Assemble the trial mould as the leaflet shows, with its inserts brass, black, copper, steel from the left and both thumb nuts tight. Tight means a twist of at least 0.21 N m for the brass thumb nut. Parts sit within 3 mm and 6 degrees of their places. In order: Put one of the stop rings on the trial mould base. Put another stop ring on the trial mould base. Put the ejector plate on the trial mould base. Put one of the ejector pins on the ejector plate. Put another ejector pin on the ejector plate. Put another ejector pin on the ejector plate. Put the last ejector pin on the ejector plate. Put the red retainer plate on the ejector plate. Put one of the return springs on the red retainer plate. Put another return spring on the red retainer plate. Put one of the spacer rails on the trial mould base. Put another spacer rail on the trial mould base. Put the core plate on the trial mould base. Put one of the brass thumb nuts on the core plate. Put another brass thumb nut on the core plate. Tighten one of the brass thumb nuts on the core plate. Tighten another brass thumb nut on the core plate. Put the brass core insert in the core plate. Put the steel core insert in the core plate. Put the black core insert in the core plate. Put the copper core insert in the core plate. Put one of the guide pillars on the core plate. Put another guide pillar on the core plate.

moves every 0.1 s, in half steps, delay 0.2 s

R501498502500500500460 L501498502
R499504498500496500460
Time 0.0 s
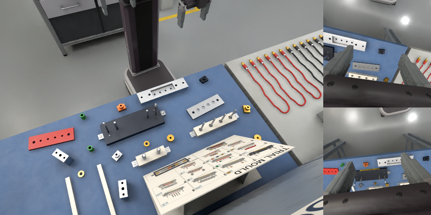C561 R462621415500600501589499546094e454516465 L530638422500600500589500546094e533533472

R493512490500490500460
R488526478500482500479
R482538468498472499500
R478546460498466499500
R476548455499464502500
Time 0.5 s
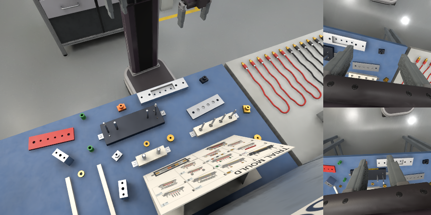C561 R460625411500600502584499555040e454517461 L530638422500600500589500546094e533533472

R474552455499462502500 L499498504
R476552455498464501500
R476552455498464501500
R476554455498462499500
R476556453498462499500
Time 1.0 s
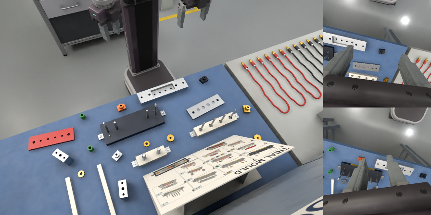C561 R454640399500600502561499579040e453525442 L530638422500600500589500546094e533533473

R476556453498462501500
R476558453498462501500
R474558453498462501500
R476558453496464501500
R476560453496462499500
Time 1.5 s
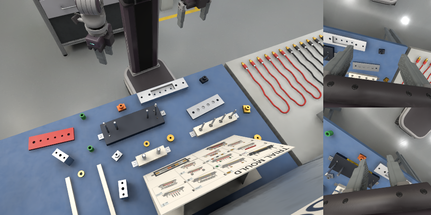C561 R447656386500600502530498595040e449538426 L530638422500600500589500546094e533532473

R476560453498462499500
R476560453498464501500
R477556458498466501500
R481548465498470501500
R485536473498476501500
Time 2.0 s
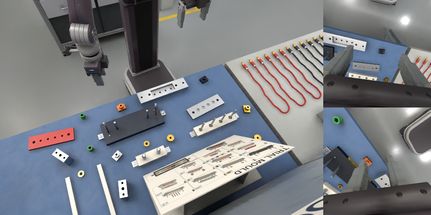C561 R440673373501600502496498600040e445555413 L530638422500600500589500546094e533532473

R489526480498482501500
R493516488498490499500
hold
hold
hold
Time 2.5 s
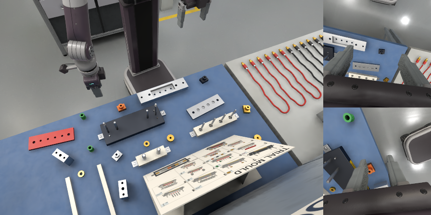C561 R437681367501600502479499598040e442567408 L530638422500600500589500546094e533532473

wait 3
R503496505
hold
R501496504
hold
hold
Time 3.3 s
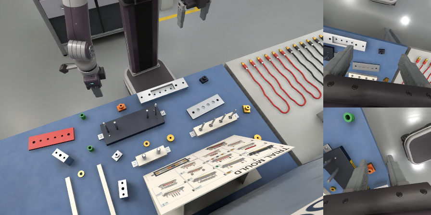C561 R437681367501600501479499598040e442567408 L530638422500600500589500546094e533532473

B501500500
B506497499
B514492498
B524487498
B534482497
B542478495
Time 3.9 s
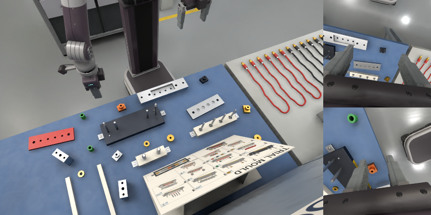C561 R437680364501600501480500598040e442567405 L529637418500600500589500545094e533533469

L502502494 B549474495
B554472495
B558470494
B558469493
B559468493
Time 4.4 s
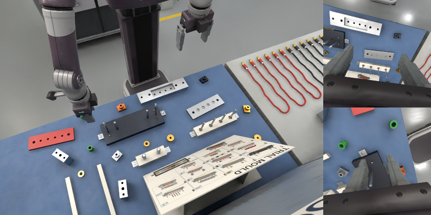C561 R433681335501600501481499598040e440567379 L527638388500600500590500544094e531533442

B557470494
B554472495
B549474495
B542478495
B534482496
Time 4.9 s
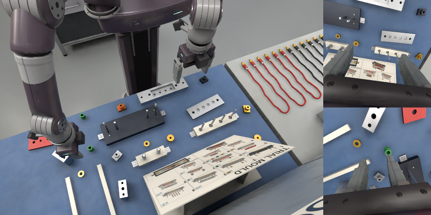C561 R428681301501600501484499599040e436566346 L523638352500600500591500542094e529532407

B526487497
B516492499
hold
hold
hold
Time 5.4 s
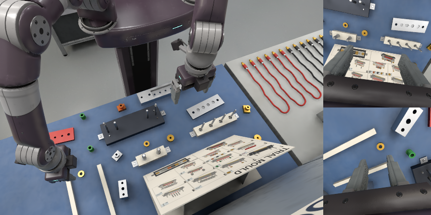C561 R426681286501600501485499599040e434566328 L522638335500600501591500541094e528532388

hold
hold
hold
R502498501
hold
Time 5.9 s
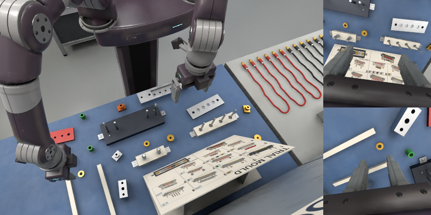C561 R426681287501600501485499599040e434567327 L522638336500600500591500541094e528533387

hold
hold
L490512497500502500460
L480528490500504500460
L467546484500508500460
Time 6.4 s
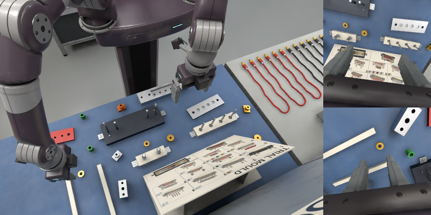C561 R426681287501600501485499599040e434566327 L522638336500600500591500541094e528532387

L456562479500510500486
L449572475498510501500
L447576474498512501500
L447580474498512501500
L445582473498512501500
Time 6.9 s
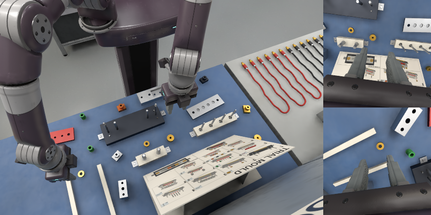C561 R426681286501600501485499599040e434566327 L510654330500600501594500534040e521543378

L447580474498512501500
L447582474498512501500
L449582477498512501500
L452580478498510501500
L458570479498508501500
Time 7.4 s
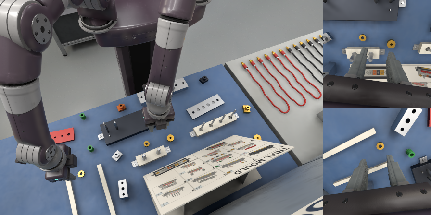C561 R426681286501600501485499599040e434566327 L496676323500600501597499523040e511564367

L465558484498508501500
L474544488498506501500
L482530491498504501500
L490514497
L498504501498502501500
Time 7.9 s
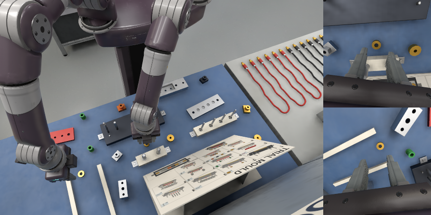C561 R426681286501600501485499599040e434566327 L486693318500600501599499516040e505585364

hold
hold
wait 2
L501496502
L503494503
hold
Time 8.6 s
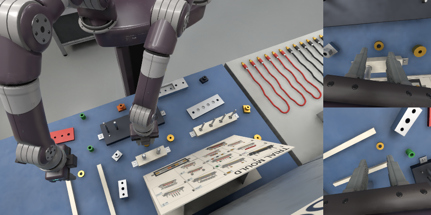C561 R426681286501600501485499599040e434566327 L485694317500600500599500515040e504588364

hold
hold
R499512504 L502514507
R497530503 L503532511
R494544505 L504544509
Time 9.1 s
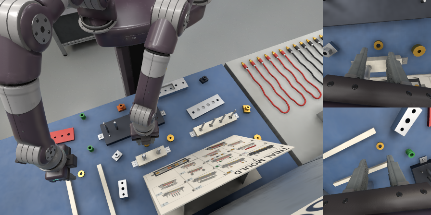C561 R426681286501600501485499599040e434566327 L486694317500600500599500515040e504587364

R493548504498500501500 L503546505
R494542505 L503538505
R496532505 L501524504
R499516504 L501510502
R499502504 L501502502
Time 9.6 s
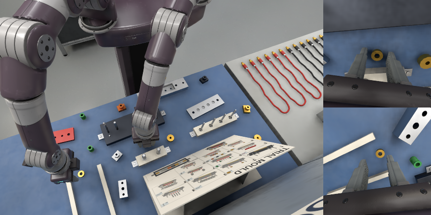C561 R425693287500600501485499599040e432575325 L486705318500600500599500515040e504597364

hold
hold
L501498502500498500460
hold
hold
hold
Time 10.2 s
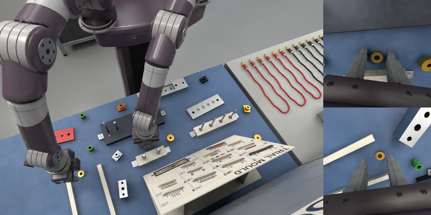C561 R424694287500600500485500599040e432577325 L486706319500600500599500515040e504599364

hold
hold
hold
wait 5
L501494502
L501480504500502500500
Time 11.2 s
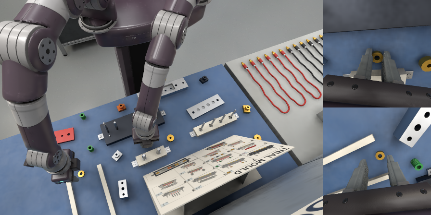C561 R424694287500600500485500599040e432577325 L486706319500600500599500516022e504599364

L500464508500506500500
L499456516500516500500
L500454527500526500500
L501454532500532500500
L500458535500534500500
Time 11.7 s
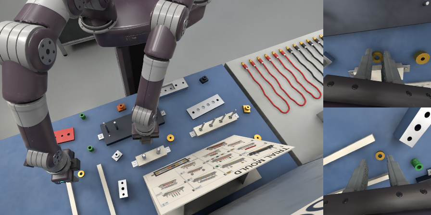C561 R424694287500600500485500599040e432577325 L486699321500600499600500507022e504591364

L500462535502536499500
L500466535502536499500
R501498502 L500468535500536500500
L499468533500534500500
L501470534502534499500
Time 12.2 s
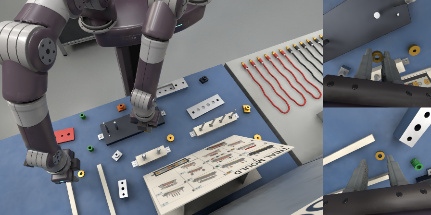C561 R424694287500600500485500599040e432577325 L486689329500600499597500475022e503576367

L501470534502536499500
L500470535500536500500
L498474535500534500500
L499484533500534500500
L501496532500534500500
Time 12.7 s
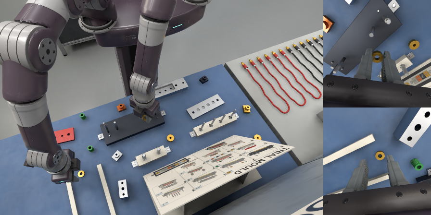C561 R424694287500600500485500599040e432577325 L485681337500600499584500445022e502566372

L502504530502530501500
L499504525502524501500
L499502518500516500500
L500502513500510500500
L502500509500506500500
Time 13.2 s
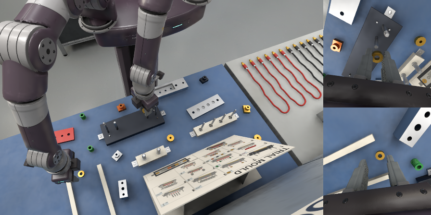C561 R424694287500600500485500599040e432577325 L485681344499600500566500425022e501562374

hold
L501498502
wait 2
L501500502
L505504506
L506506508
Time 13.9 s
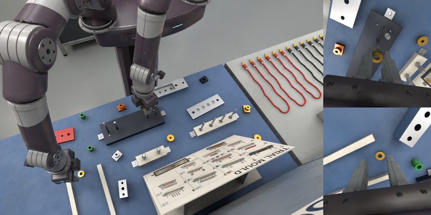C561 R424694287500600500485500599040e432577325 L485681345499600500563500422022e501562375

L508506509
L508506509
L505508506
L503510505501500498500
L501510502
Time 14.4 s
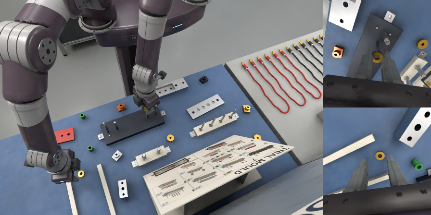C561 R424694287500600500485500599040e432577325 L486683347499600500563500422022e501563374

L501510502
L501508502
L501504502
hold
hold
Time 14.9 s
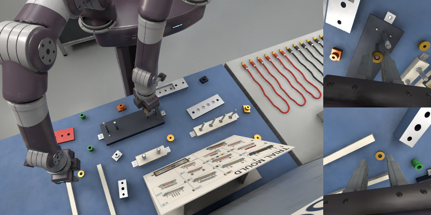C561 R424694287500600500485500599040e432577325 L487686347500600500563500422022e500566373

L501512504
L501528502
L501538502
L501540502
L499540502
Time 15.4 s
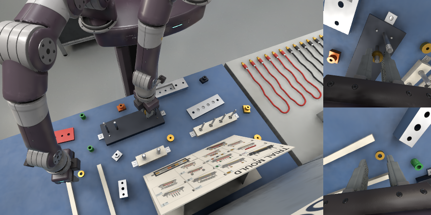C561 R424694287500600500485500599040e432577325 L487691347500600501563500422022e500569372

L499536502
L501528502
L501518502
L501508502
hold
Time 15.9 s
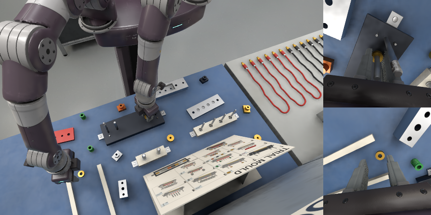C561 R424694287500600500485500599040e432577325 L487701347500600501563500422022e499578370

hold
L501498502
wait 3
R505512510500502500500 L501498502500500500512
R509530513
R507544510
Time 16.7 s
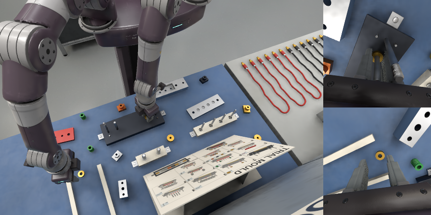C561 R424694287500600500485500599040e432577325 L487701347500600500563500422022e499579370

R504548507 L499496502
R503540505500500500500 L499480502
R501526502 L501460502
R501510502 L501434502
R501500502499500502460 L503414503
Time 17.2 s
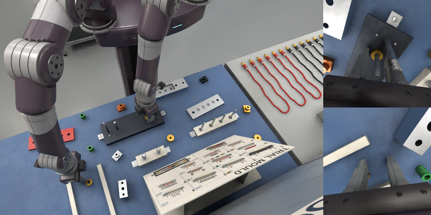C561 R426706289500600501485499599040e432587324 L487698347500600500563500422034e499578371

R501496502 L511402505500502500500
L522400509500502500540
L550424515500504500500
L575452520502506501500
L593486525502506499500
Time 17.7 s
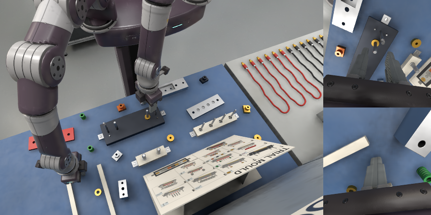C561 R426707289500600501485499599000e433588323 L490675347500600499562500422052e503558376

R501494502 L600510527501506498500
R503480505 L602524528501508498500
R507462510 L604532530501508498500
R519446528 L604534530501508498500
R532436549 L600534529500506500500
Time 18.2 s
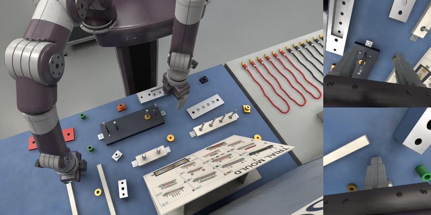C561 R426704290500600501485499599000e433587323 L515675353499600500557500418074e519551376

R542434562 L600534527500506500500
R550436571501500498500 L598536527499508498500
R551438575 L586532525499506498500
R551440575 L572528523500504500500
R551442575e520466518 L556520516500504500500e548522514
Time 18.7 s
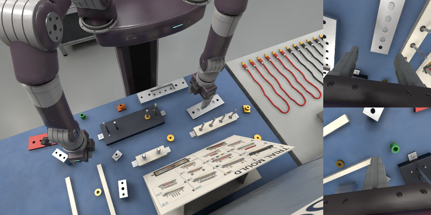C561 R436688304500600500485500599000e438567328 L542685360500600500551500414074e539558372

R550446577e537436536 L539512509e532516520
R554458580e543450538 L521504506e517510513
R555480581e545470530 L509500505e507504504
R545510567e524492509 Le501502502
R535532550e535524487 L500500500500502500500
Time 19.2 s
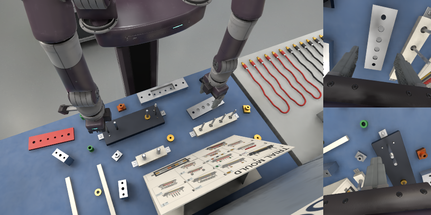C561 R450675324500600500485500599000e448549338 L552689363500600500549500413074e550563374

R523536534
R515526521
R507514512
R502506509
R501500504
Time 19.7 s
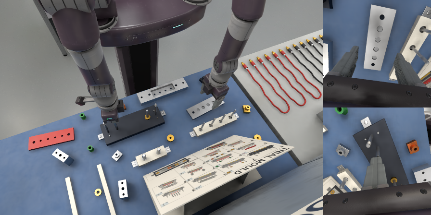C561 R457682334499600501485499599000e457553337 L553689362500600500549500413074e550563374

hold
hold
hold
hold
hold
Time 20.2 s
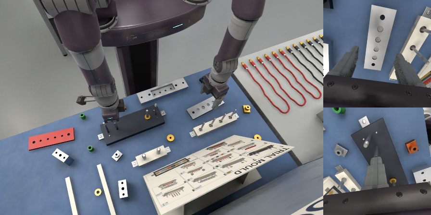C561 R457682334500600501485499599000e457554337 L553689363500600500549500413074e550563374

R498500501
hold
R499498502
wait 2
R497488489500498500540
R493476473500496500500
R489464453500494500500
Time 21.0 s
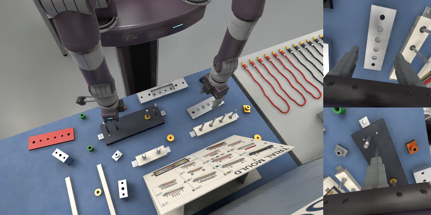C561 R457682334500600501485499599000e457554337 L553689363500600500549500413074e550563374

R484462435500492500500
R480484419500490500500
R478510410500490500500
R478526406500490500500
R478532406498488501500
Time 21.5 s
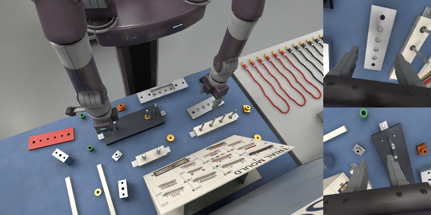C561 R454675319500600501479499598040e452550337 L553689363500600500549500413074e550563374

R477536408498488501500
R479538408498488501500
R478538410498490499500
R479538415498490499500
R483534424498490501500
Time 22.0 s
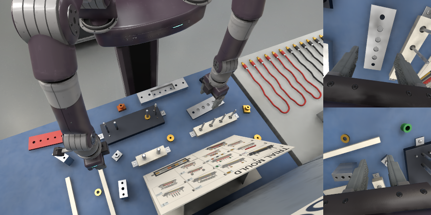C561 R448685294500600502468498595040e447566327 L553689362500600500549500413074e550563374

R486530435498492501500
R491524454
R494516469496496501500
R498508485
hold
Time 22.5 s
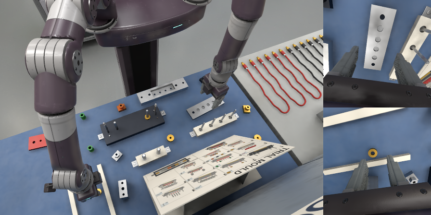C561 R443694274500600502462498592040e445585321 L552689362500600500549500413074e550563374

hold
R501498502500500500500
hold
hold
R505514506500500500495
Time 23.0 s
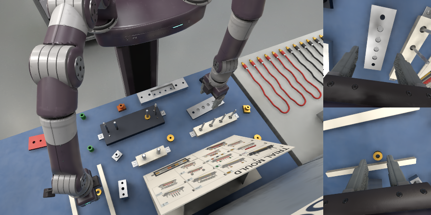C561 R443695272500600501460499592040e444587321 L553689363500600500549500413074e550563374

R506530508
R506542508
R503544505
R501538502
R501522502
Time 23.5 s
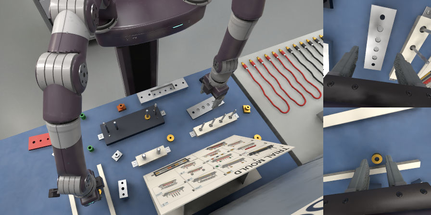C561 R444702273500600501460499592035e445593320 L553689363500600500549500413074e550563374

R501508502
R501500502
hold
R501498502498500499465
hold
hold
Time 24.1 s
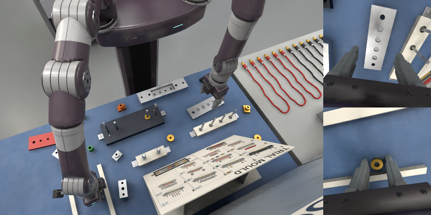C561 R444707273500600501460499592035e445599321 L553689363500600500549500413074e550563374

hold
R499494502
R501478504
R503458511500502500500
R509440534500504500500
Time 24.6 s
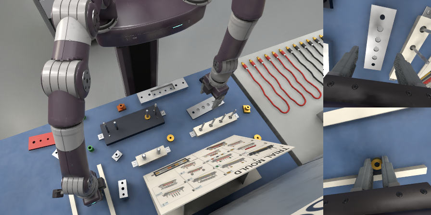C561 R444707273500600501460500592021e445598321 L553689362500600500549500413074e550563374

R514432560502506501500
R518434582502510501500
R521444598502512501500
R523452605502512501500
R523454605504512499500
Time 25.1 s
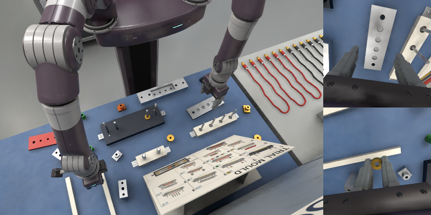C561 R447691286500600499466501594021e446577323 L553689363500600500549500413074e550563374

R521456604504512499500
R521458604502512499500
R523458607502512501500
R521464604502512501500
R519492591502512499500
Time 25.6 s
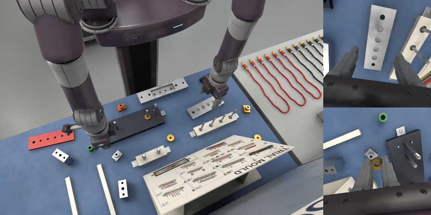C561 R452679313500600500477500597021e451556333 L553689363500600500549500413074e550563374

R516522573502510499500
R510530551
R506522531500502500500
R503510520500502500500
R502504513
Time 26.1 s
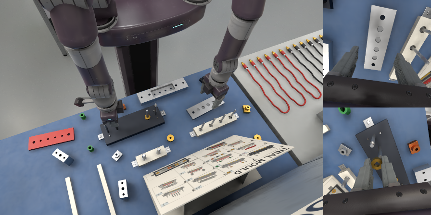C561 R457681332500600501484499599021e456553338 L553689363500600500549500413074e550563374

hold
hold
R500498500
hold
hold
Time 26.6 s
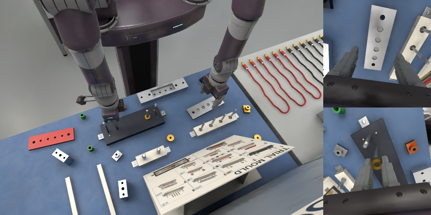C561 R457682334500600501485499599021e457555338 L553689363500600500549500413074e550563374

R498502501
R496506501
R494508498
R494508498
R496508501
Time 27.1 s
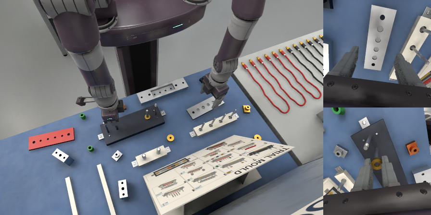C561 R456683334500600501485499599021e456555338 L553689363500600500549500413074e550563374

R499510502
R501510502
R501508502
R499506502
hold
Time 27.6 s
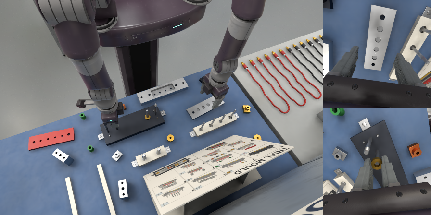C561 R456686334500600501485499599021e456558336 L553689363500600500549500413074e550563374

hold
Re506500487
hold
hold
hold
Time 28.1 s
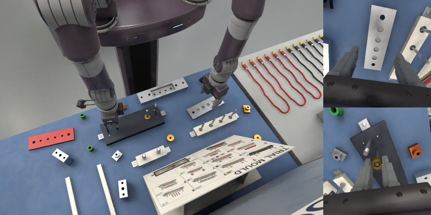C561 R456687334500600501485499599021e456559335 L553689363500600500549500413074e550563374

R499512502
R499528502
R499536502
R501540502
R501542502
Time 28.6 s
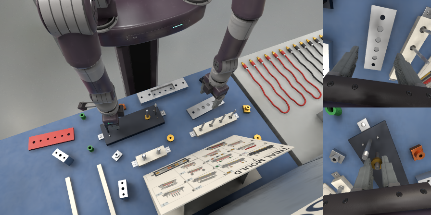C561 R456691334500600501485499599021e456562333 L553689363500600500549500413074e550563374

R499538502
R499528502
R499516502
R501508502
hold
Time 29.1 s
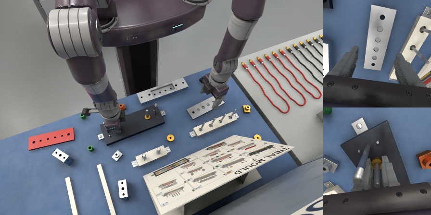C561 R456701334500600501485499599021e456573330 L553689363500600500549500413074e550563374

hold
hold
R499500502500500500513 L499514502
L499530502
L501544502
R499494502 L502554501
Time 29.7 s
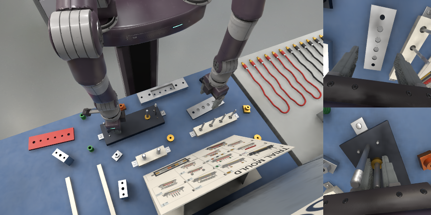C561 R456702334500600501485499599034e457574330 L553690363500600500549500413074e550564374

R499480502 L500552500498498499500
R501460502 L499544502
R501432502e502472507 L499530504e491538537
R498412501 L501518504e490526543
R489400503e482404541
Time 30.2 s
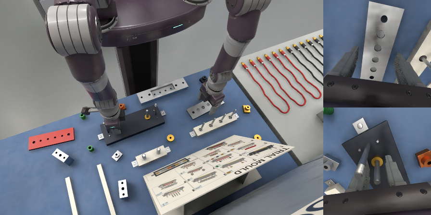C561 R456698334500600501485499599034e456570331 L553704362500600500549500413074e551577370

R477402500502500501540 L499500502500500500460
R452426494502498501500 L499500502500500500460
R426452489500494500500 L500498500500500500460
R408488487502494501500 L500498500500500500490
R400512485502494501500 L500498500500500500490
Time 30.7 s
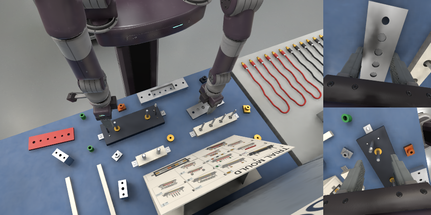C561 R450674333500600500485500599071e450547340 L553706363500600500550500413056e550580376

R396524484500494500500 L500498500500500500490
R396528484500494500500 L500494500
R397528482500494500500 L496480501
R395528480500494500500 L491460502
R395530482498494499500 L473440500500502500500
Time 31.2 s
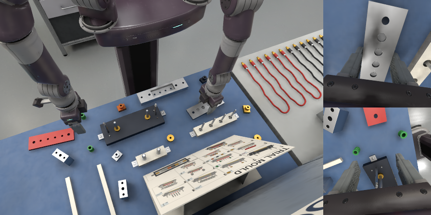C561 R425678330500600501479499598074e427550338 L553706363500600500549500413056e550580376

R398530485498494499500 L450424500
R411528491499494502500 L434420499500502500500
R425526493499496502500 L425426499500504500500
R443518494 L423430498
R461512497499498502500 L421428498499504502500
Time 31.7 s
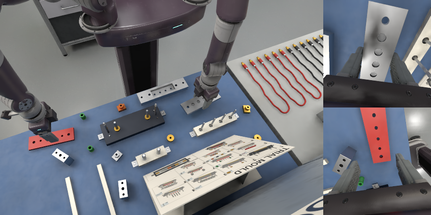C561 R399686325502600501474499596074e408561339 L543691362500600500549500413056e541565379

R481506501 L421430498
L419434499499504502500
L411458497
L403482497499504502500
L397496497502504501500
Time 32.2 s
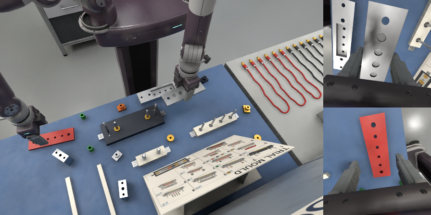C561 R390690323501600501472499596074e402565340 L521673361500600500546499411056e525550386

L395500494499504502500
L397502497499504502500
L401502498499504502500
L413502499499504502500
L425500499499504504500
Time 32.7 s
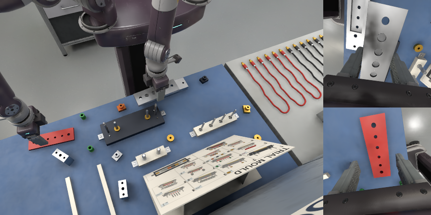C561 R390690323501600501472499596074e402565340 L493673360501600500543500410056e507553388

L446498499
L463496498499502502500
L481496501
L489494501
hold
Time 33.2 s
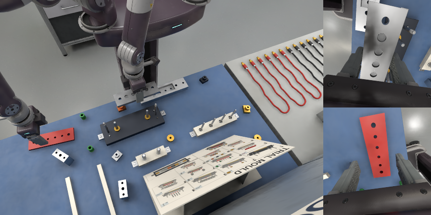C561 R390690323501600501472499596074e403565340 L476675359500600501541500409056e497557388

hold
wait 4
R503496503
hold
hold
hold
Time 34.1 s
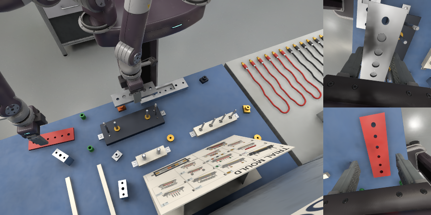C561 R390690323501600501472499596074e403565340 L474675359500600500540500409056e497558388

L499494489
L496494472
L492494450
L489496436498500499500
L489500432
L491506439
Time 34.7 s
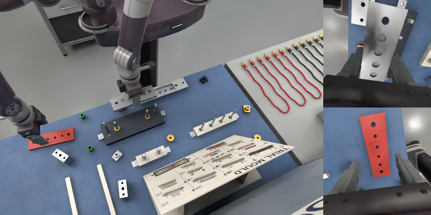C561 R390690323501600501472499596074e403565340 L473675353500600501540501409056e497560385

R501498504 L494520465
L498530491
L501526502
L501514504
L501502502
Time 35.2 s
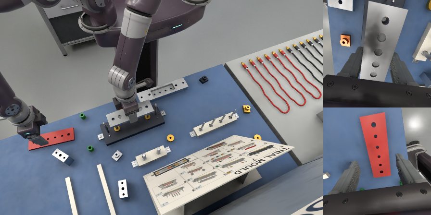C561 R390690323501600501472499596074e403565340 L471681340500600500540500409056e496570379

hold
hold
hold
L501494504
L501498504
L501502504
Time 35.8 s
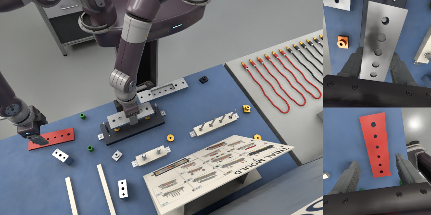C561 R390690323501600501472499596074e403565340 L471683340500600500540500409056e495573378

L501504502
L501504502
L501502502
L501500502
hold
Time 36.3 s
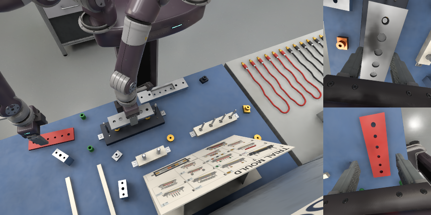C561 R390690323501600501472499596074e403565340 L471686340500600500540500409056e495574378

hold
hold
L501510504
L501528504
L501540502
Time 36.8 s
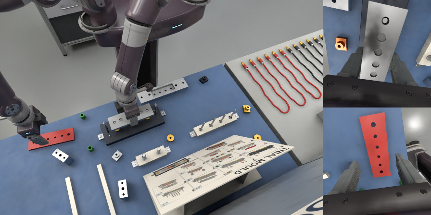C561 R390690323501600501472499596074e403565340 L471687340500600500540500409056e495575377

L500540500
L501532502
L501518504
L501506504
hold
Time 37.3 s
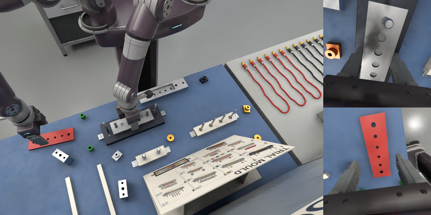C561 R390690323501600501472499596074e403565340 L471698340500600500540500409056e494585376

hold
L501492502
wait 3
L501498502500500500512
hold
hold
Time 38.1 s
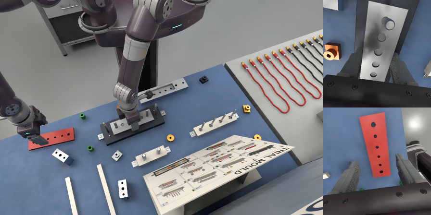C561 R390690323501600501472499596074e403565340 L471699340500600500540500409056e494586376

hold
L501498502
L501484502
L503464503500500500460
L520440504500500500460
L539424501500500500475
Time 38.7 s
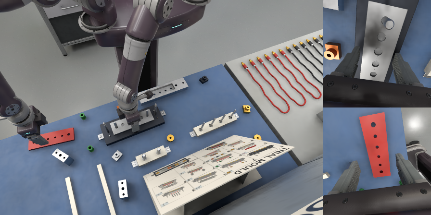C561 R390690323501600501472499596074e403565340 L471698340500600500540500409068e494585376

L557416498
L572420496
L585432494
L597446495
L604472495
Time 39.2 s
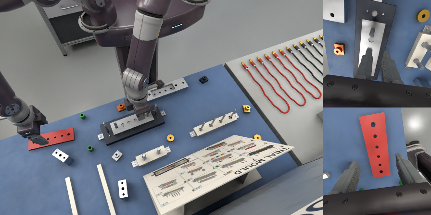C561 R390690324501600501472499596074e403565340 L482679339499600499540500409022e502566377

L609496492
L611512491
L612518493
L612522493
L610522493
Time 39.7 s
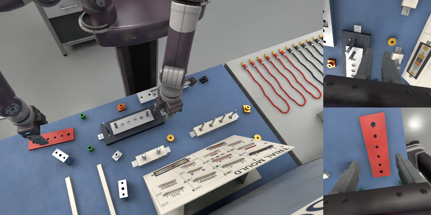C561 R390690324501600501472499596074e402565340 L509673336499600500540500409022e519559376

L600518494
L587516496
L566514496
L549510498
L529504500
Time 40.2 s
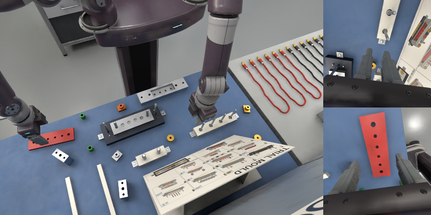C561 R390690324501600501472499596074e402565340 L537679334499600500540501409022e536563373

L512500501498500499500
hold
hold
L501518502
L502538501
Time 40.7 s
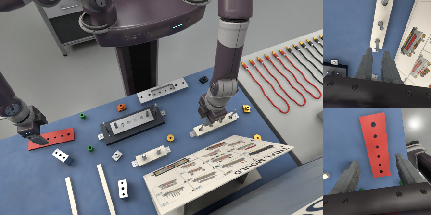C561 R390690324501600501472499596074e402565340 L543680333500600500540500409022e540565372

L502552501
L501556502
L501544504
L501526502
L501512502
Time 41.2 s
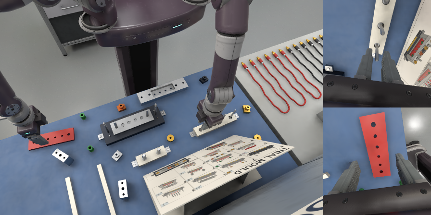C561 R390690323501600501472499596074e402565340 L543691333500600500540500408022e540574369

hold
hold
L501498502500500500478
hold
hold
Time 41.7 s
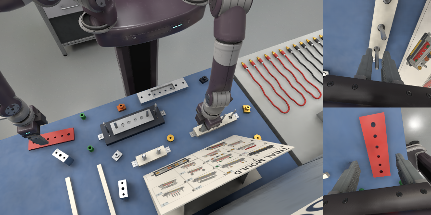C561 R390690324501600501472499596074e402565340 L544695333500600500540500408022e541577368

hold
hold
L499492502
L499486502
L501478504
L501472504
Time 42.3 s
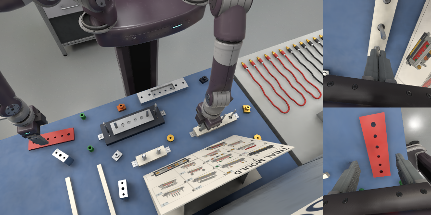C561 R390690323501600501472499596074e402565340 L543694333500600500540500408006e540577368

L501462502
L495456503
L464456502
L428462504
L405476505
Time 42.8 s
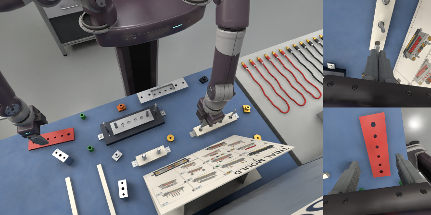C561 R390690324501600501472499596074e402565340 L542685333500600499540500408006e540569371

L394488504
L390496505
L390498505
L392500506
L390500507
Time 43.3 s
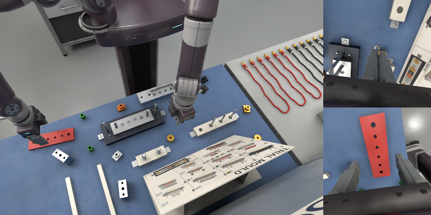C561 R390690323501600501472499596074e402565340 L515680334501600500540500409006e524565372

L388500507
L388502505
L390504505
L392506506
L405506503
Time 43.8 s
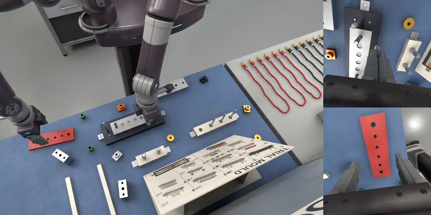C561 R390690324501600501472499596074e403565340 L485681335501600500540500409006e506569374

L420506504
L443504504
L462502503
L478500504
L491500504
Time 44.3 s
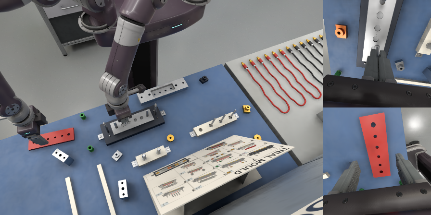C561 R390690323501600501472499596074e403565340 L464682335500600500540500408006e493576377

hold
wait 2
L501500502
L501504502
L499508504
L499510504
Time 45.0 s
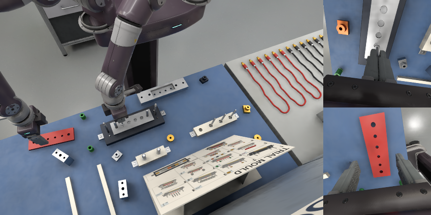C561 R390690324501600501472499596074e403565340 L461683336500600500540500408006e491578377

L501510502
L501510502
L501508502
L501508502
hold
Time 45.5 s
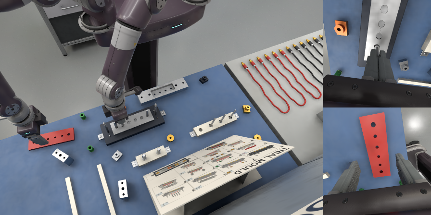C561 R390690324501600501472499596074e403565340 L461686336500600500540500408006e491580377

hold
L501500502500500500512
hold
L501500502
hold
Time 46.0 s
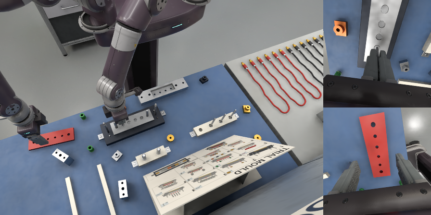C561 R390690324501600501472499596074e403565340 L461687336500600500540500408018e491581377

L501492504
L501474502
L503454503
L508430502
L522420504500500500504
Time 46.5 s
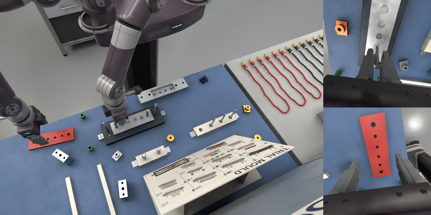C561 R390690323501600501472499596074e403565340 L461684336500600500540500408018e491579377

L557442504
L590470506
L607492504
L611504506
L611510506
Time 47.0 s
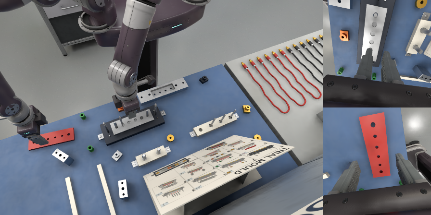C561 R390690324501600501472499596074e403565340 L475670336499600500540500408022e498564379

L608510507
L608512507
L609512505
L611512506
L611512506
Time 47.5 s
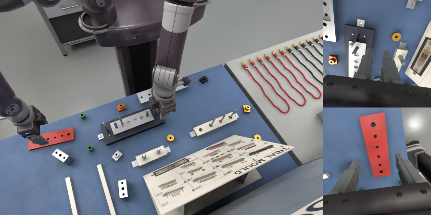C561 R390690324501600501472499596074e402565340 L504673337499600500540500408022e514559376

L610514507
L608514507
L608514507
L603512505
L590512506
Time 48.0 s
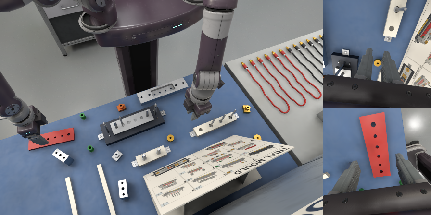C561 R390690324501600501472499596074e402565340 L533677337499600500540501408022e532560374

L578510504
L557506504
L539504503
L520502502
L508500502
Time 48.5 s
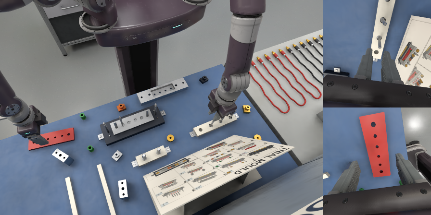C561 R390690324501600501472499596074e402565340 L553680338499600500540500408022e546563374

hold
hold
L501518502
L503538503
L504552501
L502554501
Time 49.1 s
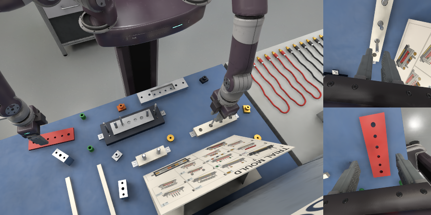C561 R390690324501600501472499596074e402565340 L555682338500600500540500408022e548565374

L499544502
L499528504
L501512504
hold
hold
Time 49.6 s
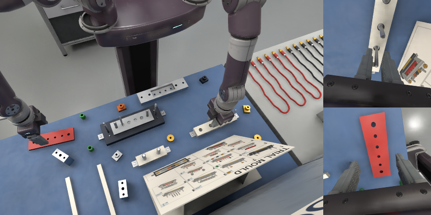C561 R390690323501600501472499596074e402565340 L555694338500600500540500408022e548575370

L501498502498500499478
hold
hold
hold
hold
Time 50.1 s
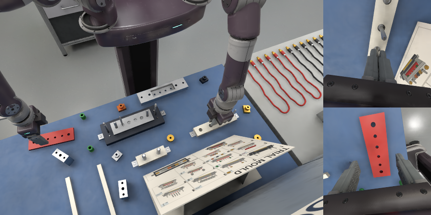C561 R390690324501600501472499596074e402565340 L555694338500600499540499408006e548575370

L501492502
L501486502
L499478502
L499472502
L501466502
L497460503
L470458502
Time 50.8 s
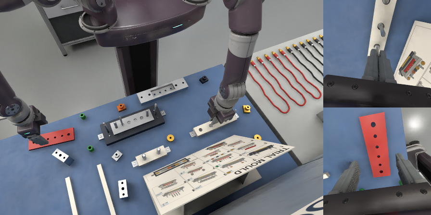C561 R390690324501600501472499596074e402565340 L555690338500600499540499408006e548572371

L439460503
L414474502
L399486502
L397494503
L397498503
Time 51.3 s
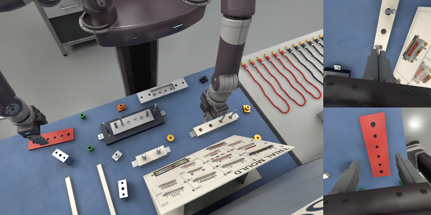C561 R390690324501600501472499596074e402565340 L543681338501600499540499409006e540563373

L397498503
L397498503
L395500503
L393500502
L393500502
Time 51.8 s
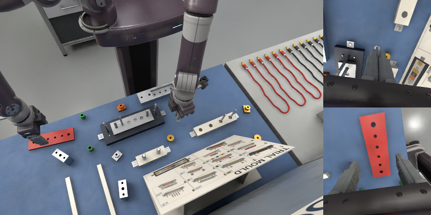C561 R390690323501600501472499596074e402565340 L515680338501600499540499409006e522563374

L395500503
L398502501
L401504502
L412506503
L424508503
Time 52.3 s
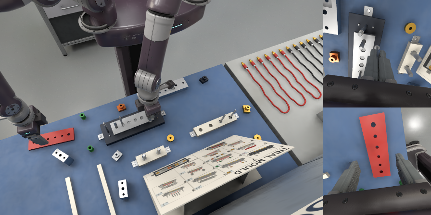C561 R390690324501600501472499596074e403565340 L487680338501600500540499409006e504567376

L446508501
L466504501
L480500503
L491500502
hold
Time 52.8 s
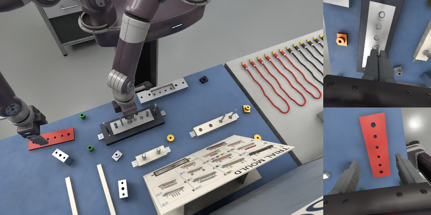C561 R390690323501600501472499596074e403565340 L469682338500600500540500408006e495573377

hold
hold
L501500504
L501504504
L501508504501500502500
L501510504
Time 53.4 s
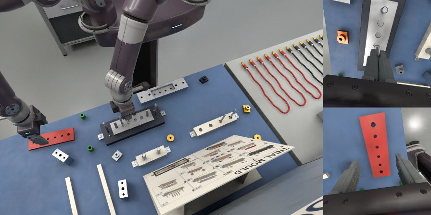C561 R390690324501600501472499596074e403565340 L468683338500600500540500408006e494573377

L501510504
L501510502
L501508502
L501508502
hold
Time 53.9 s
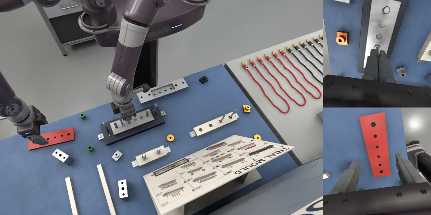C561 R390690323501600501472499596074e403565340 L468686338499600500540501408006e494576377

L501498502
hold
hold
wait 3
L501498502500500500512
hold
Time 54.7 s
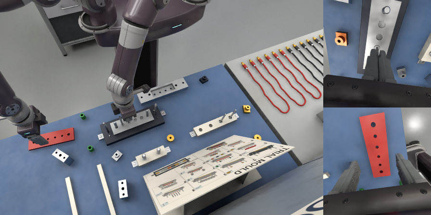C561 R390690324501600501472499596074e403565340 L468687338499600500540501408006e494576377

hold
L501484504
L501464504
L507438504
L516418503500500500504
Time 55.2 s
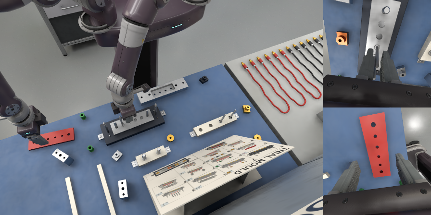C561 R390690323501600501472499596074e403565340 L468685339499600500540501408018e494576377

L547432503
L586464506
L608490509501500498500
L614502509
L612508508
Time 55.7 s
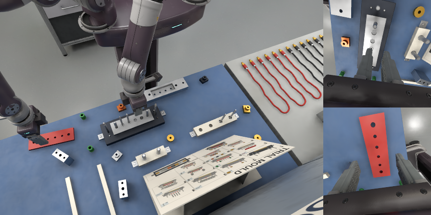C561 R390690324501600501472499596074e403565340 L481670339499600500540500408022e501561379

L612510508
L614512510
L614512509
L612512508
L614512509
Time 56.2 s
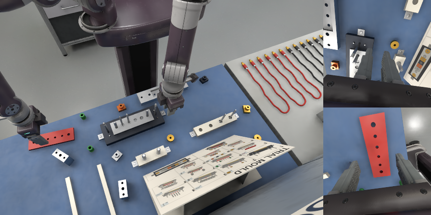C561 R390690324501600501472499596074e402565340 L511673341499600500540501408022e518557377

L612512510
L614512509
L612512508
L610514507
L604514508
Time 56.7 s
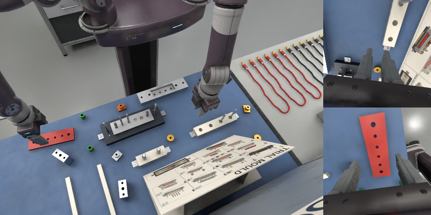C561 R390690324501600501472499596074e402565340 L540677342499600500540501408022e537558376

L592510506
L571508506
L551506505
L530504505
L513500504499500498500
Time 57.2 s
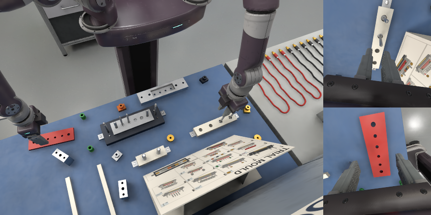C561 R390690324501600501472499596074e402565340 L564680343499600500540501408022e553562377

hold
hold
L502518501
L502538501
L502552501
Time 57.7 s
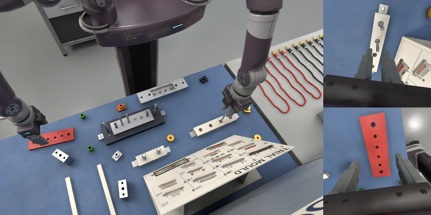C561 R390690324501600501472499596074e402565340 L566680343500600500540500408022e555562377

L502556501
L501546502
L499528502
L499512502
hold
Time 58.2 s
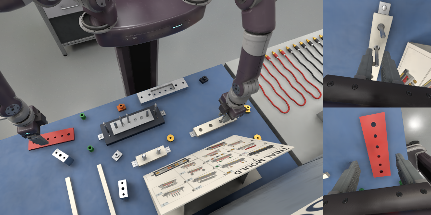C561 R390690323501600501472499596074e402565340 L567694343500600500540500408022e556573373

L501498504
L501498502500500500478
hold
hold
hold
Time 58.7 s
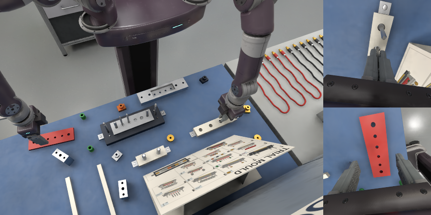C561 R390690324501600501472499596074e402565340 L566695343500600500540500408006e556575373

hold
L501492502
L501486502
L501478502
L501472504
L501464502
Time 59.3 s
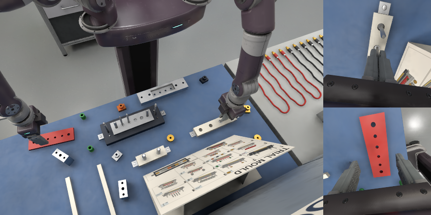C561 R390690324501600501472499596074e402565340 L567693343500600500540500408006e556574373

L496458501
L464456494
L431462488
L406476485
L396488484
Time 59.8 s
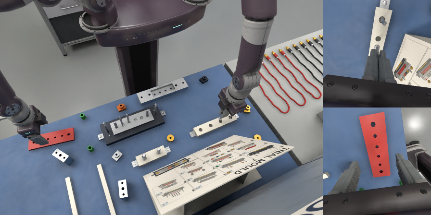C561 R390690324501600501472499596074e402565340 L561683342500600500540499409006e553565375

L391496487
L391498489
L392498493
L391498495
L390498499
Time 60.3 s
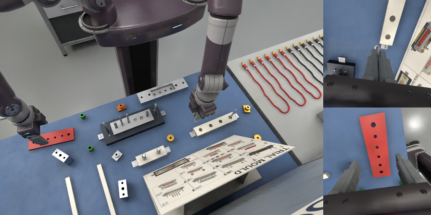C561 R390690323501600501472499596074e402565340 L533680337501600500540500409006e535563373

L389500501
L390502505
L390500507
L390500512
L394502515
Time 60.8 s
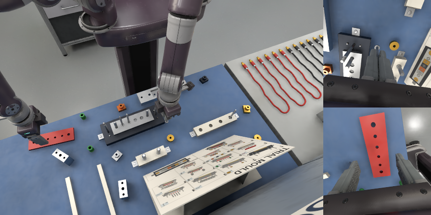C561 R390690323501600501472499596074e402565340 L503680337501600500540500409006e516564374

L406506514
L421506512
L442506512
L462506510
L479504506
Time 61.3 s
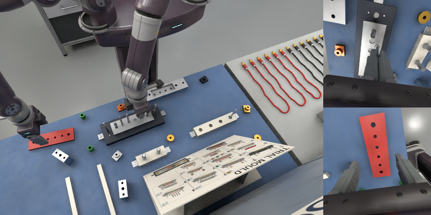C561 R390690324501600501472499596074e403565340 L478682340501600500540500408006e500568377

L492502506
hold
hold
hold
L499500502
L499504502
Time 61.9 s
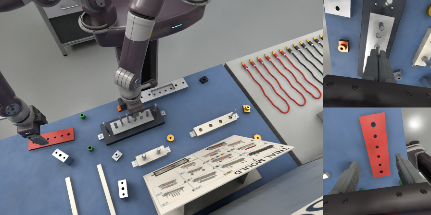C561 R390690324501600501472499596074e403565340 L474683341500600500540500408006e497570378

L499508504
L499510504499500502500
L501510502
L503510503
L501510502
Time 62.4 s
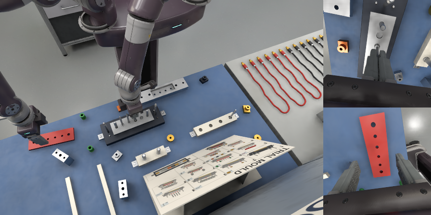C561 R390690324501600501472499596074e403565340 L474685341499600500540500408006e497572377

L501506502
L501502502
hold
hold
L501500502500500500512
hold
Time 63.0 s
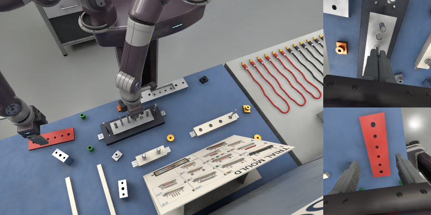C561 R390690324501600501472499596074e403565340 L474687341499600500540500408006e496573377

hold
hold
L501490504
L501472504
L503450503
L508428502
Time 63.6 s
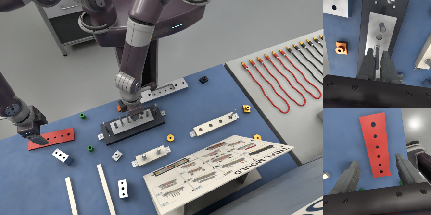C561 R390690323501600501472499596074e403565340 L474686341499600500540500408018e497573377

L528426504500500500504
L565448507
L593474509
L605494510
L607504511
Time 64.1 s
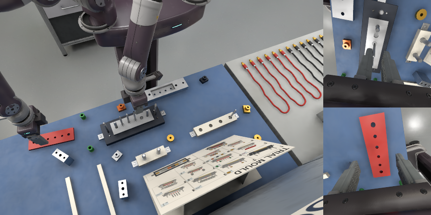C561 R390690324501600501472499596074e403565340 L481671342499600499540500408022e502559380

L610508509
L608510509
L609510511
L607510511
L609510511
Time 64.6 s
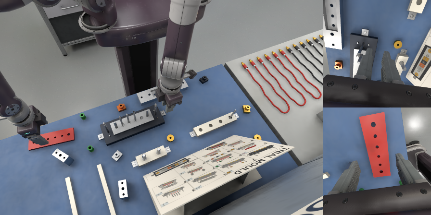C561 R390690323501600501472499596074e402565340 L509672343498600500540500408022e519555379

L609512511
L608512509
L610512509
L609512511
L607512511
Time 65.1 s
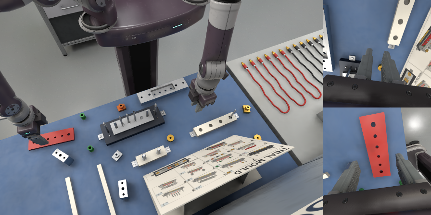C561 R390690324501600501472499596074e402565340 L538675345498600500540501408022e537556378

L607512511
L602512509
L588510507
L571508506501500496500
L552506507
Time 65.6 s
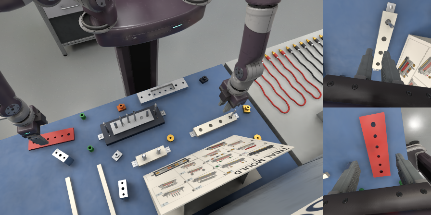C561 R390690324501600501472499596074e402565340 L566678347498600500540501408022e555560379

L534504506
L518500503
hold
hold
hold
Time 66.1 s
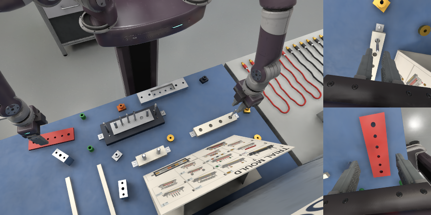C561 R390690324501600501472499596074e402565340 L578680348499600500540501408022e563563380

hold
hold
L501500504
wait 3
L501518502
L502540501
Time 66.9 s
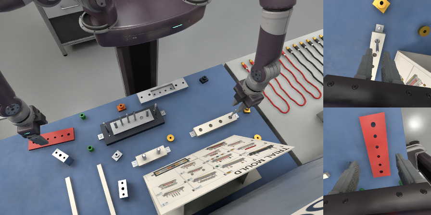C561 R390690324501600501472499596074e402565340 L578680348500600500540500408022e563563380

L502552501498500499500
L501556502
L499544504
L499528502
L501512502
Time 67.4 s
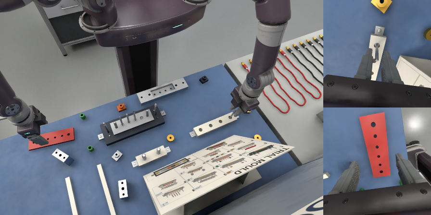C561 R390690323501600501472499596074e402565340 L578691348500600500540500408022e564571377

hold
hold
L501498502500500500478
hold
hold
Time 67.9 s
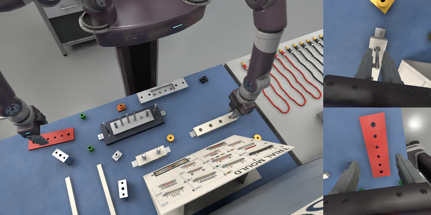C561 R390690324501600501472499596074e402565340 L578695348500600500540500408022e564575376

hold
L499498502
L499494502
L501486502
L501478502
L501472502
L499464502
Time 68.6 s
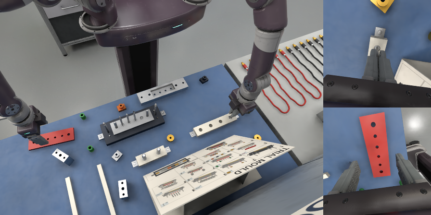C561 R390690323501600501472499596074e402565340 L578693348500600500540500408006e564574376

L496456499
L471456477
L443464454
L421478443
L409490440499500502500
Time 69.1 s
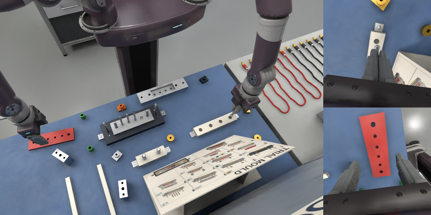C561 R390690324501600501472499596074e402565340 L575684346500600500540500409006e561566378

L405496447
L401498454
L396498463
L394498471
L391498482
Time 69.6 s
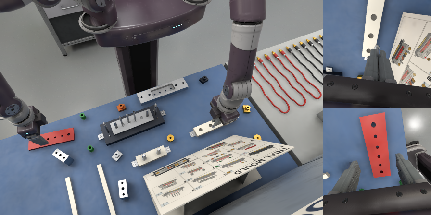C561 R390690323501600501472499596074e402565340 L551681331501600500540500409006e545566371

L390500493
L390502505
L389502515
L392500527
L396500536
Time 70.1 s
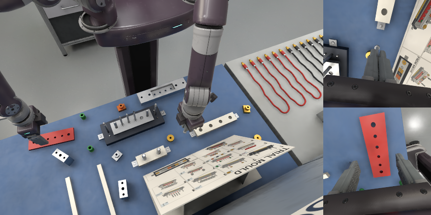C561 R390690323501600501472499596074e402565340 L521681326501600500540500409006e526568369

L397502545
L404502551
L414502552
L430502548
L452504536
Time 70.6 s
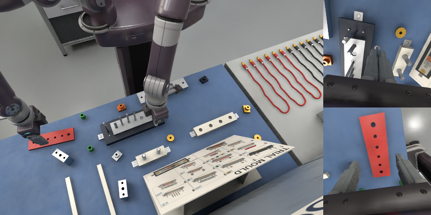C561 R390690324501600501472499596074e403565340 L493681335501600500540499409006e508567374

L469506526
L485506516
L493504508
L499500504
hold
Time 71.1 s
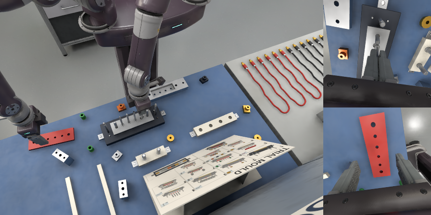C561 R390690324501600501472499596074e403565340 L481682344500600500540500409006e500567378

hold
hold
L501502502
L501506502
L501508504
L499508504
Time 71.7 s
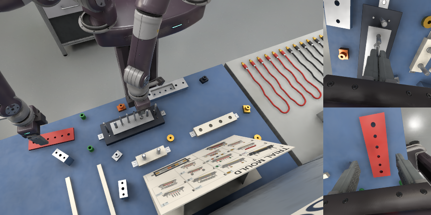C561 R390690324501600501472499596074e403565340 L481683344500600500540500408006e500567378

L499510504
L501510502
L501510502
L501508502
hold
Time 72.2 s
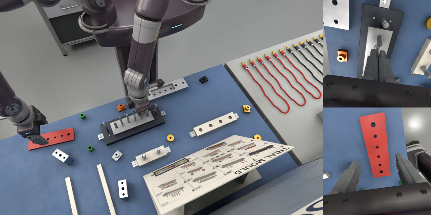C561 R390690324501600501472499596074e403565340 L481686344500600500540500408006e499570377

hold
L501498502
hold
hold
hold
R501510504500502500500 L501498502500500500512
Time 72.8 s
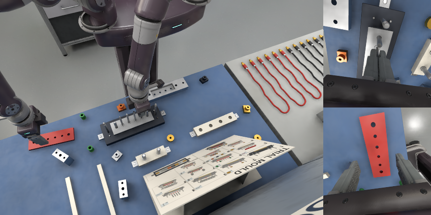C561 R390690323501600501472499596074e403565340 L481687344500600500540500408006e499571377

R500526506500504500500
R500542506
R501554504498502501500 L499496502
R501552502498502501500 L501484502
R501542502 L501466502
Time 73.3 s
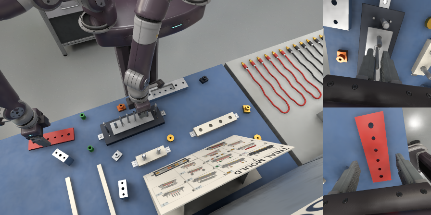C561 R390697324501600501474499597074e401570339 L481687344500600500540500408018e499571377

R501530502 L503440505
R501518502 L509424511499498502540
L535436531500494500540
R501500502500500500460 L560460551500492500540
R501498502500500500460 L573486563501490498525
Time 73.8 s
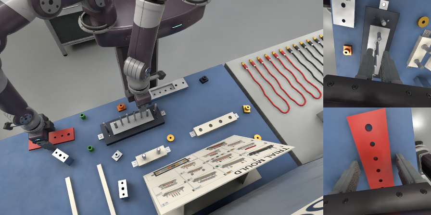C561 R390707324501600501475499597074e400580337 L482673345499600499541500409036e502561380

R501498502500500500460 L578504567502488499500
R501498502500500500490 L578518569502488499500
R501498502499500502490 L576526566501488498500
R501498502499500502490 L576532566501488498500
R501494502 L576534566500488500500
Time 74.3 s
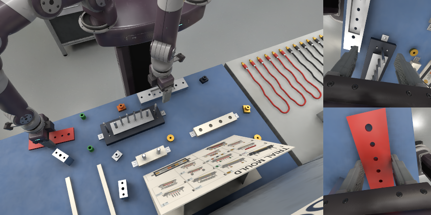C561 R390707324501600501475499597056e400581337 L502673361499600500550500414076e511551386

R503480503 L573534563500488500500
R511464505 L571534563501488498500
R531452513500498500500 L563530556502490501500
R555446525501496498500 L552524549500492500500
R576446533501494498500 L541518537501494498500
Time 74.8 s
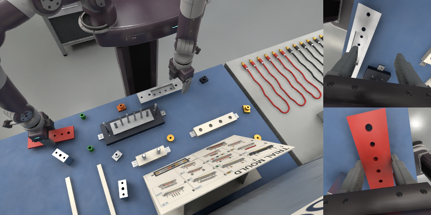C561 R392702325500600501475499597056e401577337 L521683378500600500560500420076e522555385

R585454537500494500500 L530512526501496498500
R587458538500494500500 L514508515
R587462538501494498500 L505502506
R591464539501494498500e569464506 Le505506581
R590464541501494498500 Le505502581
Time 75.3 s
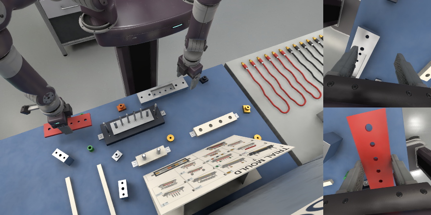C561 R412689334500600500470500595056e413563337 L529687384500600500563500422076e530559383

R593462544501494498500 Le505506581
R590464541501494498500 Le507504581
R589466539502494499500 Le507504581
R587468536501494498500 Le507506581
R575472535501494498500 Le507506581
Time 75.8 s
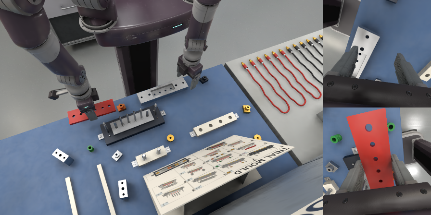C561 R436680344499600500465499594056e433554337 L529686384500600500563500422076e529559383

R562476531501494498500 Le507506581
R548482522 Le507506581
R531488515501498498500 Le508506579
R519492508 Le508506579
R509494505 Le508506579
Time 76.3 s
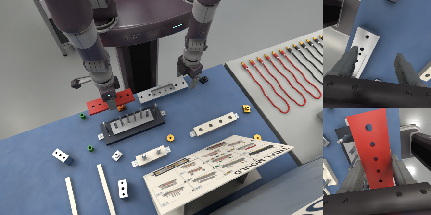C561 R453674351499600501461499592056e454548341 L529686384500600500563500422076e529559383

R503496503 Le507506581
Le507506581
Le507506581
Le507506581
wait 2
R514496494
R530498482
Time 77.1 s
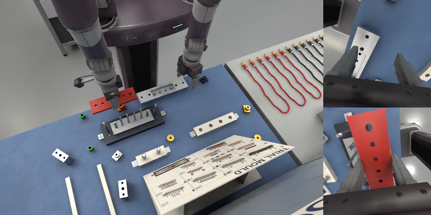C561 R455674351500600501460499592056e457547342 L529686384500600500563500422076e529559383

R546498472
R558498465
R556498466
R546500470
R530504482
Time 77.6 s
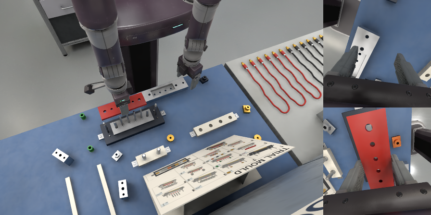C561 R465674344499600501460498592056e465546343 L529687384500600500563500422076e529559383

R515506492
R505502497
hold
hold
hold
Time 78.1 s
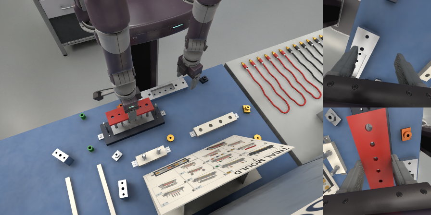C561 R471676340500600501460499592056e470548343 L529686384500600500563500422076e529559383

hold
hold
R499498502
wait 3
R499500502
R499504502
R499508502
R499508502
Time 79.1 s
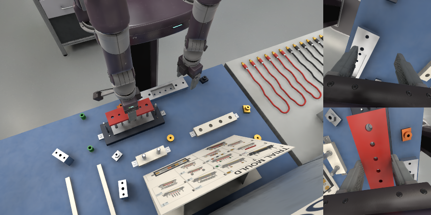C561 R471676340500600501460499592056e470548343 L529686384500600500563500422076e529559383

R499508502
R501508502
R501508502
R499508502
R499508502
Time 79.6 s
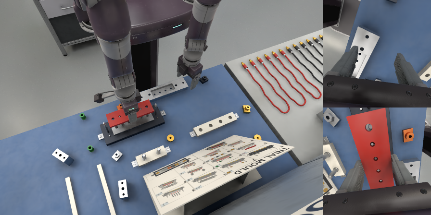C561 R471679340500600501460499592056e471551341 L529686384500600500563500422076e529559383

R499508502
R501508504
R501508504
R499508502
R499508502
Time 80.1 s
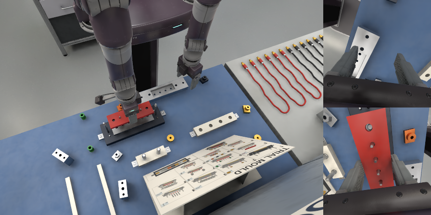C561 R471682340500600501460499592056e471554340 L529686384500600500563500422076e529559383

R499508502
R499508502
R499508502
R501506502
R499504502
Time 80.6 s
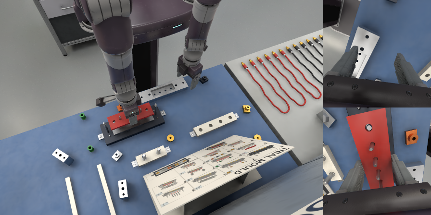C561 R471685340500600501460499592056e472558338 L529686384500600500563500422076e529559383

hold
hold
R499510502
R499526502
R499536502
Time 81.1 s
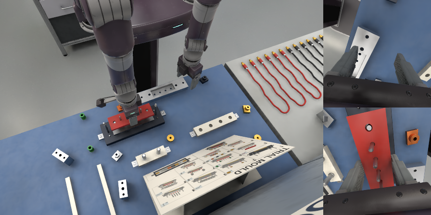C561 R471687340500600501460499592056e472559338 L529686384500600500563500422076e529559383

R499536502
R499528502
R499518502
R499506502
hold
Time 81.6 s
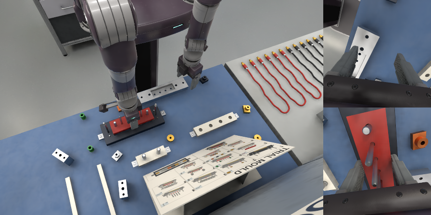C561 R471696340500600501460499592056e474568334 L529687384500600500563500422076e529559383

hold
R499500502500500500512
hold
hold
hold
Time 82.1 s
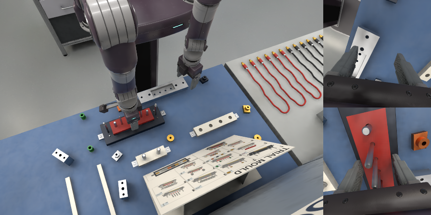C561 R471697340500600501460499592068e474569334 L529687384500600500563500422076e529559383

R501496504
R501480504
R499460502
R500436500
R498416499
R492408498
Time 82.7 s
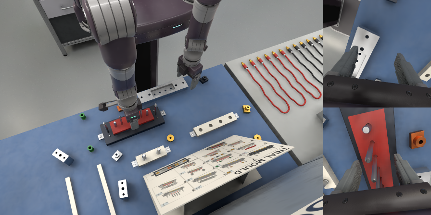C561 R471693341500600501460499592068e473565335 L529687384500600500563500422076e529559383

R480410490502500501468
R453438469
R427474449
R414498439500500500500
R412508439
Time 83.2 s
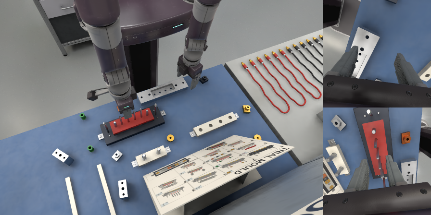C561 R466671337500600501461499592036e464544344 L529686385500600500563500422076e529559383

R415518442
R422530446
R433552457
R446570465
R456570472
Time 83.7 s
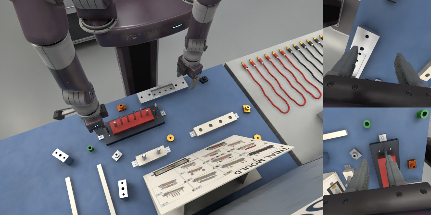C561 R444676322501600502461499592036e444549335 L529686384500600500563500422076e529559383

R465560477
R473546484
R480530490
R488516497
hold
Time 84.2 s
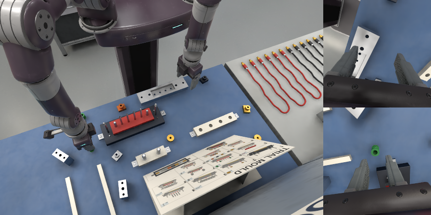C561 R433692314501600502461499592036e435566327 L529686384500600500563500422076e529559383

hold
hold
R502512501
R502526499
R500536500
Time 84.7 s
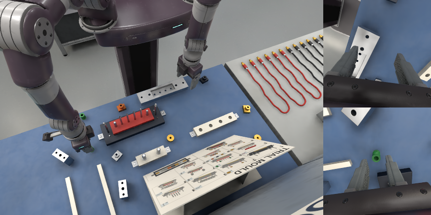C561 R431695313500600501461499592036e434568327 L529686384500600500563500422076e529559383

R499538502
R501530502
R501518502
hold
hold
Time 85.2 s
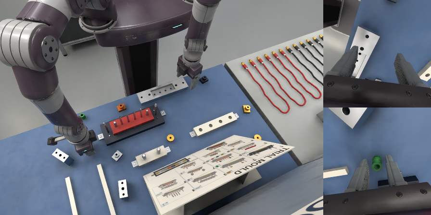C561 R431704313500600501460499592036e434577325 L529686384500600500563500422076e529559383

R501498502
R501498502500498500464
hold
hold
hold
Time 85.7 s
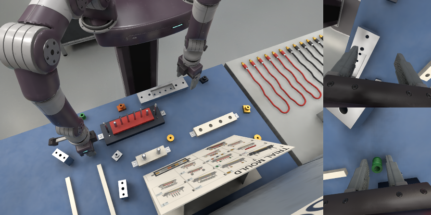C561 R431705313500600501460499592024e434578324 L529686384500600500563500422076e529559383

R501496502
R503480505
R505460506
R515438513
R524422524
R533412530500500500500
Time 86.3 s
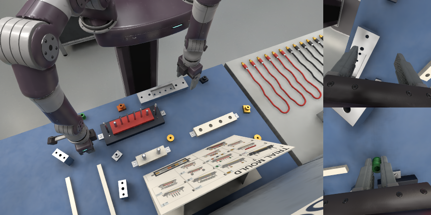C561 R432701313500600501460499592018e434574325 L529686384500600500563500422076e529559383

R538410534
R542408535
R545416538
R556448550
R565488557
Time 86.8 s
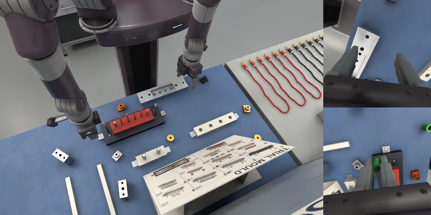C561 R440678320500600500460500592018e442552334 L529687384500600500563500422076e529559383

R560520551
R545536538
R529534523
R516526515
R509516511
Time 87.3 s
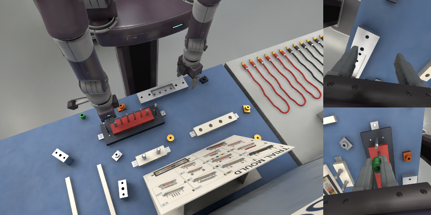C561 R454676332500600501460499592018e454548338 L529687384500600500563500422076e529559383

R505506506
hold
hold
R499500504
R497504503
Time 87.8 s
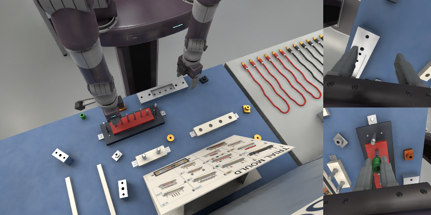C561 R457680334500600501460499592018e457552336 L529686384500600500563500422076e529559383

R496506501
R496508501
R496508501
R498508501
R500508500
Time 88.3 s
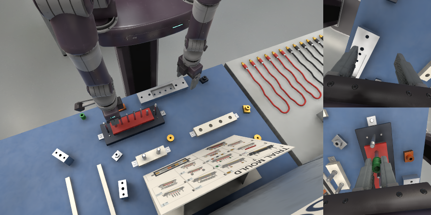C561 R456682334500600501460499592018e456554335 L529686384500600500563500422076e529559383

R500510500
R499510502
R501508504
hold
hold
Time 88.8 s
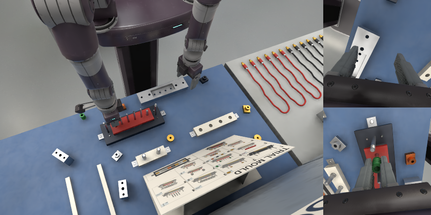C561 R455685334500600501460499592018e456557333 L529686384500600500563500422076e529559383

hold
R499516502
R499532502
R501532502
R501524502
R501512502
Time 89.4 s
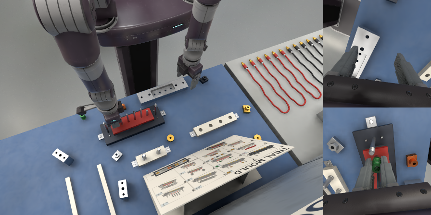C561 R456689334500600501460499592018e456561331 L529686384500600500563500422076e529559383

R499502502
hold
hold
R501500502500500500512
hold
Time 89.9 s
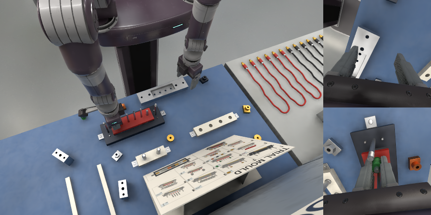C561 R456692334500600501460499592018e456565330 L529686384500600500563500422076e529559383

R499496502
R499482502
R499464502
R497440503
R490424507500500500506
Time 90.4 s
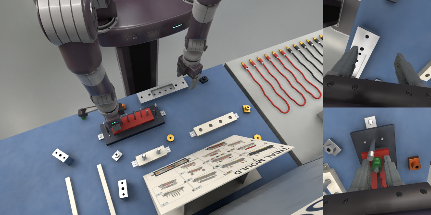C561 R455691334500600501460499592030e456564331 L529687384500600500563500422076e529559383

R471422514
R452432521
R433468528
R420506531
R420536531
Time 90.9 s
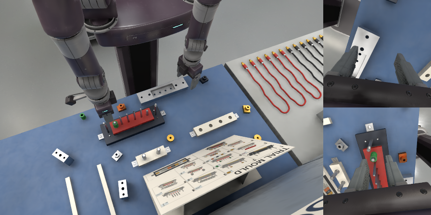C561 R450673336500600500460500592036e449546340 L529687384500600500563500422076e529559383

R424554530
R429560529
R435558529
R442552527
R452544521
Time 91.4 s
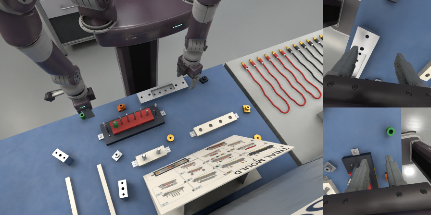C561 R429683343502600501460500592036e427555338 L529686384500600500563500422076e529559383

R466532517
R475522514
R488510507
R496502505
hold
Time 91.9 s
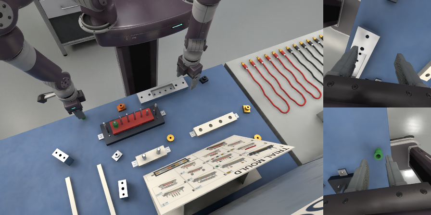C561 R418694348501600501460500592036e412567339 L529686384500600500563500422076e529559383

hold
R503514503
R503528503
R501536502
R501538502
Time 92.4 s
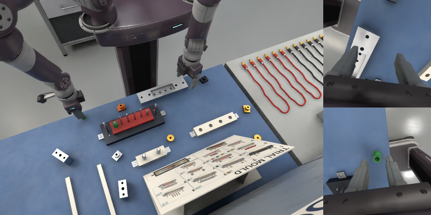C561 R417696349501600501460500592036e412569339 L529686384500600500563500422076e529559383

R501530502499502502500
R501518502
R501508502500500500500
hold
hold
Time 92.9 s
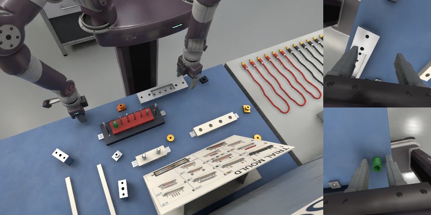C561 R417704349500600501461499592036e411578337 L529686384500600500563500422076e529559383

R501498502500500500464
hold
hold
hold
R501494502
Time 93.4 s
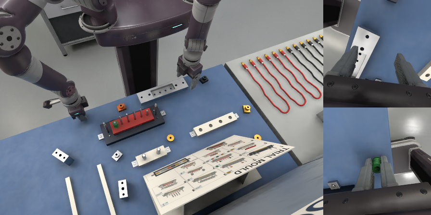C561 R418705349501600501460499592018e411578337 L529686384500600500563500422076e529559383

R506480502
R513462504
R538448511
R568444518
R591446518
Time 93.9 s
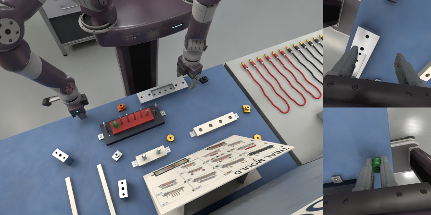C561 R420699349500600501460499592018e413574337 L529686384500600500563500422076e529559383

R597452516
R600454515
R601454511
R605454506
R603456503
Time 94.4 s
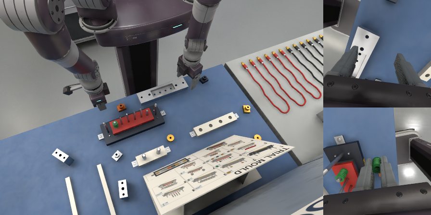C561 R443686353499600501460499592018e440562334 L529687384500600500563500422076e529559383

R602456499
R602458493
R601464488
R597474483501500498500
R580500482
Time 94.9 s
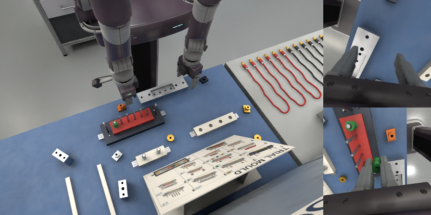C561 R471674352499600500460499592018e472548346 L529687384500600500563500422076e529559383

R558528486e548530493
R536536490
R518532495
R507520498
R502508501
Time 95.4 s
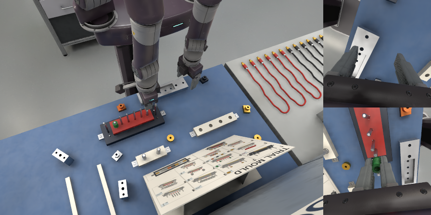C561 R487678348499600501461499592018e486550350 L529687384500600500563500422076e529559383

hold
hold
hold
hold
R498502501
R496506501
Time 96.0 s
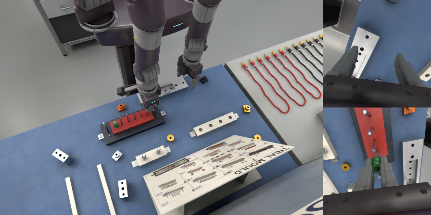C561 R488680347499600501460499592018e487553349 L529687384500600500563500422076e529559383

R494508500
R494510500
R498510501
R500508500
R499508502
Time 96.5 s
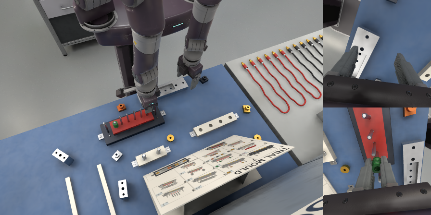C561 R487683347499600501460499592018e487555348 L529686384500600500563500422076e529559383

R499510502
R499508502
hold
hold
R499516502
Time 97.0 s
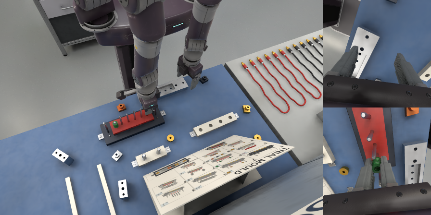C561 R487685347499600501460499592018e488557347 L529687384500600500563500422076e529559383

R499534502
R499534502
R499524502
R499512502
R499502502
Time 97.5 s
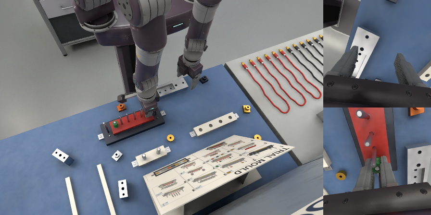C561 R487692347499600501460499592018e489563345 L529687384500600500563500422076e529559383

hold
hold
R499500502500500500512
hold
hold
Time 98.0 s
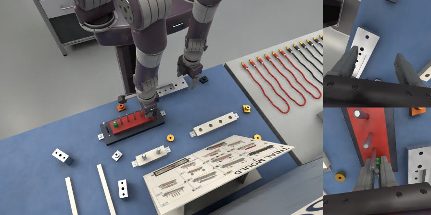C561 R486692347499600501460499592018e489565344 L529687384500600500563500422076e529559383

hold
R499496502
R499478502
R500458500
R499432496
R495414488500496500540
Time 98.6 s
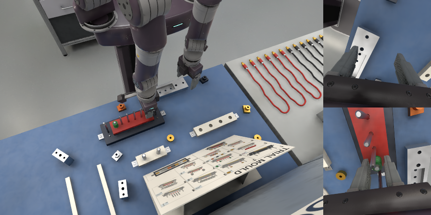C561 R487690347499600501460499592030e489563345 L529687384500600500563500422076e529559383

R489416467502492501540
R483436445502486501538
R476466418500480500500
R473494400500478500500
R470512395499476502500
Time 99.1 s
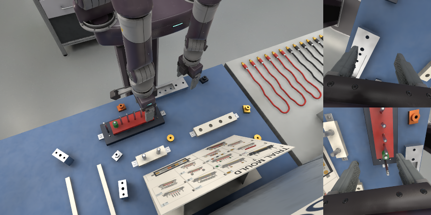C561 R484671338500600501453499588076e479545349 L529686385500600500563500422076e529559383

R470522395499476502500
R470528397499476502500
R471528400498476501500
R472528398498476499500
R471530400498476499500
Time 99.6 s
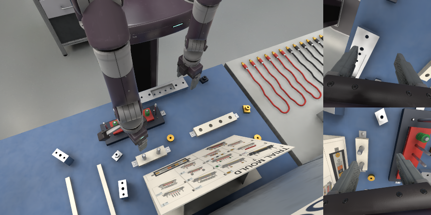C561 R477676310500600502435498576076e469552337 L529686384500600500563500422076e529559383

R470532397498476501500
R471530402496478501500
R475526414496480501500
R480522427498482501500
R485516444498486499500
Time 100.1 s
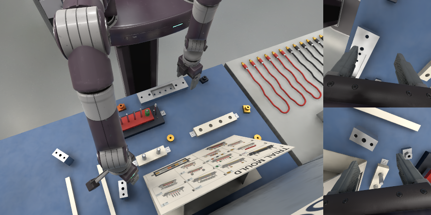C561 R469684283500600502420499560076e462569325 L529686384500600500563500422076e529559383

R488512461498490499500
R494506479
hold
hold
hold
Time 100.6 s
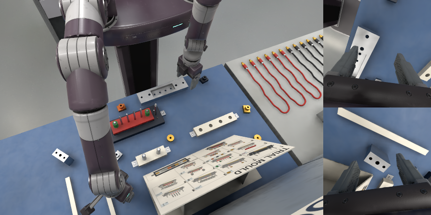C561 R466688272500600502415499552076e459582321 L529686384500600500563500422076e529559383

hold
R501496502498506499500
R501494502498514499500
R503494505500520500500
R502492507500526500500
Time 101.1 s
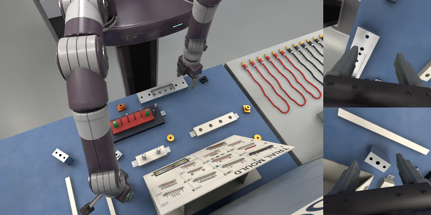C561 R466688272500600501417500555076e459582322 L529687384500600500563500422076e529559383

R502492507500532500500
R503492505500534500500
R505494506500534500500
R505496506500536500500
R502498507500536500500
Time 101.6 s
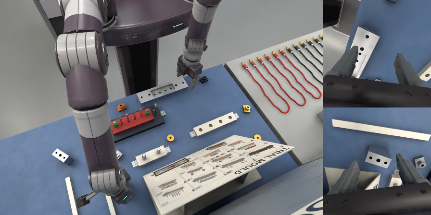C561 R467686272500600501435499576076e459580322 L529686384500600500563500422076e529559383

R502500507500534500500
R502502507500534500500
R502504507500534500500
R503502505500528500500
R503502505500524500500
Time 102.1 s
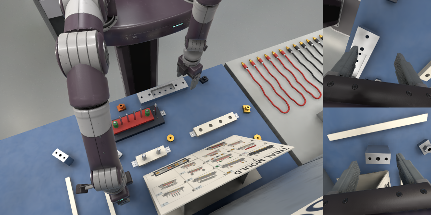C561 R467687274500600501464499593076e460580322 L529686384500600500563500422076e529559383

R503502505499518502500
R501502504499512502500
R501500502500506500500
hold
R499496502
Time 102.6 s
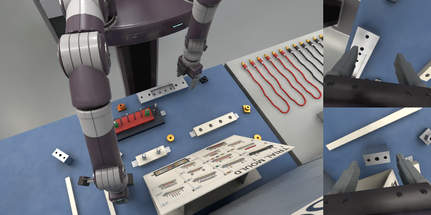C561 R468688274499600501481499598076e460580322 L529686384500600500563500422076e529559383

hold
hold
hold
R501512502
R501528502
R501536502
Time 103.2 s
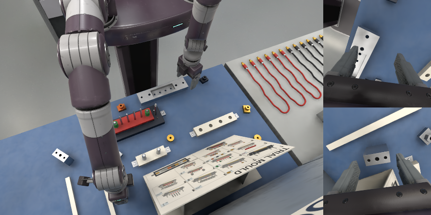C561 R468688274500600501481499598076e460580322 L529686384500600500563500422076e529559383

R501538502
R501528502
R501516502
R499506502
hold
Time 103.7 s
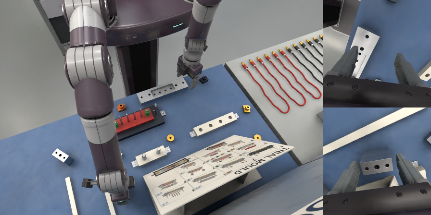C561 R468697274500600501481499598076e460589321 L529686384500600500563500422076e529559383

hold
R501498502500500500460
R501498502500500500460
R501498502500500500460
R501498502500500500490
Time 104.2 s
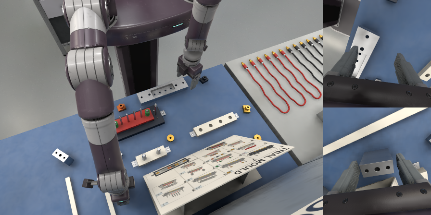C561 R468698274500600501481499598065e460590321 L529686384500600500563500422076e529559383

R501496502498500499490
R503482505498500499490
R505462512500500500500
R512442531500498500500
R519430556500496500500
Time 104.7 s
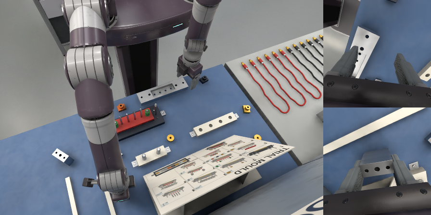C561 R468697275500600501481499598058e460589321 L529687384500600500563500422076e529559383

R526430574500494500500
R530434584502492501500
R530442588502492501500
R531444586502492501500
R532454591502492501500
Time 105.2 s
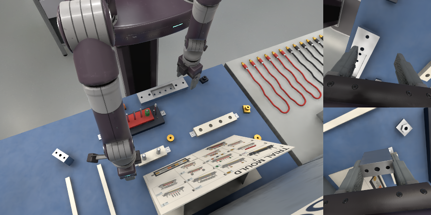C561 R474681291500600500476500597058e464567327 L529686384500600500563500422076e529559383

R534462596502492501500
R535468600502492501500
R535470600502492501500
R533472599502492501500
R533472599502492499500
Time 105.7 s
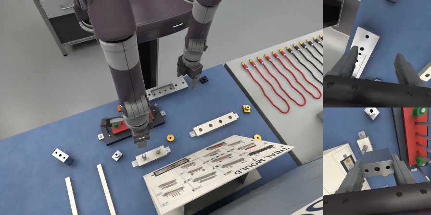C561 R483671315499600500469500595058e471550340 L529687384500600500563500422076e529559383

R534474598502492499500
R533476593500492500500
R529484586500494500500
R525492572502494501500
R516498551
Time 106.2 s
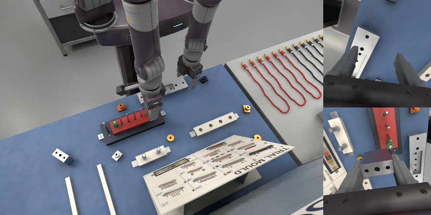C561 R491666340499600500463500593058e480541354 L529687384500600500563500422076e529559383

R511498533
R505498518500498500500
R501498511
R500496506
hold
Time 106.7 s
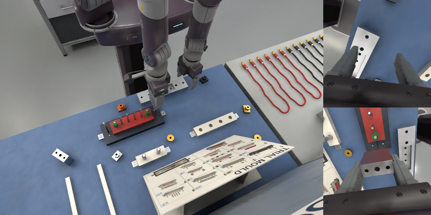C561 R495666350499600500460499592058e485540361 L529687384500600500563500422076e529559383

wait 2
R499498502
R501502502
R501504502
R501504502
R501506502
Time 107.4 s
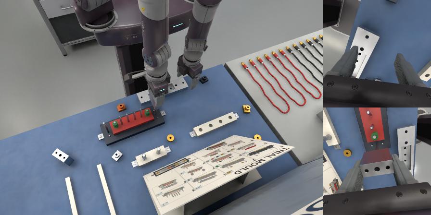C561 R495667351499600501460499592058e486541361 L529687384500600500563500422076e529559383

R501506502
R499506504
R499506504
R499506502
R499504502
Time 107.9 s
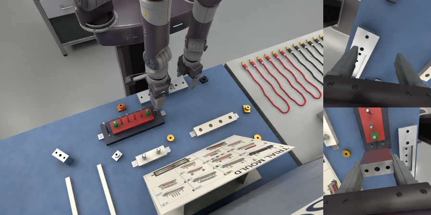C561 R495670351499600501460499592058e488543359 L529687384500600500563500422076e529559383

R499504502
R499506502
R498506501
R499506504
R499508502
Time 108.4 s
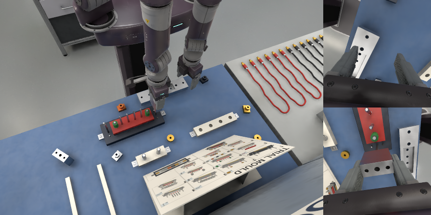C561 R495673351499600501460499592058e489546358 L529687384500600500563500422076e529559383

R499494502
hold
hold
hold
hold
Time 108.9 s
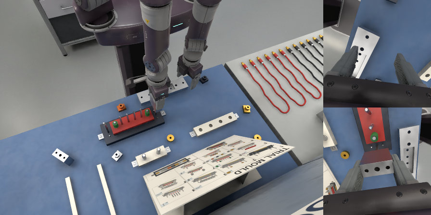C561 R496673351499600500460499592058e488546359 L529687384500600500563500422076e529559383

hold
R497482503
R498470501
R499468502
R499472504
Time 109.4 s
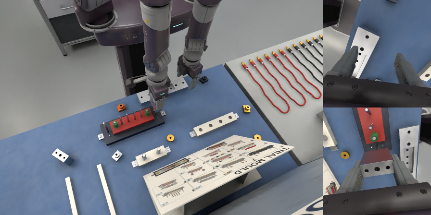C561 R495672351499600501460499592058e488545359 L529687384500600500563500422076e529559383

R501480502
hold
R499496502
hold
hold
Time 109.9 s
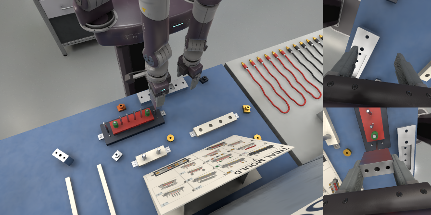C561 R496667351499600500460499592058e486541361 L529686384500600500563500422076e529559383

hold
R499496502
R499500502500502500500
R499504502
R499506502
R498506501
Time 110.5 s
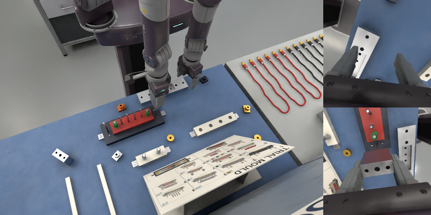C561 R495668351499600501461499592058e486542360 L529686384500600500563500422076e529559383

R497506503
R499506504
R501506502
R499506502
R499506502
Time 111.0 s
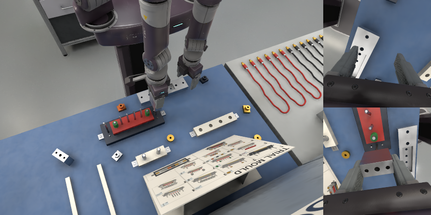C561 R495671351499600501461499592058e488544359 L529687384500600500563500422076e529559383

R499504502
R499504502
R499504504
hold
R499496502
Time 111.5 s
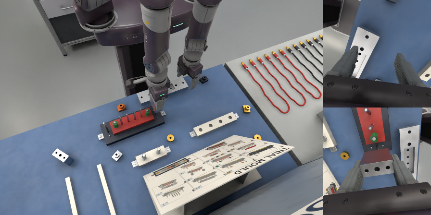C561 R495674351499600501461499592058e489547358 L529687384500600500563500422076e529559383

hold
hold
R499512502
R499530502
R497540503
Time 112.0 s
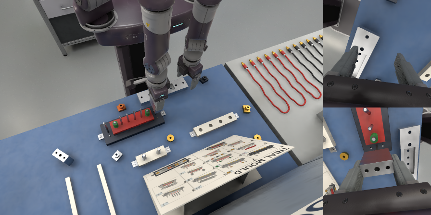C561 R495675351499600501461499592058e489548358 L529687384500600500563500422076e529559383

R499542502498500499500
R499544504
R499540504
R499530504
R499518502
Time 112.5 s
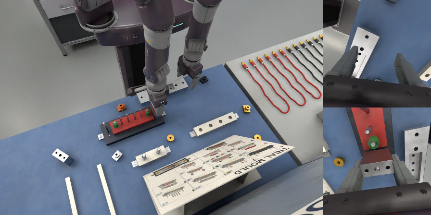C561 R495687351499600501461499592058e490560356 L529687384500600500563500422076e529559383

R499508502
Re485506514
Re485504516
Re482504518
hold
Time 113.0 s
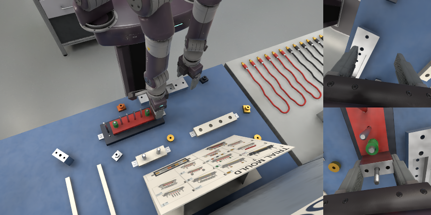C561 R495693351499600501461499592058e491565356 L529687384500600500563500422076e529559383

hold
R499500502500500500512
hold
hold
hold
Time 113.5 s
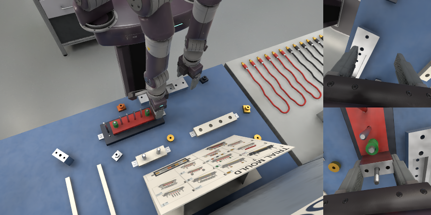C561 R495693351499600501461499592063e491565356 L529686384500600500563500422076e529559383

R499496502
R499484502
R498470501
R498452501
R500440500
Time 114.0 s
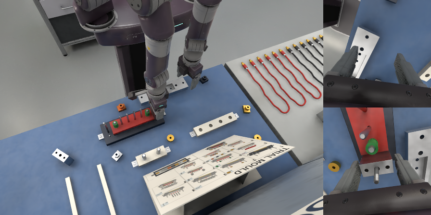C561 R495692351499600501461499592070e491564356 L529687384500600500563500422076e529559383

R499440502
R499446502500500500506
R499456502
R499468502
R499484502
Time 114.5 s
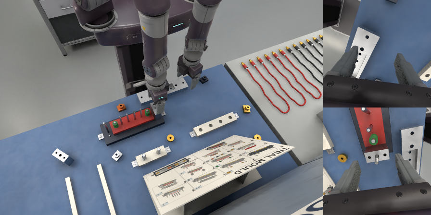C561 R495678351500600500461500592076e486551360 L529687384500600500563500422076e529559383

R499494502
hold
hold
B499500495
B496500482
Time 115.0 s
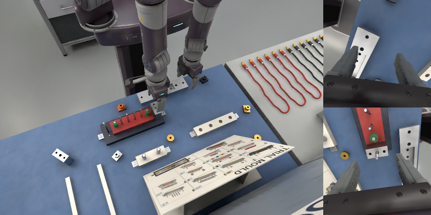C561 R495673351500600501461499592076e485548362 L529687384500600500563500422076e529559383

B492501465
B488502450
B486502441
B486502441
B488502446
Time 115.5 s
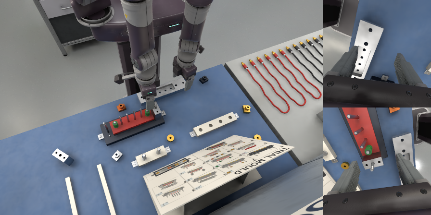C561 R484674354500600501472499596076e477547365 L522687383500600500553500415076e523559382

B491501459
B494501476
hold
hold
hold
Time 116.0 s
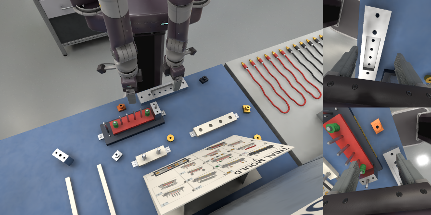C561 R471673360500600501487499599076e464548373 L513686383500600500540500408076e513559381

hold
hold
hold
R484498489500494500500
R468496474500488500500
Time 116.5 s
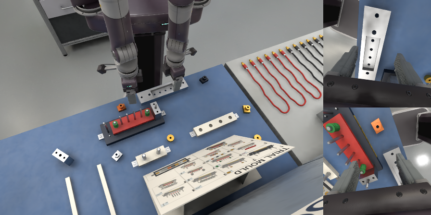C561 R472674360500600501487499599076e464548373 L513687383500600500540500408076e513559381

R448496456500482500500
R431496442500476500500
R421496435499472502500
R418496432498470501500
R416498430498468501500
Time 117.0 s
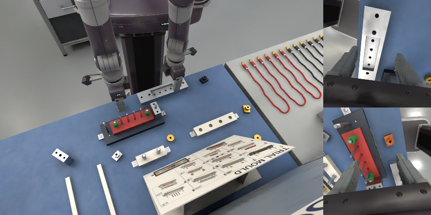C561 R460673349501600502471499596076e455548368 L513687383500600500540500408076e513559381

R416502430499468502500
R415512429499470502500
R416520430498470501500
R418526430498470501500
R422530433499470504500
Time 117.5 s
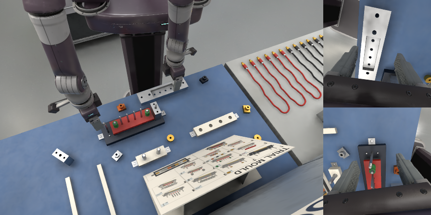C561 R438675330501600502445499583076e439552359 L513686383500600500540500408076e513559381

R421532435499472504500
R424532438498472501500
R431530442498474501500
R442526450498478501500
R457520462498484501500
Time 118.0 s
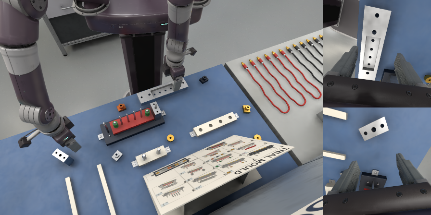C561 R417684312501600502424500566076e425567351 L513686383500600500540500408076e513559382

R470514474498490501500
R485506487498494501500
hold
hold
hold
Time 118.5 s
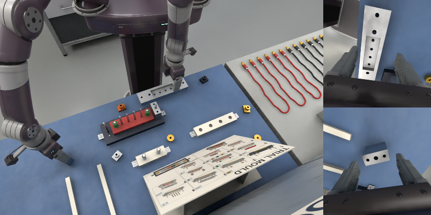C561 R408688304501600501418500557076e419577347 L513686383500600500540500408076e513559382

hold
R502500501499494502500 L489500501
R501508498499488502500 L477502500
R501528498499488502500 L469504499
R502546501500492500500 L465508500
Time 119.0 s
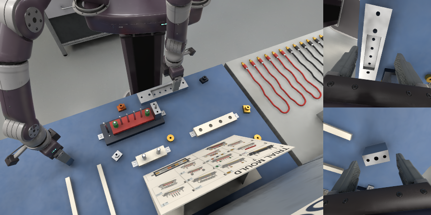C561 R408689304500600501416500554076e419577347 L511687383500600500540500408076e512559382

R501542502 L469510499
R501528502 L477506500
R501512502 L489502501
L499500502
hold
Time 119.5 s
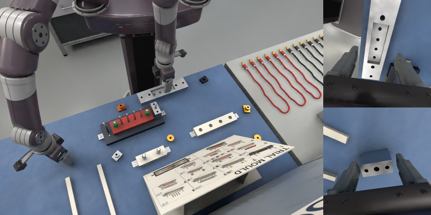C561 R408698303500600501413500550076e419586346 L503689382501600500540500408076e504561383

hold
R501498502
R501498502500500500460
R501498502500500500460
R501498502500500500460
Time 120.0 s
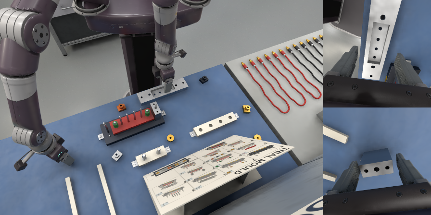C561 R408698303500600501413500550076e419586346 L503689382500600500540500408076e504562383

R501498502499500502490
R501498502500500500490
R501498502500500500490
hold
hold
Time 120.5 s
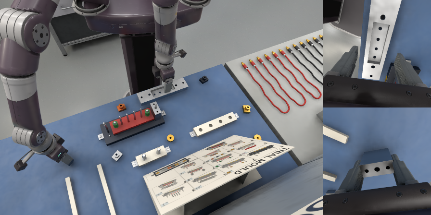C561 R408698303500600501413500550058e419586346 L503689382500600500540500408076e504562383

R501494502
R505480504
R510460507500504500500
R528438519498512499500
R546424534500522500500
R562424545500528500500
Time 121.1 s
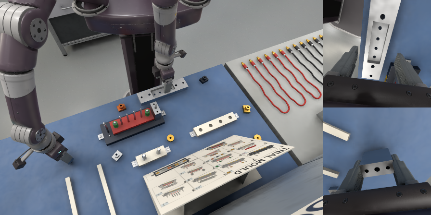C561 R409694304500600501415500552058e420583346 L503689382500600500540500408076e504562383

R573428551500534500500
R577436552502534501500
R575438551502534501500
R575440551502536499500
R574442553501534498500
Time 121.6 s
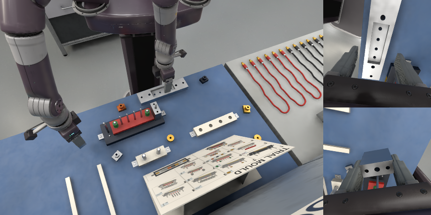C561 R427676316499600500433499574058e430561353 L504689382500600500540500408076e504562383

R567454549500530500500
R555470539502526501500
R542486529502520499500
R528496519501512498500
R515498513500506500500
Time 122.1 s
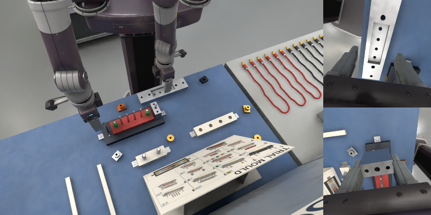C561 R443666328499600501456499590058e441548362 L504689382500600500540500408076e504562383

R508496507500504500500
hold
hold
hold
R501496502
R503500503
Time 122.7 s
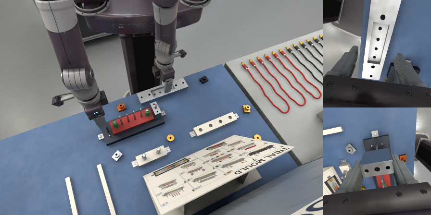C561 R446666330500600501461499592058e443547363 L504689382500600500540500408076e504562383

R505504504
R506506502
R503506503
R503504503
R501504502
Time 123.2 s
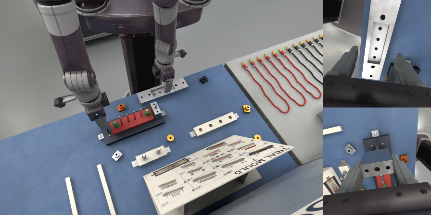C561 R447669330500600501461499592058e444549362 L504689382500600500540500408076e504562383

R501504502
R501506504
R501506502
R501504502
R501504502
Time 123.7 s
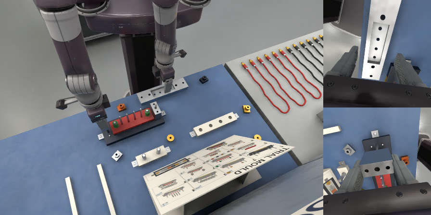C561 R447672330500600501461499592058e444551360 L504689382500600500540500408076e504562383

R501506504
R501506502
R501502502
hold
R501494502
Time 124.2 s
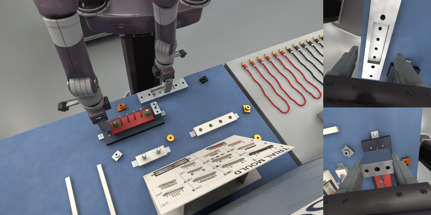C561 R447675330500600501461499592058e444553359 L504689382500600500540500408076e504562383

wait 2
R501512502
R501530502
R501540502
R501542502
R501542504
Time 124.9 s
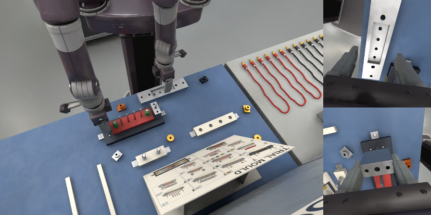C561 R447679330500600501461499592058e445557357 L504689382500600500540500408076e504562383

R501542504
R501532502
R501520502
R501506504
R501496502
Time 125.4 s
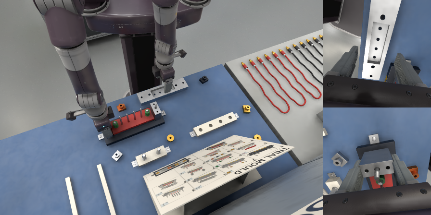C561 R447692330500600501461499592058e445568353 L504689382500600500540500408076e504562383

hold
hold
R501500502500498500512 L501512502
L501528502
R501498502500500500500 L501544502
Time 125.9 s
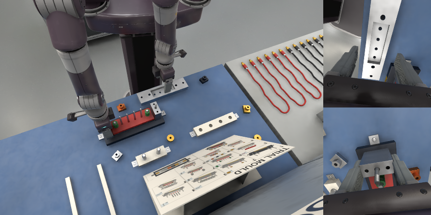C561 R447693330500600501461499592058e445569352 L504689382500600500540500408076e504562383

R499494502 L501554502
R499480502 L501552502
R501460502 L501542502
R501434502 L501530502498500501500
R497418503 L501518502
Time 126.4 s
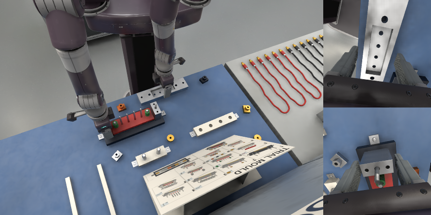C561 R447692330500600501460499592070e445568353 L504701382500600501540500408076e502574380

R472422502500494500500 L501508502
R444442500502488501475 L501500502500500500460
R419482499502484501500 L500498500500500500460
R407522498502482501500 L498498499500500500460
R404542499500480500500 L498498499500500500490
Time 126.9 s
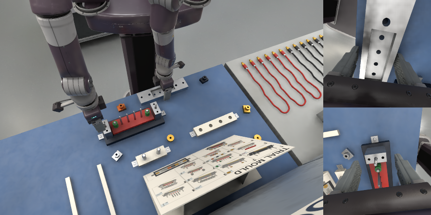C561 R441674330500600500456500590065e440552359 L504706383500600500540500408058e502579379

R408544500499480502500 L500498500498500499490
R420540502499484502500 L499498502498500499490
R431534501499486502500 L499496502
R449526502499490502500 L498480499
R464518502499492502500 L493458496
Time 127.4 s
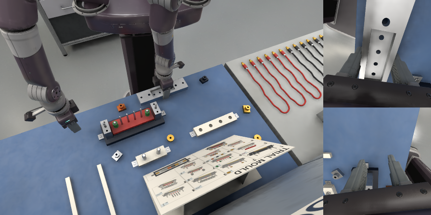C561 R417683329501600501441500581045e423561356 L504706382500600500540500408058e502579379

R480508503 L478438483
L461422470
L445418459
L439426453e489442517
L435432445e490456520
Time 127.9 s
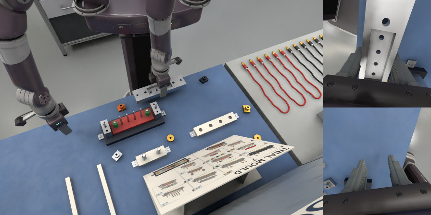C561 R409687329501600501437499577045e418565355 L499694378501600499540499408058e500567382

L433436443e491464516
R501498502 L436446450e488476507
L444458456e487488502
L460470467
L475478480
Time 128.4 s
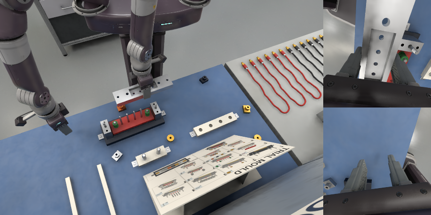C561 R409687329500600501437499577045e418565355 L481677365501600500540500408058e496555386

L486484490
L497490497499500502500
L500494500
hold
hold
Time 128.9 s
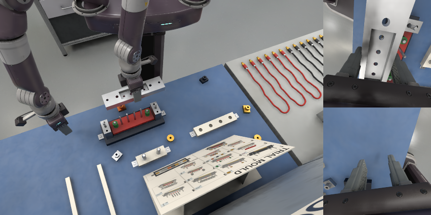C561 R409687329500600501437499577045e418565355 L474673359500600500540500408058e495554386

L498494487
L497494468
L494494448
L489496436
L489496438
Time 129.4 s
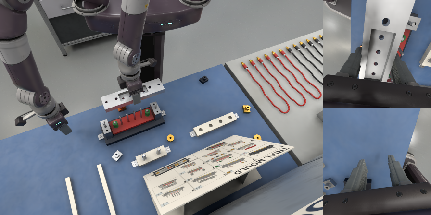C561 R409687329500600501437499577045e418565355 L474673355500600500540500408058e495555384

L492498450
L496500470
L500502485500498500500
L501500496
hold
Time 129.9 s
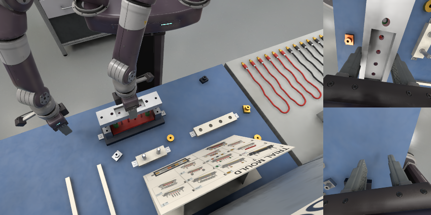C561 R409687329500600501437499577045e418565355 L471674341500600500540500408058e495562377

hold
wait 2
L501494502
L501498502
L501504502
L501506502
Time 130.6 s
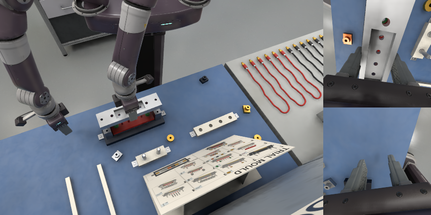C561 R409687329500600501437499577045e418565355 L471675340500600501541500409058e495563376

L501504502
L501504502
L501506502
L501506502
L501504502
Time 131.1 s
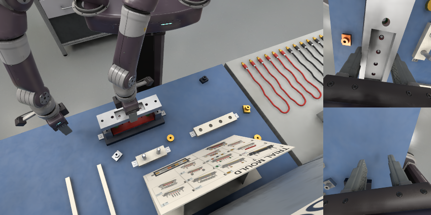C561 R409687329500600501437499577045e418565355 L471678340500600501541500409058e494565376

L503504503
L503506503
L501506502
L501504502
L501506502
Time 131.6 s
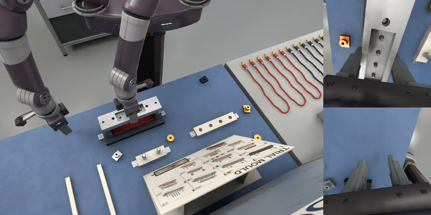C561 R409687329500600501437499577045e418565355 L471681340500600500541500409058e494568375

L501510502
L501510502
L501506502
L501504502
L501502502
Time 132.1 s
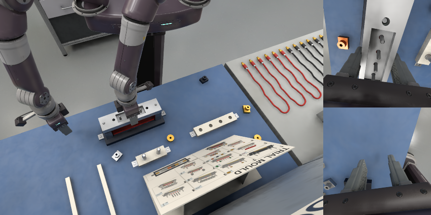C561 R409687329500600501437499577045e418565355 L471685340501600501541501409058e493570374

L501502502
L502492501499500502500
L501492502
hold
hold
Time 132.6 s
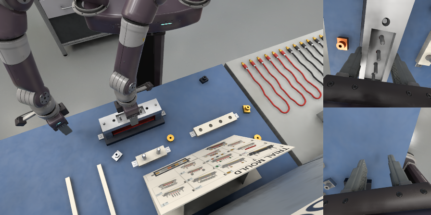C561 R409687329500600501437499577045e418565355 L471685340501600501540500409058e493571374

hold
hold
L501498502499500502512
hold
hold
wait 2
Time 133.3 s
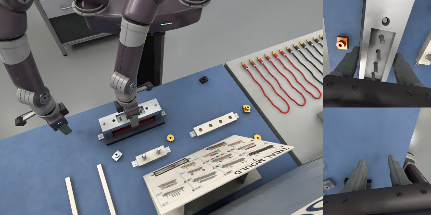C561 R409687329500600501437499577045e418565355 L471685340500600500541500409070e493571374

hold
R508496502 L501492502
R522488502500498500500 L501474502
R544478500500496500500 L506452502
R569468499500494500500 L518430501500496500500
R588460499500494500500 L538426499500488500475
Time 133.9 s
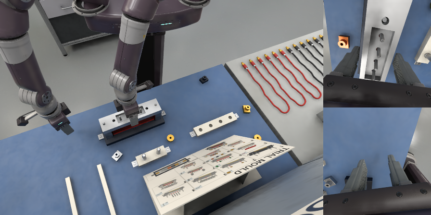C561 R412686329500600501436499577045e419564355 L471682340500600500541500409070e494569375

R597458497500494500500 L573450494500478500500
R603458497500492500500 L599478489500470500500
R605464497501492498500 L609498490500466500500
R607472496501492498500 L612506489501466498500
R609482497501492498500 L614512490501466498500
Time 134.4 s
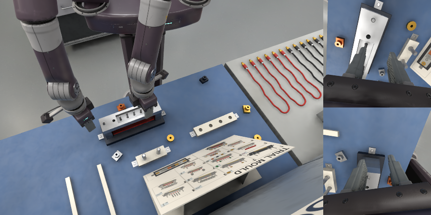C561 R436676328499600501431499573045e435556357 L488670338499600500556500417045e504556376

R609490497501492498500 L611516491501466498500
R613496498501490498500 L613518492501464498500
R613502498501490498500 L614518490498464499500
R611512497501492498500 L612518489498466499500
R607522496499492498500 L612518489501466498500
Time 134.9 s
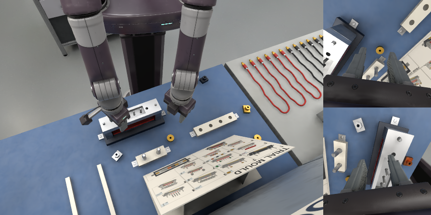C561 R465673326499600501426498567045e454554359 L517674334499600500580501439045e521557371

R603536497499492498500 L612520489501466498500
R597548495499492498500 L612520489499466498500
R595556497501492498500 L611520491499464498500
R588556497501494498500 L609520490499464498500
R578550498499494498500 L611520491499466498500
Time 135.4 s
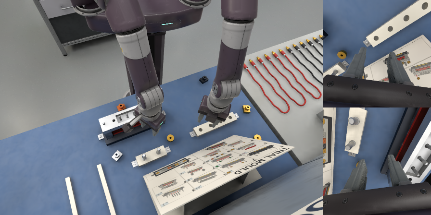C561 R493682325499600501421498561045e472565359 L547679331499600500594501467045e540562368

R563542498 L609520490501466498500
R548532500499496498500 L609520490501466498500
R531522501 L610520488499466498500
R515508500 L607520490499466498500
R502502501 L603522491499468498500
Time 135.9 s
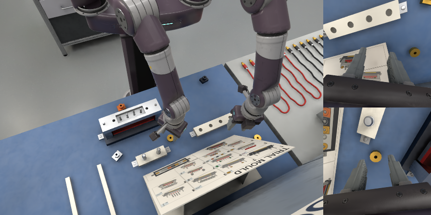C561 R510694324498600502418498558045e483582359 L577685328498600500600502498045e558572368

L590526493499472498500
L570528496499476498500
L551526496499482498500
L534518498499490498500
L516508501499494498500
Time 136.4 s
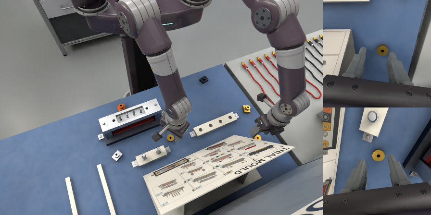C561 R512695324499600501418499558045e484584360 L600692325499600499597501524045e572586369

hold
L498498501501500498500
hold
hold
hold
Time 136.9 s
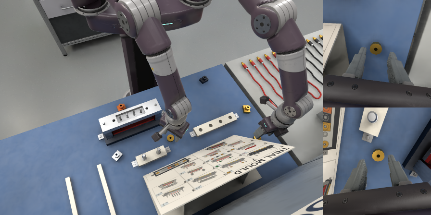C561 R511695324499600501418499558045e484584360 L603694325500600500596500527045e574591370

hold
R495498503 L495496503
hold
L496496501
hold
hold
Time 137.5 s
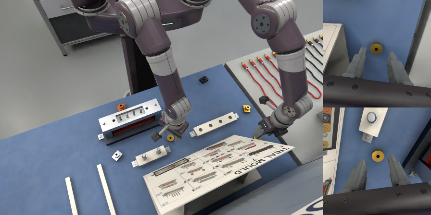C561 R511695324499600501418499558045e484584360 L603694325500600500596500527045e574591370

R498498501
R497504503500506500500
R494514505500512500500
R495532503499510498500
R495548503499508498500
R497544503500504500500
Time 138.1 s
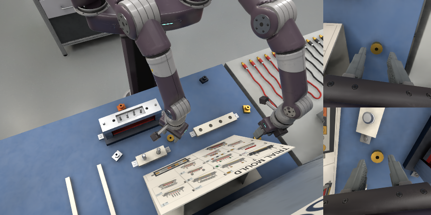C561 R511697324499600501421499562045e484585359 L603694324500600500596500527045e574591370

R499528502
R499512502
hold
hold
R498498501498500499460
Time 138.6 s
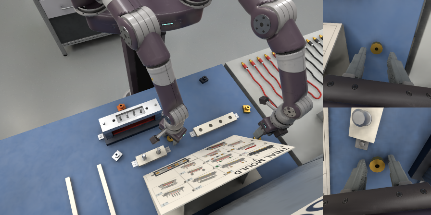C561 R511706325499600501423499564045e484593359 L603694324500600500596500527045e574591370

R498498501500500500460
R498498501500500500460
R498498501500500500490
R498494501500500500490
R495478503500500500490
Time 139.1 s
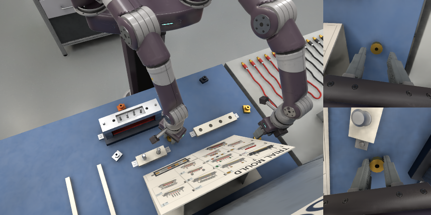C561 R511706324499600501423499564028e484593359 L603694324500600500596500527045e574591370

R487460502500502500500
R465438504500508500500
R443426508500512500500
R426420510500514500500
R417422511502516501500
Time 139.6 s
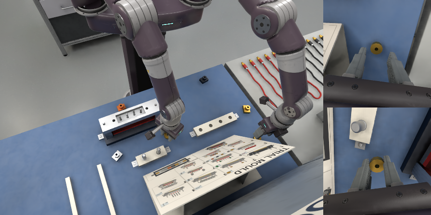C561 R506696325500600500426500567028e482585359 L603694324500600500596500527045e574591370

R414422510502518501500
R411428511501520502500
R403444511501522502500
R396462513501522502500
R392476514502522501500
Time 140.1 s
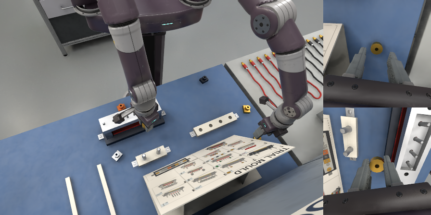C561 R484676327501600500438500578028e469561361 L603694324500600500596500527045e574591370

R390486512502524501500
R399498512501522502500
R416506511501518502500
R440510507499512502500
R458510507499508502500
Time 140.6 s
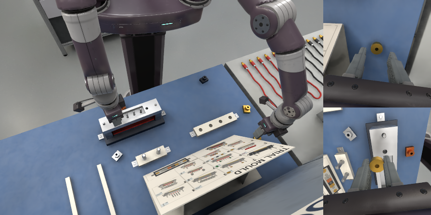C561 R457672330501600501455499589028e452552361 L603693324500600500596500527045e574591370

R478506504499506502500
R489502503
hold
hold
hold
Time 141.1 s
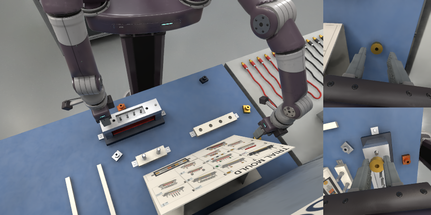C561 R450674331500600501460499592028e446553360 L603694324500600500596500527045e574591370

R496500501
R492502500
R490504499
R490506499
R490506499
R490504499
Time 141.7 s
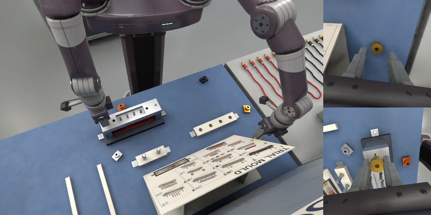C561 R448675330500600501460499592028e445554359 L603694324500600500596500527045e574591370

R494506500
R498508501
R498510501
R498506501498500499500
R499502502
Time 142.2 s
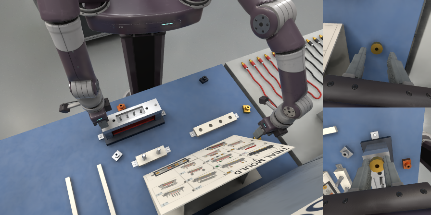C561 R447678330500600501460499592028e444556358 L603694324500600500596500527045e574591370

hold
hold
hold
R498500501500544500500
R498500501500590500500
R498500501498608499500
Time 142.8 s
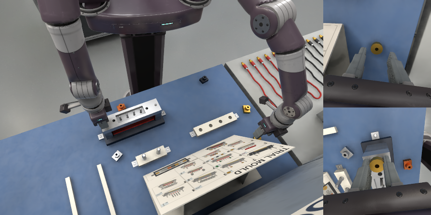C561 R447678330500600500460500592027e444556358 L603694324500600500596500527045e574591370

R498500501498608499500
R498500501498610499500
R499500502498610499500
R499500502498610499500
R498500501498608499500
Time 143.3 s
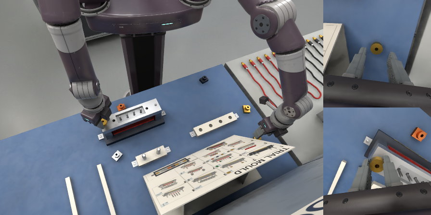C561 R447678330499600501551500586027e444556358 L603694324500600500596500527045e574591370

R498500501498610499500
R498500501498604499500
R498500501498564499500
hold
hold
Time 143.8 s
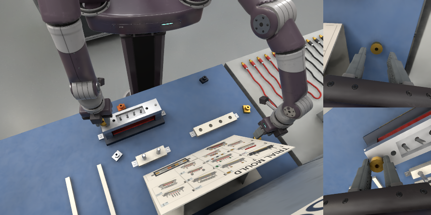C561 R447679330499600501600501502027e444557358 L603694324500600500596500527045e574591370

hold
R498500501498500499512 L498512501500498500500
L496528501
L496538499
R499498502500492500500 L498542499498498499500
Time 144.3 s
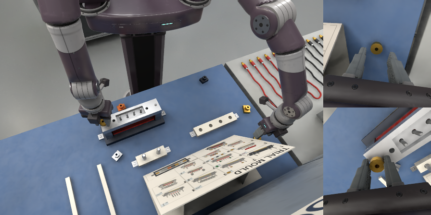C561 R447679330500600501600500492039e444557358 L603695324500600500596500528045e574593370

R499498502500460500500 L499534502
R499498502500424500500 L499522504
R498498501499408502500
R498500501499412502500 L498500501
R499500502500442500500
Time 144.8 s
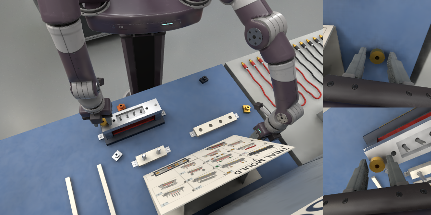C561 R447679330500600500598500522039e444557358 L603704324500600499596501529045e574602370

hold
hold
L499498502500500500460
R497498503500500500500 L499498502500500500460
L497498503500500500470
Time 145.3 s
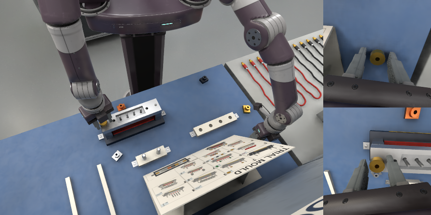C561 R447679330500600500580500560039e444557358 L603705324500600499596500529045e574603370

hold
hold
L499496502
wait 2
L498494501
L497478503
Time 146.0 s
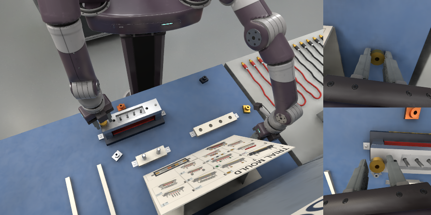C561 R447679330500600500580500560039e444557358 L603705324500600499596501529028e574603370

L495456503
L488426505
L477408506500498500500
L455412512502494501500
L432430518502490501500
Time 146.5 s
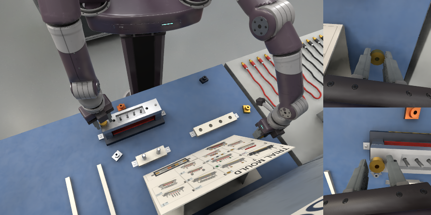C561 R447679330500600500580500560039e444557358 L601694324500600498596500529028e573593369

L410456522502488501500
L395474525501486502500
L388484526501484502500
L388484527501484502500
L390486528501486502500
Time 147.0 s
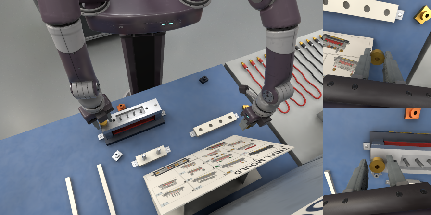C561 R447679330500600500580500560039e444557358 L580681329501600499592500539028e563570370

R499498502 L388486527501486502500
L388486526502486501500
L390488528500484500500
L390488528499484502500
L388488527499484502500
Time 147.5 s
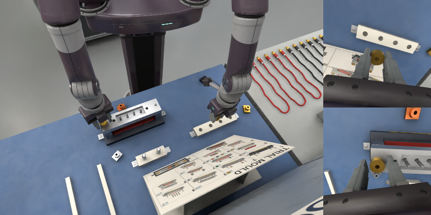C561 R447679330500600500580500560039e444557358 L550677336501600500586499551028e545560371

L386488527501484502500
L388488527501486502500
L388490527499486502500
L392490527499486502500
L403490524501486502500
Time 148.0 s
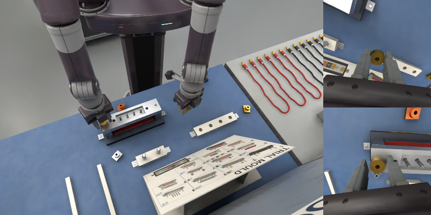C561 R447679330500600500580500560039e444557358 L521675343501600500577499563028e526555374

L417492519501488502500
L439496515499492502500
L461500512499494502500
L479500506
L491500504
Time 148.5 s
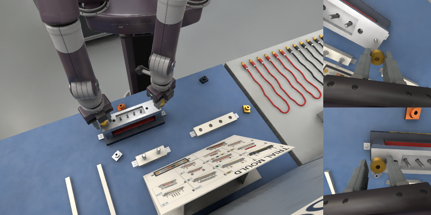C561 R446679330500600500580500560039e444557358 L499673348501600500571500571028e511553378

hold
hold
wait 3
R503498503 L503498503
hold
hold
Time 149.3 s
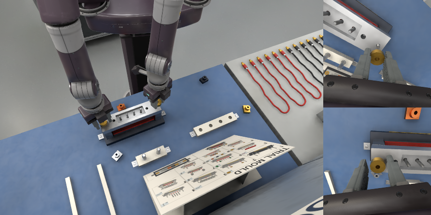C561 R447679330500600500580500560039e444557358 L497674348500600500570500572028e509554378

hold
L499500504
L496504505
L496506507
L495506509
L495504509
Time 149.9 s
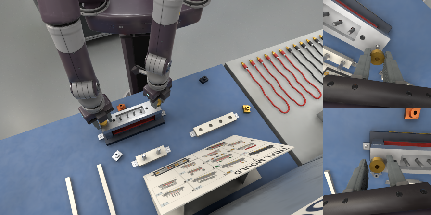C561 R447679330500600500580500560039e444557358 L497674349501600500570500572028e508554378

L493504508
L496506507
L499508504
L501510502
L501508502500500500500
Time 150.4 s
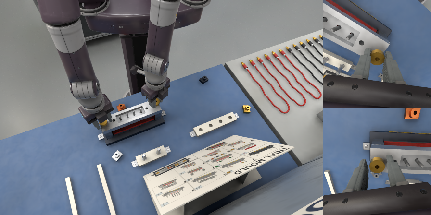C561 R447679330500600500580500560039e444557358 L495676350501600500570500572028e507556378

hold
hold
R502498501500500500461
hold
R501498502
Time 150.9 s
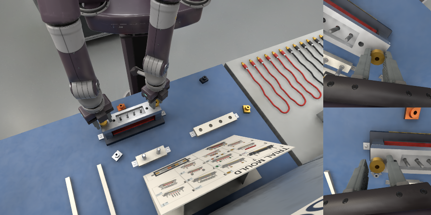C561 R447679330500600500580500560037e444557358 L495678350501600500570500571027e507557377

hold
R501498502500514500500 L501500502500516500500
R501498502500550500500 L501502502502558501500
R501498502500580500500 L501502502502594499500
R501498502498590499500 L501502502501608498500
R501498502498590499500 L501502502502610501500
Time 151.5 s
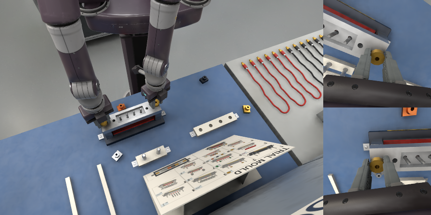C561 R447679330500600500589500546027e444557358 L495678350500600500582500557027e507557377

R501498502500590500500 L501500502502610499500
R501498502500592500500 L501500502501612498500
R501498502498592499500 L501500502500610500500
R501498502498592499500 L501500502500610500500
R501498502498592499500 L501500502501610498500
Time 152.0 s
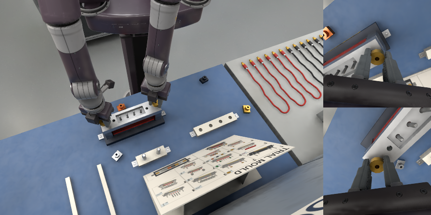C561 R447679330499600501593501464027e445557358 L495678350500600500592500460027e507557377

R501498502498592499500 L501500502502610499500
R501498502498590499500 L501500502502608501500
R499498502498592499500 L501500502502610501500
R499498502498592499500 L501500502502610501500
R499498502498590499500 L501500502502608501500
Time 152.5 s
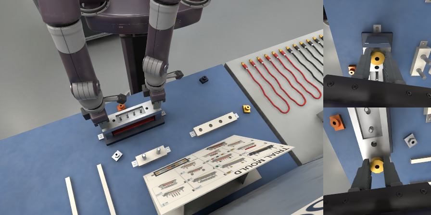C561 R447679330499600501533501406027e445557358 L495678350501600500513500401027e506557377

R501498502498590499500 L501500502502608501500
R501498502498592499500 L501500502502608501500
R501498504498592499500 L501500502502610501500
R501498504498592501500 L501500502502610499500
R501498504498592501500 L501500502502610499500
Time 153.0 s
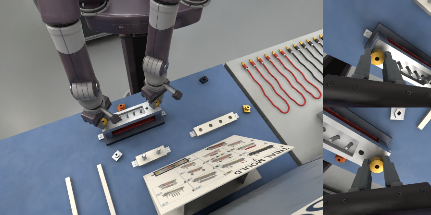C561 R447679330500600501451501413027e444557358 L495678350501600500423500437027e506557377

R501498504498578499500 L501500502502592499500
R501498504500540500500 L501500502502550499500
R501498504500512500500
hold
hold
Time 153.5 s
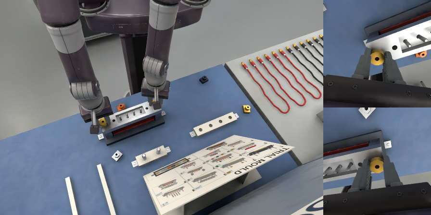C561 R447679330500600501406500465027e444557358 L495678350501600500401501515027e506557376

R501498504500498500512 L501502502500500500512
hold
L501500502
hold
R502498501499484502500 L501498502500484500500
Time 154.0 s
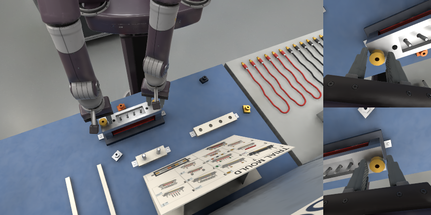C561 R447679330500600501406500466039e444557358 L495678350501600500401501516039e506557376

R502498501499444502500 L501498502500444500500
R501498502500410500500 L501498502498410499500
R501498502500398500500 L501498502499398498500
R499498502500394500500 L499498502500394500500
R499498502500394500500 L499498502498396499500
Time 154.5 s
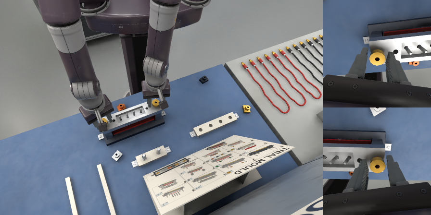C561 R447679330500600501425500434039e445557358 L495678350501600500402501479039e506557376

R501498502500396500500 L501498502498396499500
R501498502500396500500 L501500502500396500500
R501498502499396502500 L501500502500396500500
R501498502499396502500 L501498502498396499500
R501498502502396501500 L501498502498398499500
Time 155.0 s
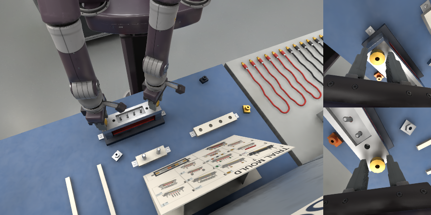C561 R447679330500600500514500401039e444557358 L495678350501600501463501407039e506557376

R501498502502394501500 L501498502500396500500
R500498500500396500500 L499498502500396500500
R500498500500396500500 L499498502498396499500
R501498502499396502500 L501500502498396499500
R501498504499396502500 L501500502500396500500
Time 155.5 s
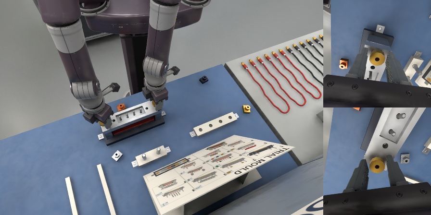C561 R447679330500600500590500457039e444557358 L495678350501600501556500417039e506557376

R501498504500396500500 L501498502500396500500
R501498502502396501500 L502498501498396499500
R501500502499394502500 L501498502498396499500
R501500502499394502500 L499498502498396499500
R501498502500396500500 L499498502498396499500
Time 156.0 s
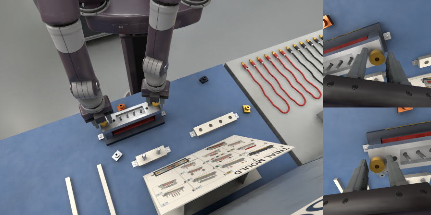C561 R447679330500600500586500551039e444557357 L495678350501600500600499501039e506557376

R501498502500398500500 L501498502498396499500
R499498502499396502500 L501498502498396501500
R499498502499394502500 L501498502498396501500
R501498502500394500500 L501498502500396500500
R501498502500396500500 L501500502500396500500
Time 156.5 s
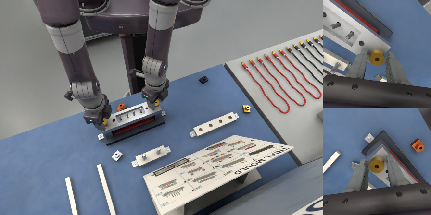C561 R447679330500600500506500600039e444557357 L495678350501600500555499583039e506557377

R501498502499396502500 L501500502498394499500
R501498502499398502500 L501498502498398499500
R501498502500412500500 L501498502498412499500
R501498502500452500500 L501498502498452499500
R500498500500486500500
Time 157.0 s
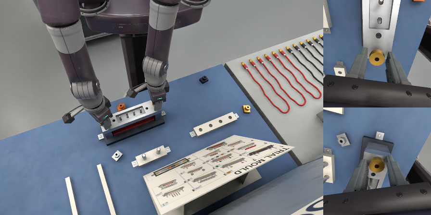C561 R447679330500600500420500560039e445557357 L495678350501600501461500592039e506557377

L499498502500500500500
hold
hold
R501498502500500500461 L501498502500500500461
hold
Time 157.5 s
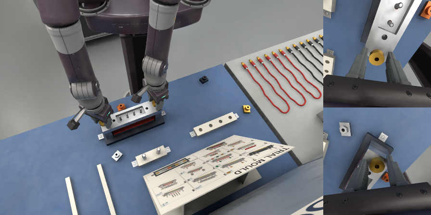C561 R447679330500600501409500542039e444557357 L495678350501600500443500582039e506557377

hold
hold
R501498502500516500500 L501498502500516500500
R501498502500556500500 L501500502500556500500
R501498502500590500500 L501500502502592501500
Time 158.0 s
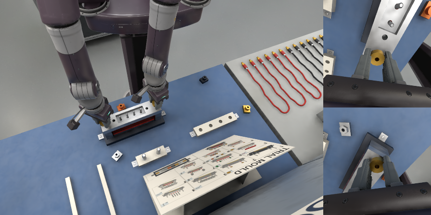C561 R447679330500600501409500541027e444557357 L495678350501600500443500582027e506557377

R501498502500602500500 L501500502502602501500
R501498502500606500500 L501500502502604501500
R501498502500604500500 L501500502502604501500
R501498502498606499500 L501500502502606501500
R501498502498604499500 L501500502502604501500
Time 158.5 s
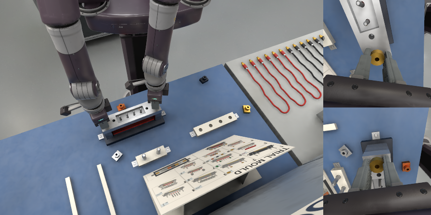C561 R447679330500600501463499593027e444557357 L495678350501600500515500599027e506557377

R501498502498606499500 L501500502504604499500
R501498502498606499500e501500498 L501500502504604499500e503506503
R501498502498604499500 L501500502502604499500
R501498502498604499500 L501500502502604499500
R501498502498604499500 L501500502502606499500
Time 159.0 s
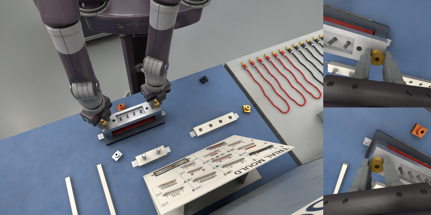C561 R447679330500600501557500582027e444557357 L495678350500600500591500542027e507557377

R501498502498604499500 L501498502502604499500
R501498502498604499500 L501498502502604499500
R501498502498604499500 L501498502502604501500
R501498502498606499500 L501498502502606501500
R501498502498606499500 L501500502502604501500
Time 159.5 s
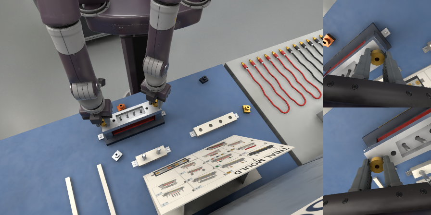C561 R447679330500600501600500498027e444557357 L495678350501600500586500448027e507557377

R501498502498604499500 L501500502502602501500
R501498502498604499500 L501500502502604501500
R501498502498606499500 L501500502502606501500
R501498502498604499500 L501500502502604501500
R501498502498604499500 L501500502502604499500
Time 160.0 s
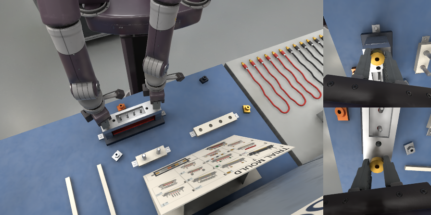C561 R447679330500600501553501415027e444557357 L495678350501600500504500400027e507557377

R501498502498604499500 L501498502502604499500
R501498502498604499500 L501498502502602499500
R501498502498606499500 L501498502502606499500
R501498502498604499500 L501498502502604499500
R501498502500604500500 L501498502502604499500
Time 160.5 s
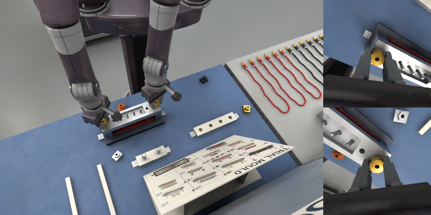C561 R447679330500600501459501409027e444557357 L495678350501600500419500441027e506557377

R501498502500588500500 L501498502502588499500
R501498502499550502500 L501498502502550499500
hold
hold
hold
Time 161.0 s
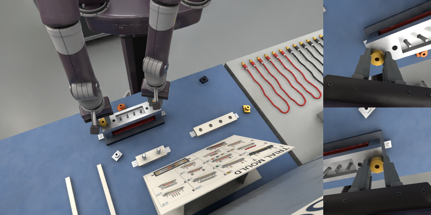C561 R447679330500600501406500465027e444557357 L495679350501600500401501517027e506557376

R501498502500500500512 L501498502500500500512
hold
hold
hold
R501498502498484501500 L501500502500482500500
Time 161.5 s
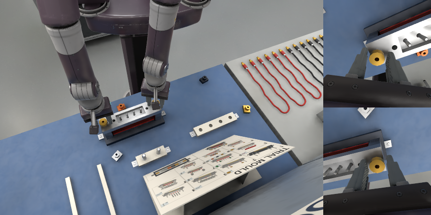C561 R447679330500600501406501466039e444557357 L495678350501600500402501517039e506557376

R501498502499444502500 L501500502500442500500
R501498502500410500500 L501498502500410500500
R499498502500396500500 L501498502498398499500
R499498502500396500500 L501498502498398499500
R501498502500394500500 L499498504498396499500
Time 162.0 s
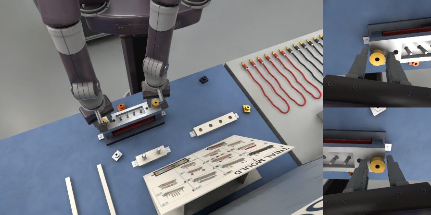C561 R447679330500600501425500434039e445557357 L495679350501600501402501479039e506557376

R501498502500394500500 L499498502500394500500
R501498502499396502500 L501498502500396500500
R501498502499396502500 L501500502500396500500
R501498502502396501500 L501500502498396499500
R501498502502398501500 L501498502498396499500
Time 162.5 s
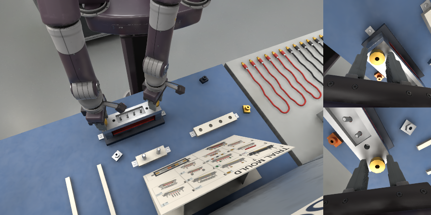C561 R447679330500600500514500401039e445557357 L495678350501600501462501407039e506557376

R499498502500396500500 L501498502500394500500
R499498502500396500500 L501498502500398500500
R502498501500396500500 L500498500498398499500
R501498502499396502500 L499498502498396499500
R501498502499396502500 L501498502500394500500
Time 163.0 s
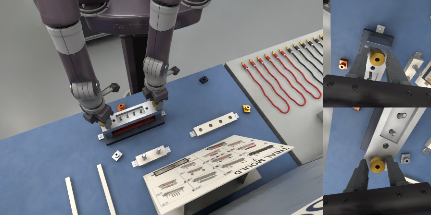C561 R447679330500600500590500457039e444557357 L495679351501600501556500417039e506557377

R501498502500396500500 L501498502500396500500
R501498502500396500500 L501498502498398499500
R499498502499396502500 L501498502498396499500
R499498502499396502500 L499498502498396499500
R501498502502396501500 L499498502500396500500
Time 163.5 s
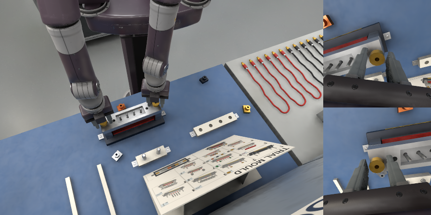C561 R447679330500600500586500551039e444557357 L495679350501600500600499501039e506557377

R501498502502396501500 L501500502499396502500
R502498501500396500500 L502500501498396499500
R501498502500398500500 L501498502498398499500
R501498502499398502500 L501498502498398499500
R501498502499396502500 L501498502498396499500
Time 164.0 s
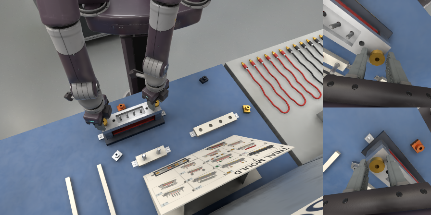C561 R447679330500600501505499600039e444557356 L495679350501600501554499584039e506558377

R501498502500396500500 L501498502498396499500
R501498502500394500500 L501498502498394499500
R499498502500412500500 L501500502498414499500
R499498502500452500500 L501500502500454500500
L501498502500486500500
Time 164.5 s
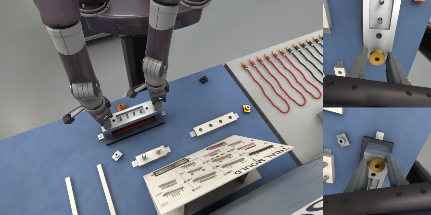C561 R447679330500600501420499560039e445557356 L495678350501600500461500592039e506558377

hold
hold
R501498502498500499461 L499498502500500500461
hold
hold
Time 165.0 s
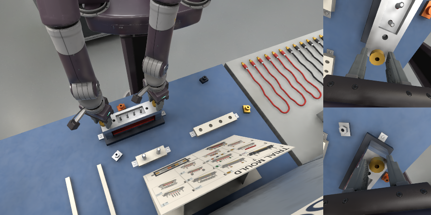C561 R447679330500600501409499542039e445557356 L495679350501600501443500582039e507558377

hold
R501498502500516500500 L501498502499516502500
R501498502500558500500 L501500502499556502500
R501498502500592500500 L501500502500590500500
R501498502500604500500 L501500502502604501500
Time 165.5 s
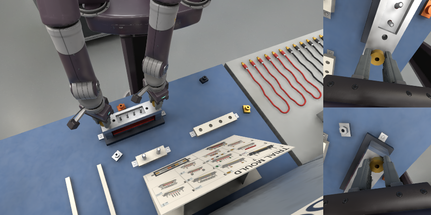C561 R447679330500600500411500546027e444557356 L495678350501600501446500584027e507558377

R501498502500602500500 L501500502502604501500
R501498502500604500500 L501500502502606501500
R501498502498604499500 L501498502502604501500
R501498502498606499500 L501500502502604501500
R501498502498604499500 L501500502504604501500
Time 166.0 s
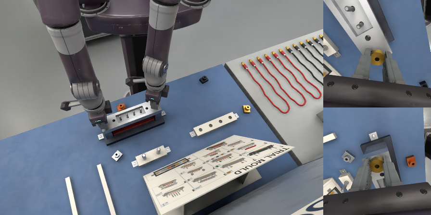C561 R447679330500600501482499598027e445557356 L495679350501600500534500594027e506557377

R501498502498604499500 L501500502504604499500
R501498502498606499500 L501500502502604499500
R501498502498606499500 L501500502502606499500
R501498502498604499500 L501500502502604499500
R501498502498604499500 L501498502502604499500
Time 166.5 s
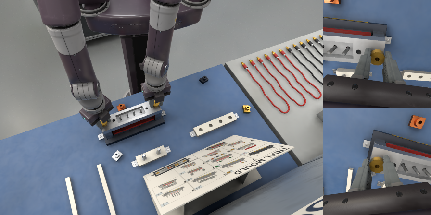C561 R447679330499600501573500569027e445557356 L495679350500600500597500524027e507557377

R501498502498602499500 L501498502502604501500
R501498502498604499500 L501498502502604501500
R501498502498604499500 L501498502500604500500
R501498502498606501500 L501498502502604501500
R501498502498606501500 L501500502502606501500
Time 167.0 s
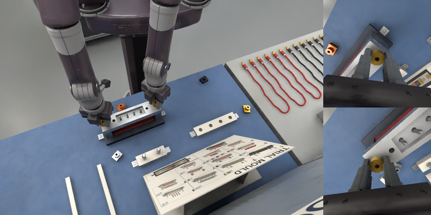C561 R447679330500600501598501478027e445557357 L495679350501600500574500433027e506557376

R501498502498604499500 L501500502502604501500
R501498502498602499500 L501500502502602501500
R501498502498604499500 L501500502502604501500
R501498502498604499500 L501500502502604499500
R501498502498604499500 L501498502502604499500
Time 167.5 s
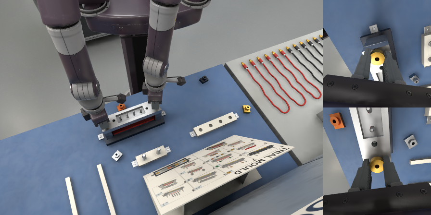C561 R447680330500600501535501406027e445557357 L495679350501600500484500401027e506557376

R501498502498604499500 L501498502502604499500
R501498502498604499500 L501498502502604499500
R501498502498606499500 L501498502502606499500
R501498502498604499500 L501498502502604499500
R501498502498590501500 L501498502502588499500
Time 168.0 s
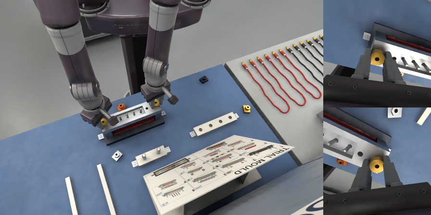C561 R447680330500600501442501418027e444557357 L495679350501600500409501458027e506557376

R501498502498548501500 L501498502502548499500
hold
L501498502500502500500
hold
hold
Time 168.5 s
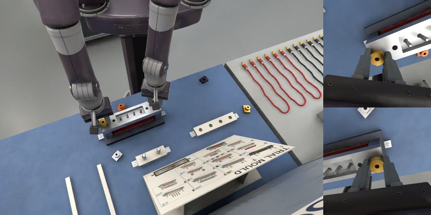C561 R447680330500600501406500466027e444557357 L495679350501600500401501517027e506557376

R501498502500500500512 L501498502500500500512
hold
hold
R502498501498500501500
R502498501498484501500 L501500502500482500500
R501498502500444500500 L501500502500442500500
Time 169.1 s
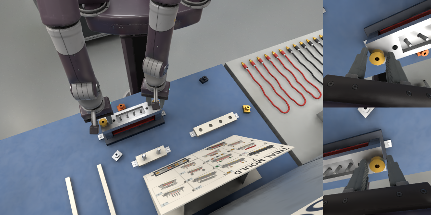C561 R447680330500600501406501466039e444557357 L495679350501600500401501517039e506557376

R499498502500410500500 L501498502498410499500
R499498502500396500500 L499498502498398499500
R501498502500396500500 L499498502498396499500
R501498502500398500500 L501498502500396500500
R501498502499398502500 L501498502500396500500
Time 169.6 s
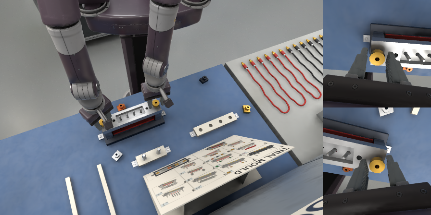C561 R447680330500600501440500420039e444557357 L495679350501600500408501460039e506557376

R501498502499394502500 L501500502498396499500
R501498502500394500500 L501500502498396499500
R501498502502396501500 L501498502500396500500
R499498502502398501500 L501498502500396500500
R499498502500396500500 L501498502498396499500
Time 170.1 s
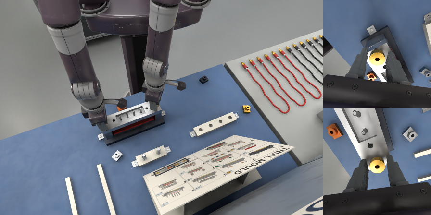C561 R447680330500600500533500406039e445557357 L495679350501600500482500402039e506557376

R501498502500398500500 L501498502498398499500
R501498502499396502500 L499498502500396500500
R501498502499394502500 L499498502500394500500
R501498502500394500500 L501500502498394499500
R502498501500396500500 L501500502498396499500
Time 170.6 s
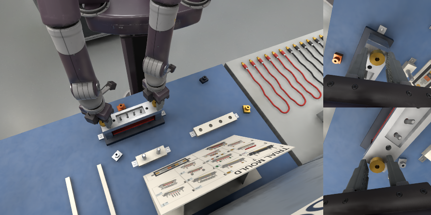C561 R447680330500600500596501473039e445557357 L495679350501600500571500430039e506557376

R500498500499398502500 L501498502500398500500
R501498502499396502500 L501498502500396500500
R501498502500394500500 L501498502498394499500
R501498502500396500500 L501498502498396499500
R499498502499394502500 L499498502498394499500
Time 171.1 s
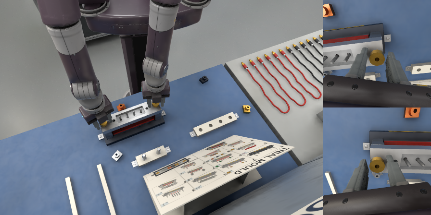C561 R447680330500600500575500566039e445557357 L495679350501600501598499520039e506558376

R501498502499396502500 L499498502498396499500
R501498502502398501500 L501498502498398499500
R501498502502398501500 L501498502498398501500
R501498502500396500500 L502500501498396501500
R501498502498396499500 L502498501498396499500
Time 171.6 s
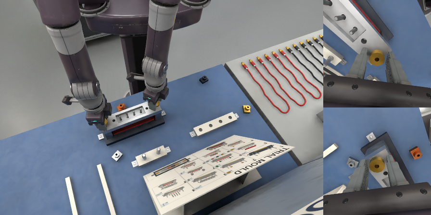C561 R447679330500600501487499599039e444557356 L495679350501600501538499593039e506558377

R499498502499396502500 L501498502498396499500
R499498502499412502500 L499498502498412499500
R501498502500452500500 L501498502500452500500
hold
hold
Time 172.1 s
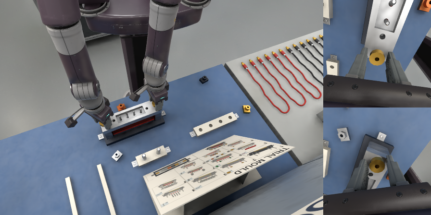C561 R447679330500600501413499548039e445557356 L495679350501600500447501585039e506558377

R501498502500502500461 L499498502500502500461
hold
hold
L501500502
R501498502498502499500 L501500502500502500500
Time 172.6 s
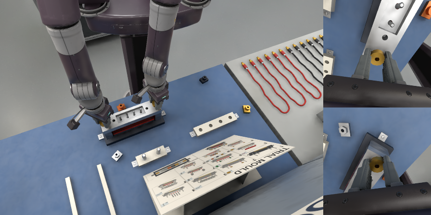C561 R447679330500600501410499543027e444557356 L495679350501600501442500582027e506558377

R501498502498534499500 L501500502500534500500
R501500502500576500500 L501500502500576500500
R501500502500600500500 L501500502500600500500
R501500502498604499500 L501500502502604501500
R501500502498604499500 L501500502502604501500
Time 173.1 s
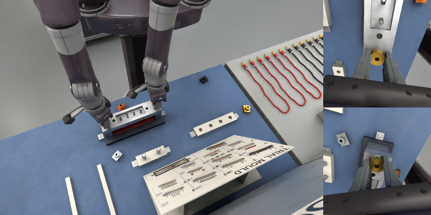C561 R447679330500600501432499573027e445557356 L495679350501600500476500597027e506558377

R501498502498604499500 L501500502502606501500
R501498502498604499500 L501500502502606501500
R501498502498606499500 L501500502504604501500
R501500502498606499500 L501500502504604499500
R501500502498604499500 L501500502502604499500
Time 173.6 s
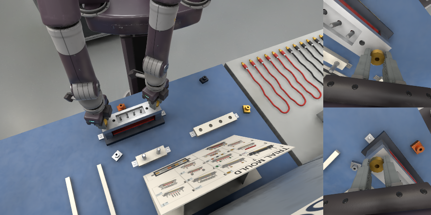C561 R447680330500600501522499597027e445557356 L495679350501600499568500574027e506557377

R501500502498606499500 L501500502502606499500
R501500502498604499500 L501500502502604499500
R501500504498606499500 L501500502502606499500
R501498504498604499500 L501500502502604499500
R501498504498604499500 L501500502502606499500
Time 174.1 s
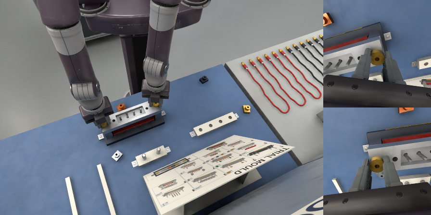C561 R447680330500600501594500535027e445557356 L495679350500600500599500485027e506557376

R501498504498604499500 L501500502502606501500
R501498504498606499500 L501500502502606501500
R501500504500606500500 L501500502502606501500
R501500502500606500500 L501500502502604501500
R501500502498604499500 L501500502502602501500
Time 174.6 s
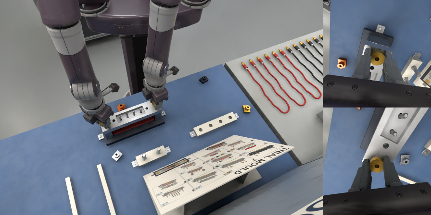C561 R447680330500600501581501442027e445557357 L495679350501600500542500409027e506557376

R501500502498604499500 L501500502502606501500
R501500502498604499500 L501500502502604501500
R501500502498604499500 L501500502502604499500
R501498502498604499500 L501500502502604499500
R501498502498604499500 L501500502502604499500
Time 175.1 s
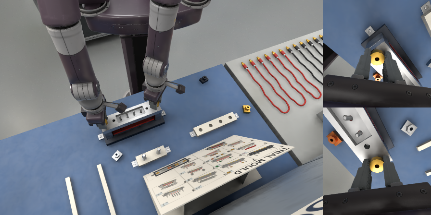C561 R447680330500600501497501400027e445557357 L495679350501600500448500415027e506557376

R501498502498604499500 L501500502502604499500
R501498502498604499500 L501500502502604499500
R501500502498602499500 L501500502502602499500
R501498502498570499500 L501500502502570499500
hold
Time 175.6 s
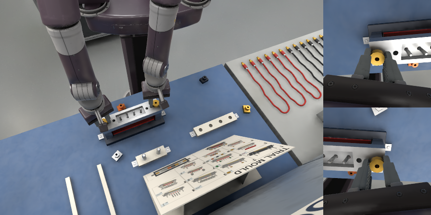C561 R447680330500600501415501447027e444557357 L495679350501600500400501495027e506557376

hold
L501498502500500500500
hold
hold
R501498502498500499512 L501498502500500500512
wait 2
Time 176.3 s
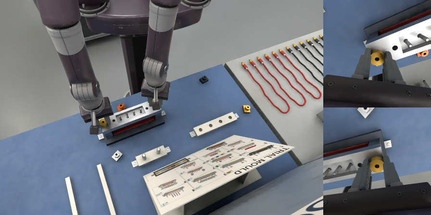C561 R447680330500600501406500466027e444557357 L495679350501600500401501517027e506557375

hold
R502498501499498502500 L501500502500498500500
R502500501499466502500 L501500502500466500500
R501500502500424500500 L501498502500424500500
R501498502500400500500 L501498502498400499500
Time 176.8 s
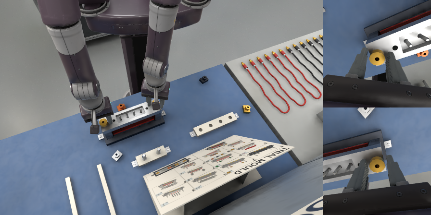C561 R447680330500600501407500462039e445557357 L495679350501600500401501513039e506557375

R499496502500394500500 L499498502498394499500
R499498502500396500500 L499498502500396500500
R501498502500394500500 L501498502500394500500
R501498502499396502500 L501500502498396499500
R501498502499394502500 L501500502498396499500
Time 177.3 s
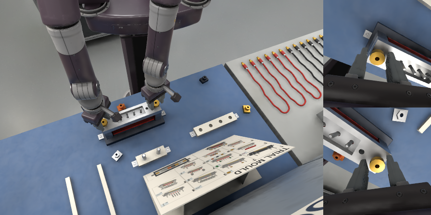C561 R447680330500600500474500403039e444557357 L495679350501600501430501429039e506557376

R501498502502396501500 L501498502500396500500
R501498502502396501500 L500498500500394500500
R501498502500396500500 L500498500498396499500
R501498502500394500500 L501498502498396499500
R499498502500396500500 L501498504500396500500
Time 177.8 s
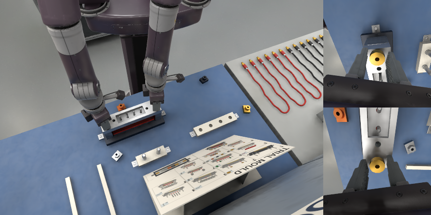C561 R447680330500600501566501425039e445557357 L495679350501600500521500402039e506558376

R499498502499396502500 L501498502500396500500
R502498501499394502500 L501498502500394500500
R502498501500394500500 L501500502498396499500
R501498502500398500500 L501500502498398499500
R501500502499396502500 L499498502500394500500
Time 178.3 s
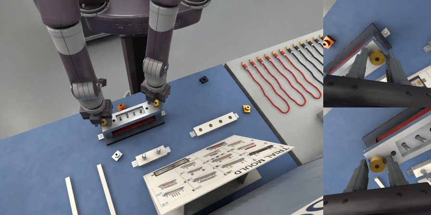C561 R447680330500600500599500514039e445557357 L495679350501600501593499463039e506557376

R501498502499396502500 L501498502500396500500
R501498502502396501500 L501498502498398499500
R501498502502394501500 L501498502498396499500
R499498502499396502500 L499498502498394499500
R499498502499396502500 L501498502498394499500
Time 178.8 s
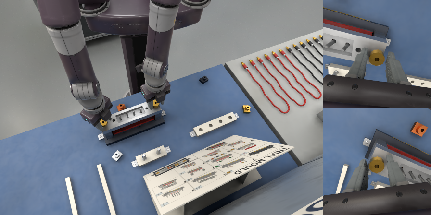C561 R447680330500600501544499590039e445557356 L495679350501600500583499556039e506558376

R501498502500396500500 L501498502498398499500
R501498502500396500500 L502500501498396499500
R501498502500396500500 L502500501498396499500
R501498502500396500500 L501498502498396499500
R501498502500398500500 L499498502498398501500
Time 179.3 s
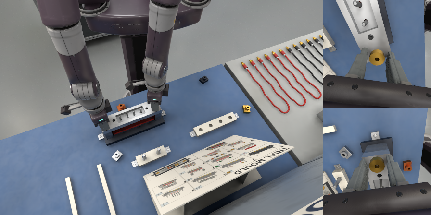C561 R447680330500600501449499586039e445557356 L495679350501600501499499600039e506558376

R501498502500432500500 L499498502498432499500
R501498502498474499500 L501498502500474500500
hold
R499498502500500500500
hold
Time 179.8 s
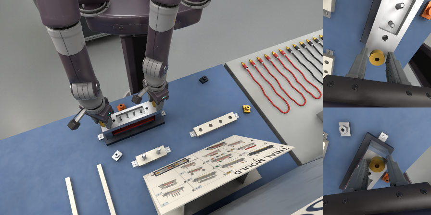C561 R447680330500600500409500542039e445557356 L495679350501600501442500581039e506558376

hold
R501498502500500500461 L501498502500500500461
hold
hold
hold
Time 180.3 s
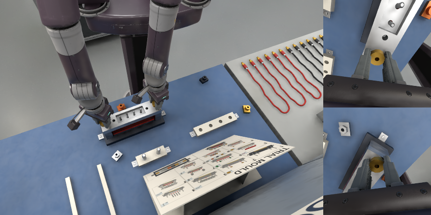C561 R447680330500600501409500541027e444557356 L495679350501600501442500582027e506558376

R501498502499502502500 L501498502500502500500
R501498502500526500500 L501498502500536500500
R501498502500554500500 L501500502500580500500
R501498502500568500500 L501500502500602500500
R501498502500572500500 L501500502502606501500
R501498502500574500500 L501500502502608501500
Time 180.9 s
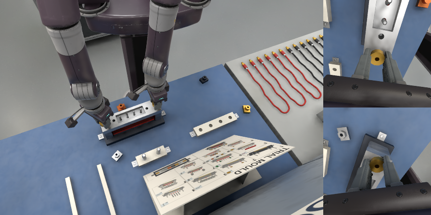C561 R447680330500600501419500559027e444557356 L495679350501600500469500595027e506558376

R501498502500572500500 L501500502502608501500
R501498502500572500500 L501500502502608501500
R501498502500572500500 L501500502502608501500
R501498502500572500500 L501500502504606499500
R501498502498574499500 L501500502504608499500
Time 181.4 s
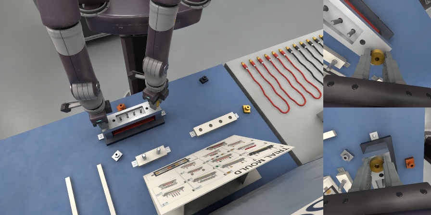C561 R447680330500600501474499597027e445557356 L495679350501600499564500577027e506558376

R501498502498574499500 L501500502502608499500
R501498502498572499500 L501500502502608499500
R501498502498570499500 L501500502502608499500
R501498502498572499500 L501500502502608499500
R501498504498572499500 L501500502502606501500
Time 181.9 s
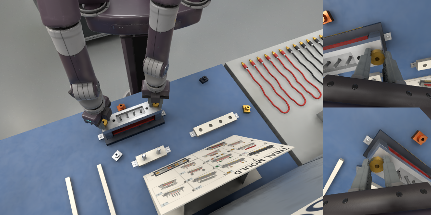C561 R447680330500600501541499591027e445557356 L495679350501600500599499488027e506558376

R501498504498572499500 L501498502502606501500
R501498504500572500500 L501498502502608501500
R501498504500572500500 L501498502502608501500
R501498504500572500500 L501498502502606501500
R501498504500572500500 L501498502502608499500
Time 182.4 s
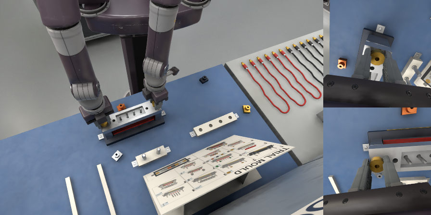C561 R447680330500600501590500544027e445557356 L495679350501600500541500409027e506557376

R501498504500572500500 L501498502502608499500
R501498504498572499500 L501500502502606501500
R501498504498554499500 L501498502502578501500
R501498504500536500500 L501498502502546499500
R501498504500526500500 L501498502502528499500
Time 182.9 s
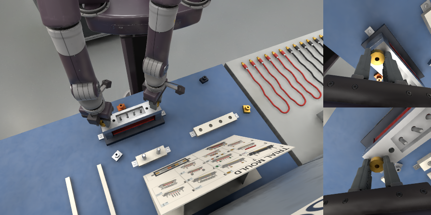C561 R447680330500600500598500479027e445557356 L495679350501600500446500416027e506557376

R501498504500524500500 L501498502502524499500
R501498504500522500500 L501498502502522501500
R501498504500522500500 L501498502502522501500
R501498504500522500500 L501498502501524498500
R501498504500524500500 L501498502501524498500
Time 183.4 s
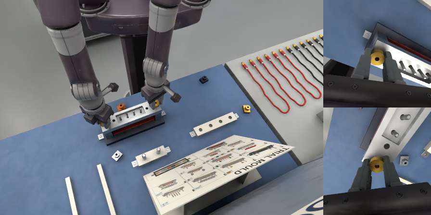C561 R447680330499600500588501453027e445557356 L495679350501600500422501437027e506557375

R501498504500524500500 L501498502501522498500
R501498504500522500500 L501498502500522500500
R501498502500516500500 L501498502501516498500
hold
hold
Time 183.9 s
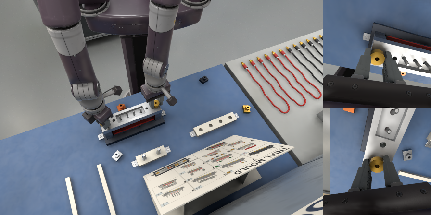C561 R447680330499600501576501435027e445557356 L495679350501600500411501455027e506557375

L501498502500508500500
L501498502500512500500
L501498502500514500500
L501498502500514500500
hold
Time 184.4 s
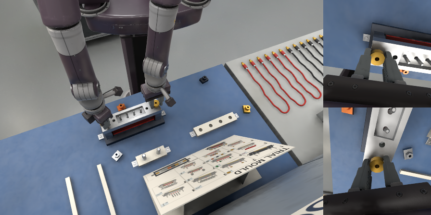C561 R447680330499600501574501433027e445557356 L495679350501600500408501461027e506557375

hold
R501498502500500500512 L501498502501504498512
Le505508506
R501498502
hold
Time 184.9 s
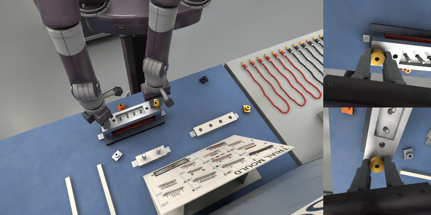C561 R447680330499600501574501433039e445557356 L495679350501600500406501466036e506557375

hold
R501498502
R501496502 L501496502
R501482502 L501480502499500502500
R501468502500500500490 L504460501501496502497
R501464502 L515452500500484500500
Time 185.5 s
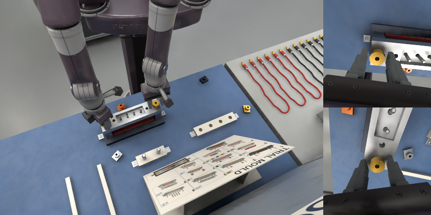C561 R447680330499600501574501433039e445557356 L495679351502600500406502467039e506558376

R501470502 L527456500500474500500
R501480502 L535470494500466500500
L538486492500462500500
L537496494501462498500
L537498494501462498500
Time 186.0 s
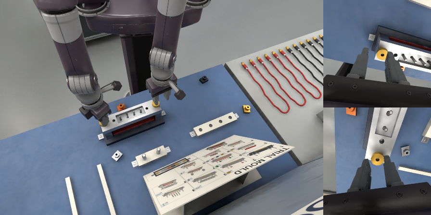C561 R447673330500600501574501433029e444552359 L501669349500600500414500448036e511549379

L537502496500462500500
L538504497500460500500
L538504497500462500500
L537504494500462500500
L537504494500462500500
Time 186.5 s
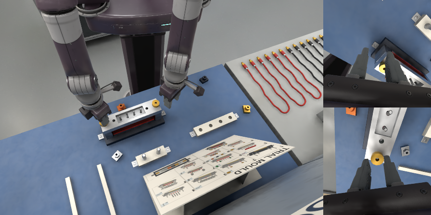C561 R447673330500600501574501433029e444551360 L511669347500600501439501421036e518549377

L537504494501462498500
L537506496501462498500
L537506496498462499500
L537504496498464499500
L537504494500462500500
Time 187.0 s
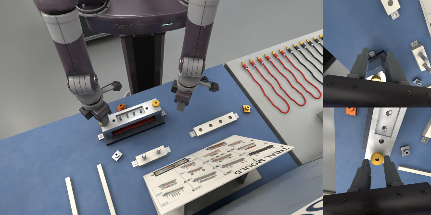C561 R447673330499600501574501433029e444551360 L521671345500600502471501404036e524551375

L535504494501462498500
L537504494501462498500
L537504496498462499500
L537506496498462499500
L537506494500464500500
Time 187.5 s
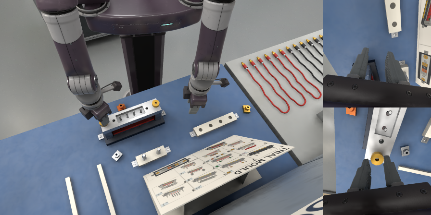C561 R447673330499600501574501433029e444551360 L531673343499600501507501400036e531552374

L537504494500462500500
L537504496501462498500
L537506496501462498500
L537506494498462499500
L533504495498466499500
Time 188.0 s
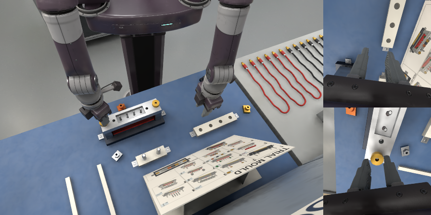C561 R447673330499600501574501433029e444551360 L541675342499600501541501409036e537554372

L521502498500478500500
hold
L499498502
hold
hold
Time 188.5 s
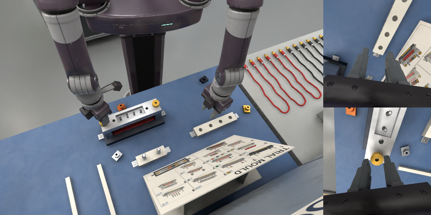C561 R447673330499600501574501433029e444551360 L547676340499600501559501419036e542556372

hold
L499498502
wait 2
L515500498500484500500
L530504496500468500500
L537506494500462500500
L537506494500462500500
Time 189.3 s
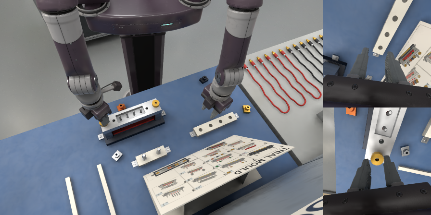C561 R447673330499600501574501433029e444551360 L548676340499600501562501422036e543556372

L537506494499462498500
L535506496499462498500
L535504496500462500500
L535504496500462500500
L537506494500462500500
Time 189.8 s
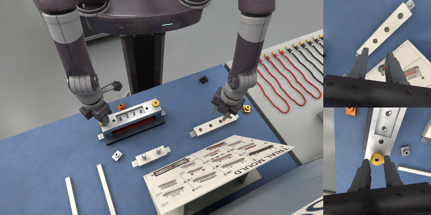C561 R447673330499600501574501433029e444551360 L558678338499600500586501449036e549559371

L537506496500462500500
L535506496499462498500
L535504494499464498500
L535504494500464500500
L535504496500462500500
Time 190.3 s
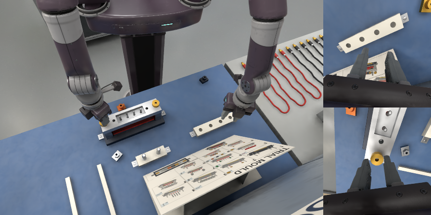C561 R447673330499600501574501433029e444551360 L568680336499600500599501483036e555563371

L537506496500462500500
L537506494499462498500
L535506496499462498500
L535506496500462500500
L535504494500462500500
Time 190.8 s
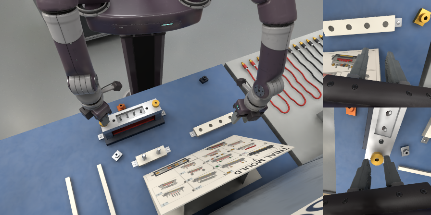C561 R447673330499600501574501433029e444551360 L578682334499600500598501519036e561567371

L535504494500462500500
L537506496500462500500
L535506496499462498500
L535506496499462498500
L535504494500462500500
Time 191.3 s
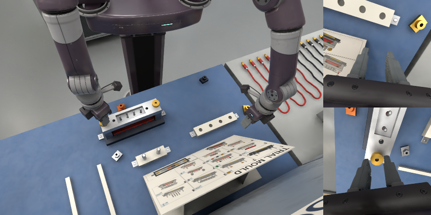C561 R447673330499600501574501433029e444551360 L588684332499600500585501552036e567572371

L535504494500464500500
L535506496501464498500
L535506494499462498500
L533506495498462499500
L530504496498466499500
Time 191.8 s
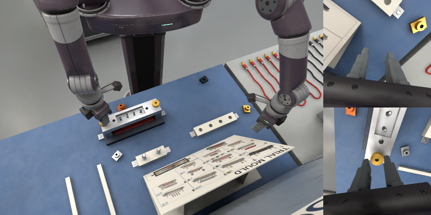C561 R447673330499600501574501433029e444551360 L598686330499600500562500579036e572578371

L526502497500472500500
L520500497500480500500
L513500500499486498500
L506500500499492498500
L499498502500498500500
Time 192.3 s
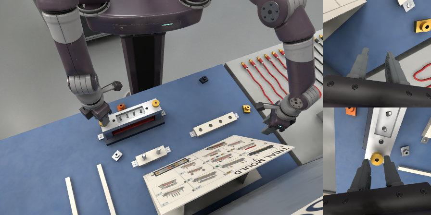C561 R447673330499600501574501433029e444551360 L605687329499600500536500593036e576584372

hold
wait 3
R498500501 L498498501
R496500501
hold
hold
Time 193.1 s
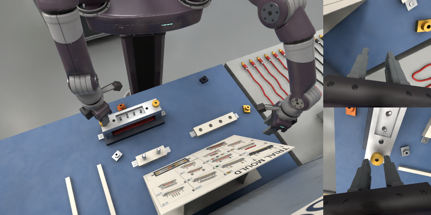C561 R447673330499600501574501433029e444552360 L606688329500600500533500594036e576584372

hold
B499496505
B498485518
L495496503 B497470535
B496457550
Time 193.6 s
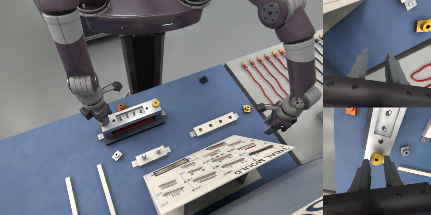C561 R448673329499600501575501434029e444552359 L607688330499600500532500595036e576584372

B495449559
B495449560
B496456552
B497466540
B498482522
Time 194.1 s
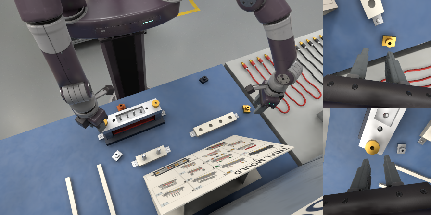C561 R444673322500600501586501450029e437552351 L600687354500600500513500599036e565584388

hold
hold
hold
hold
hold
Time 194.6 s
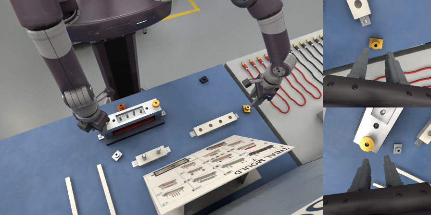C561 R446673320499600501589501455029e435552348 L600688360500600500508501600036e560584394

hold
hold
hold
L499500502
R496500499500506500500 L498508499500496500500
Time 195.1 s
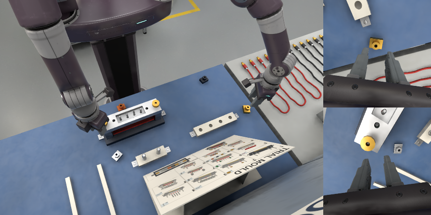C561 R445673320499600501589501455029e435552348 L600688360500600500508500600036e559584394

R495500496500514500500 L497518497500494500500
R492502493500524500500 L495534496
R490504493500532500500 L496548499500496500500
R490506493500536500500 L498548499
R492506491500536500500 L500538500499500498500
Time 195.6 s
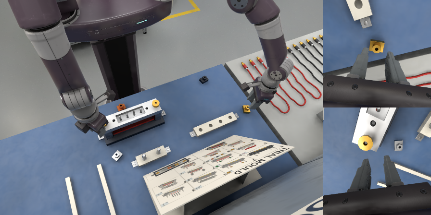C561 R444673319499600501582501443029e435552347 L599694360499600500505500600036e560589393

R490504491498536499500 L498526501
R490504491498536499500 L498514501
R488506490500538500500 L498506501
R488508490500538500500 L499500502500500500464
R490508491500538500500
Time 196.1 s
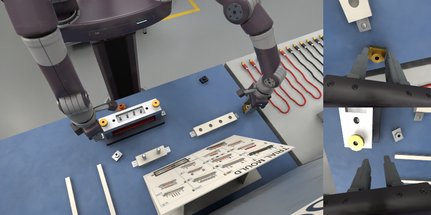C561 R443675316499600501558501419029e433554345 L599702359500600500504500600036e560598393

R490506491500536500500
R490508491498536499500
R490508491498538499500
R490508491500538500500
R490510491500536500500 L498496501
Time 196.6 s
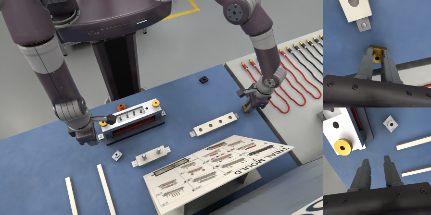C561 R440678313499600501526501403029e432557343 L600702359500600500504500600020e560598393

R490512491498536499500 L494480500
R490510491498536499500 L487462500
R490510493500536500500 L463448498500496500500
R488512490500536500500 L435444493500492500500
R489512488498538499500 L415448490500490500500
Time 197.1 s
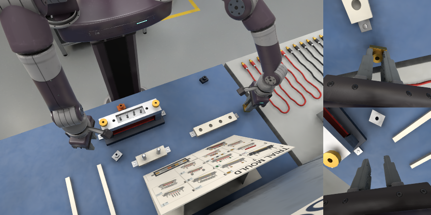C561 R438681310499600501491501400029e430560341 L598698359500600500504500600020e559594393

R488514490498538499500 L405456489499490502500
R490512491498536499500 L399462489501490502500
R492512491500536500500 L397466489501488502500
R492512491500532500500 L397468489499488502500
R492510493498526499500 L397470489499488502500
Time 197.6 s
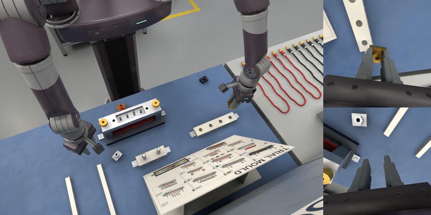C561 R436685308500600501457501410029e429564338 L574686356501600499494501600020e549574388

R495506496498520499500 L395470488501488502500
R497502497500514500500 L395470488501488502500
R498500499500508500500 L399470489499490502500
L399470489499490502500
L397470489499488502500
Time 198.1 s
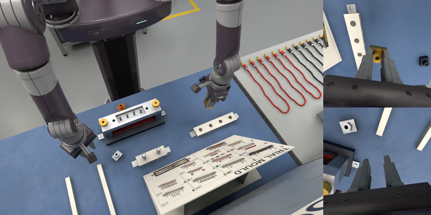C561 R434687306500600501440501420029e428567337 L547678353500600500484500599020e532561384

L397470489502488501500
L398472487502490501500
L395472488499490502500
L397472489499488502500
L397476489499488502500
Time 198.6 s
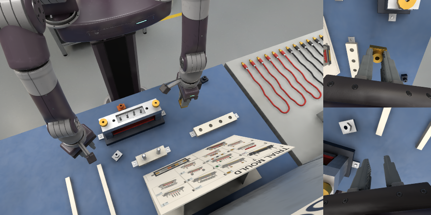C561 R434687306500600501439501420029e428567337 L520671349501600500474500597020e514553382

L398488487499488502500
L401498490499488502500
L411504491499490502500
L425506493499492502500
L445506494499494502500
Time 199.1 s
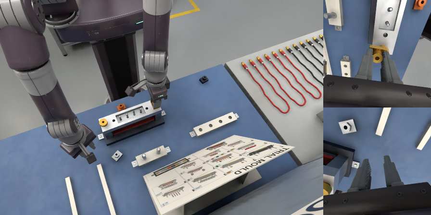C561 R434687306500600501439501420029e428567337 L493668346501600500463500593020e497551382

L466504496499496502500
L482502499
R501498502 L491500502
hold
hold
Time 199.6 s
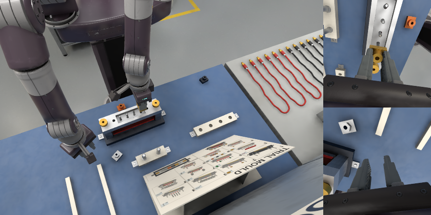C561 R434687306500600501439501420029e428567337 L482670344500600500460500592020e489553381

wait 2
L501498502
R503496503 L503498503
L505498504
hold
R501498504
hold
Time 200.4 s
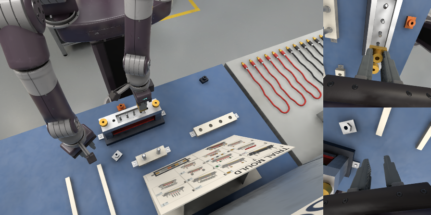C561 R435687306500600501439501420029e428567337 L482670344500600500460500592020e489553381

R501498502 L499498502
L498502501
L495506503
L495508503499500502500
L497508503
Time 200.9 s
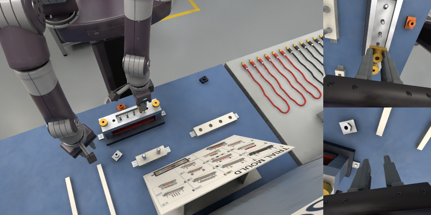C561 R435687306500600501439501420029e428567337 L481671344500600500460500592020e489554381

L499508502
L501508502
L501508502498502501500
L501508502491502504500
L501508504486500504500
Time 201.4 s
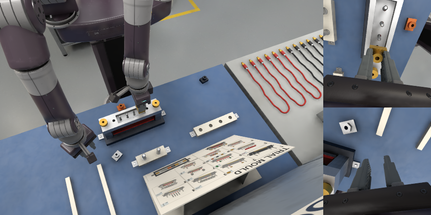C561 R435687306500600501439501420029e428567337 L481673344499600500460500592020e488556380

L501508504488498505500
L501504502493500504500
L501504504
L503500505
L502500507
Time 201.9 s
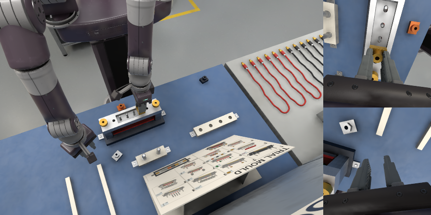C561 R435687306500600501439501420029e428567337 L481676344496600491460506591020e489556380

L501500504505500497500
L499502502512500495500
L499504502512500495500
L500504500509500496500
L502504501505500497500
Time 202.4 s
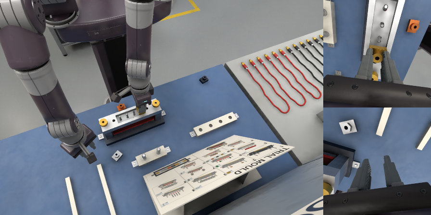C561 R435687306500600501439501420029e428567337 L481677344498600497460502592020e488558379

L501506502
L501508502
L501510502
L501506502
hold
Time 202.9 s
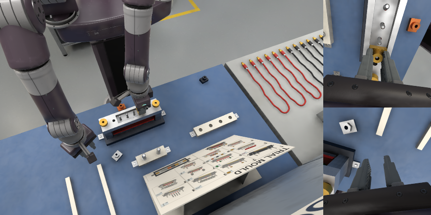C561 R435687306500600501439501420029e428567337 L481679344499600500460500592020e488560377

L501500502
hold
L501498502
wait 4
L501498502500500500510
L501498502500500500509
hold
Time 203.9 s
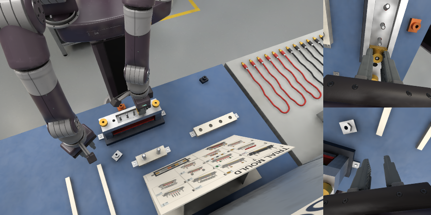C561 R435687306500600501439501420029e428567337 L481680344499600500460500592025e488561377

hold
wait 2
L501490502
L501474502
R508498502 L510458509500506500507
R524500503 L530448526500516500500
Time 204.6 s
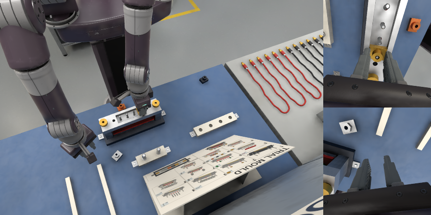C561 R435687306500600501439501420029e428567337 L481679344499600500460499592029e488561377

R546506505 L549452539500524500500
R567512505 L564474550500532500500
R576518504 L571492556500538500500
R570524504 L573500557501538498500
R558522502 L571506556502536499500
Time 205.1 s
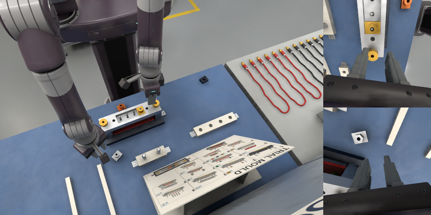C561 R446690306499600501439501420029e434569337 L492669352499600499480500598036e494550384

R543518504 L570516558502538499500
R526512503 L569524556501538498500
R512504501 L569528556501538498500
L570530558501538498500
L572532559500538500500
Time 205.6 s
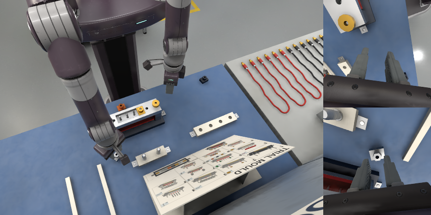C561 R458695306499600501439501420029e443576338 L511673367499600500515500599036e507548388

L570534558500538500500
L570534558501538498500
L570534558501536498500
L571534556500536500500
L572532554500538500500
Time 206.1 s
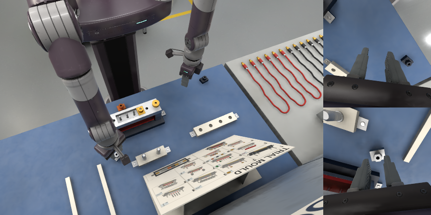C561 R458695306500600501439501420029e444576338 L530682382500600500548500588036e524554391

L570530552498538499500
L567528549499534498500
L560524543501530498500
L548518535501526498500
L536514525501518498500
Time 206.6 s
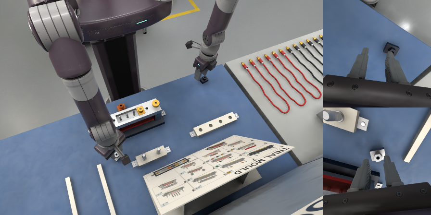C561 R458695306500600501439501420029e443576338 L549691396499600499575501567036e543563400

L525510516501512496500
hold
hold
hold
hold
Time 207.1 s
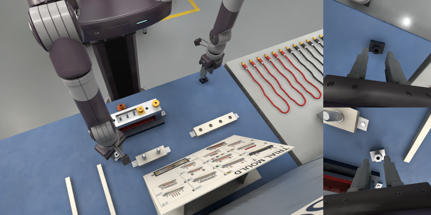C561 R458695306500600501439501420029e444576338 L556694401500600500582500557036e549567407

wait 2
R498498501
R496498499 L498498499
hold
L498498501
hold
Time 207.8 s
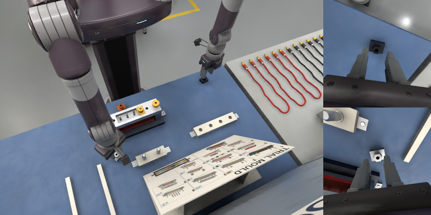C561 R458695306500600501439501420029e443576338 L556694401500600500582500557036e548567407

R499500502
R499510502
R498520501
R498528501
R498532501
R498526501
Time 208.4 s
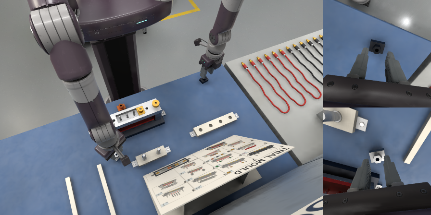C561 R458697306500600501439501420029e444579337 L555694401500600500582500557036e548567407

R499516502
hold
R498500501
hold
R498500501498500499471
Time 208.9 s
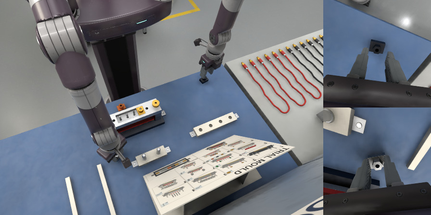C561 R458703306500600501439501420029e444584337 L555694401500600500582500557036e548567407

hold
R499498502
hold
R499490502
R499474504500498500500
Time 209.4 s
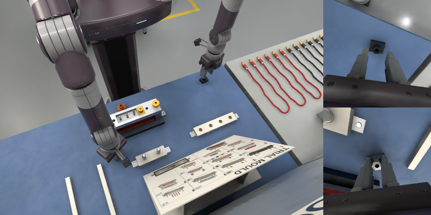C561 R458703306500600500439500420020e444584337 L555694401500600500582500557036e548567407

R500452508500492500500
R501430519500482500500
R502418530502472501500
R502416536502466501500
R504416537502464501500
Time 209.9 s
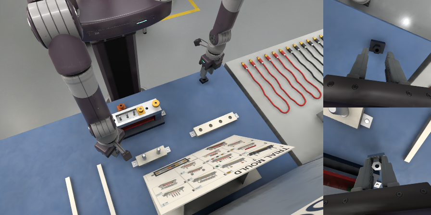C561 R458692309500600500447500415020e444575339 L555694400500600500582500557036e548567407

R504420537502464501500
R501432538502464501500
R501456538502464501500
R502474536502464501500
R502484536502464501500
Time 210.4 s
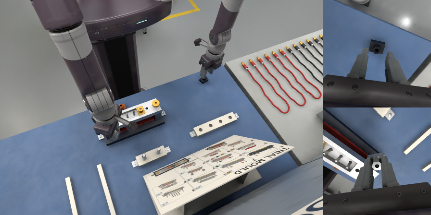C561 R459672318500600500478500403020e443555349 L555694401500600500582500557036e548567406

R504490537502464501500
R504494537500464500500
R502496536501464498500
R502500536501466498500
R501504534500470500500
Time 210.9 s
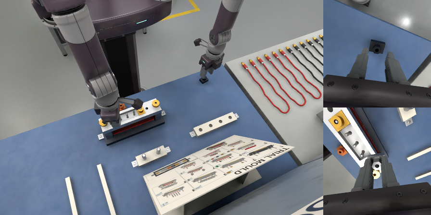C561 R460669328500600500512500401020e444549354 L555694401500600500582500557036e548567406

R502504530500472500500
R499502525502478501500
R499502516500484500500
R499502510500490500500
R498500506
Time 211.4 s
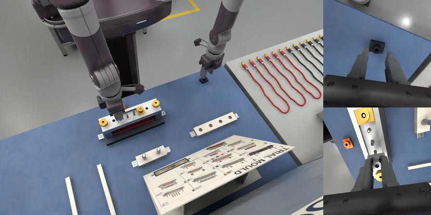C561 R461670335500600501537501407020e445548357 L556694401500600500582500557036e548567406

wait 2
R498500501
R498504501501500498500 L498498501
R499508502
R498510501
R498510501
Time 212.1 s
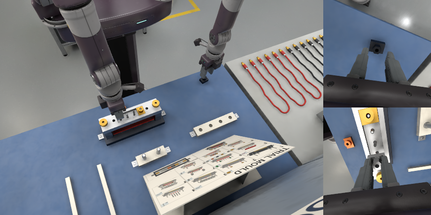C561 R461671336500600501539501408020e446549357 L555694401500600500582500557036e548567406

R498508501
R499508502499498496500
R499508502496498491500
R498508501494500486500
R498508501494500486500
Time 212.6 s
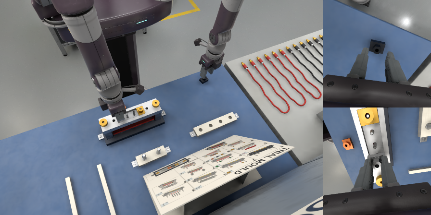C561 R461674336501600501540500408020e446551356 L555694401500600500582500557036e548567406

R496506501
R495502503
R495500503
R495500503
R498502501503500505500
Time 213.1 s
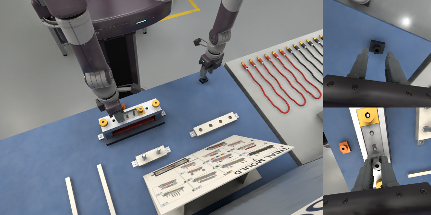C561 R461677336510600498540494409020e443553358 L555694401500600500582500557036e548567406

R499502502505500512500
R501504502505500512500
R500506500503500511500
R498506499
R498508501
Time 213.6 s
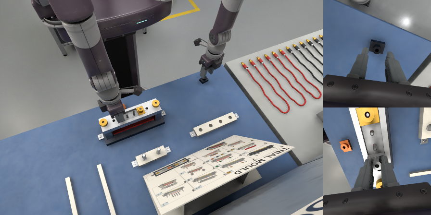C561 R461678336503600500540499408020e447553354 L555694400500600500582500557036e548567406

R497510503
R498510501
hold
R498500501
hold
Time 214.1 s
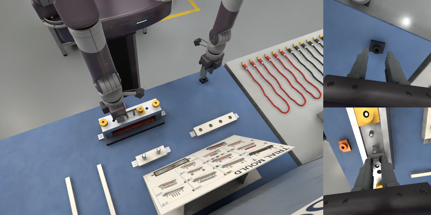C561 R461681336500600501540500409020e449556352 L555694401500600500582500557036e548567406

hold
R498502501502502501510 L498506501500504500500
R498502501500500500509 L495516503500508500500
L495528503
R499494502500500500500 L498534501
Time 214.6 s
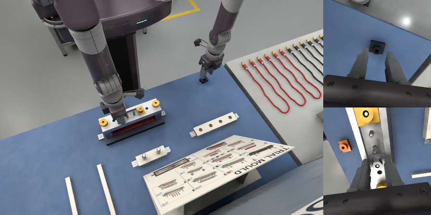C561 R461681336500600501540501408030e449556352 L555695401500600500583500555036e548568406

R499480502 L498526501
R498464501500498500507 L498516501
R489454501500488500500
R480454503500478500500 L498500501500500500464
R477468501500470500500
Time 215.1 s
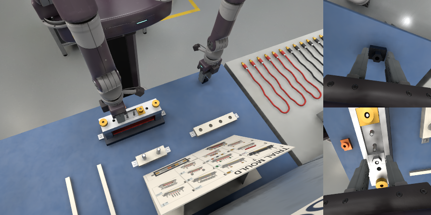C561 R461676336500600501542501409036e448553354 L555702401500600500584500554036e548575406

R473482500499466502500
R473492500501464502500
R473494500502464501500
R473498500500464500500
R473502500500464500500 L498496501
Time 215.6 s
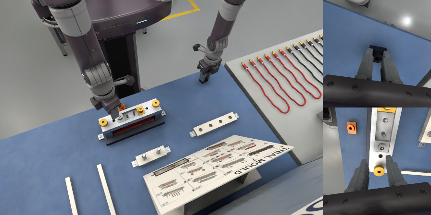C561 R455670336500600501567501426036e443546356 L555702401500600500584500554020e548576406

R474502503500464500500 L496480499500502500500
R472500502500464500500 L489462495500506500500
R473500500500464500500 L470452481500518500500
R473502500500464500500 L449450466500530500500
R472504502500466500500 L439456459500536500500
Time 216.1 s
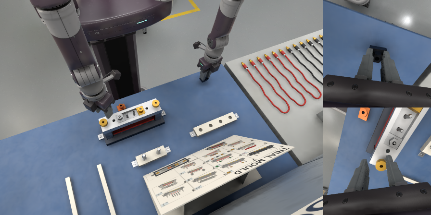C561 R448670336500600501588501452036e439546355 L554697399500600500586500551020e547572406

R470502502500464500500 L436462456499538502500
R473502500500464500500 L436466456499538502500
R475502501500464500500 L436468456498538501500
R474504503500464500500 L436468456498538501500
R474502503499464502500 L435468458499538502500
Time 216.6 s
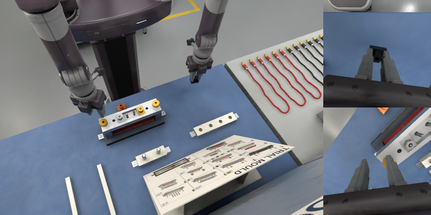C561 R441671336500600502599500485036e434546353 L538686387501600501598499520020e534561397

R472502502498464501500 L436468456499538502500
R475506501498464499500 L436470456499538502500
R475514501500466500500 L436470456499540502500
R477522501500468500500 L439472459499538502500
R481524501500474500500 L451478467499530502500
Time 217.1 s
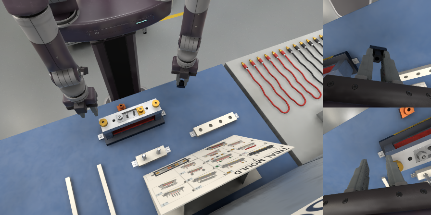C561 R434673336500600501598500519036e430546351 L521677375501600500599499484020e519552385

R487520502500484500500 L465484477500522500500
R493518504500488500500 L472486483500518500500
R493518504500490500500 L472486483499518502500
R493522504498488499500 L461482476499524502500
R491528502498488499500e495528494 L447474461499532502500e457488512
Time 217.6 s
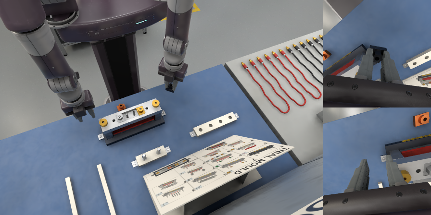C561 R430679336500600502593499537036e428552347 L510672367501600500592499461020e509546378

R494522500500492500500e493526508 L440478455501536502500e451496523
R497506503 L435484460503538503500e458506523
L433490459501538504500
R501496502 L438496455499538502500
L440502455499538502500
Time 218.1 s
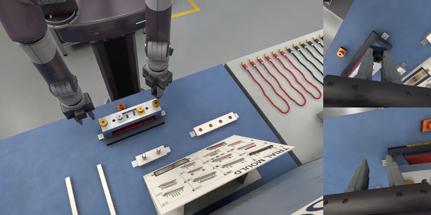C561 R429684336500600501590500543036e427557346 L495667356501600500576500435020e497544378

L442506458499538502500
L447506461499534502500
L453504468499528502500
L465504477498522499500
L477504485498516499500
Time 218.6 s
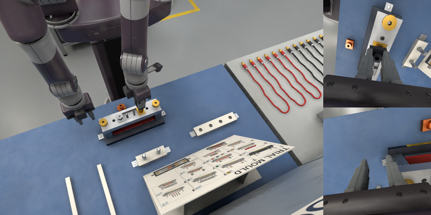C561 R429684336500600502590500543036e427557346 L479669344500600501550501413020e487549376

L488502490
L497500497499504502500
L500498500
hold
hold
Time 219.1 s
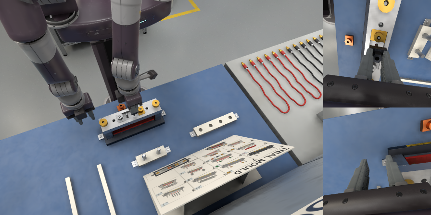C561 R429684336500600502590500543036e427557346 L474670341500600500540500408020e483552375

L501498504
hold
hold
R503498503 L503498505
L502498507
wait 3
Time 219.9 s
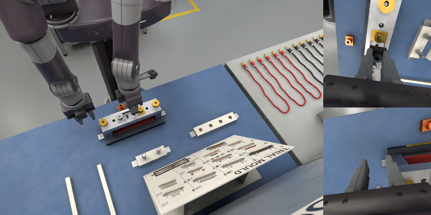C561 R429684336500600502590500543036e427557346 L474670341500600500540500408020e483552375

L501500502
L499506502
L499508502501498498500
L499508502
L499508502
L501510502498500501500
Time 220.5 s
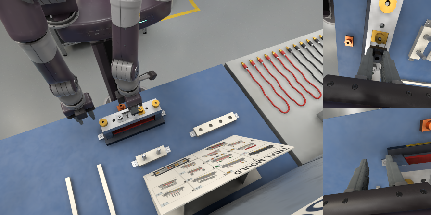C561 R429684336500600502590500543036e427557346 L474672341501600501541501409020e483553374

L501510502493500502500
L501508502488500505500
L501506504486500506500
L501506504488500505500
L501504502
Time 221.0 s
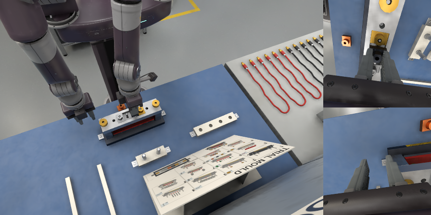C561 R429684336500600502590500543036e427557346 L474675341498600495541496409020e483555373

L503502503
L502500507
L502500507502500499500
L501502504507500496500
L499502502512500495500
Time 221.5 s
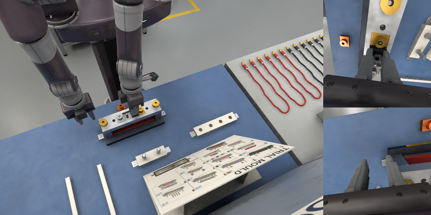C561 R429684336500600502590500543036e427557346 L474676341497600491541493409020e483555373

L500502500512500495500
L500504500507500496500
L500506500502500499500
L501508502
L501508502
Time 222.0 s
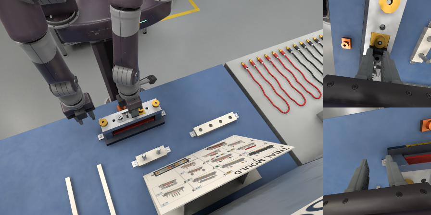C561 R429684336500600501590500543036e427557346 L474678341501600500541500409020e482558372

L501508502
hold
L501500502
hold
hold
L501500502500500500510
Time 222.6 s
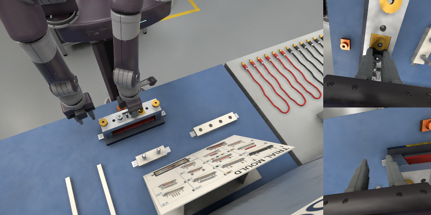C561 R429684336500600501590500543036e427557346 L474680341500600500541500409020e482560371

L501500502500500500509
L501500502
hold
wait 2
L501488502
L501472502
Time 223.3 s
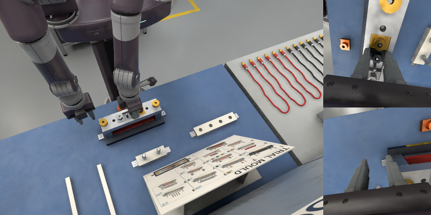C561 R429684336500600501590500543036e427557346 L474680341500600500541500409029e482560371

L513460498
L533452489
R509498511 L558460480
R523502521 L579482471
R541506537e544504498 L589508468e531506493
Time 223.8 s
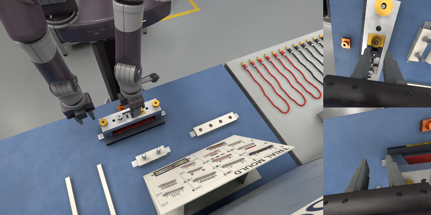C561 R429684336500600501590500543036e427557346 L477672340500600500541500409029e485554373

R559510553e565508505 L589530466
R571518565e580516517 L585544467
R575526570 L580548469498502499500
R570528566 L572544475
R560526557 L563538479498500499500
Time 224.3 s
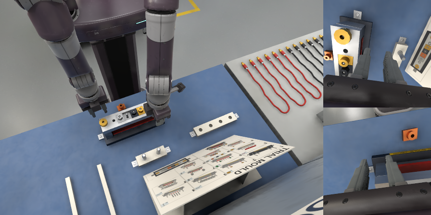C561 R441687346499600501590500543036e441559348 L499676330500600501541501409029e500560369

R547524547 L549530483
R535520535 L536522485
R521512521 L521514492
R508504509
L500500500
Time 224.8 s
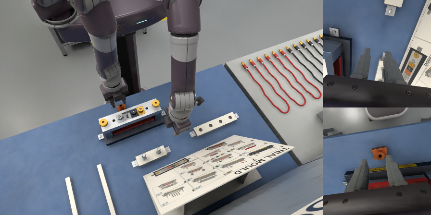C561 R456694360498600501590501543036e459566358 L515685325499600500540501408029e510571365

hold
hold
R499500502
hold
L498498499
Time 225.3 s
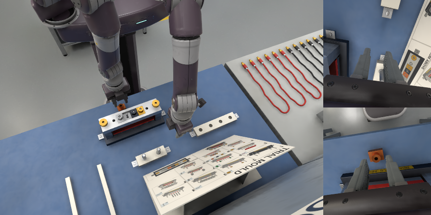C561 R457694361499600501590500543036e460567359 L516686324500600500540500408029e511573365

R499498502
hold
hold
R498510501
R496522499498498499500
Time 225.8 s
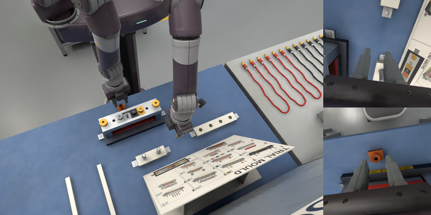C561 R457694361499600501590500543036e460567359 L516686324500600500540500408029e510573365

R498530499
R500532500
R499524502
R498514501
R499506502
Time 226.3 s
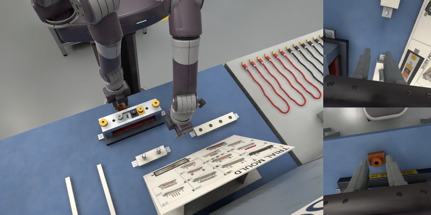C561 R457701361499600501590500544036e461573357 L516686324500600500540500408029e510573365

R499502502
hold
R499498502500500500464
hold
hold
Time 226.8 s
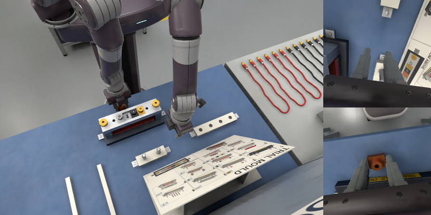C561 R457703361499600500590500544036e461575357 L516686324500600500540500408029e510573365

hold
R499496502
R500480500500498500500
R501460498500494500500
R504442493500484500500
R505432489500474500500
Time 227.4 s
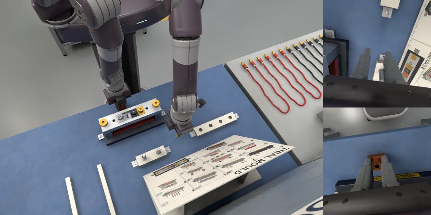C561 R457701361499600501589500545020e461574357 L516686324500600500540500408029e510573365

R508430486500466500500
R509432484500464500500
R509436482500462500500e483440508 Le500504500
R509438484499462502500
R509440484499464502500
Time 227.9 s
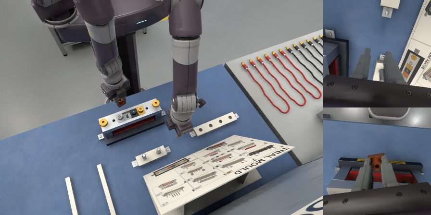C561 R459684357500600500576500565020e456557360 L516686324500600500540500408029e510573365

R509444484500464500500
R509462484500464500500e486474506 Le498502499
R509482482500464500500
R509490482500464500500
R509490484500464500500
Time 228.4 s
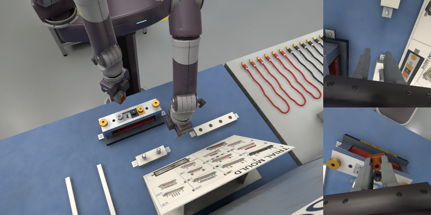C561 R461670352500600501549500587020e452544363 L516686324500600500540500408029e510573365

R509490484500464500500
R509492484498464499500
R509496484498464499500
R509500484500462500500
R508502486500464500500
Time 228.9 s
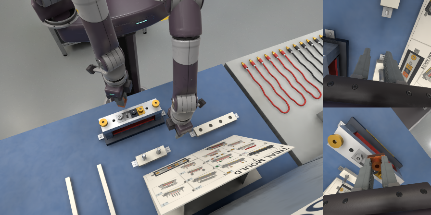C561 R464668347500600501517499599020e451543362 L516686324500600500540500408029e510573365

R509504484500464500500
R509504484498464499500
R509502484498466499500
R508500488500470500500
R505500489500474500500
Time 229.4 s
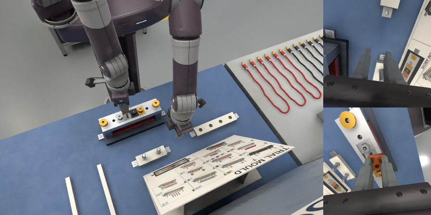C561 R466669342500600501482499598020e451546360 L516686324500600500540500408029e510573365

R504502493498480499500
R503502497498488499500
R500500500500494500500
hold
hold
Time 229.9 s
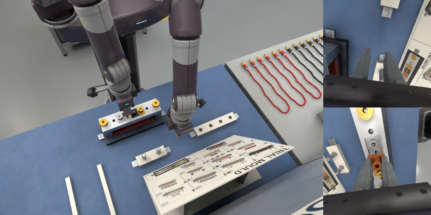C561 R468671339500600500461499592020e452547359 L516686324500600500540500408029e510573365

R499498502500500500500
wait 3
R499502502
R498506499
R496508499500498500500
R498508499
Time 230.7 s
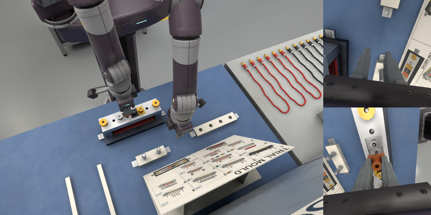C561 R468671339500600501460499592020e452548358 L516686324500600500540500408029e510573365

R499508502
R499510502498500501500
R499508502493500504500
R499506504488500505500
R501506504486500504500
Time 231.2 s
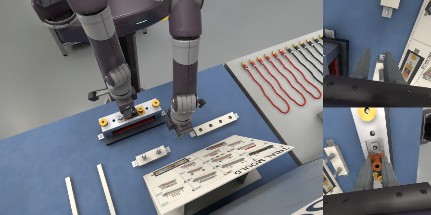C561 R468674339499600500460500591020e453550357 L516686324500600500540500408029e510573365

R501506504489500503500
R501504502
R499502504
R498502506
R498502506504500499500
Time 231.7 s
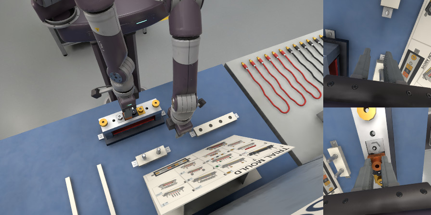C561 R468676339496600491459506591020e455553361 L516686324500600500540500408029e510573365

R499504504509500498500
R498506499511500497500
R496506499512500495500e504504464 Le498502499
R496508499507500496500
R498512499
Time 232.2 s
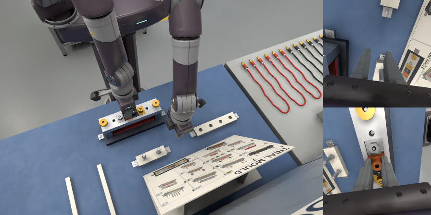C561 R468677339498600499460500591020e456552357 L516686324500600500540500408029e510573365

R499496502
hold
hold
hold
hold
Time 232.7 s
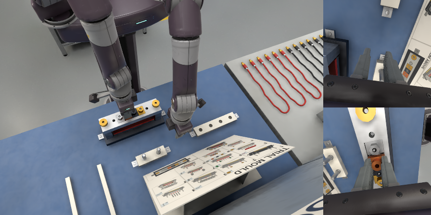C561 R467677339499600501460499591020e456552354 L516686324500600500540500408029e510573365

hold
R501486502
R501478502
R501476502
R501480502
R501486502
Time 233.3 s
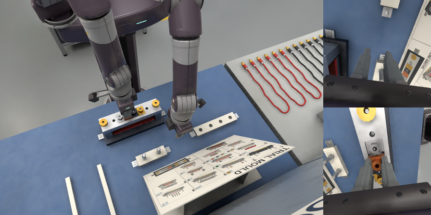C561 R467675339499600500460499591020e455550355 L516686324500600500540500408029e510573365

hold
hold
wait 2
R498496501
hold
R498498501
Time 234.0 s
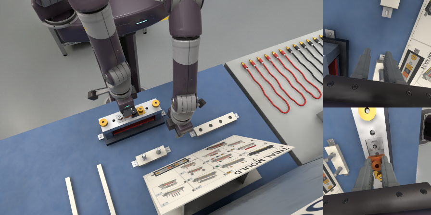C561 R468673339499600501460499591020e454548356 L516686324500600500540500408029e510573365

hold
hold
hold
R499498504498500506500
R501498504492500519500
R501500502489502522500
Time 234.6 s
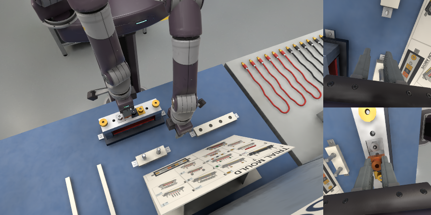C561 R467673339499600501460499592020e454548356 L516686324500600500540500408029e510573365

R500504500
R499508502
R498508501496500501500
R499508502489500503500
R501506502486500504500
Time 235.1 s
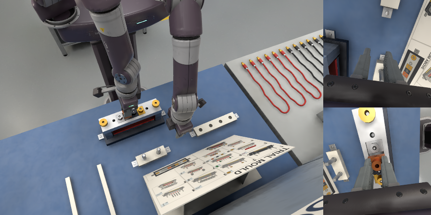C561 R467674339488599496461499592020e458551358 L516686324500600500540500408029e510573365

R501506504488500505500
R501504504493500504500
R499504502
R499502504
R498500506501498498500
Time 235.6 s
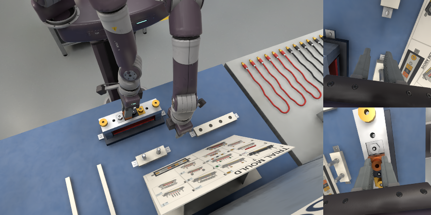C561 R468677339484598487460506592020e461554362 L516686324500600500540500408029e510573365

R499500504505500497500
R498502501511500497500
R498504501514500496500
R498504499510500495500
R498506499
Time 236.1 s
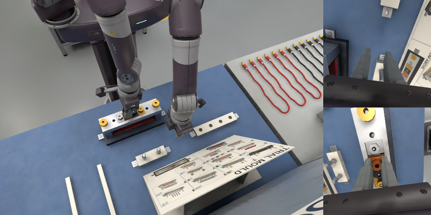C561 R467678339486599492460502592020e461554360 L516686324500600500540500408029e510573365

R499508502501500498500
R499508504
R499508502
R499506502
hold
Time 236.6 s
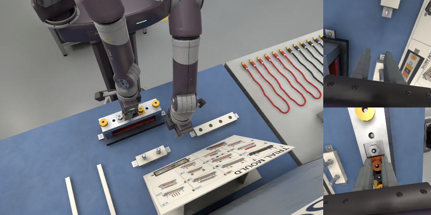C561 R467680339488599495460499592020e460555357 L516686324500600500540500408029e510573365

hold
R498502501500500500510
R498502501500500500509
hold
hold
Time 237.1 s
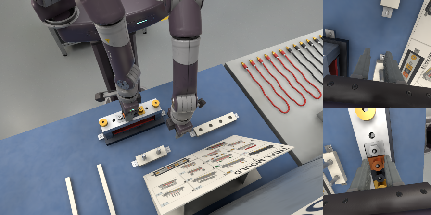C561 R467681339488599496460499592030e460556356 L516686324500600500540500408029e510573365

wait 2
R497496503
R497480503
R497462495
R492448479501500498500
R483450458501500496500 L496496499
R476472433504500495500 L484494489
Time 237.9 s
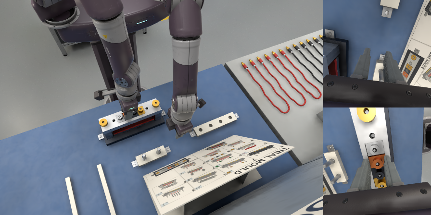C561 R467677338488599496460499592029e459553357 L516686324500600500540500408029e510573365

R471500414504500495500 L470492474
R469526414502500494500 L456492460
R472542419502500494500 L446492451
R473548421502500494500 L445498455
R473548428500500494500 L451502461
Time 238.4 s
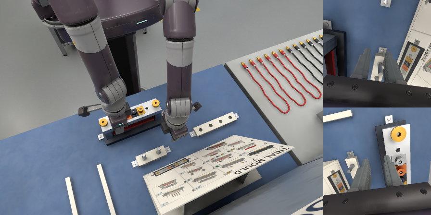C561 R461673320493600499460499592029e449552347 L510685318500600500540500408029e506575364

R477542437500500494500 L463504468
R482534449499500496500 L477502479
R488524461499500498500 L490500493
R493516475499500498500
R497508489
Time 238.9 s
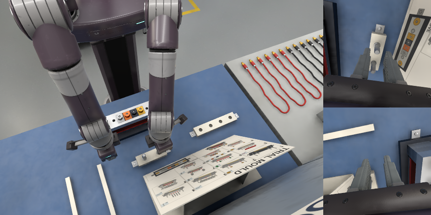C561 R455685301499600501460499592029e442567335 L498686308500600500540500408029e499584362

hold
hold
L501498502
hold
hold
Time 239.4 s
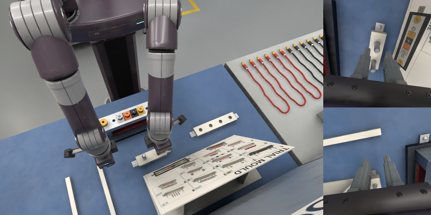C561 R454688298500600501460499592029e440571333 L498686308500600500540500408029e499585362

R503496503 L503498503
hold
hold
hold
L501512504
L501526504
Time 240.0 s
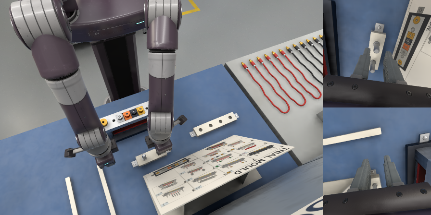C561 R454687298500600501460499592029e441570333 L498686308500600500540500408029e499585362

L501536504
L499538502
L499532504
L501518504
L501506502
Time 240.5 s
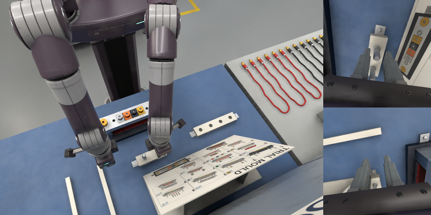C561 R454687298500600501460499592029e441570333 L498694308500600500540500408029e499591362

hold
hold
L501498502500500500471
hold
hold
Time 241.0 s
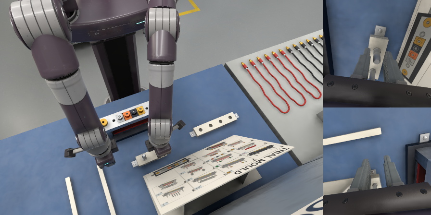C561 R454687298500600501460499592029e441570333 L498696308500600500540500408029e499594362

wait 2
L499492504
L499488504
L501484502
L501480502
L501472502
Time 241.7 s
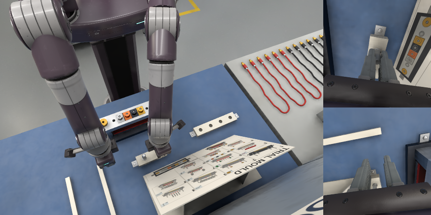C561 R454687298500600501460499592029e441570333 L498695308500600500540500408013e499593362

L499468504
L499460504
L500452508
L493440531
L484432560
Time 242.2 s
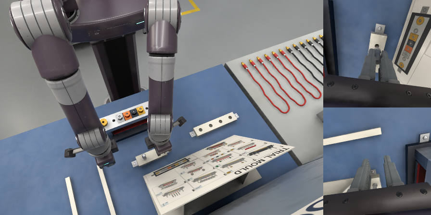C561 R454687298500600501460499592029e441570333 L498688308500600500540500408013e499586362

L476434583
L472442594
L471448598
L471454600
L475468591
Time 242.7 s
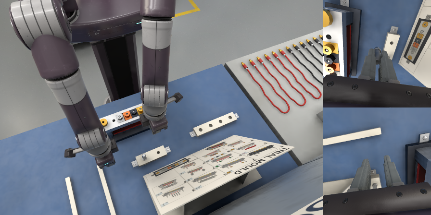C561 R454687298500600501460499592029e441570333 L494672323500600499540499408013e496560369

L479484577
L486502554
L490514533
L495514517
L499508510
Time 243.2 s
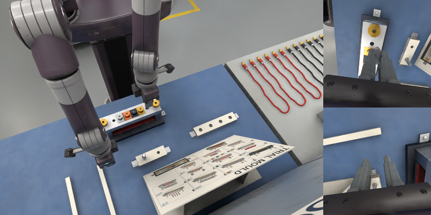C561 R454687298500600501460499592029e441571333 L488666344500600500540500409013e492546377

hold
hold
hold
L499500502
L498504501
L498508501
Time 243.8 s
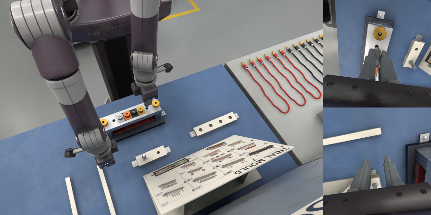C561 R454687298500600501460499592029e441571333 L487668346500600500540500408013e491547376

L499510504
L499510504498500499500
L501510504
L501510502
L501510502
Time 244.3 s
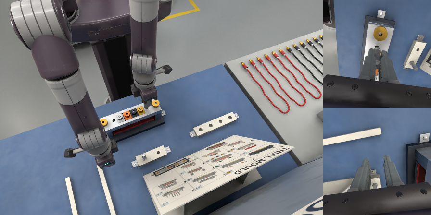C561 R454687298500600501460499592029e441571333 L486671346500600500540500408013e490549375

L501508502
L499510504
L499510504
L501508502
L501504502
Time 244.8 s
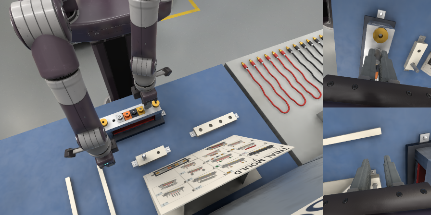C561 R454687298500600501460499592029e441571333 L486674346500600500540500409013e490552374

hold
hold
L499500502500500500511
hold
hold
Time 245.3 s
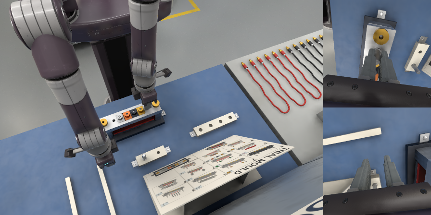C561 R454687298500600501460499592029e441571333 L486675346500600499540499408013e490553373

hold
L501498502
hold
R505498504 L501492502
R519494506 L501476502
R537490509 L503454503
R559488513 L513434506
R575488516 L530422513499500502540
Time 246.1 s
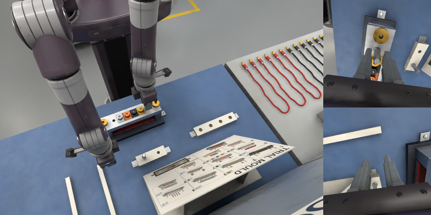C561 R456687298500600501460499592029e442571334 L486673346500600500540499408024e490551374

R583492516 L549420518501500502540
R581500515 L557428519502500501532
R571504513 L556438516
R555506512 L548452514
R539504509 L533464514
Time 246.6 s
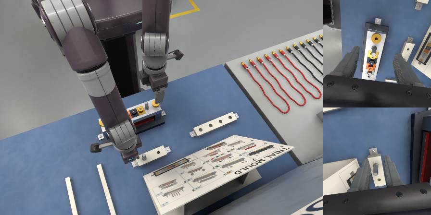C561 R475686301499600501460499592029e453573338 L495654349499600499540500408071e498536385

R526502505 L522476511
R513500504 L511488505
hold
hold
hold
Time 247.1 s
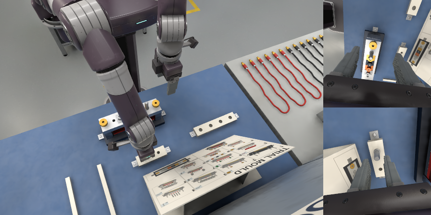C561 R485687303499600501460499592029e458577341 L504645351499600499540500408071e502530391

hold
hold
R498498501 L497498503
hold
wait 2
R499512502
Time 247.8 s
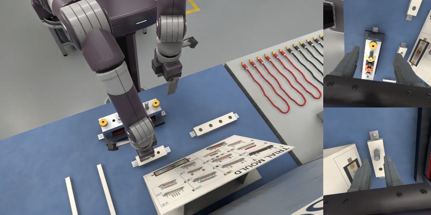C561 R485687303500600501460499592029e458576341 L504646351500600500540500408071e502530391

R499528502
R498536501
R498538501
R499530502500500500500
R499518502
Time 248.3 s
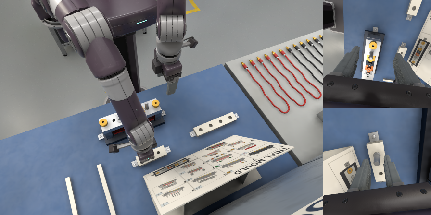C561 R484693303500600501460499592029e459581340 L504646351500600500540500408071e502530391

R499508502
hold
hold
R499498502500500500471
hold
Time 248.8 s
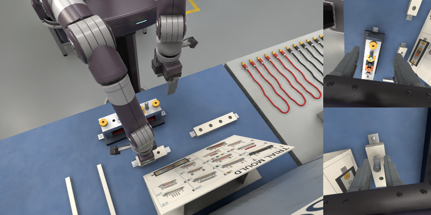C561 R484697303500600501460499592029e459586339 L504646351500600500540500408071e502530391

hold
hold
R499496502
R499492502
R499488502
R499484502
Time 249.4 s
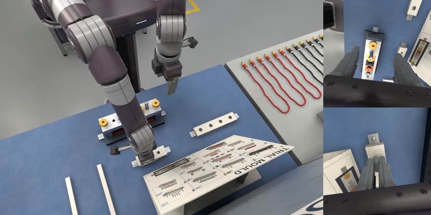C561 R484697303500600501460499592013e459586339 L504646351500600500540500408071e502530391

R499480502
R499472502
R499468502
R499464502
R496460505
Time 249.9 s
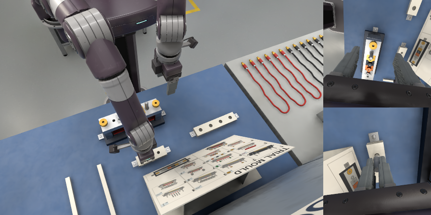C561 R484692303500600501460499592013e459582340 L504646351500600500540500408071e502530391

R484448518
R470438533
R454440551
R444444563
R439450567
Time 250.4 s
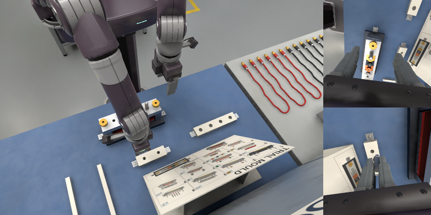C561 R480679307500600500460500592013e456568342 L504646351499600500540500408071e502530391

R436454569
R438458569
R439462567
R445480561e479460515 Le501502498
R454498551
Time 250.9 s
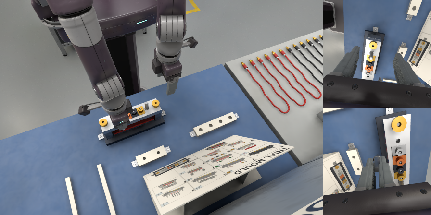C561 R464667324500600500460500592013e448548351 L504646351499600500540500408071e502531391

R471514533
R487520517
R493516508
R496506505
hold
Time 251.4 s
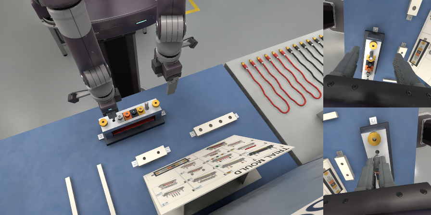C561 R456668333499600501460499592013e445543352 L504646351500600500540500408071e502531391

hold
hold
hold
R499500502
R499504502
R498508499
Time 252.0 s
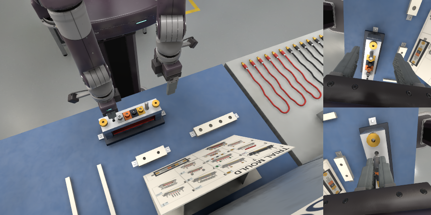C561 R455669334500600501460499592013e445544351 L504646351500600500540500408071e502531391

R498508499
R498508499498500499500
R499508502
R499510502
R499510502
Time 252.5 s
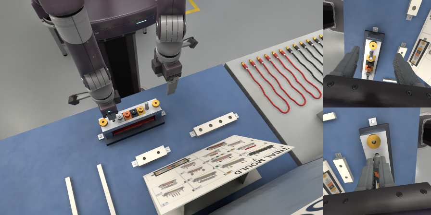C561 R455671333500600501460499592013e446546350 L504646351500600500540500408071e502531391

R499510502
R499508502
R499508502
R499510504
R499508504
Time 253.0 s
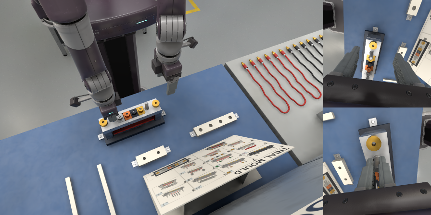C561 R455674333500600501460499592013e446549349 L504646351500600500540500408071e502531391

R499504502
hold
hold
R499498502
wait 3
R499498502500500500511
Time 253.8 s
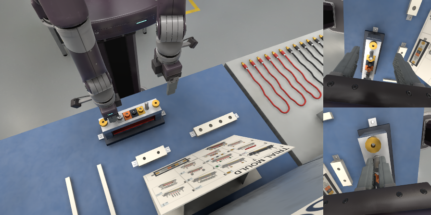C561 R455676333500600501460499592013e447550348 L504646351500600500540500408071e502531391

hold
hold
hold
R499494502
R499482502
R501464502
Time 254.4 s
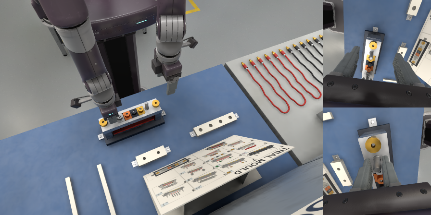C561 R455676333500600501460499592024e447550348 L504646351500600500540500408071e502531391

R501444502
R499430502500500500540
R499420502500500500540
R499422502500500500529
R499432502
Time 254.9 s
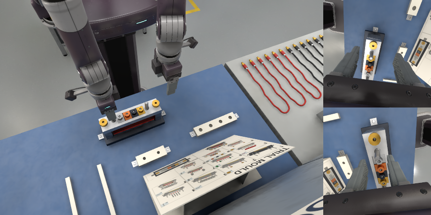C561 R455662333500600500460500592057e443541354 L504646351500600500540500408071e502531391

R499444502
R499458502
R499472502
hold
hold
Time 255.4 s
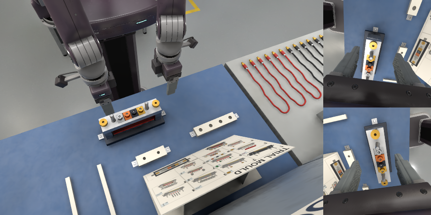C561 R455647333500600500460500592071e437529363 L504646351500600500540500408071e502531391

hold
hold
hold
hold
hold
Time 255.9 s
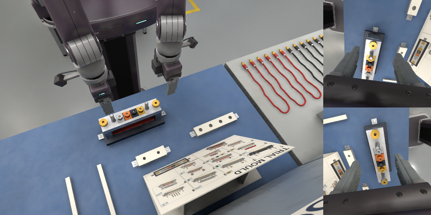C561 R455647333500600500460500592071e437529364 L504646351500600500540500408071e502531391

hold
hold
hold
hold
hold
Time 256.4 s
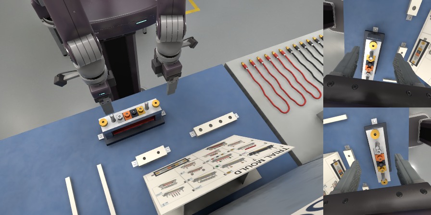C561 R455647333500600500460500592071e437529364 L504646351500600500540500408071e502531391

done
